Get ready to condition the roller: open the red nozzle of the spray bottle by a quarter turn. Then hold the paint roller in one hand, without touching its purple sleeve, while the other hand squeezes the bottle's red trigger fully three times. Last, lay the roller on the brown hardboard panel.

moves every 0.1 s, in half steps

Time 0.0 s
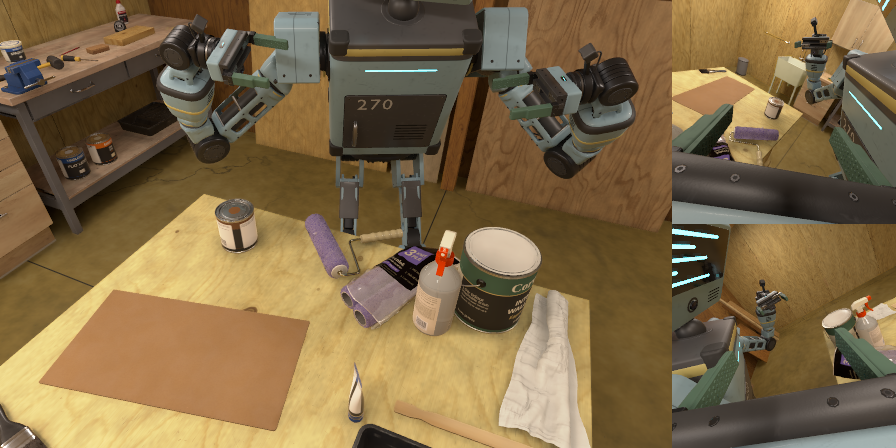C538 R474574477596507474473535410110e417641522 L587587464401514498497488599110e658643505

hold
R504508499499498502500 L496504491503498497500
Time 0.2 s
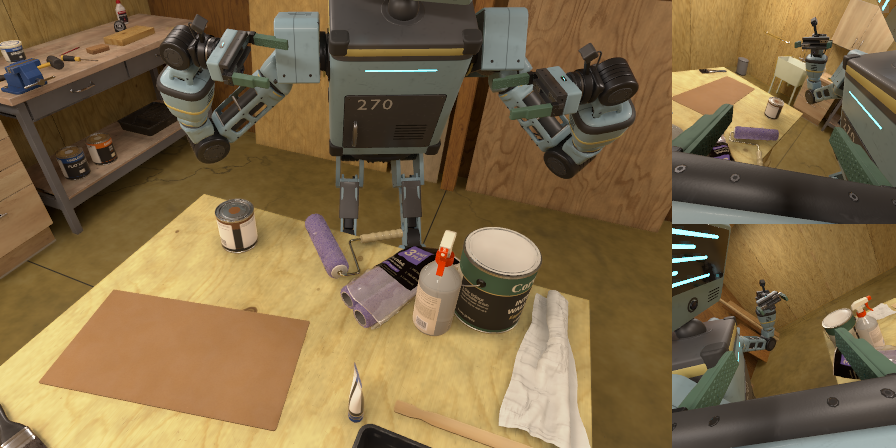C538 R474574477596507474473535410110e417641522 L587588464401514498496487599110e658643505

R512522497496494507490 L490510476511496495489
R519540494493488514500 L483518455519492492500
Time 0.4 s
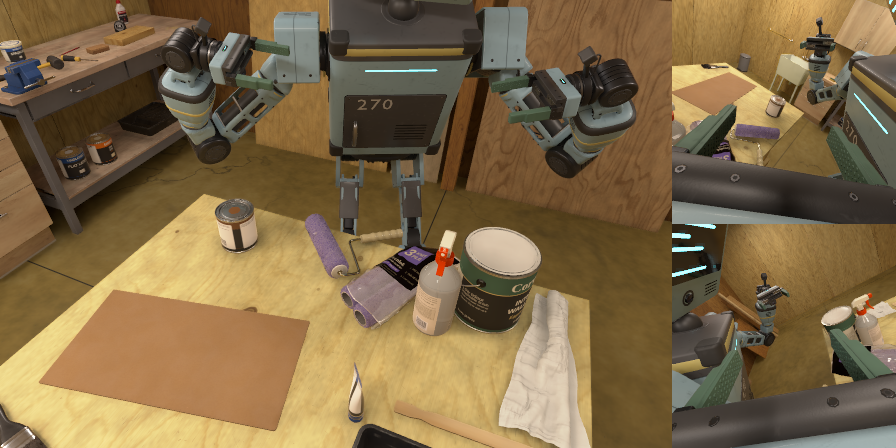C538 R476577477597510477475532409100e417641522 L586589461401517497494482598099e659642504

R527556492492482520494 L477526436526488488489
R531566491491480525500 L473530426529486485500
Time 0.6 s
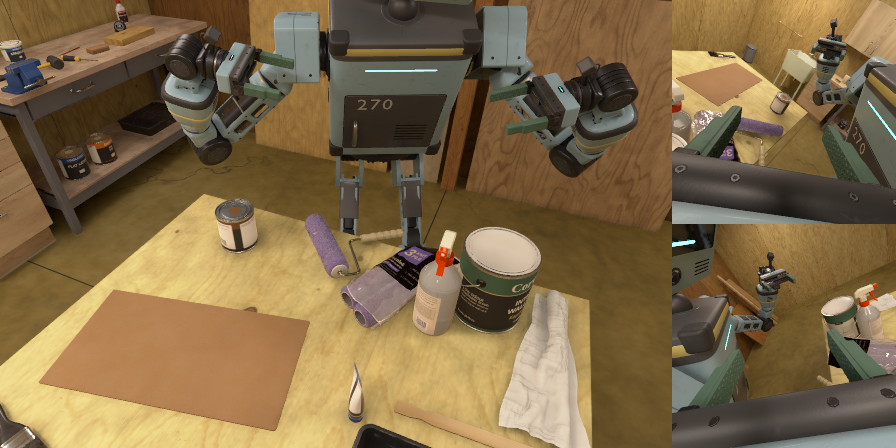C538 R479583476597517483479527406094e418642522 L583592453403522495489473596092e659639501

R533568490489480525493 L472530424529486485492
R533566490489480523500 L472530424529486485500
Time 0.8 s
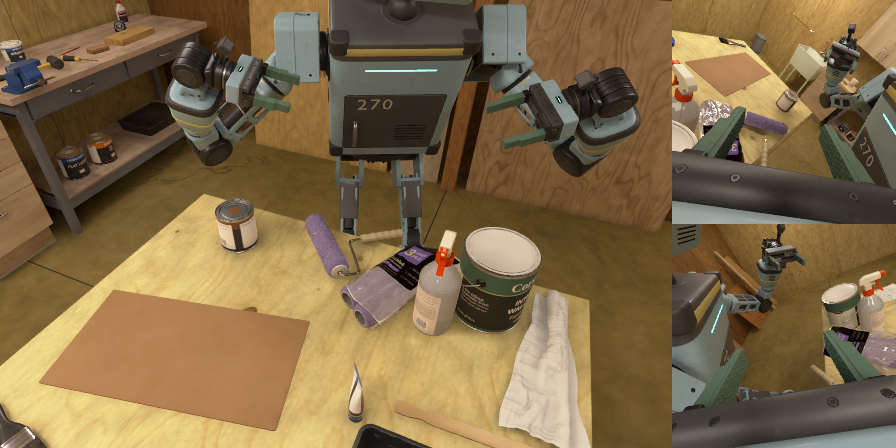C538 R483591475596526490484522404087e418642521 L580595445404529493483463591084e659636497

R533568490489480523494 L472530424531486484493e480474449
R533568490489480525500 L473530426531486484500e474474449
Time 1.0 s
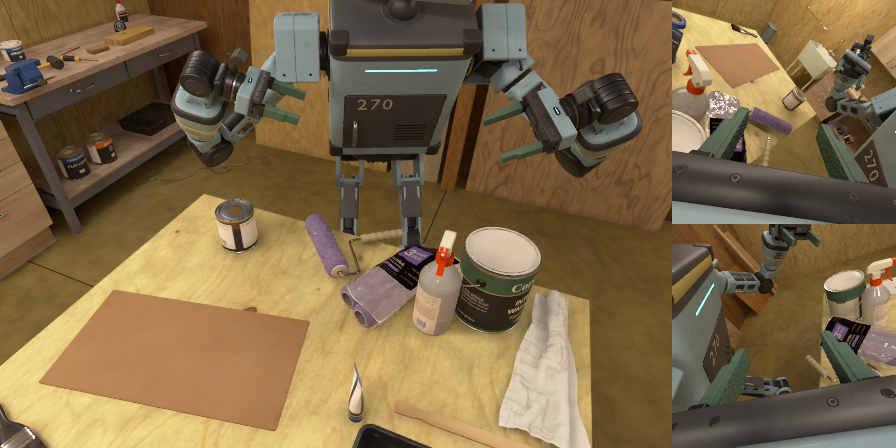C538 R486598474594534496490517402081e418642519 L577599437407535493476454586077e657633491

R533568490489480525494 L471532427531484484493e472474449
R533568492489480525500 L471532427529484483500
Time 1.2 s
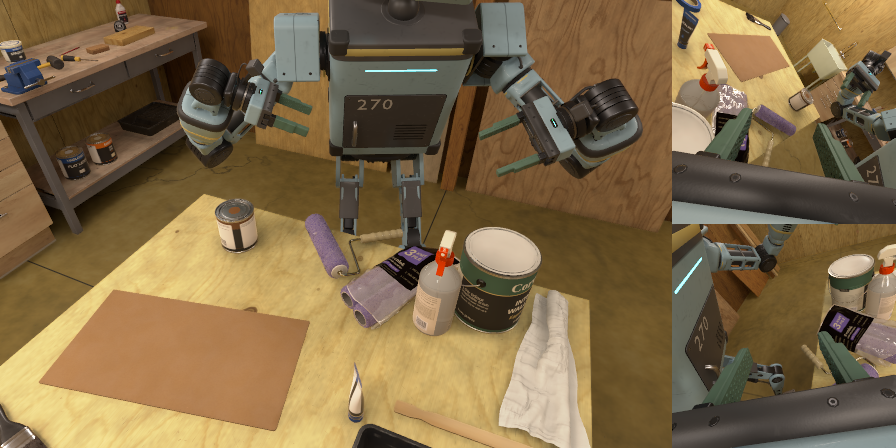C538 R490606473591542502496512401075e419641518 L573602430409542492469446578070e654630486

R533568492491480525493 L473530426529486485492
R533566492491480525500 L473528426529486485500
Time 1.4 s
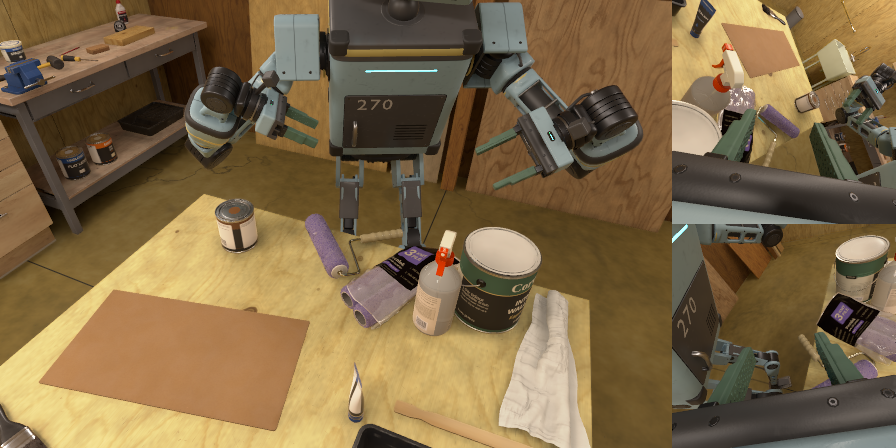C538 R494613472586551507503509400068e419641515 L570605422412547493462440571062e650627480

R533566492489480523494 L473530426531486484493
R534566494489480523500 L473530426531486484500
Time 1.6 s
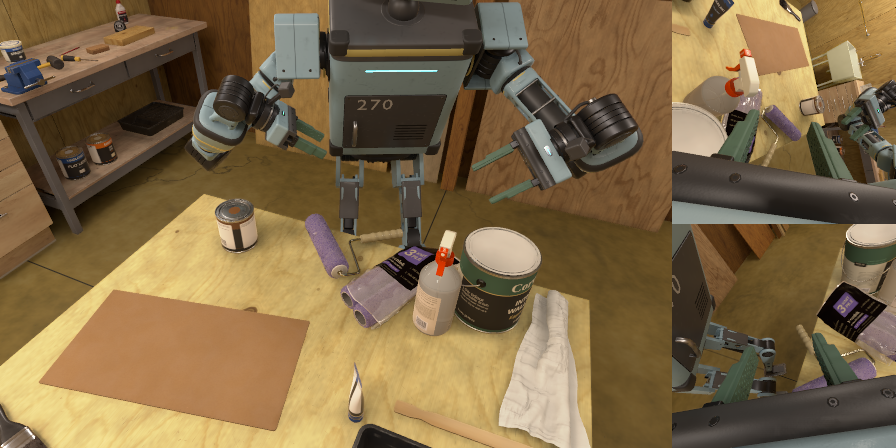C538 R497621471580559512510506401062e419640512 L567609414416554495455435561055e646623475

R534566494489480523493e521506466 L473530428529486485493
R532566495489480525500 L471528429529486485500
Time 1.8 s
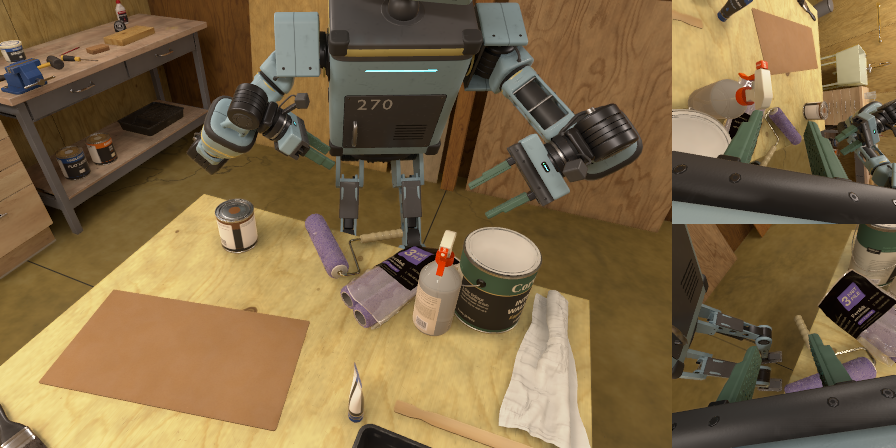C538 R501628471574566515518503402055e422641508 L564612406419559497448431551048e640619469

R531566493489480523494e511492467 L471528429529486485492
R527560494490482521500e503486469 L474526434527486485500
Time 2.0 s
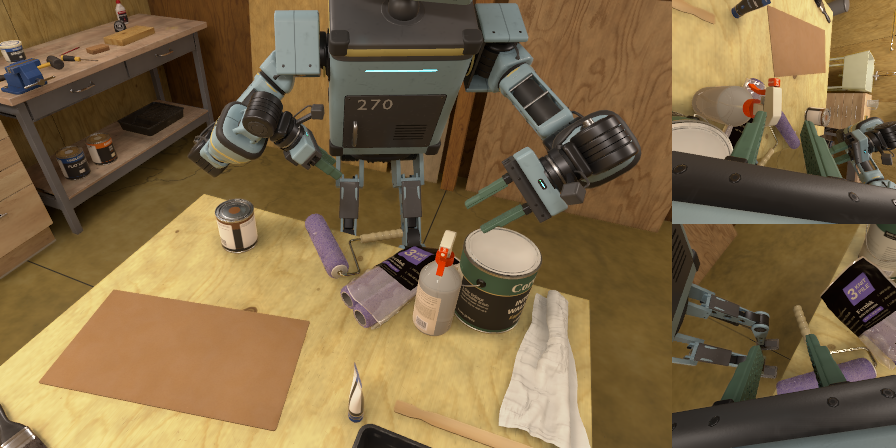C538 R505635470566573518525501403049e423641505 L561615399423564501442429541040e634614464

R523550493492486518500e512494471 L479522445524488488500
R519538494493488516500 L484516457518492490500
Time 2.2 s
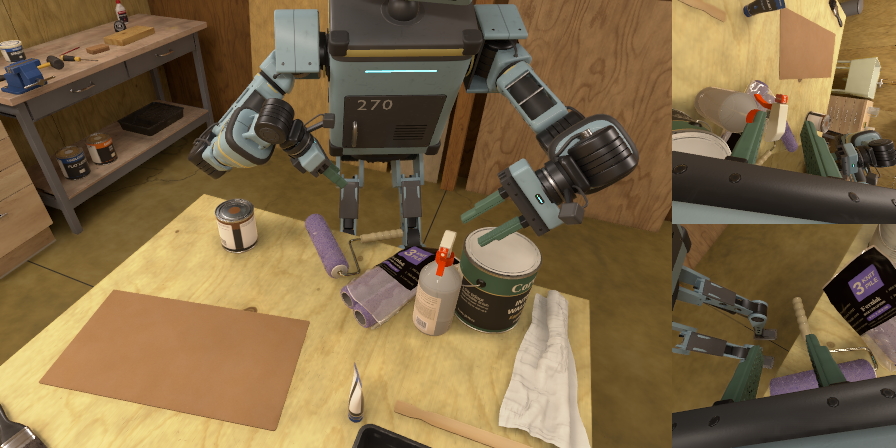C538 R507640469560577520530501405049e424640501 L559617394426567503438429532040e627608460

R513528495494490512500 L486512468513494493500
R508518498 L492508481507496496500
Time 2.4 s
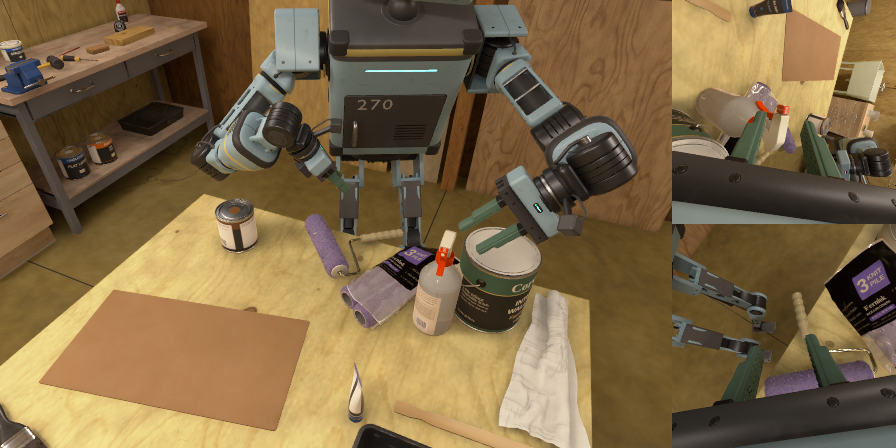C538 R508643469556580520533500406049e426640499 L557619391427568505435429528040e622604458

hold
R500500500498500500500
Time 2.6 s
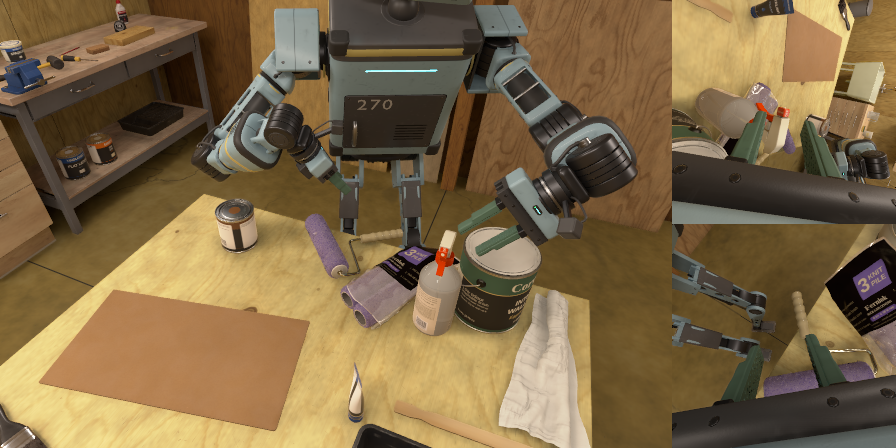C538 R508643469557580520533500406049e427641499 L557619390427569505435429528040e621603458

hold
R500500500500500500500
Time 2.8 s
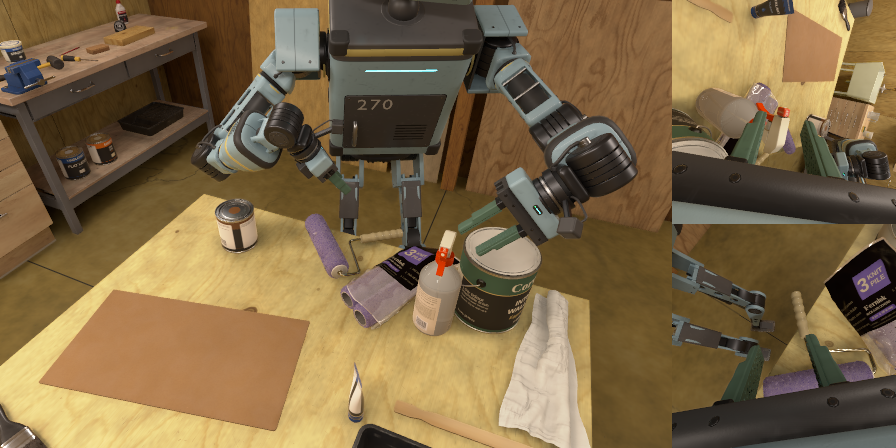C538 R508643469556580520533500406049e427641499 L557619390427569505435429528040e621603458

Re487486499
Re468460495
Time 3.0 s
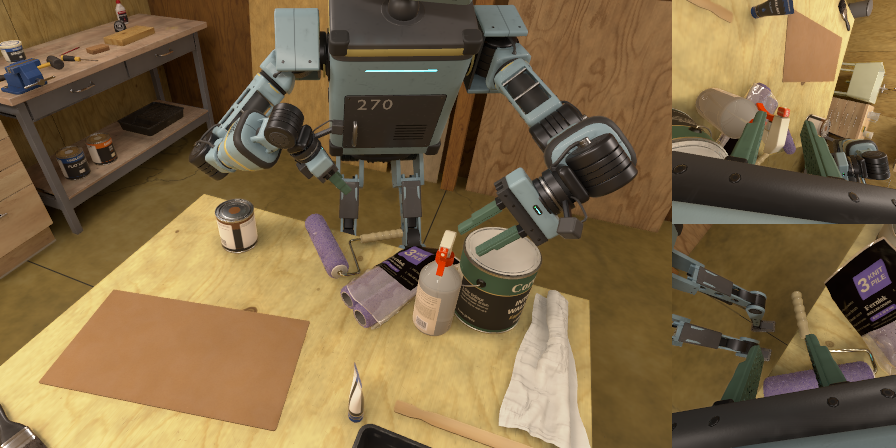C538 R508643469556580520533500406049e426640499 L557619390427569505435429528040e621603458

Re457444492
Re457440492
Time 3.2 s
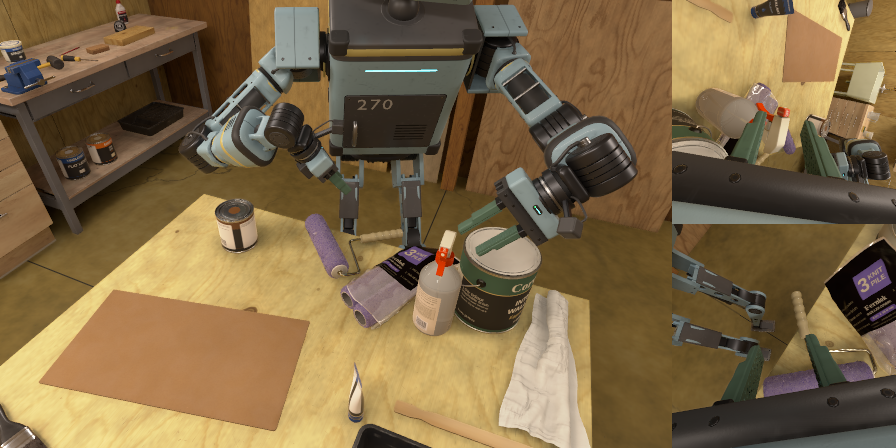C538 R508644469556580520533500406049e421634498 L557619390427569505435429528040e621603458

Re463440492
Re470440493
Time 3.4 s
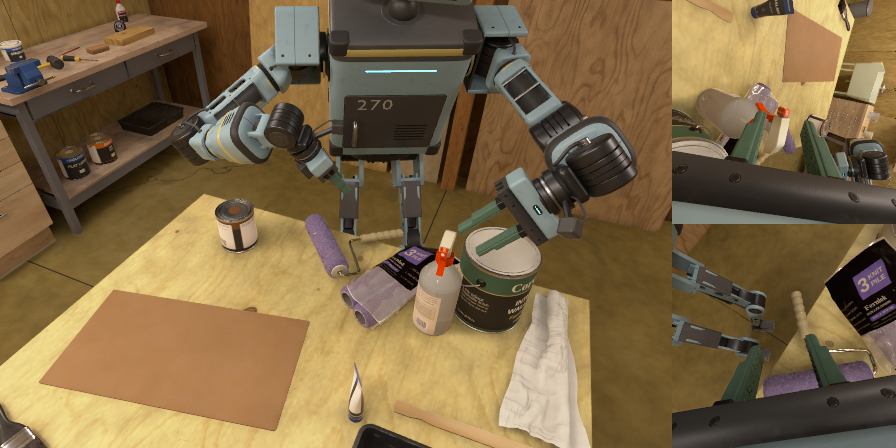C538 R508643469556580520533500406049e417627497 L557618390427569505435429528040e621603458

R500500502e475440491
Re478446493
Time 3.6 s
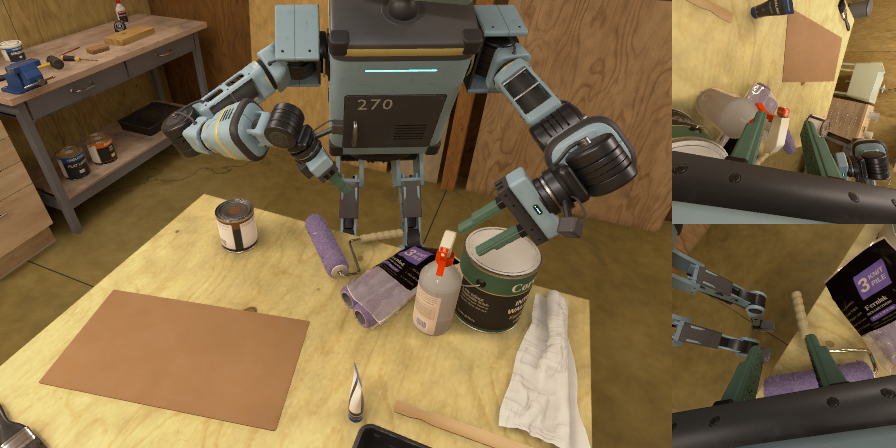C538 R508644469556580519533500406049e414621496 L557619390427569505435429528040e621603458

R500500502502500500500e482450492
Re486450491
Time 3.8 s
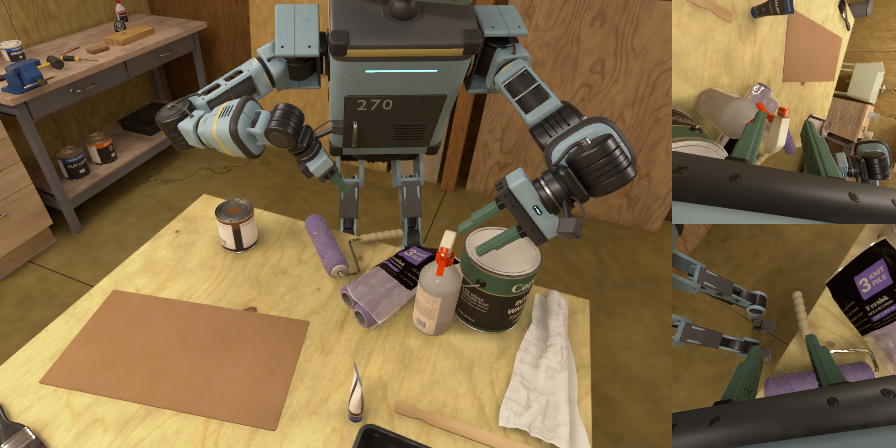C538 R508644469556580520533500406049e412616495 L557619390427569505435429528040e621603458

Re488452493
Re488454494
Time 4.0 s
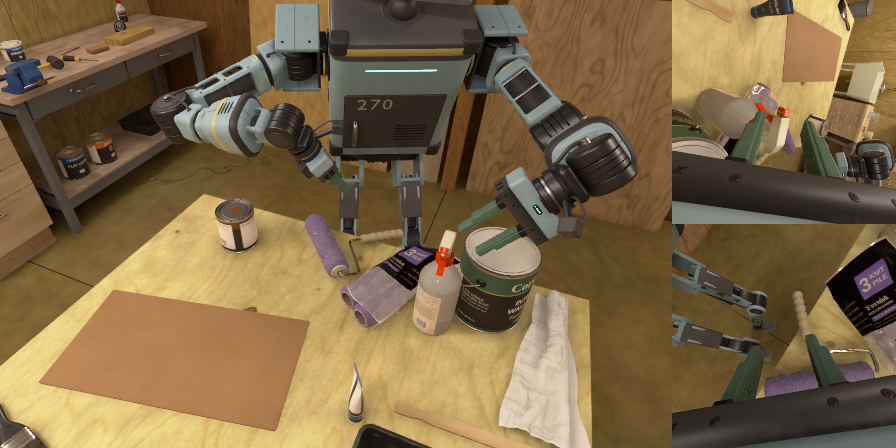C538 R508643469556580520533500406049e410610495 L557618390427569505435429528040e621603458

Re492456494
Re492458494
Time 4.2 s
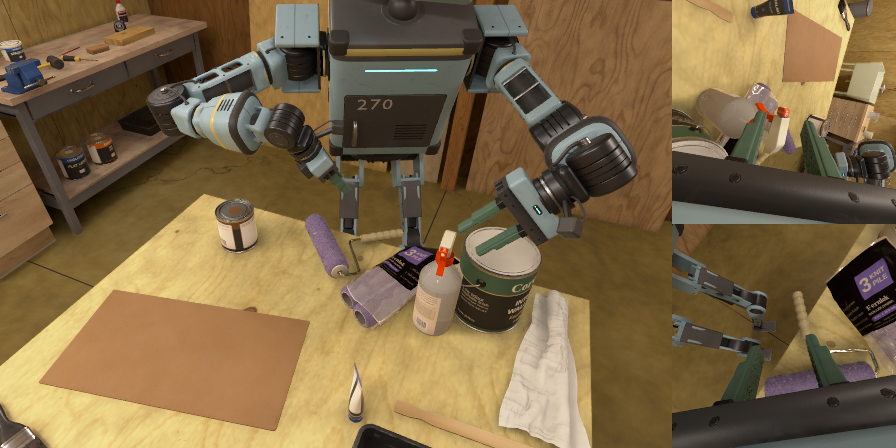C538 R508643469556580520533500406049e409606494 L557619390427569505435429528040e621603458

Re496460493
Re497462495
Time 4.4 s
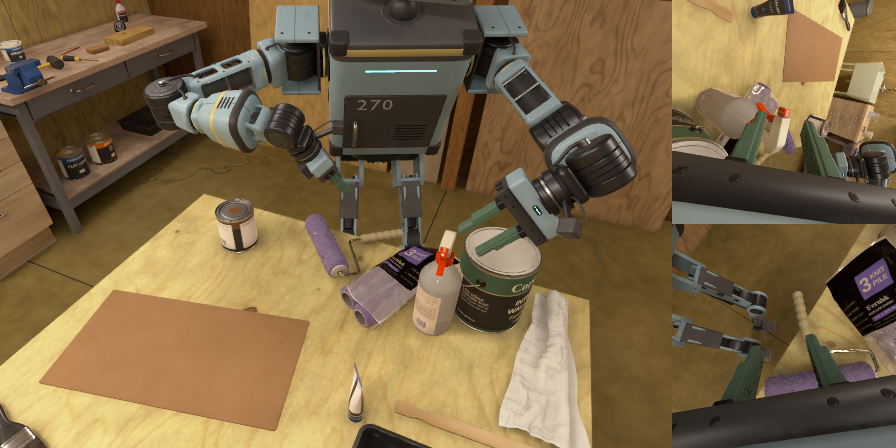C538 R508643469556580520533500406049e409601493 L557619390427569505435429528040e621604458

Re499464494
L500502500
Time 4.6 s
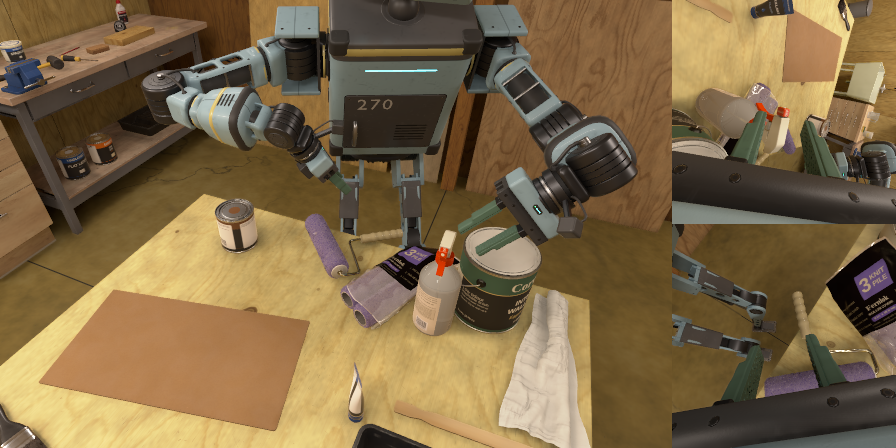C538 R508643469556580520533500406049e408597493 L557619390427568505435429528040e621603458

hold
hold
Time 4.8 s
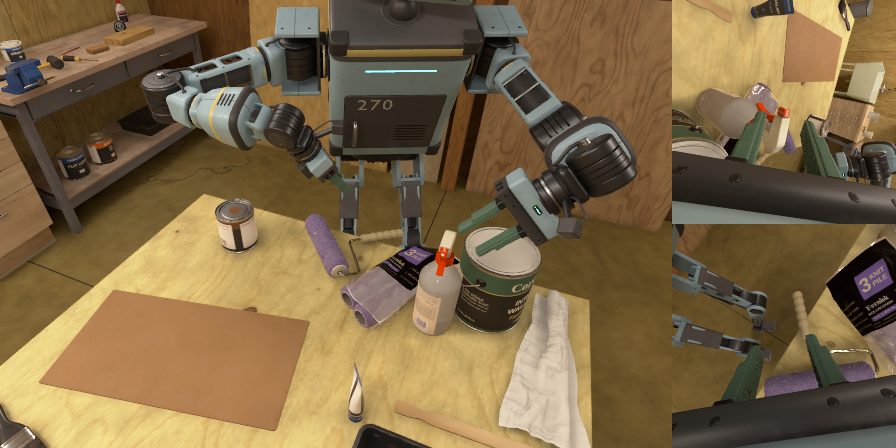C538 R508643469556580520533500406049e408597493 L557619390427569505435429528040e621603458

R509512496 L492506500
R516526490 L484516500
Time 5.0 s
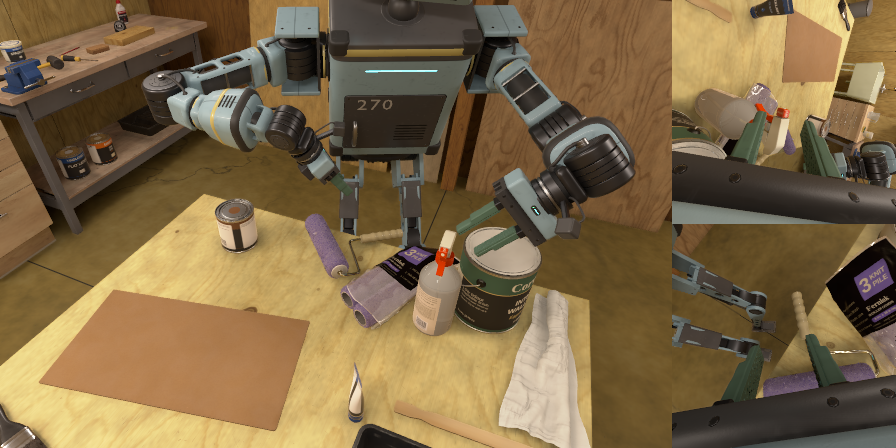C538 R509645468556580520533500406049e409597492 L556619390427568505435429528040e621604458

R525544484 L473526500
R530556481 L467530499
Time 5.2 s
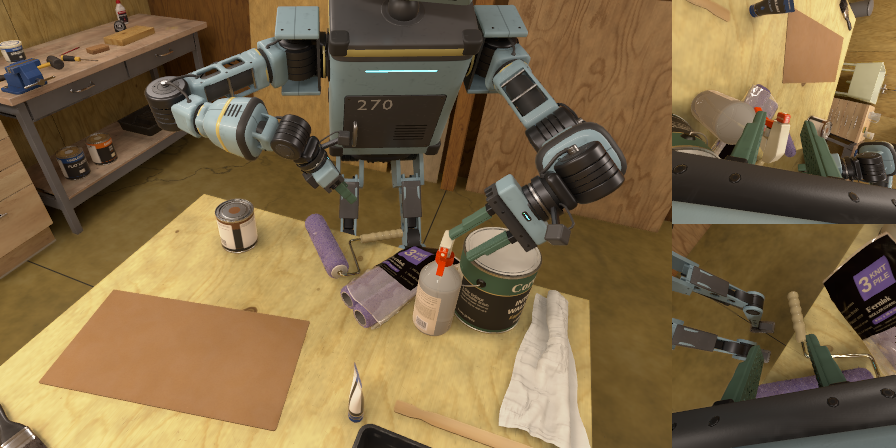C538 R512650466556580520533500406049e411600489 L553622390427569505435429528040e619605458

R533562482500502500500 L467528501
R531560483 L473524500
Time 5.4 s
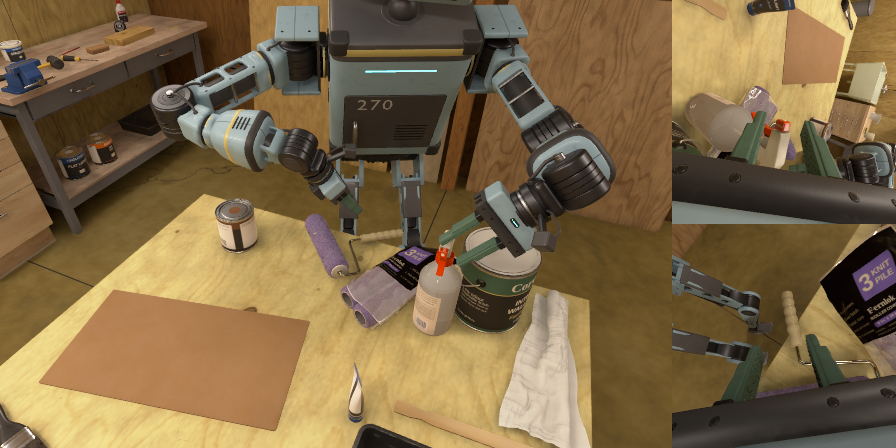C538 R516657465556580520533500406049e414603486 L550625391427568505435429528040e617606458

R526556488e524524478 L480518501
R519546494 L486512501500500498471
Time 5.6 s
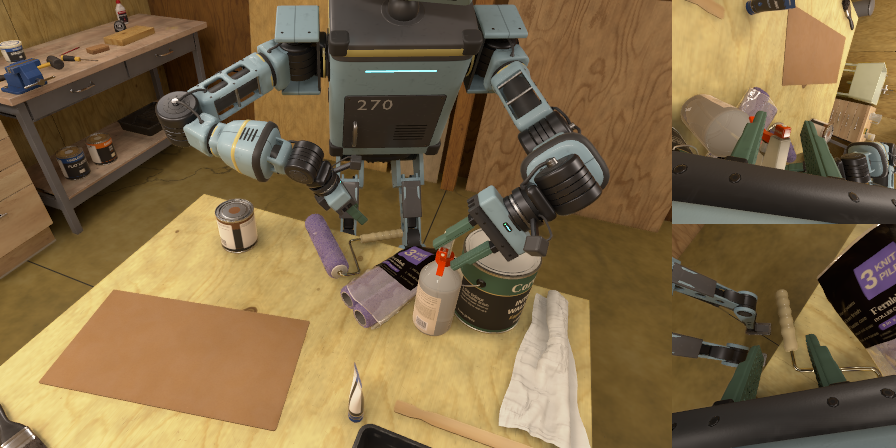C538 R518663463556580520533500406049e417606483 L548627391427569505435429528040e616607458

R512534497 L492506500
R506526501
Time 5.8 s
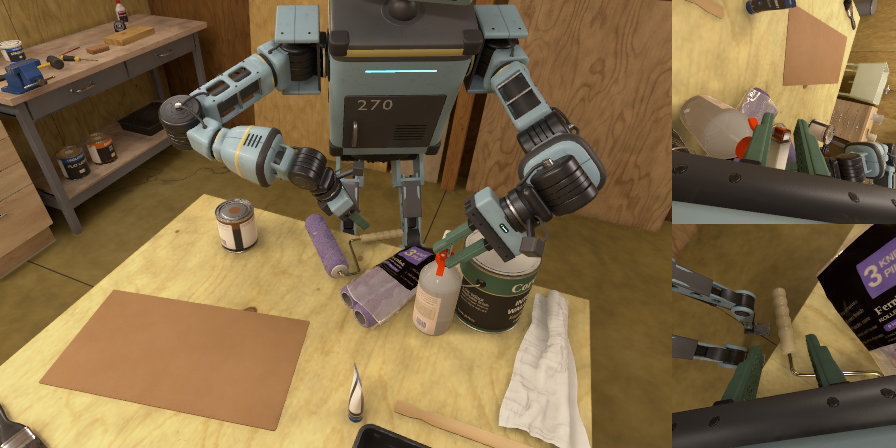C538 R519666463556580520533500406049e418608482 L547628391428569505435430528019e615607458

L500500500496500493500
R500504502 L502500500492500483500
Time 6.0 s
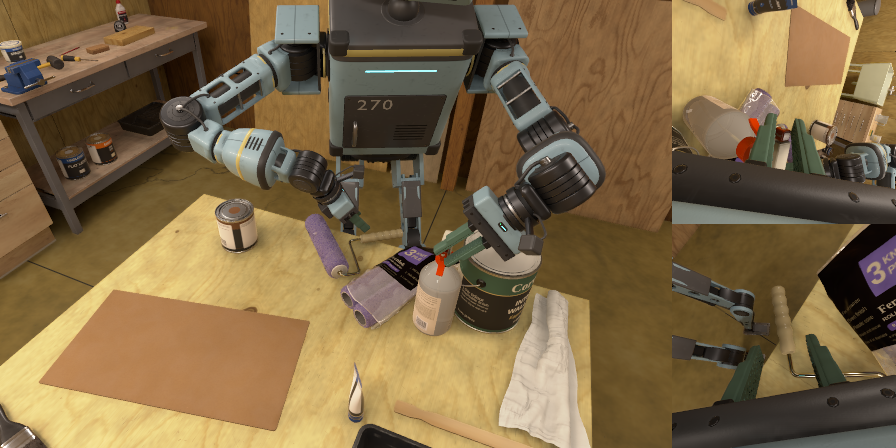C538 R519668463556580520533500406049e419609482 L547628391431572504432433529018e615607458

R500500500 L502500500490500474500
L502502500486500466492
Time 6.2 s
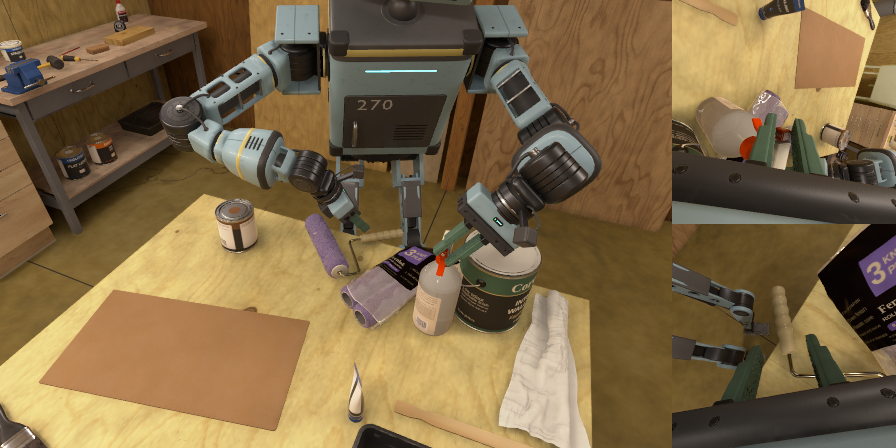C538 R519668463556580519533500406049e419609482 L547628391439579500425442532018e615605457

L502502500486500464500
L502502500486500464500
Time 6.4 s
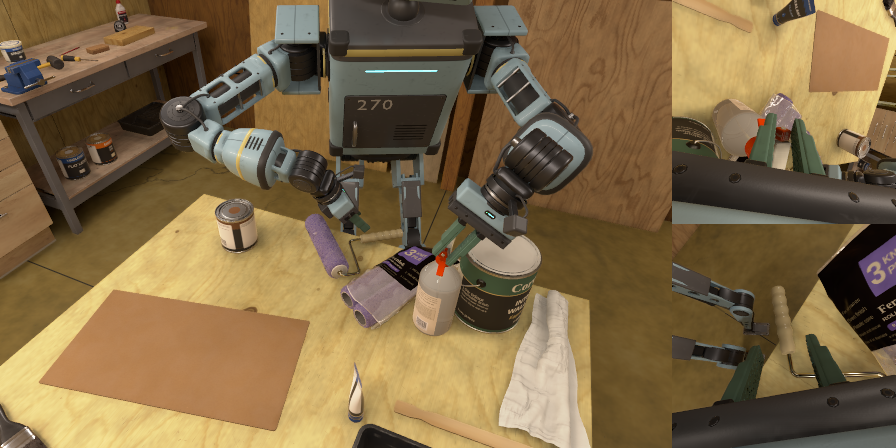C538 R519668463556580519533500406049e419609482 L547628390450586495418455535018e614603457

L502502500486500464500
L502502500486500464500
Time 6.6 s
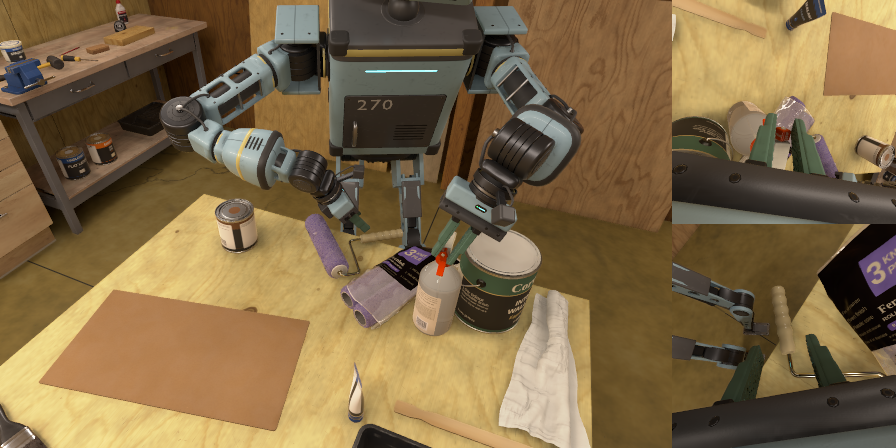C538 R519668463556580519533500406049e419609482 L548628390462592489413468538018e613600456

L502502500487500464500
L502502500487500464500
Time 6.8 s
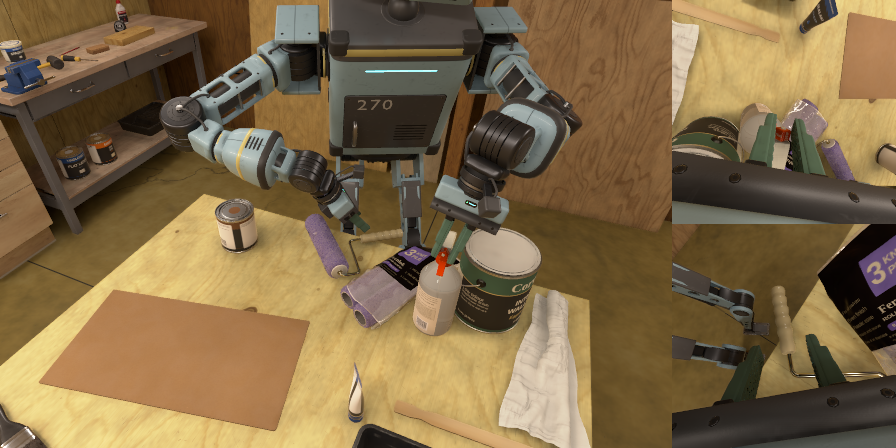C538 R519668463556580519533500406049e419609482 L548628390474595484410482539018e611597456

L502502500486500464500
L502502500486500464500
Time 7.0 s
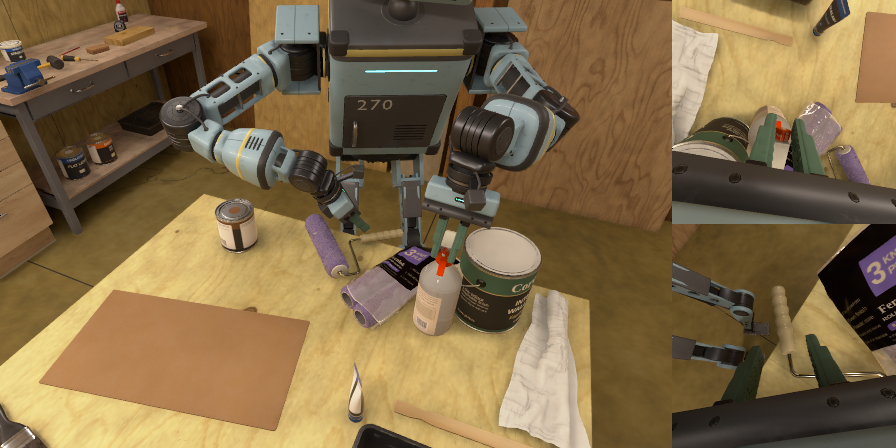C538 R519668463556580519533500406049e419609482 L548628390487597479408497540018e609595455

L502502500486500464500
L502502500486500464500
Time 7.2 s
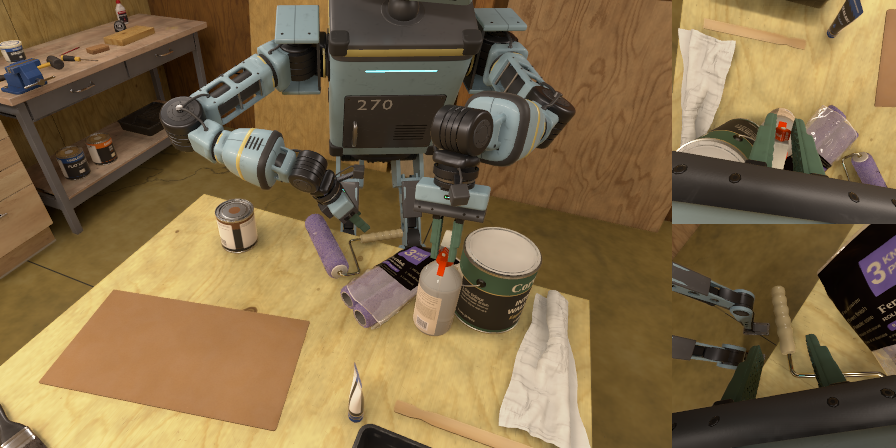C538 R519668463556580519533500406049e419609482 L548628390500596473409511539018e606593455

L502502500487500464500
L502502500487500464500
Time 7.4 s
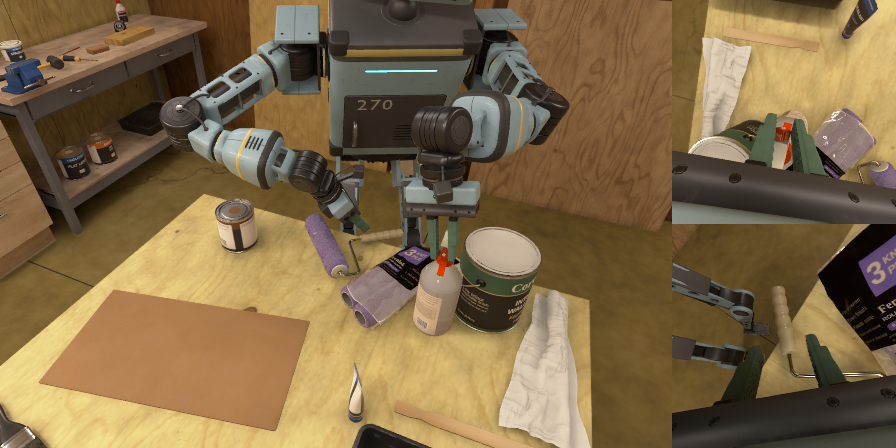C538 R519668463556580519533500406049e419609482 L548628390513594468411526538018e603591455

L502502500486500464500
L502502500486500466500
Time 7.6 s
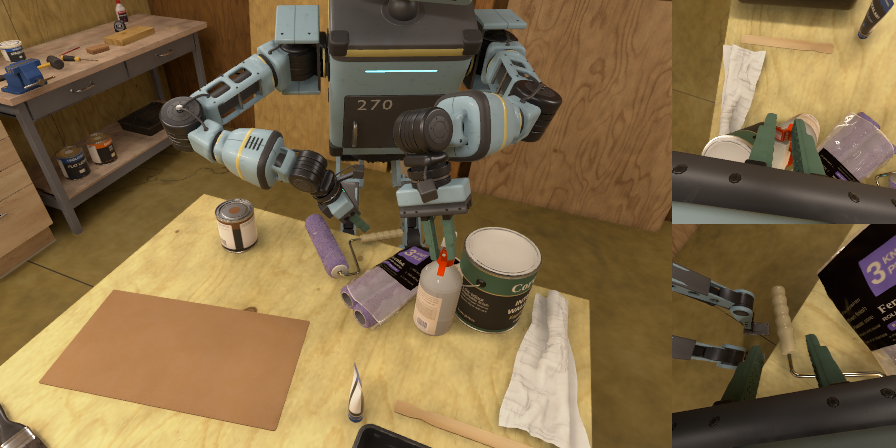C538 R519668463556580519533500406049e419609482 L549628390525589462416539537018e599589455

L502502500486500466500
L502502500486500466500
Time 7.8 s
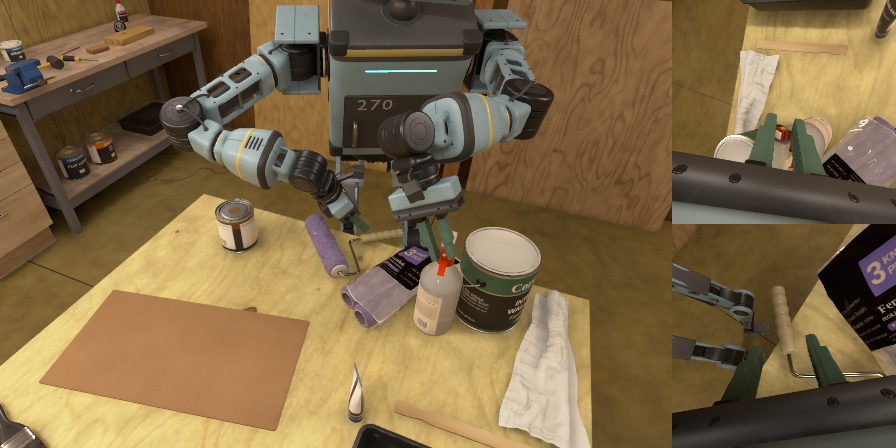C538 R519668463556580519533500406049e419609482 L549627390536583457422552534018e595588455

L502502500488500468500
L502502500489498472500
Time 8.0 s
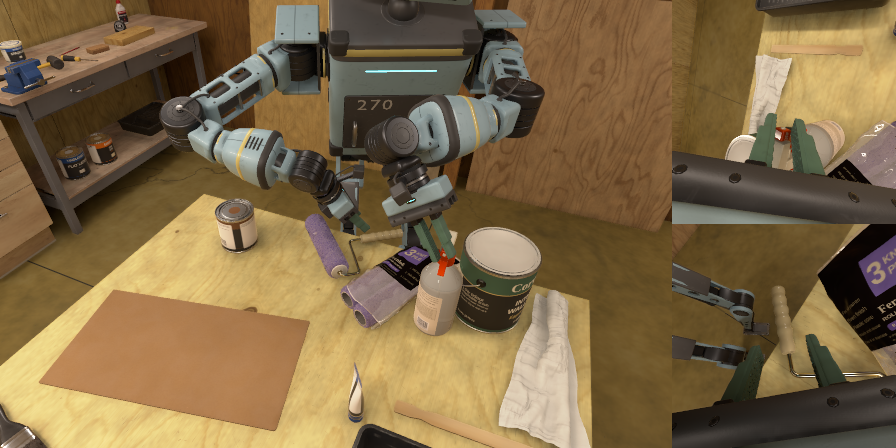C538 R519668463556580519533500406049e419609482 L549627390546576453428562531018e591588456

L502502500491500479500
L500502500494500485500e478492503
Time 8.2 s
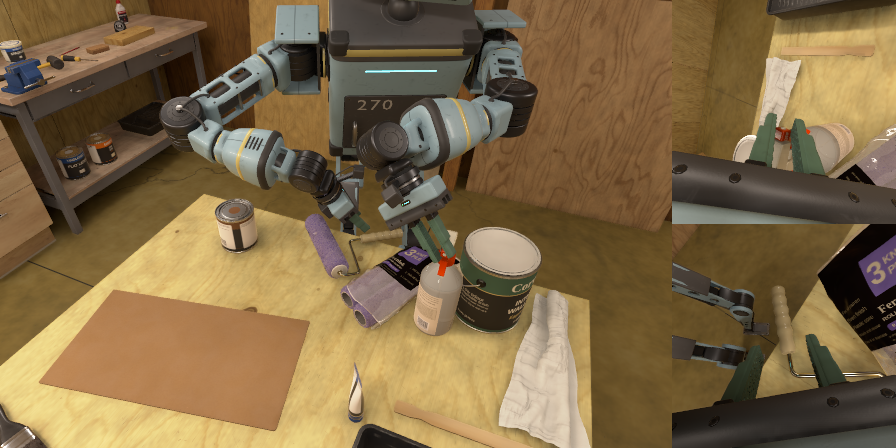C538 R519668463556580519533500406049e419609482 L549627390551571451433568529018e589588457

L500502500498500492500
hold
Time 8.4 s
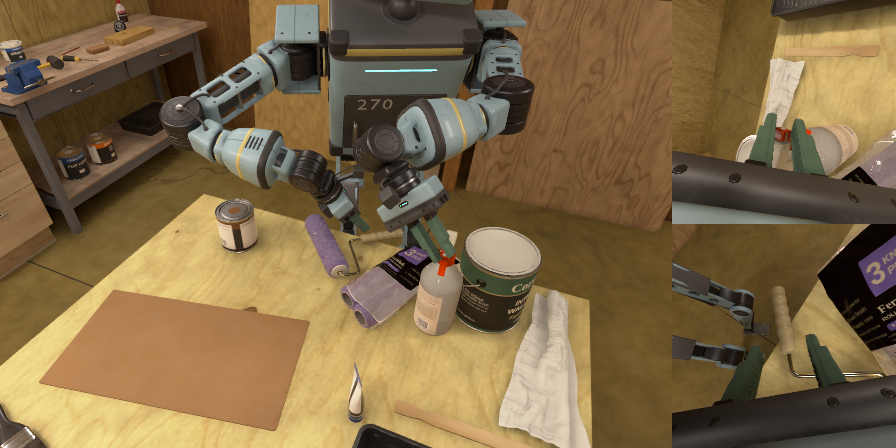C538 R519668463556580519533500406049e419609482 L549627390553569450435570528018e587587457

hold
hold
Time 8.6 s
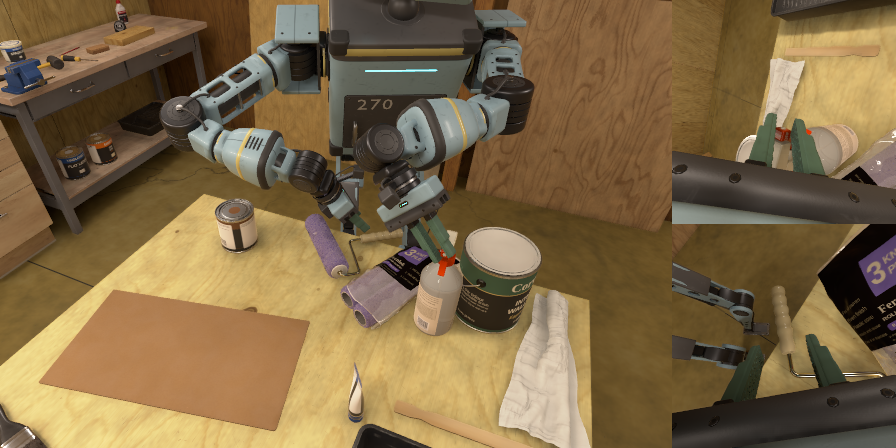C538 R519668463556580519533500406049e419609482 L549627390553569450435570528018e587587457

L500502500500500500520
hold
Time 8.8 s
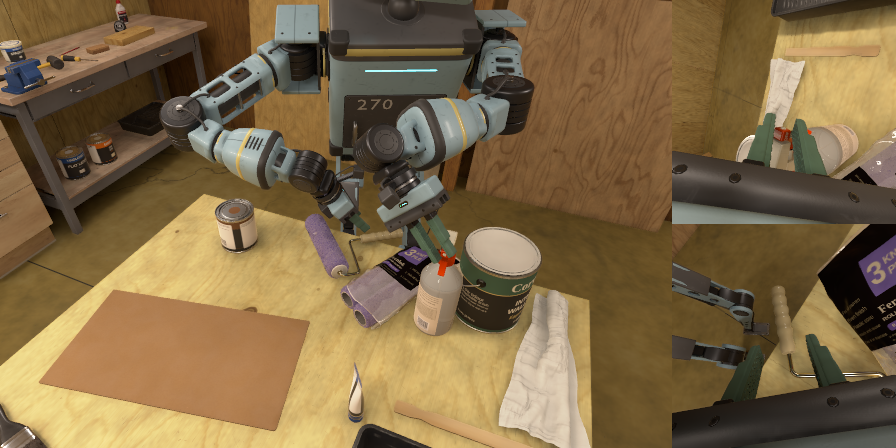C538 R519668463556580519533500406049e419609482 L549627390553569450435571528028e587587457

hold
hold
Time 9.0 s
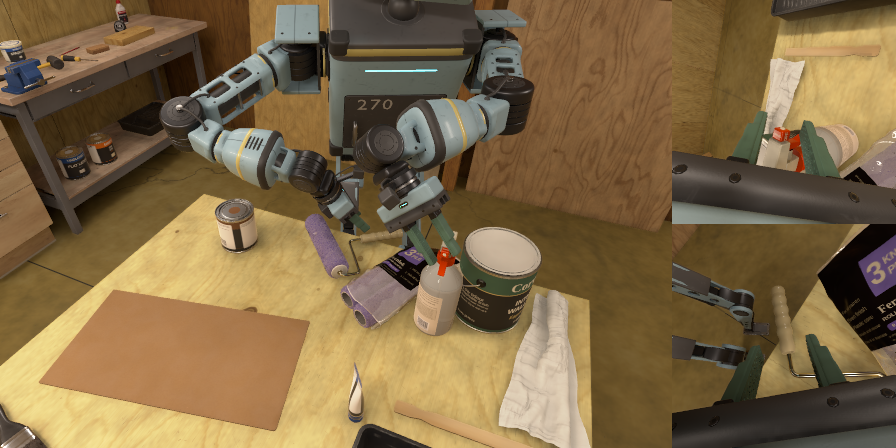C538 R519668463556580519533500406049e419609482 L549627390553569450435570528038e587587457

R504506501 L493492506502500501500
R514518505 L483478514502502501500
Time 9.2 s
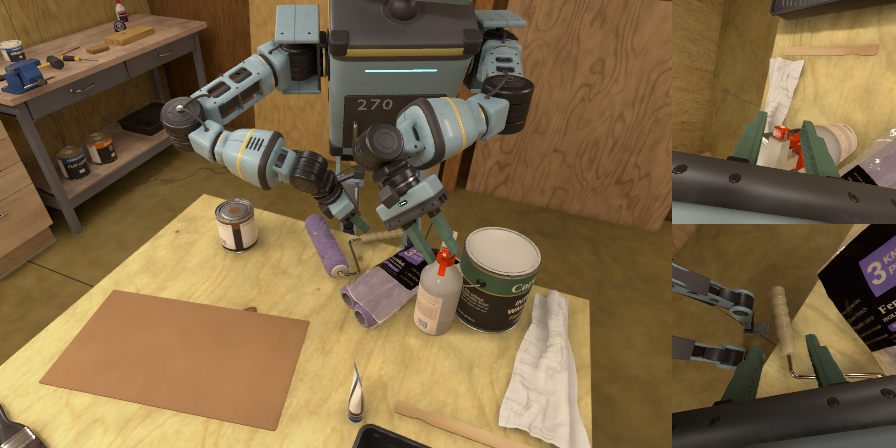C538 R520669464556580519533500406049e419609482 L548626391552569451434570528038e587587457

R525534509 L480468519501508506500
R534548513 L484468518503518512500
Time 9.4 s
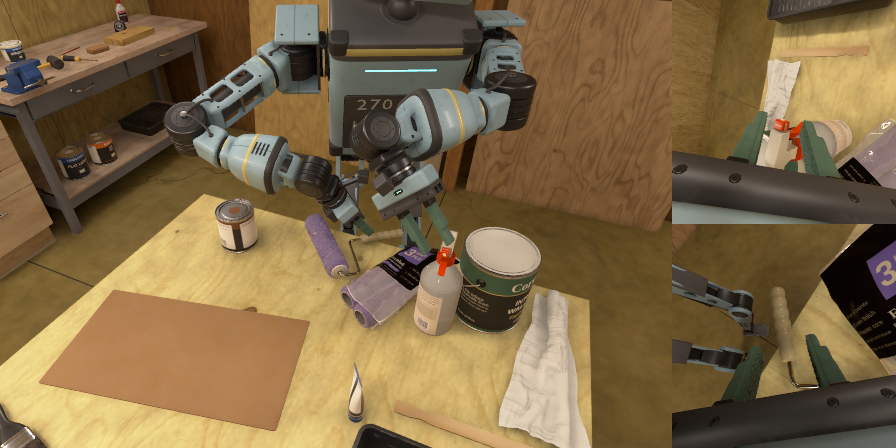C538 R523673465556580520533500406049e421612481 L546623393549571449434568532038e588585457

R536552512500502502500 L496476509504526518506
R533546511 L506486501506528519500
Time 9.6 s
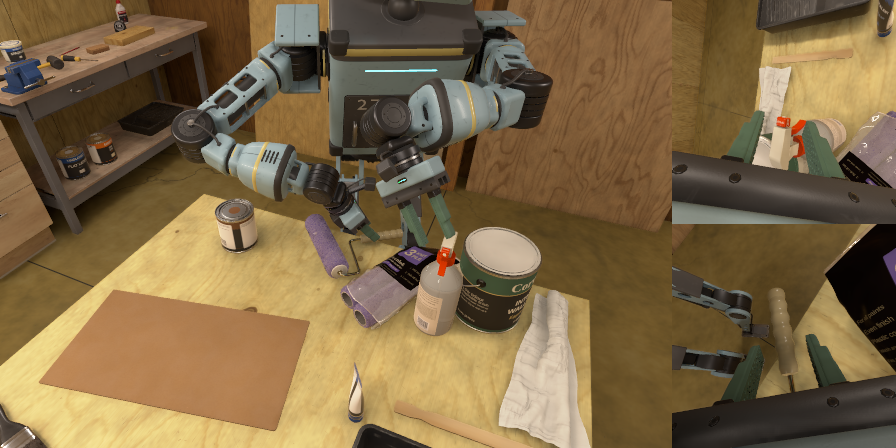C538 R527678466556581519532500405049e424615479 L546620394538575446433563540044e594583456

R525536509 L512492497506530519500
R518528508 L511494495505530521500
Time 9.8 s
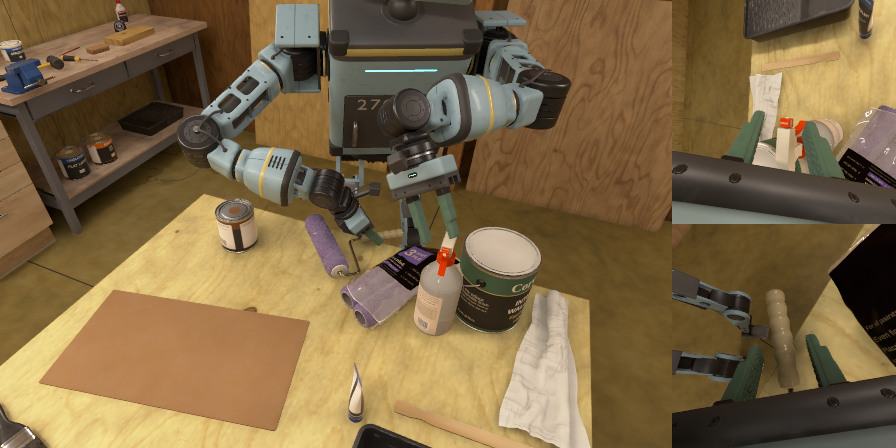C538 R529682467556581519532500405049e427618478 L547620393526579444434557549044e602583455

R511518504498500500460 L511494495505528521506
R505508503500500500460 L512494497506528519500
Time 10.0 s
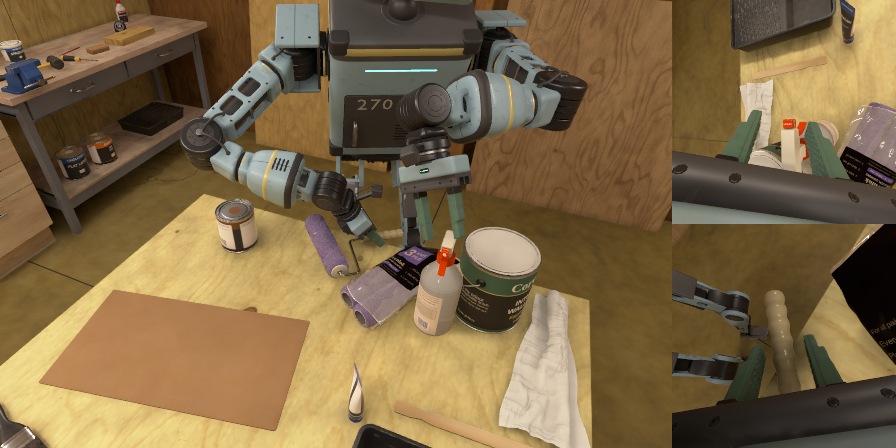C538 R530684467555581519532500405038e428620478 L548619393514581444435551557050e610584455

R500502500500500500460 L510494498506530519500
R500500500500502500469 L510494498505530519500
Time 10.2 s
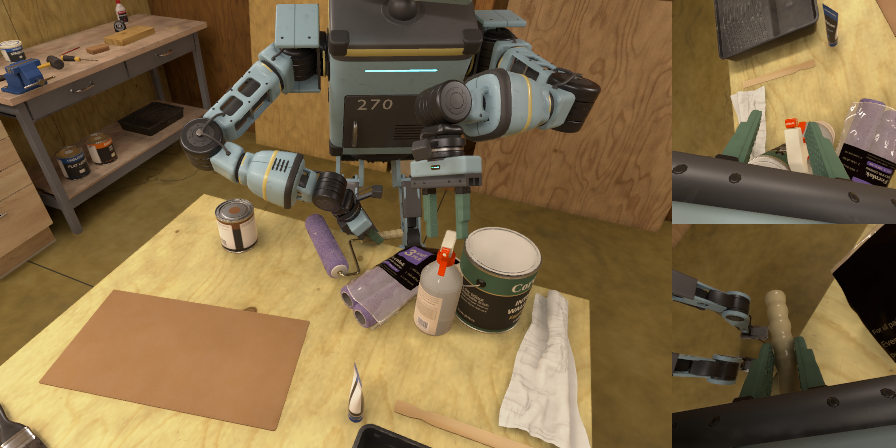C538 R530684468556581519532500405024e428620478 L549618392502583445439545565050e616585456

R500488498 L512494497505530519505
R498468500e494478493 L512494499506530519500
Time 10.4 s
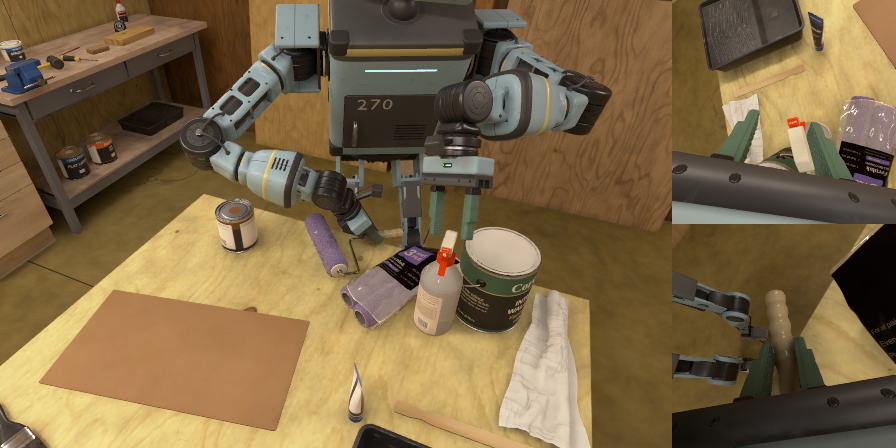C538 R530682467556581519532500405024e428620478 L551618392490584447443539573055e623587457

R498438499 L510492500506528519500
R498412500499498502500 L510492500505528519500
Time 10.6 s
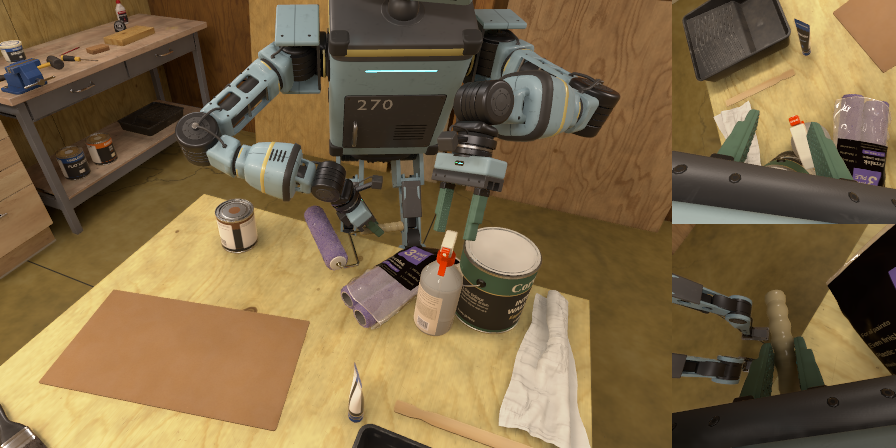C538 R530675467556581519531500405024e427616477 L552617392479584450449533579055e628589458

R498398500 L513492501505530521506
R498398499 L515490501505530521500
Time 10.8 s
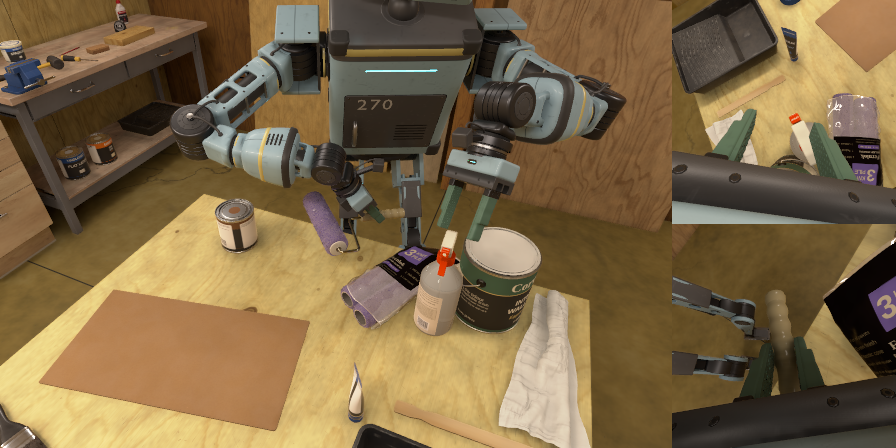C538 R530663467555581518532500405024e426611476 L553616392466583455456528585061e632591459

R492400494500504500500 L512490499505528519500
R485400487500508500500e484444500 L510490500505528519500
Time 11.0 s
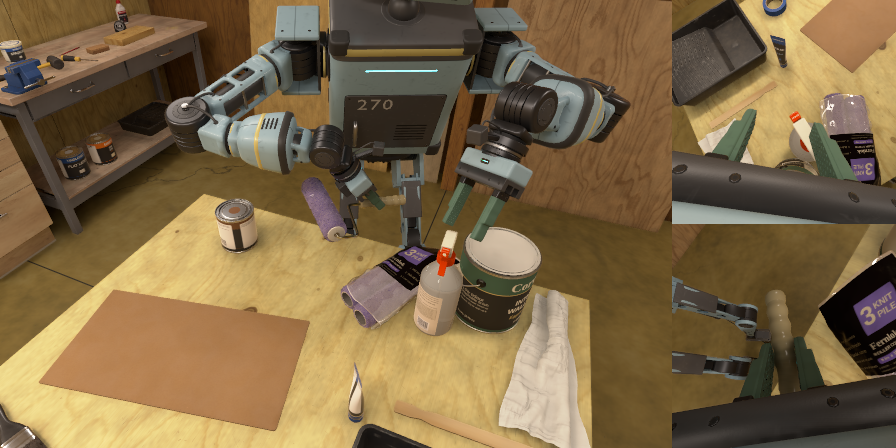C538 R529653466556581517529500404024e424606476 L554615392456581461463523590061e636593461

R471414474500516500500 L513492501506530519505
R457440457500526500500 L515490503506530519500
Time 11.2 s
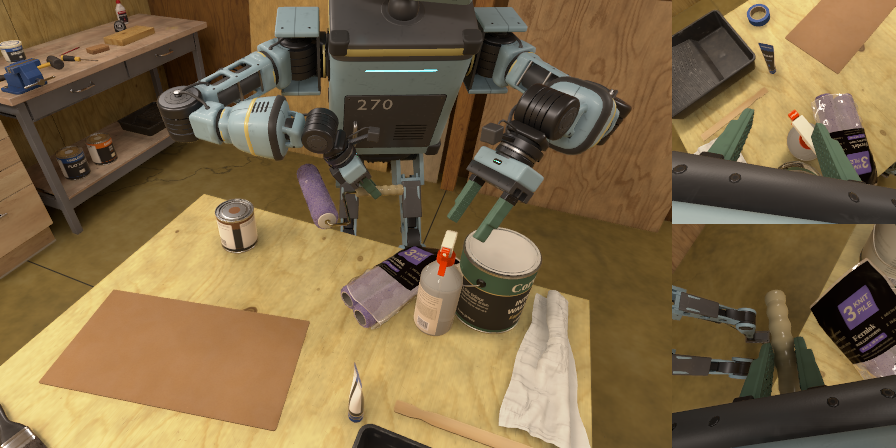C538 R526644463557581513522500403024e421600477 L556614392446578469472518594066e638595462

R448464444500532500500 L513490503505530519500
R443482439500534500500 L513488501505528519500
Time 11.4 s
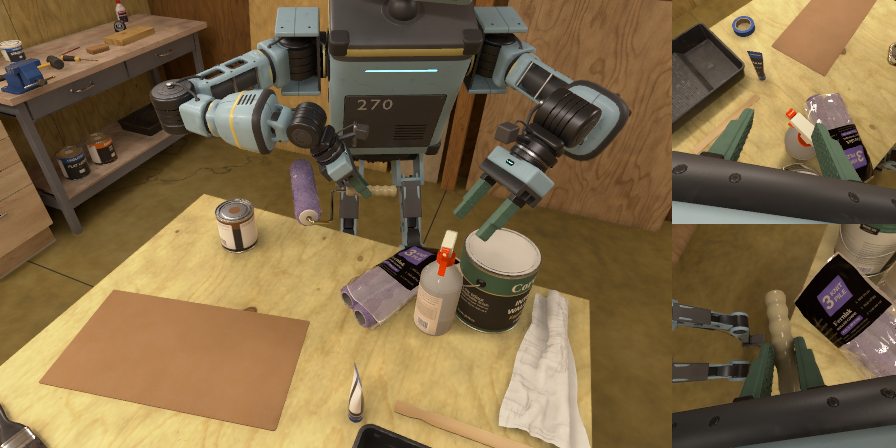C538 R520641457559580506510500401024e417598481 L557613393438574476481515597066e639597462

R443492439498536500500 L515490503505528519506
R443498439498536500500 L515490503505530519500
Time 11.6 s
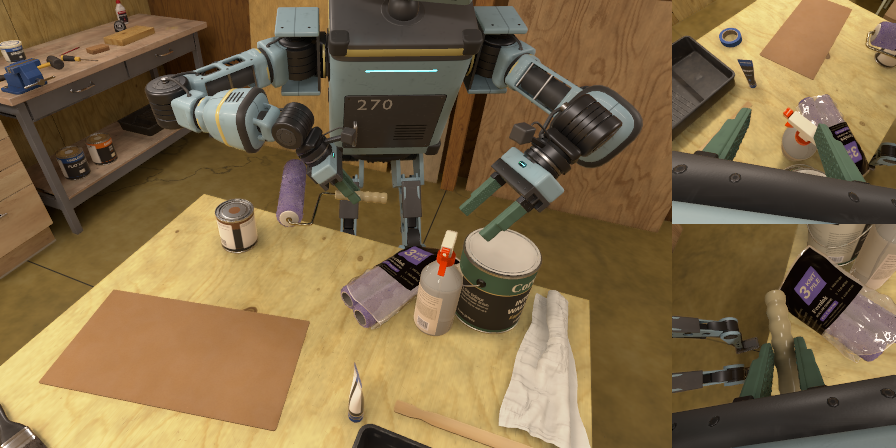C538 R513640450560580497496499400024e413597486 L559612393430570485491512599072e638598462

R441500440498536500500 L515490503505530519500
R441498440500536500500 L513488503506530519500
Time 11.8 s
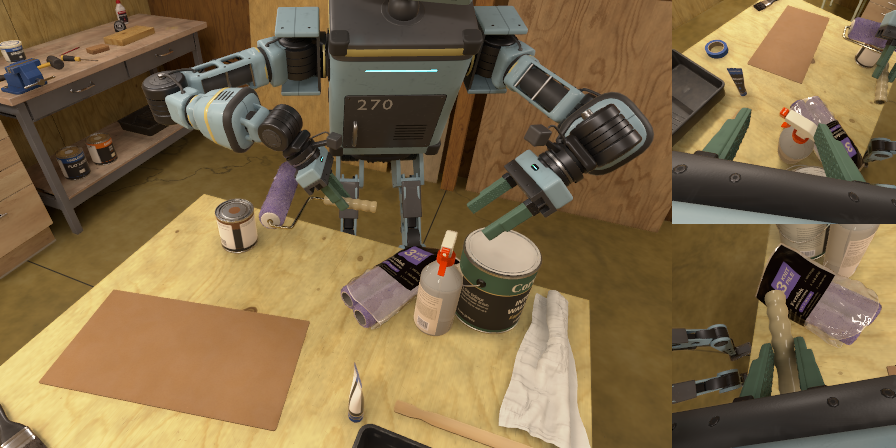C538 R507640444559580489483499401024e410596490 L561610393424565495501509600072e637599462

R439498440500536502500 L515488505506530519506
R441498442500536502500 L517488504505528519500
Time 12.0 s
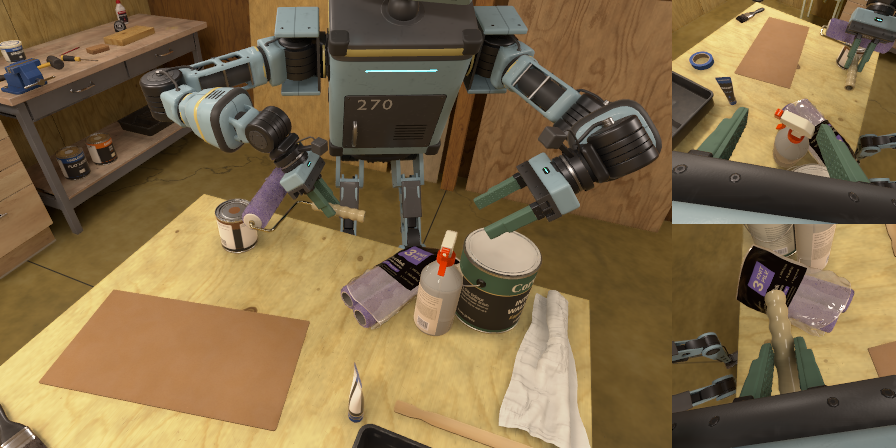C538 R500640437557580482470499405024e408596493 L562609394419559505511507599078e634599461

R441498442498536500500e485488524 L517488504505528519505
R439498442498534500500e487488522 L515488503505530519500
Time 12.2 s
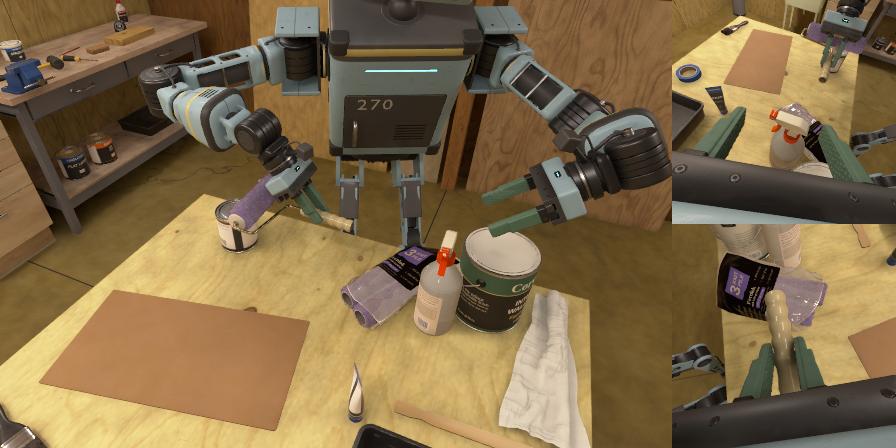C538 R494640431554579473457499410024e406595496 L564608394416553515521507597083e630598459

R439498442500534500500e493494514 L513498503504528518500
R447498449500532500500e496496509 L509518504504522516500
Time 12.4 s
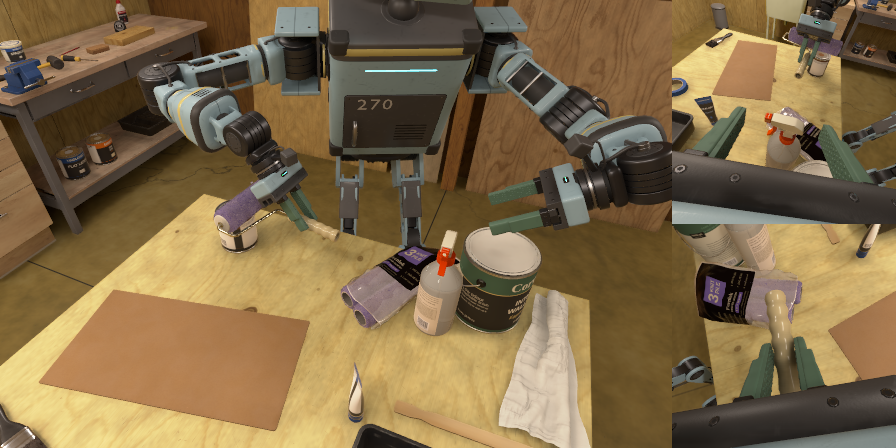C538 R487640425551579467446499416024e405594498 L565608394415547524531507595083e624595457

R450498452500530502500e496494507 L505536505503518512500
R447498449500530502500 L496564507502512508500
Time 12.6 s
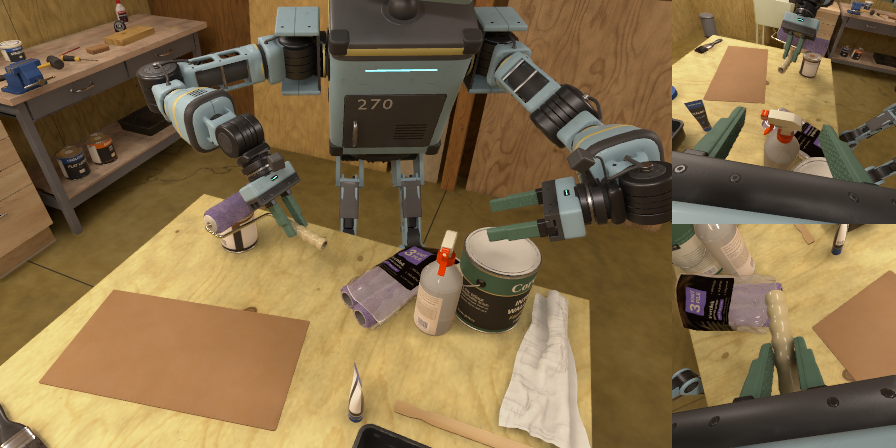C538 R482640420547579461437499422024e405594499 L566612395415543530536508593083e618593456

R442496446500532500500 L485586508
R447496451498530500500 L484590504
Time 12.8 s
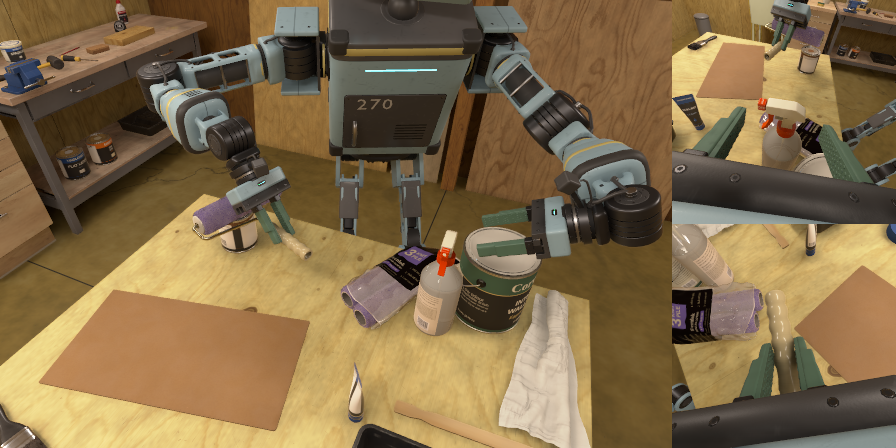C538 R475640414542579456428499430024e405594499 L564623396415542531537507593083e616597456

R456498459500526500500 L488572503
R466498471500520500500 L491554504
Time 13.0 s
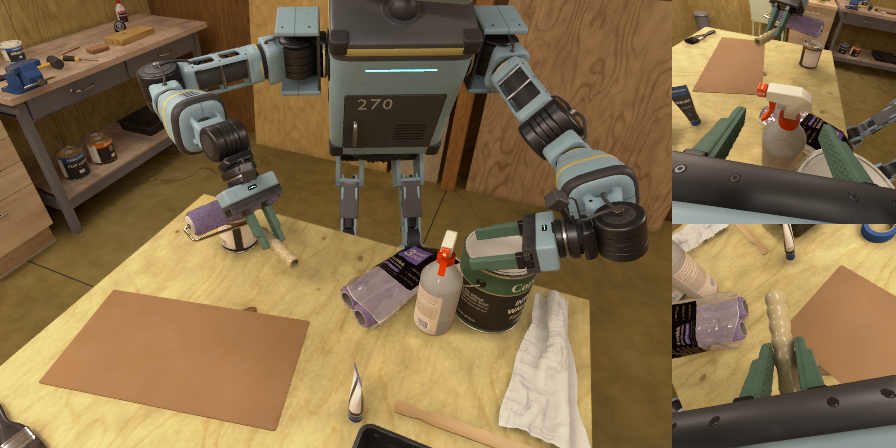C538 R471640410538579452422499437024e405594499 L562630396415542531537507593083e614600456

R477498481500514502500 L492540502
R488498491 L496520501
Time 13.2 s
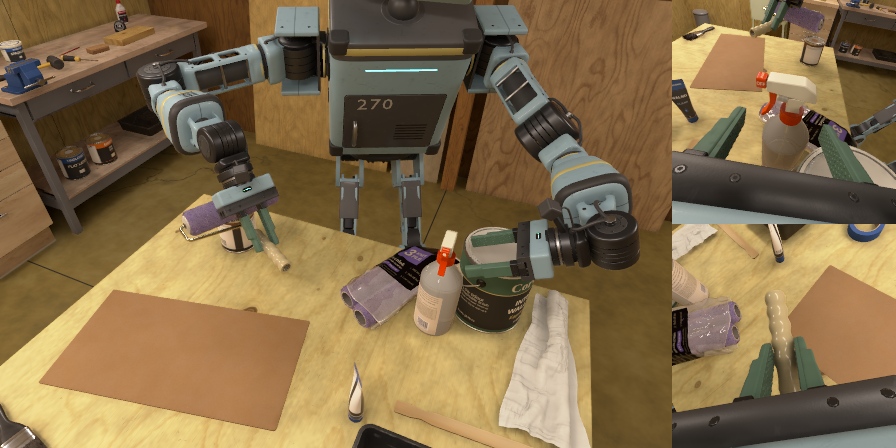C538 R469639408536579450420499440024e405594499 L562633397415542531537507593083e613602457

L500506500
hold
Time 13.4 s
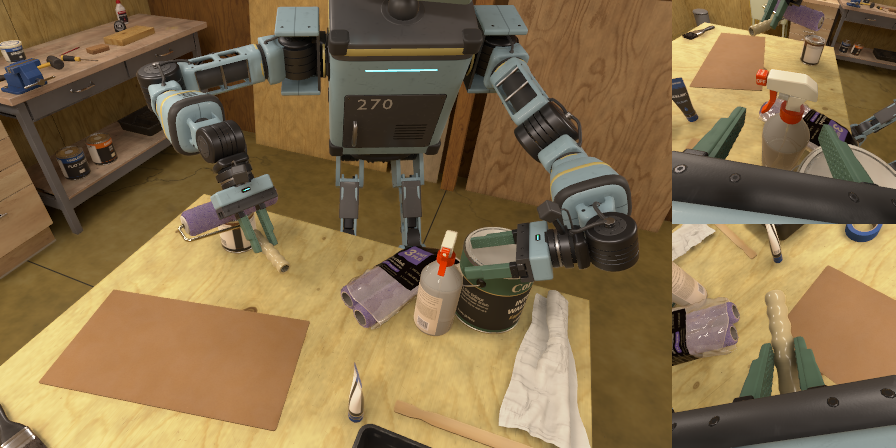C538 R469639408536579450420499440024e405594499 L562634397415542531537507593083e612602457

hold
L489504505
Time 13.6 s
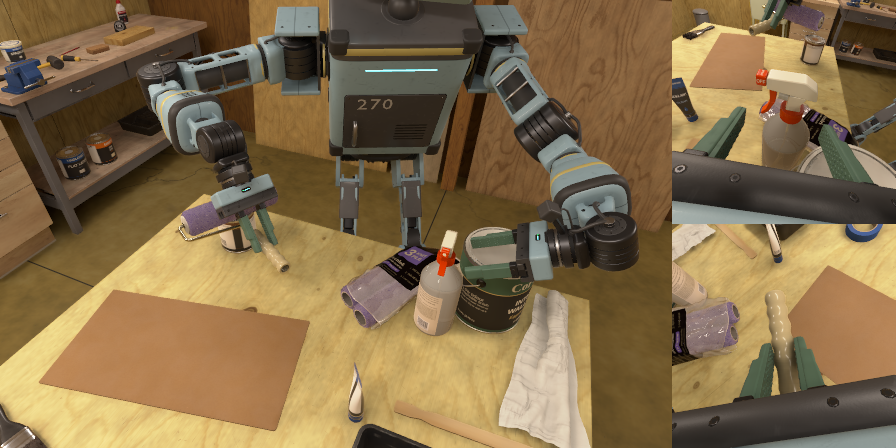C538 R469639408536579450420499440024e405594499 L561633397415542531537507593083e612602457

L479508509502500500500
L468516514502500501500
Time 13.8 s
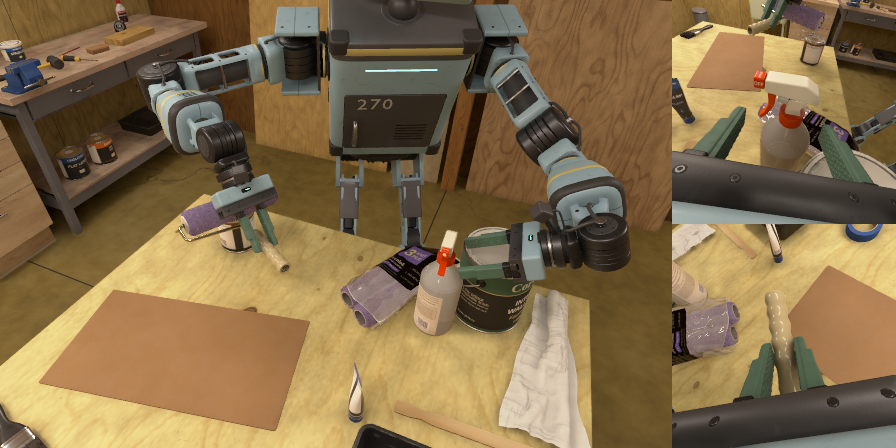C538 R469639408536579450420499440024e405594499 L559635398415542531537507593083e614605457

L460518515503500503500
L460520515
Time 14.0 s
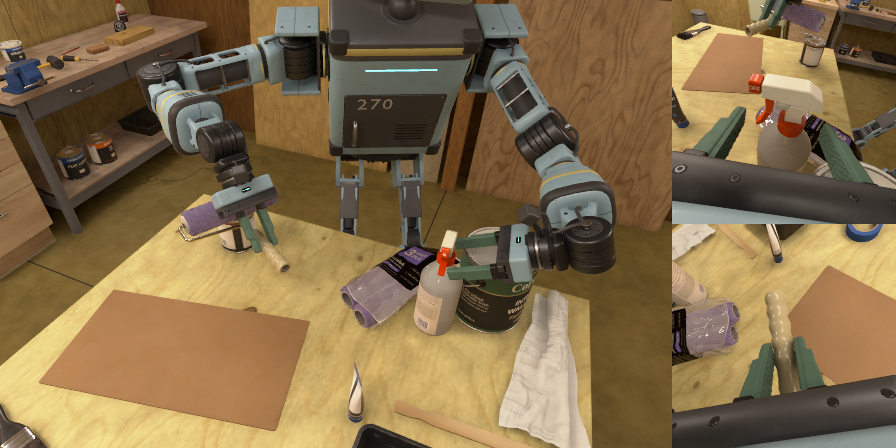C538 R469639408536579450420499440024e405594499 L554637400414540532537506593083e615608458

L466516514501500504500
L476512512
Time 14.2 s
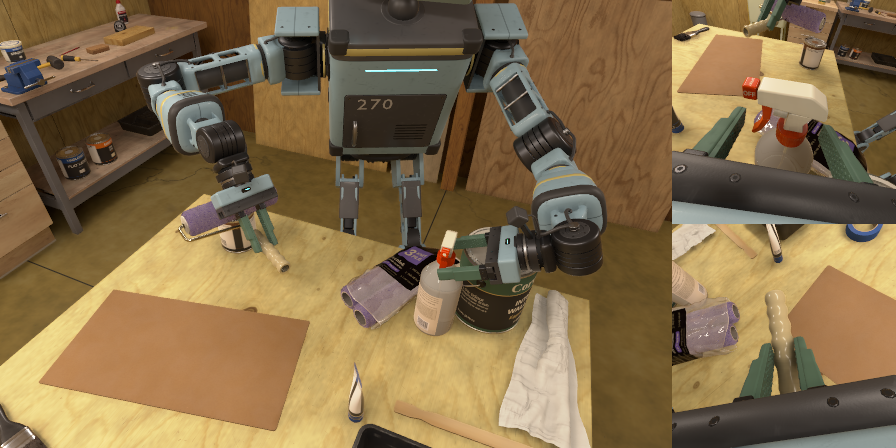C538 R469639408536579450420499440024e405594499 L551639401414539532537507593083e615611459

L483508508
hold
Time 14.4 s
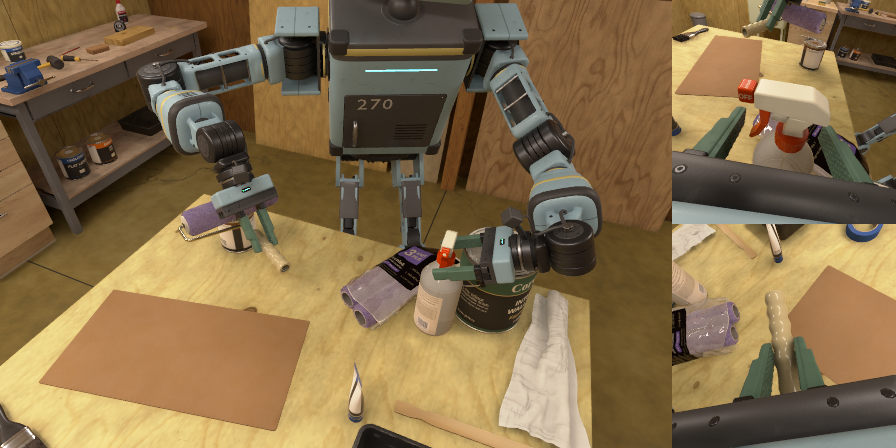C538 R469639408536579450420499440024e405594499 L549639402414539532537507593083e615613460

L498502500
hold
L500500500502500500460
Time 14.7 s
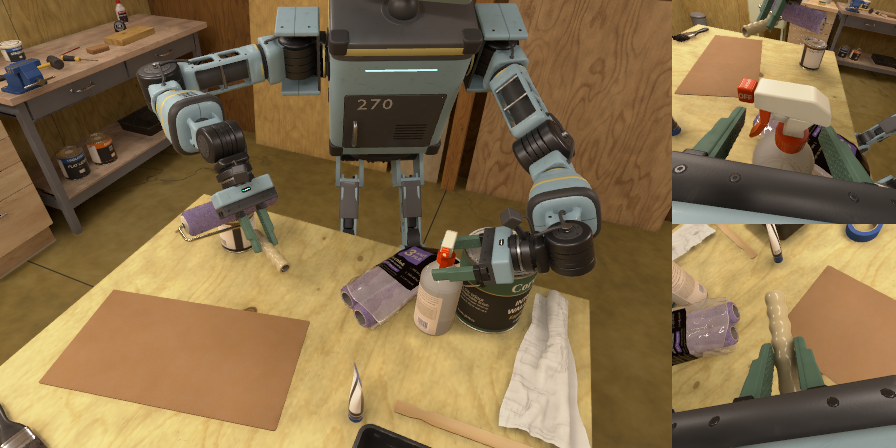C538 R469639408536579450420499440024e405594499 L549639402414539532537507593083e615613460

L500500500502500500460
L500500500500500500460
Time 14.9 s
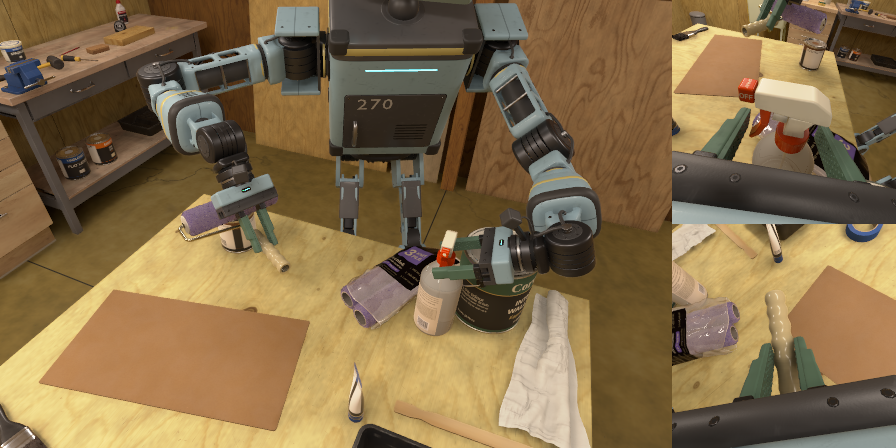C538 R469639408536579450420499440024e405594499 L549639402414539532537506593066e615613459

L500500500498500500463
hold
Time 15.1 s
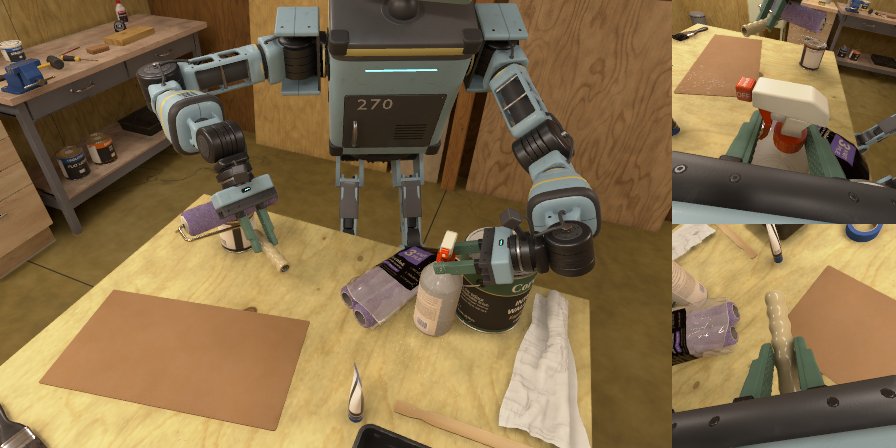C538 R469639408536579450420499440024e405594499 L549639402414539532537506593043e615613460

L500500502500500500500
L500500500500500500528
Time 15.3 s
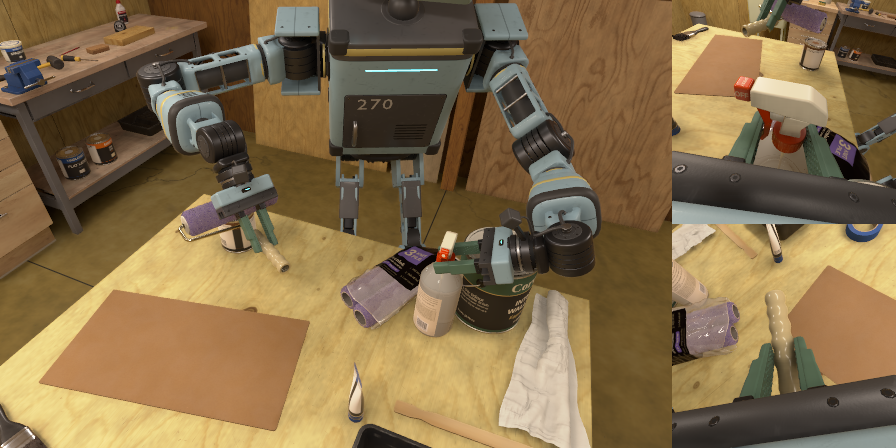C538 R469639408536579450420499440024e405594499 L549639402414539532537506593042e615613460

hold
hold
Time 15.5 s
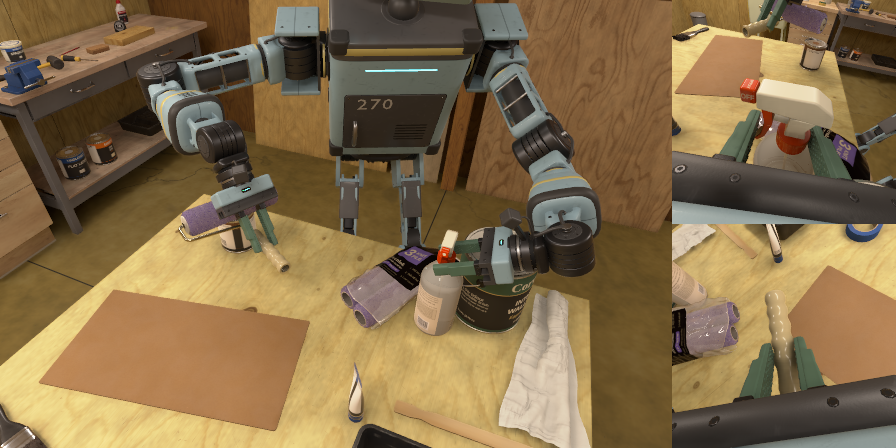C538 R469639408536579450420499440024e405594499 L549639402414539532537506593060e615613459

hold
hold
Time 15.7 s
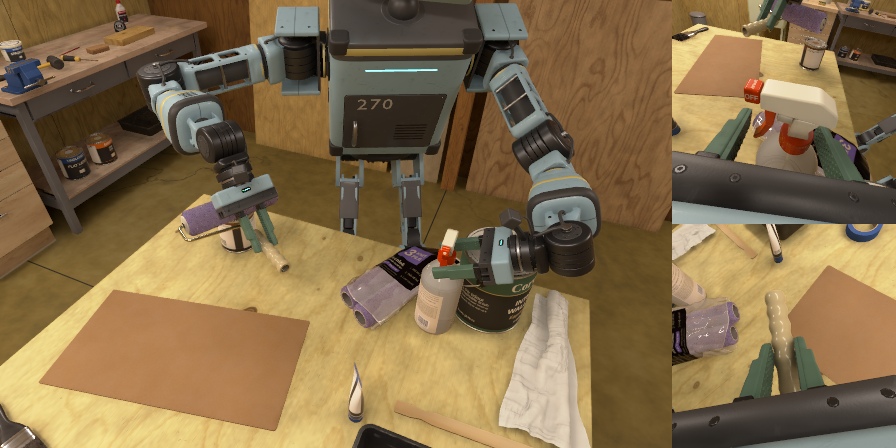C538 R469639408536579450420499440024e405594499 L549639402414539532537506593070e615613460

hold
L500498502500500500460
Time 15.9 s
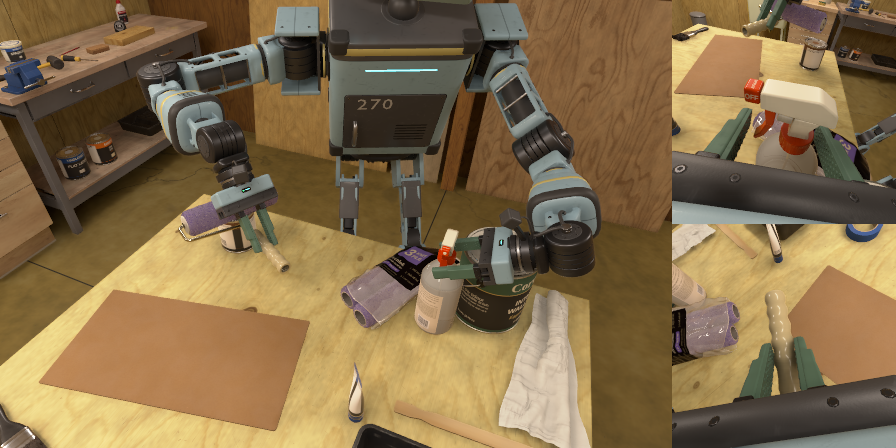C538 R469639408536579450420499440024e405594499 L549639402414539532537506593070e615613460

L500498502500500500460
L500500500500500500460
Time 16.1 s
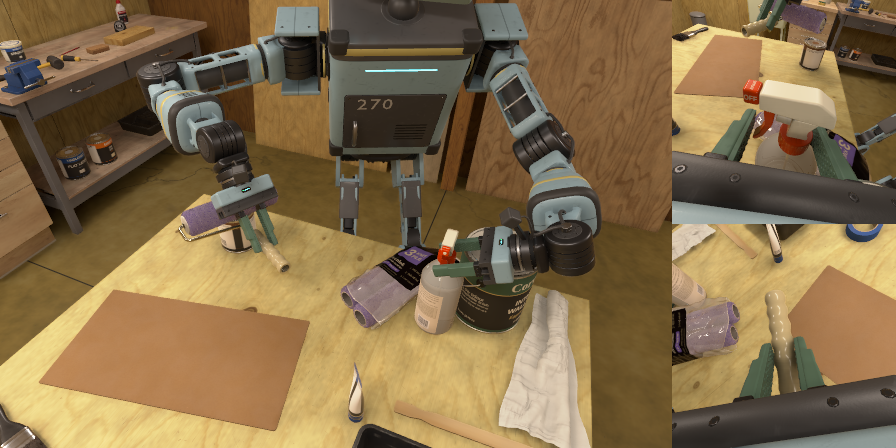C538 R469639408536579450420499440024e405594499 L549639402414539532537506593056e615613460

hold
hold
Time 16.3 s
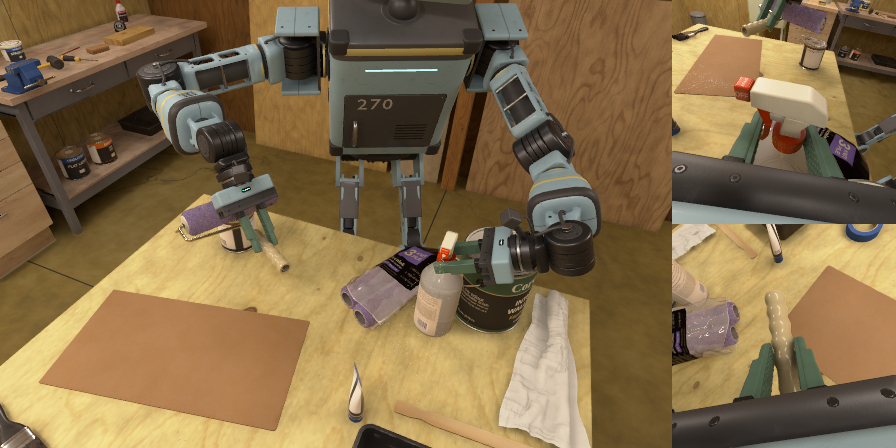C538 R469639408536579450420499440024e405594499 L549639402414539532537506593042e615613460

hold
L500500500500500500529
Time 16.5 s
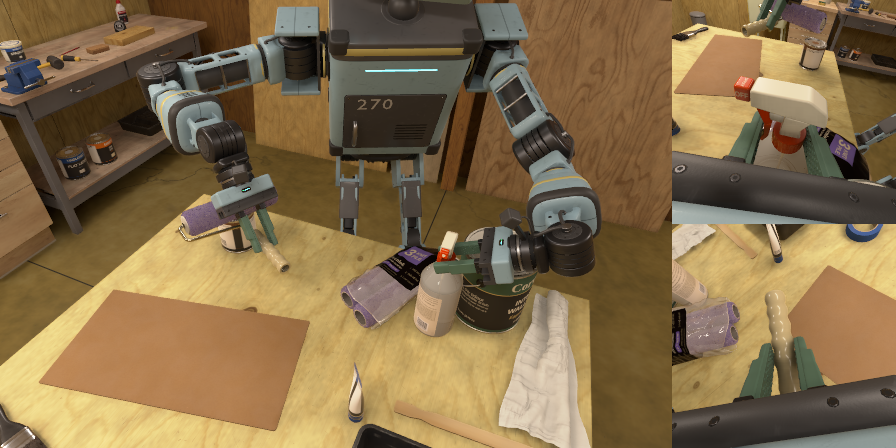C538 R469639408536579450420499440024e405594499 L549639402414539532537506593042e615613460

hold
hold
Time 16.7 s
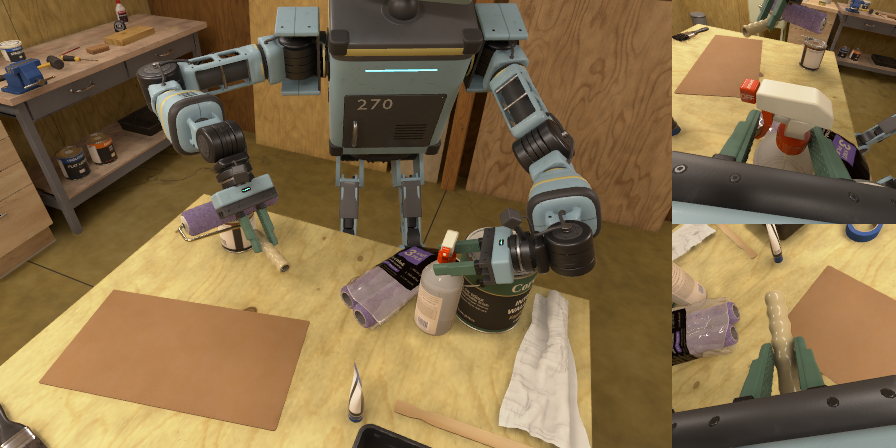C538 R469639408536579450420499440024e405594499 L549639402414539532537506593060e615613460

hold
hold
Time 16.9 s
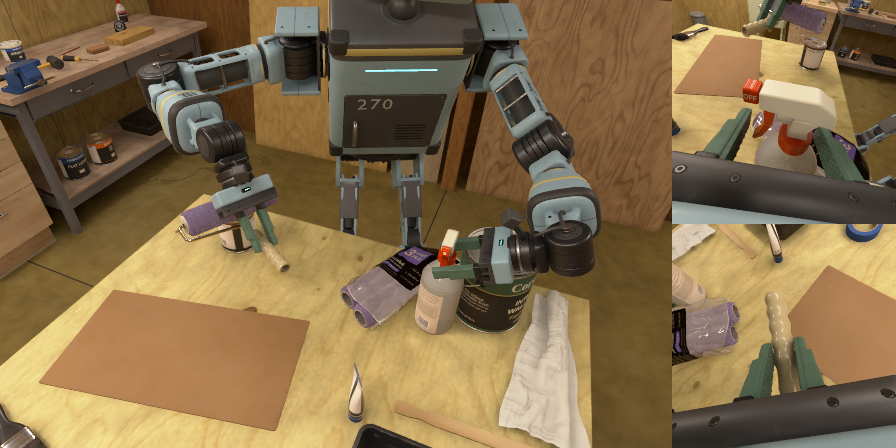C538 R469639408536579450420499440024e405594499 L549639402414539532537506593071e615613460

hold
L500500500500500500460
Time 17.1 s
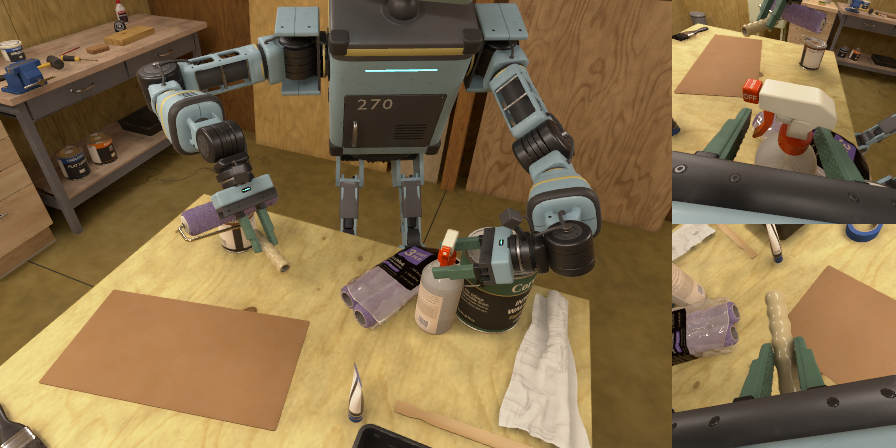C538 R469639408536579450420499440024e405594499 L549639402414539532537506593071e615613460

L500500500500500500460
L500498500500500500465
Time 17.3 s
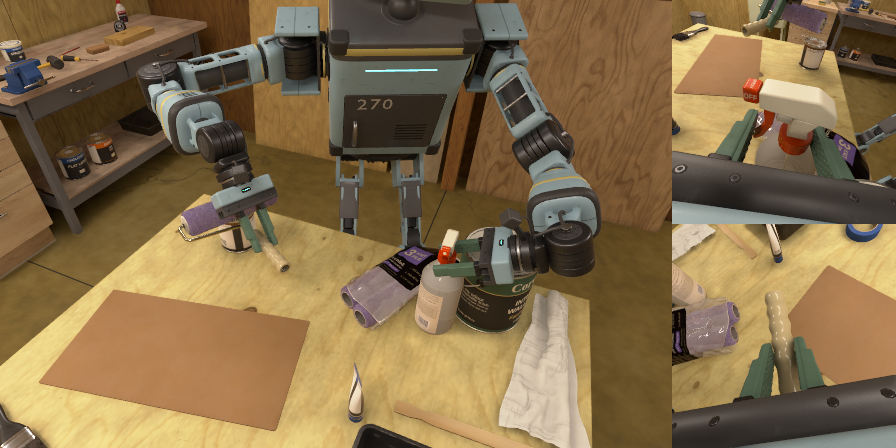C538 R469639408536579450420499440024e405594499 L549639402414539532537506593051e615613460

hold
hold
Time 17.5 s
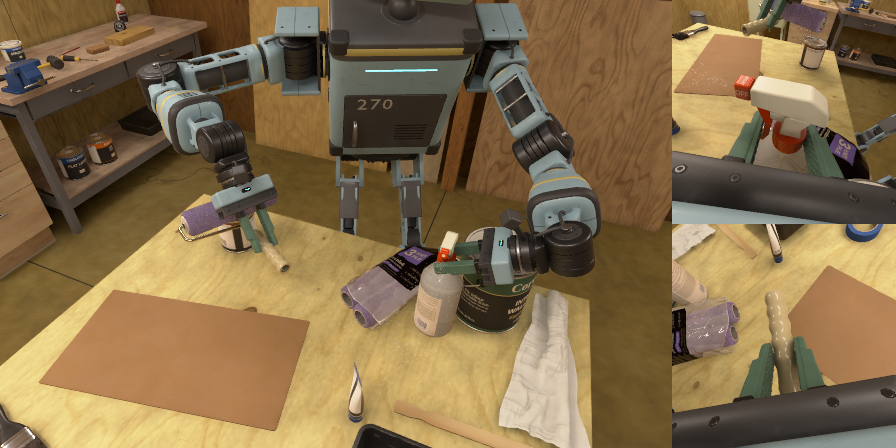C538 R469639408536579450420499440024e405594499 L549640402414539532537506593042e615613460

hold
hold
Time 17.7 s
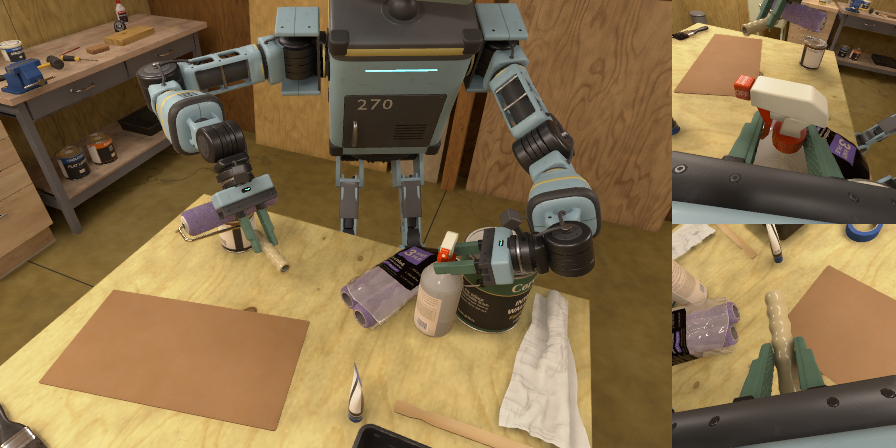C538 R469639408536579450420499440024e405594499 L549640402414539532537506593042e615613460

hold
hold
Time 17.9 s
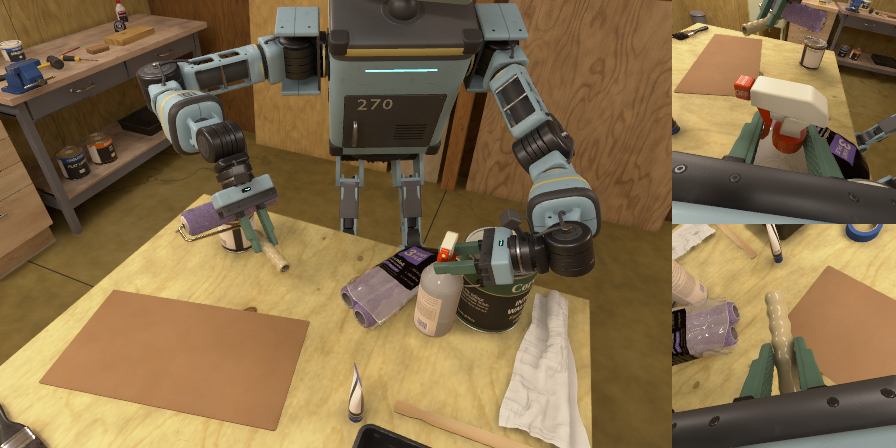C538 R469639408536579450420499440024e405594499 L549640402414539532537506593042e615613460

hold
L500494500
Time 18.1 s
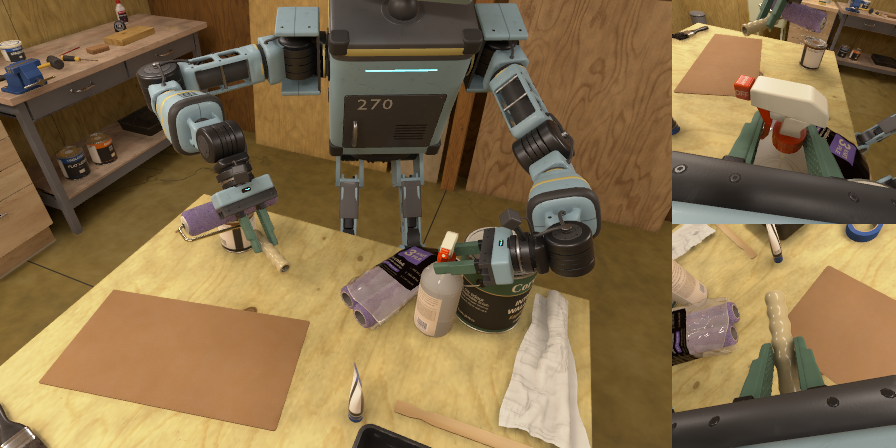C538 R469639408536579450420499440024e405594499 L549640402414539532537506593042e615613460

hold
hold
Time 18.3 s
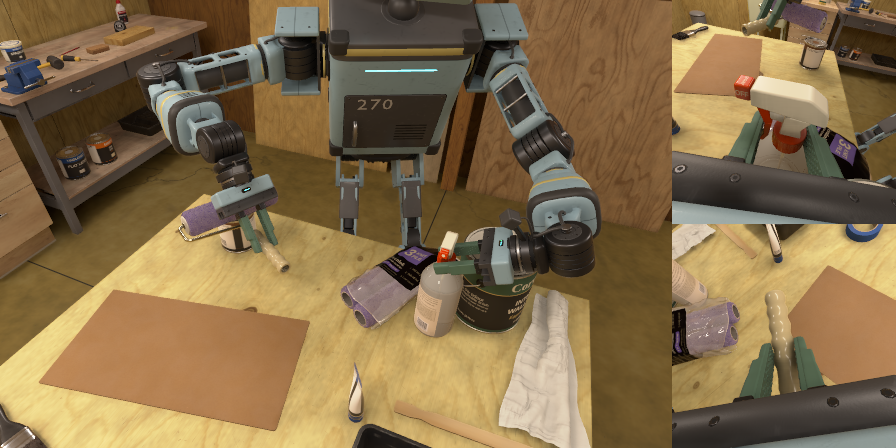C538 R469639408536579450420499440024e405594499 L549640402414539532537506593042e615613460

R487498489502508501500 L500494502500500502540
R472498476502516501500 L502494501
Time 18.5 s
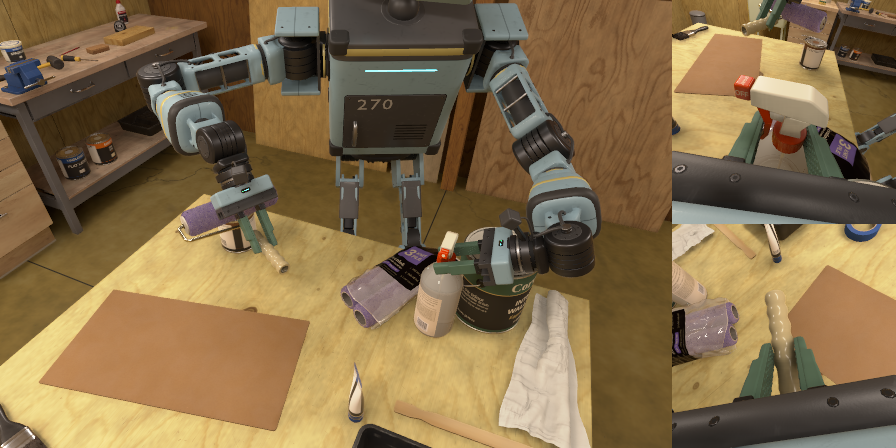C538 R468639407535579449419499442024e405594498 L549639402414539532537506593045e615613460

R456498463500524500500 L510496498500500500500
R446498453500532500500 L519502495
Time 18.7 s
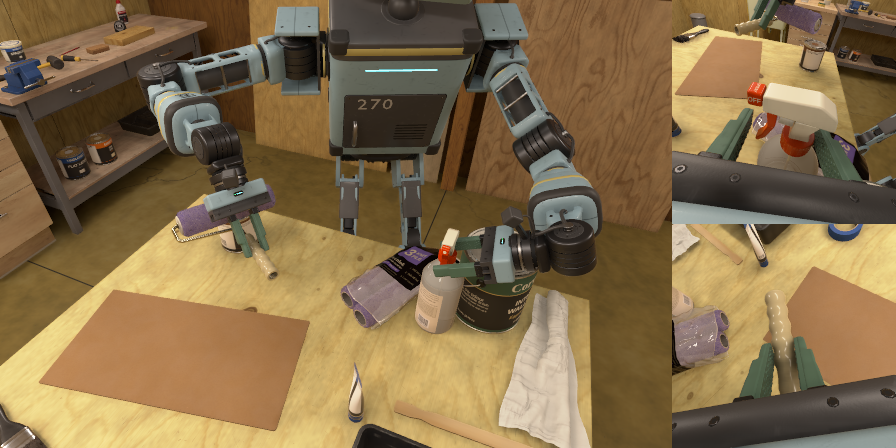C538 R463639403530579447414499449024e405594498 L550638402413539532537506593075e615612459

R440498446500534500500 L531502491
R438496445500534500500 L538500489
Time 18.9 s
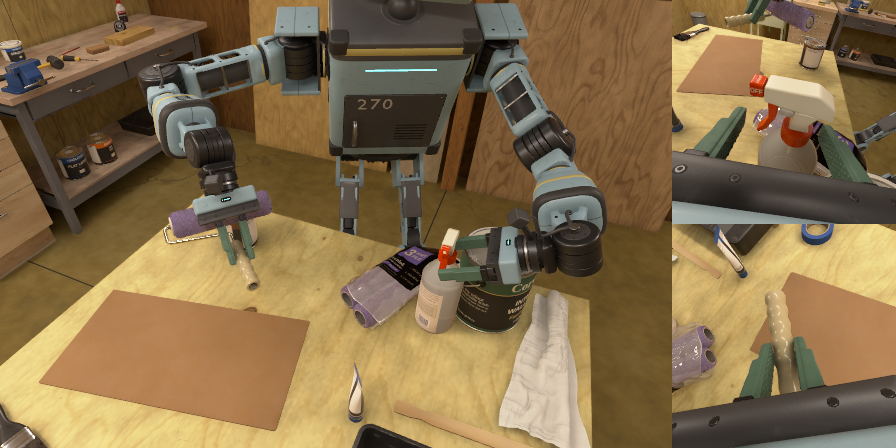C538 R457639398524579443408499461024e406594496 L553639401414539532537506593082e615611459

R438498447500534500500e510496481 L541496490
R439498449500536500500e513494476 L541492492
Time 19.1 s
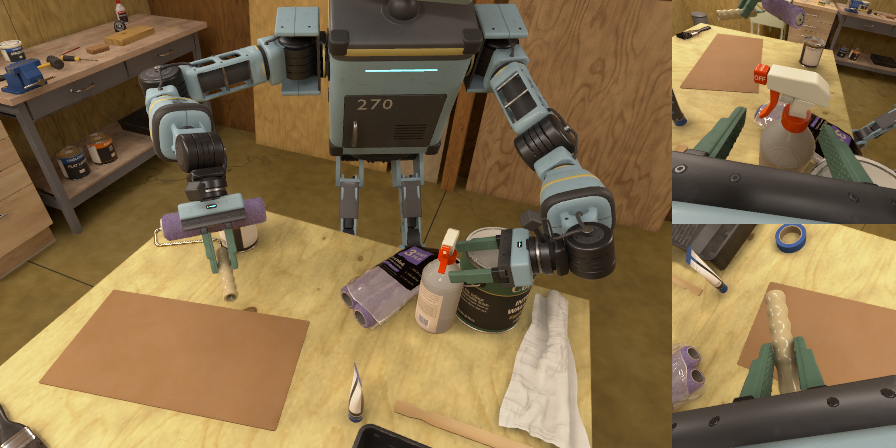C538 R450639392517578440404499473024e407594494 L557638399414539532537506593082e615609458

R441496448500534500500 L540486497
R439498449500534502500 L537482502
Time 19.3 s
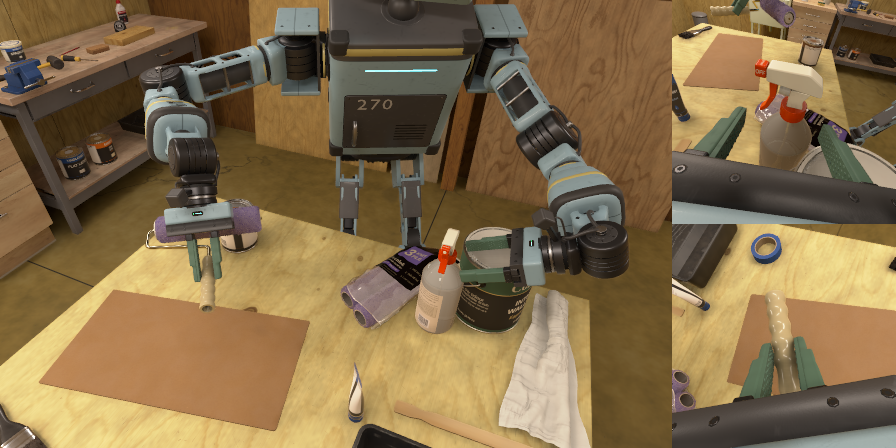C538 R443639386509578438401500485024e409594491 L562637399414539532537506593082e616607458

R439500449500534500500 L535476508
R439508449500534500500 L532472513
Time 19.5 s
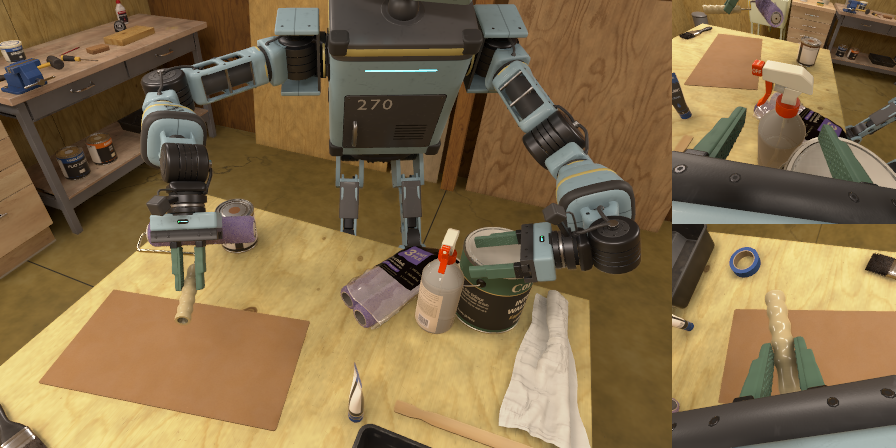C538 R437639381501578437400500498024e411594488 L565634399414539532537506593082e620608459

R444530454502532500500 L528468516
R451554458502528500500 L524468515
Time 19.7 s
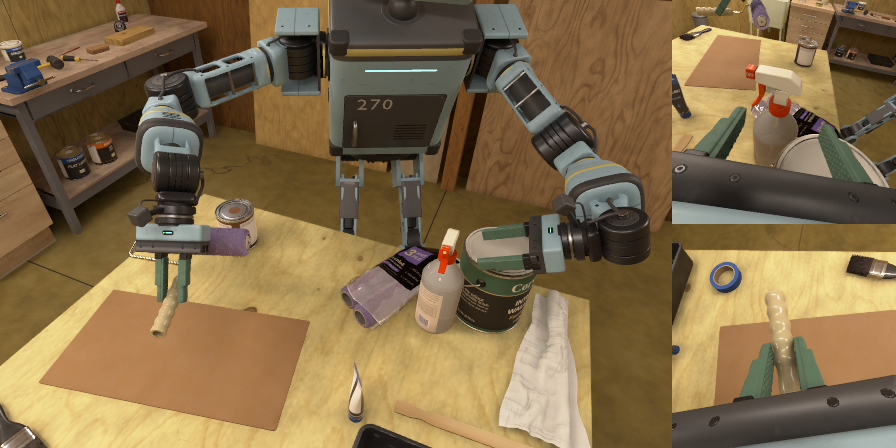C538 R430642376494578438401500510024e414596484 L568631401414539532537506593082e626609460

R465576471500520500500 L520472514
R480592486500512500500 L515476513
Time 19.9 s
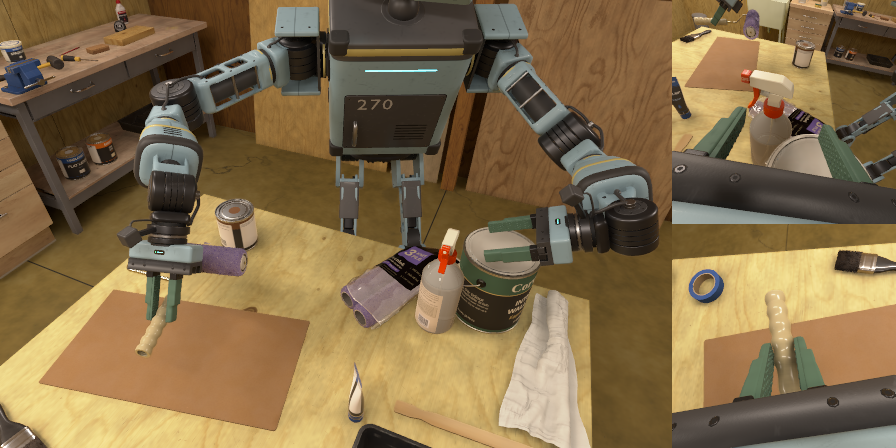C538 R426650372489578438402500518024e417599481 L571628402414539532537506593082e630610462

R493598496e520534487 L513482511
R500598500e520534487 L508488508
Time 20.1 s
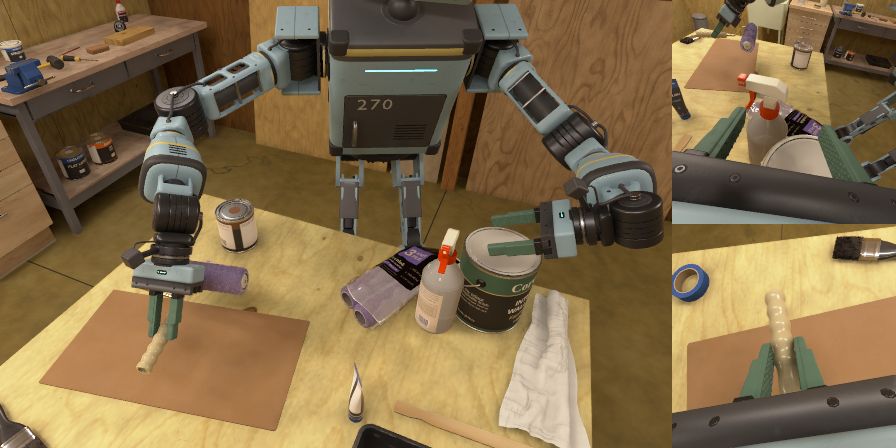C538 R425660371487578438402500520024e419603480 L572626404414539531537506593082e632610463

R500586502e518534490 L505494503
R502572501e519530492
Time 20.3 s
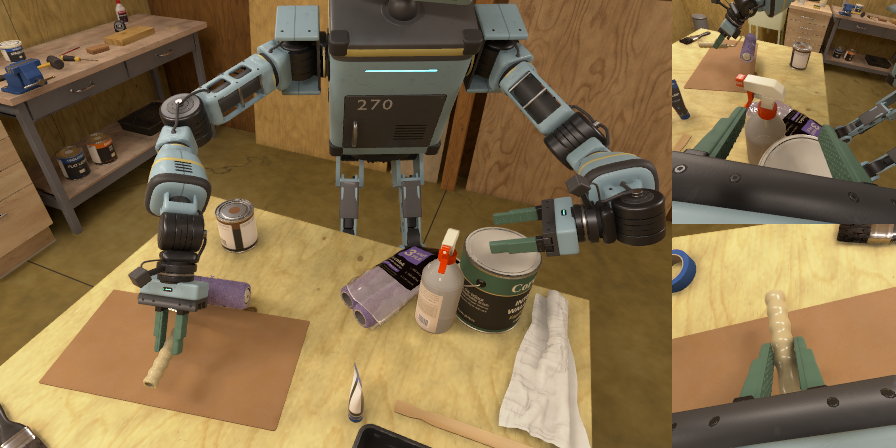C538 R425670371487578439402500520024e421607478 L573625404414539532537506593082e633610463

R500550502
R500536502
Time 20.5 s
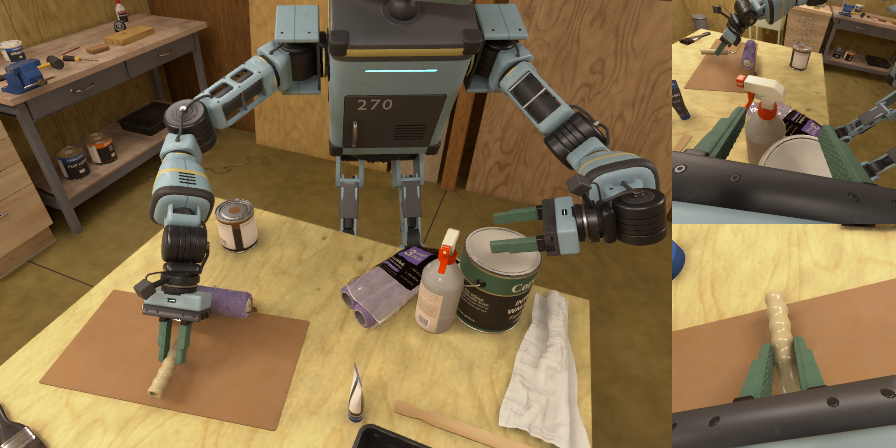C538 R425676371487578438402500520024e423609478 L573625404414539532537506593082e633610463

R500518502502502500500
hold
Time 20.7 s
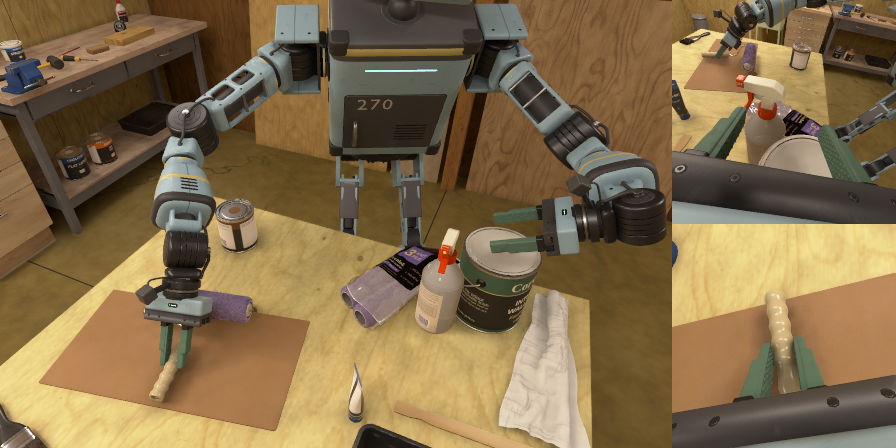C538 R425679371487578439402500520024e424610477 L573625404414539532537506593082e633610463

L500500502
hold
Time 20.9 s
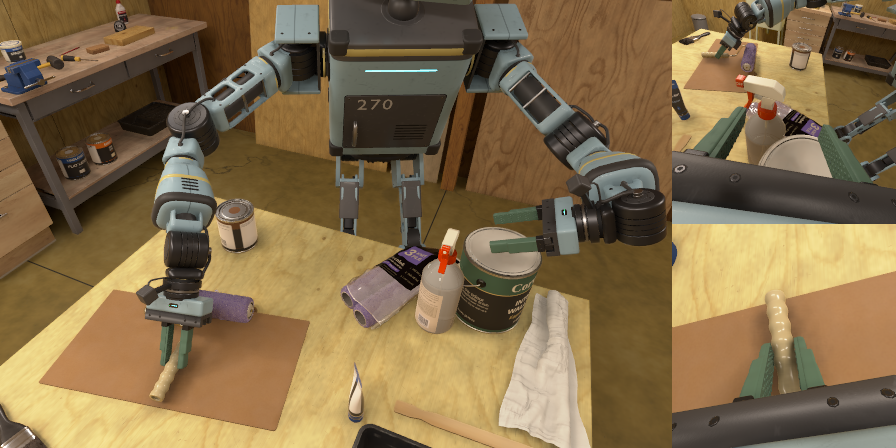C538 R425679371487578439402500521024e424610477 L573625404414539532537506593082e633610463

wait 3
L500500500
L500502500
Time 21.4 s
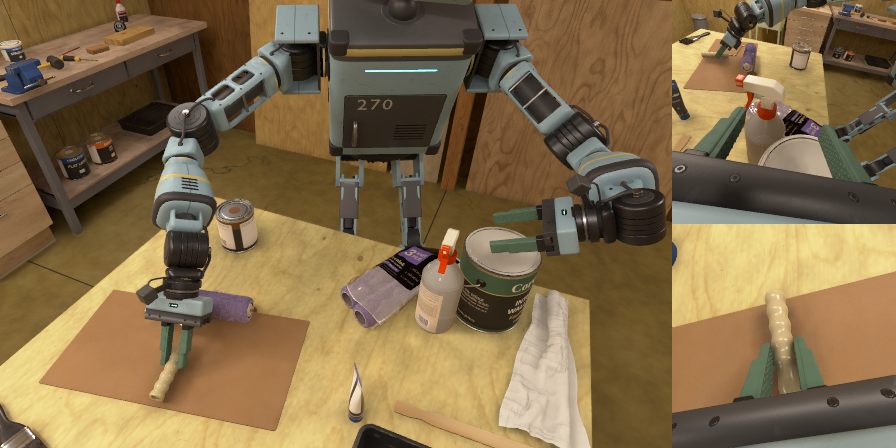C538 R425678371487578439402500521024e424610477 L573625404414539532537506593082e633610463

hold
hold
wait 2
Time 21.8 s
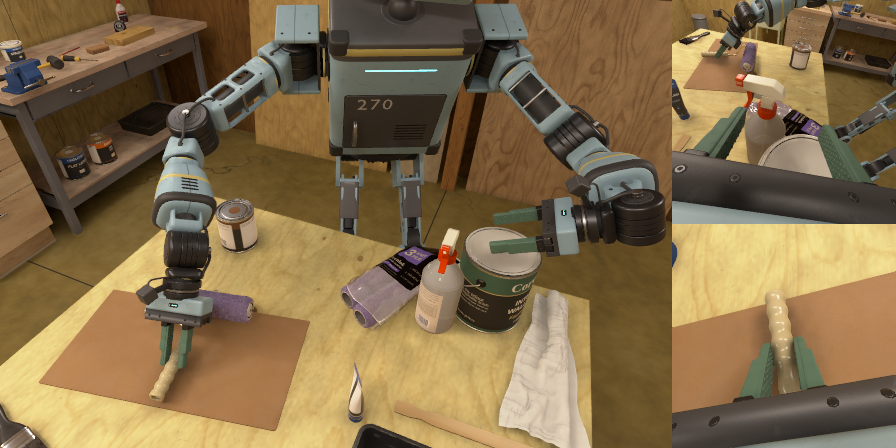C538 R425678371487578439402500521024e424610477 L573625404414539532537506593082e633610463

R500504502
R500508502
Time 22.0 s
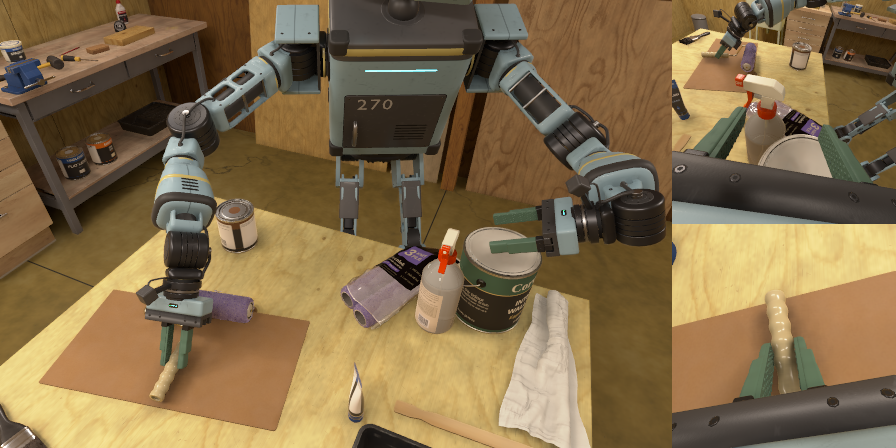C538 R425679371487578439402500521024e424610477 L573625404414539532537506593082e633610463

R500510500
R500508500
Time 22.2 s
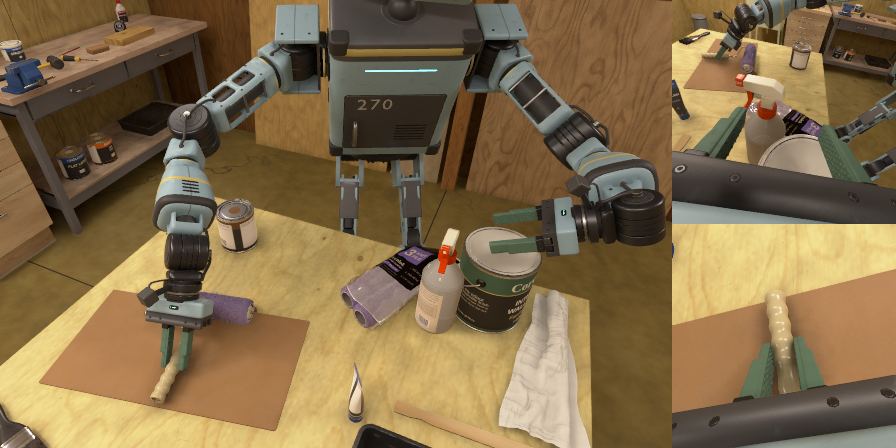C538 R425680371487578439402500521024e425611477 L573625404414539532537506593082e633610463

R500508502
R502510501
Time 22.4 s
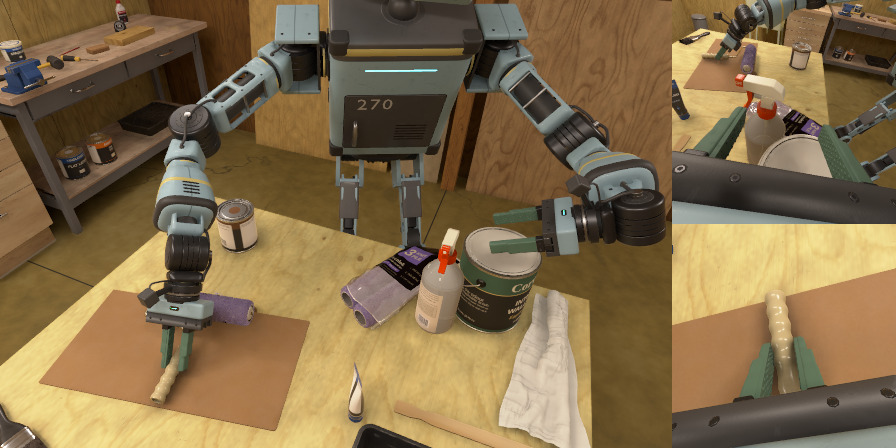C538 R425681371487578438402500521024e425611477 L573625404414539532537506593082e633610463

R500498500
R500498502
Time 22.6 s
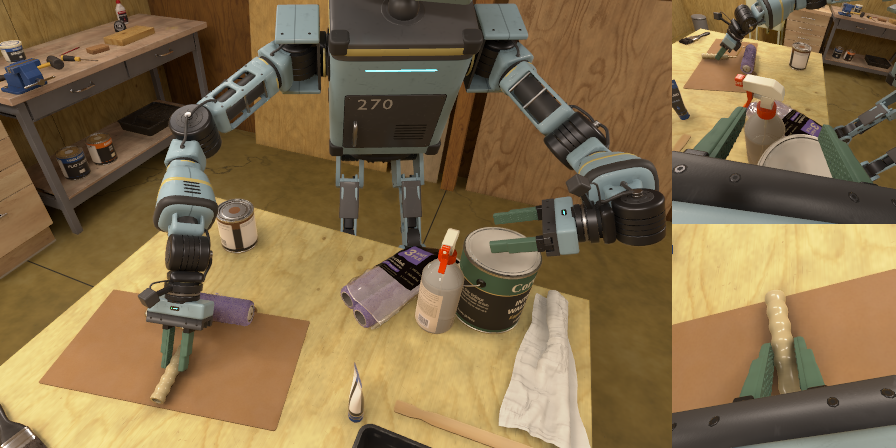C538 R425680371487578439402500521024e425612477 L573625404414539532537506593082e633610463

hold
hold
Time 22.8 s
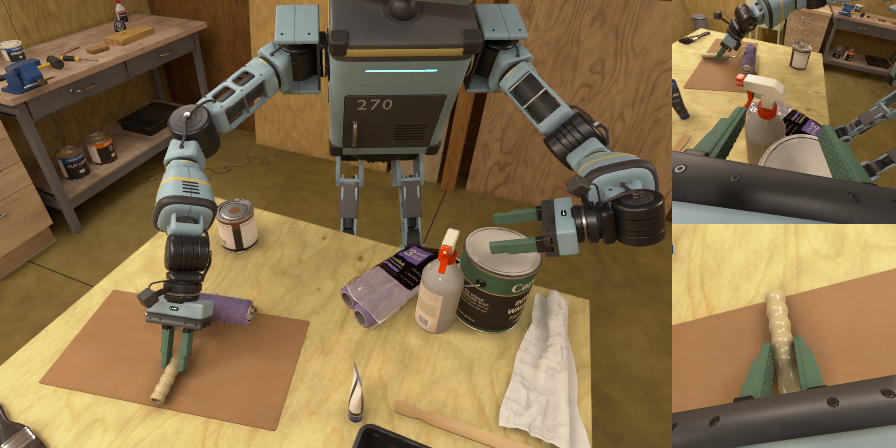C538 R425680371487578439402500521024e425611477 L573626404414539532537506593082e633610463

hold
hold
R500498500502500500521
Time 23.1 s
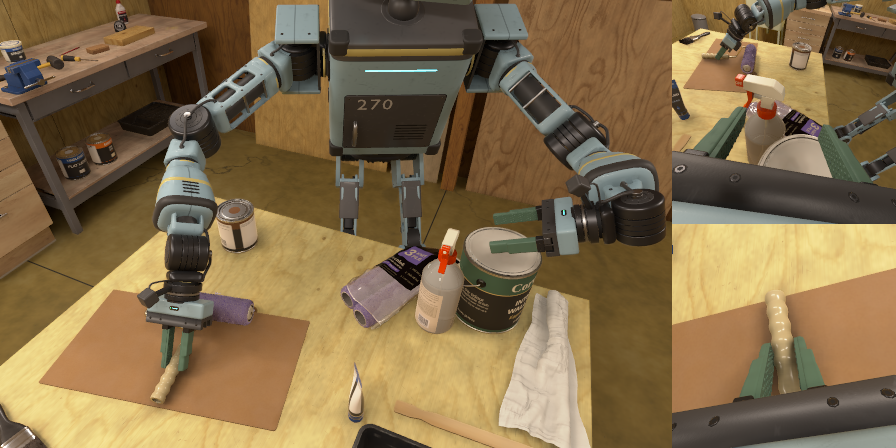C538 R425680371487578439402500521024e425611477 L573625404414539532537506593082e633610463

R500500502500500500500
hold
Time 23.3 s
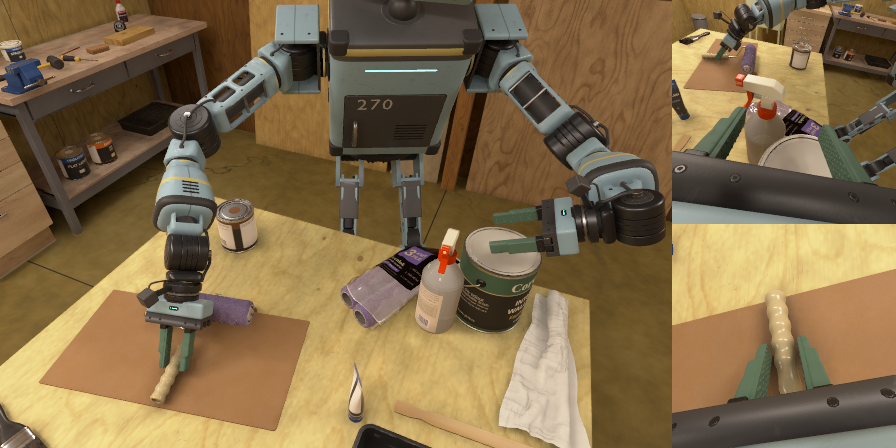C538 R425680371487578438402500521038e425611477 L573625404414539532537506593082e633610463

hold
hold
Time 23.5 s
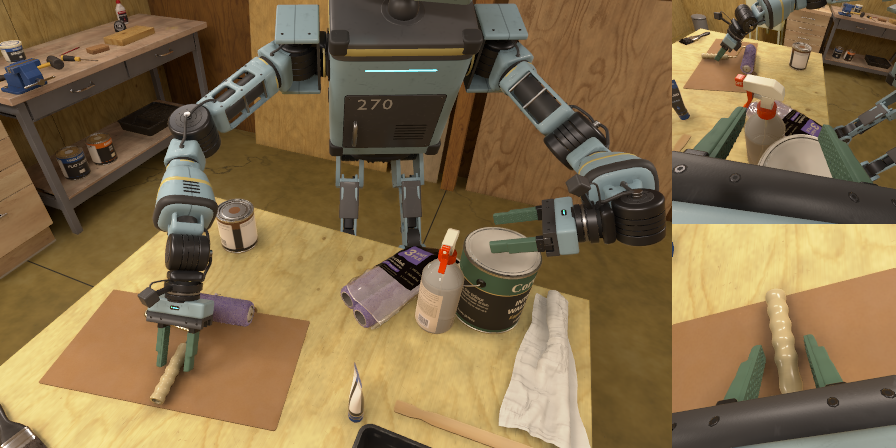C538 R425680371487578438402500521045e425611477 L573625404414539532537506593082e633610463

R500488502
R501470506
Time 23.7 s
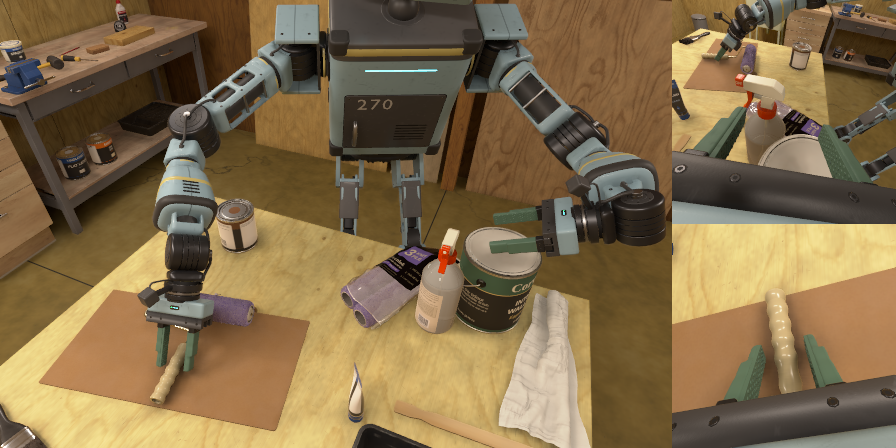C538 R425680372487578439402500521045e424611477 L573625404414539532537506593082e633610463

R501444512
R504422518
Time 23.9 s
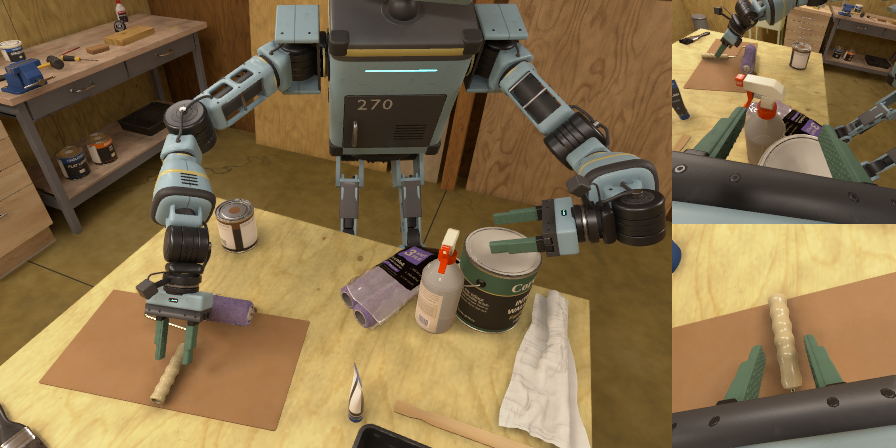C538 R425674373487578439402500521045e421609479 L573625404414539532537506593082e633610463

R505410521
R505408523
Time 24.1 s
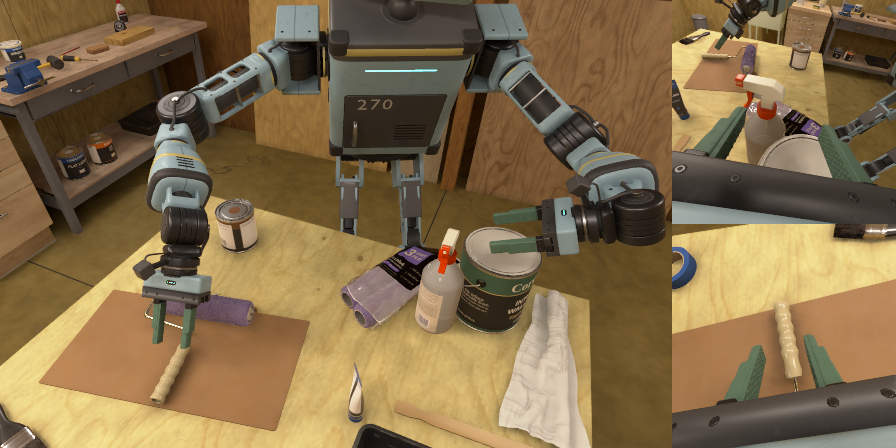C538 R426664375487578438402500521045e417604482 L573625404414539532537506593082e633610463

R505418521
R504430518
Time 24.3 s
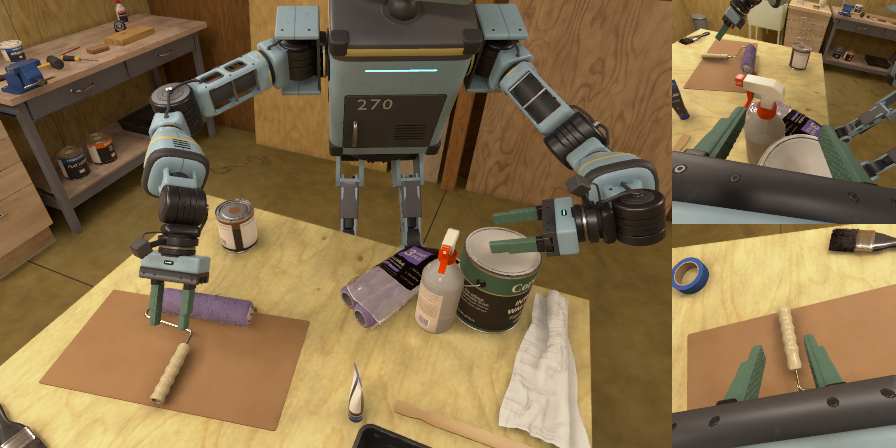C538 R426655377487578438402500521045e414601485 L573625404414539532537506593082e633610463

R503446514500498500500
R500460510e490478509
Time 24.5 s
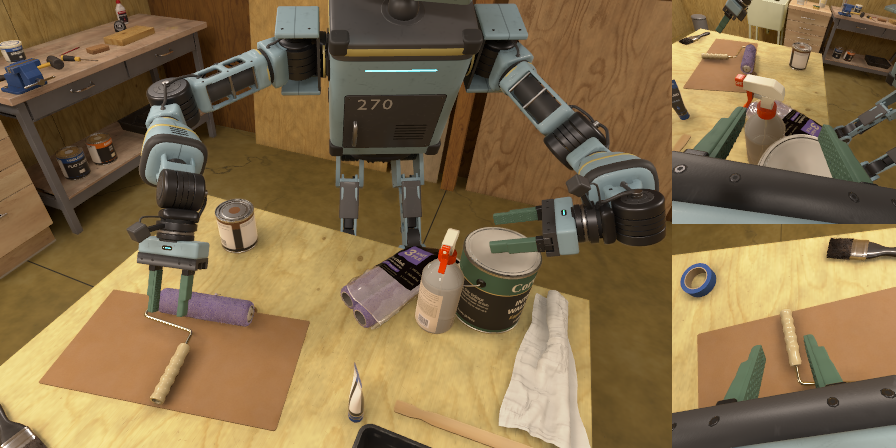C538 R427649379487578438402500521045e413599486 L573625404414539532537506593082e633610463

R499476506
hold
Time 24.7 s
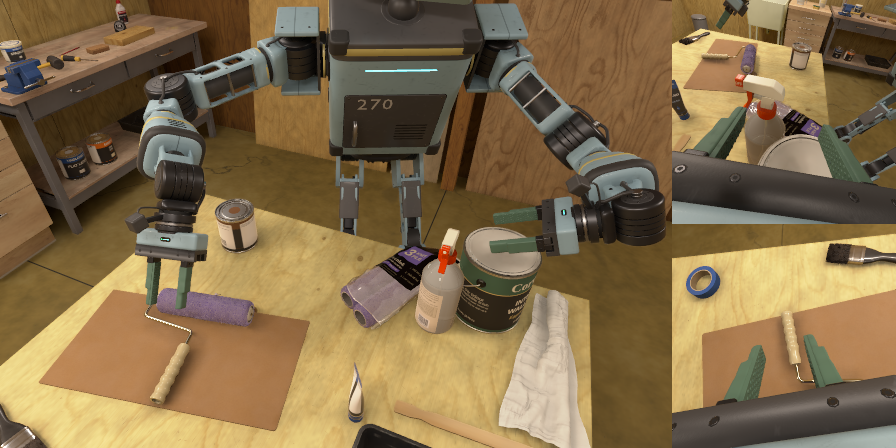C538 R427646380487578438402500520045e412597487 L573625404414539532537506593082e633610463

hold
R500500500
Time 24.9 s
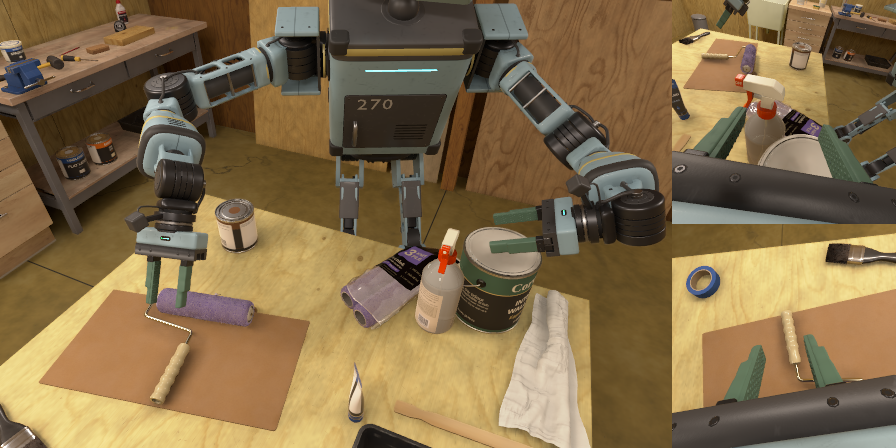C538 R427646380487578438402500520045e412597487 L573625404414539532537506593082e633610463

hold
hold
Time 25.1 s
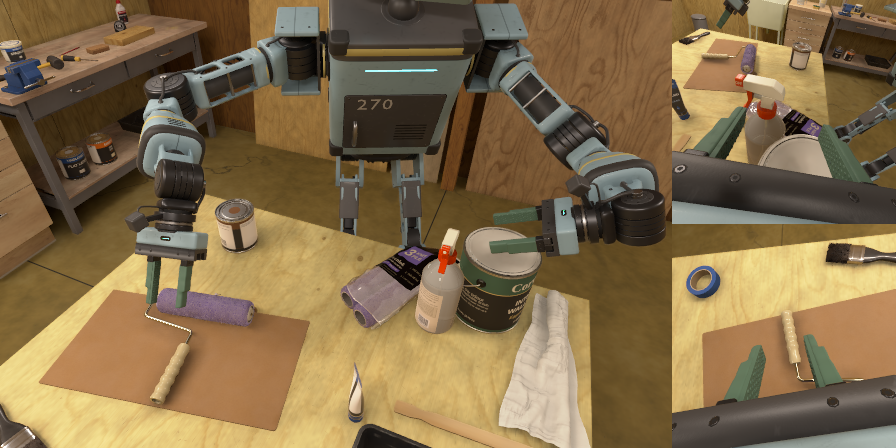C538 R427646380487578438402500520045e412597487 L573625404414539532537506593082e633610463

hold
hold
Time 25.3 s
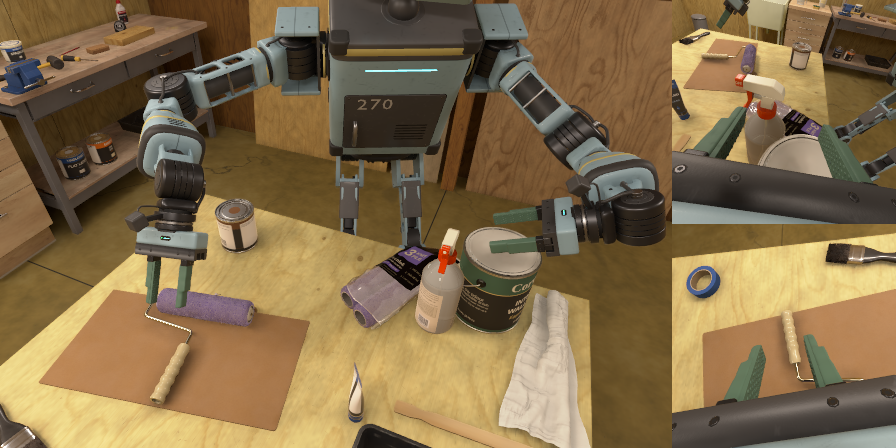C538 R427646380487578438402500520045e412597487 L573625404414539532537506593082e633610463

hold
hold
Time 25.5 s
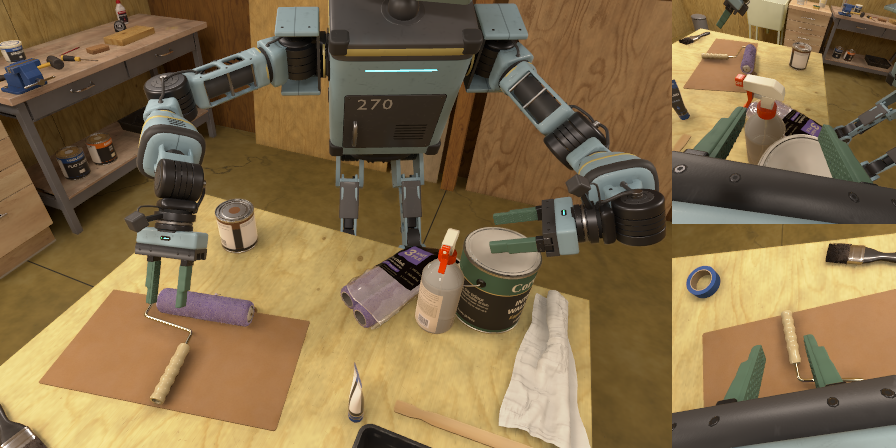C538 R427646380487578438402500520045e412597487 L573625404414539532537506593082e633610463

done
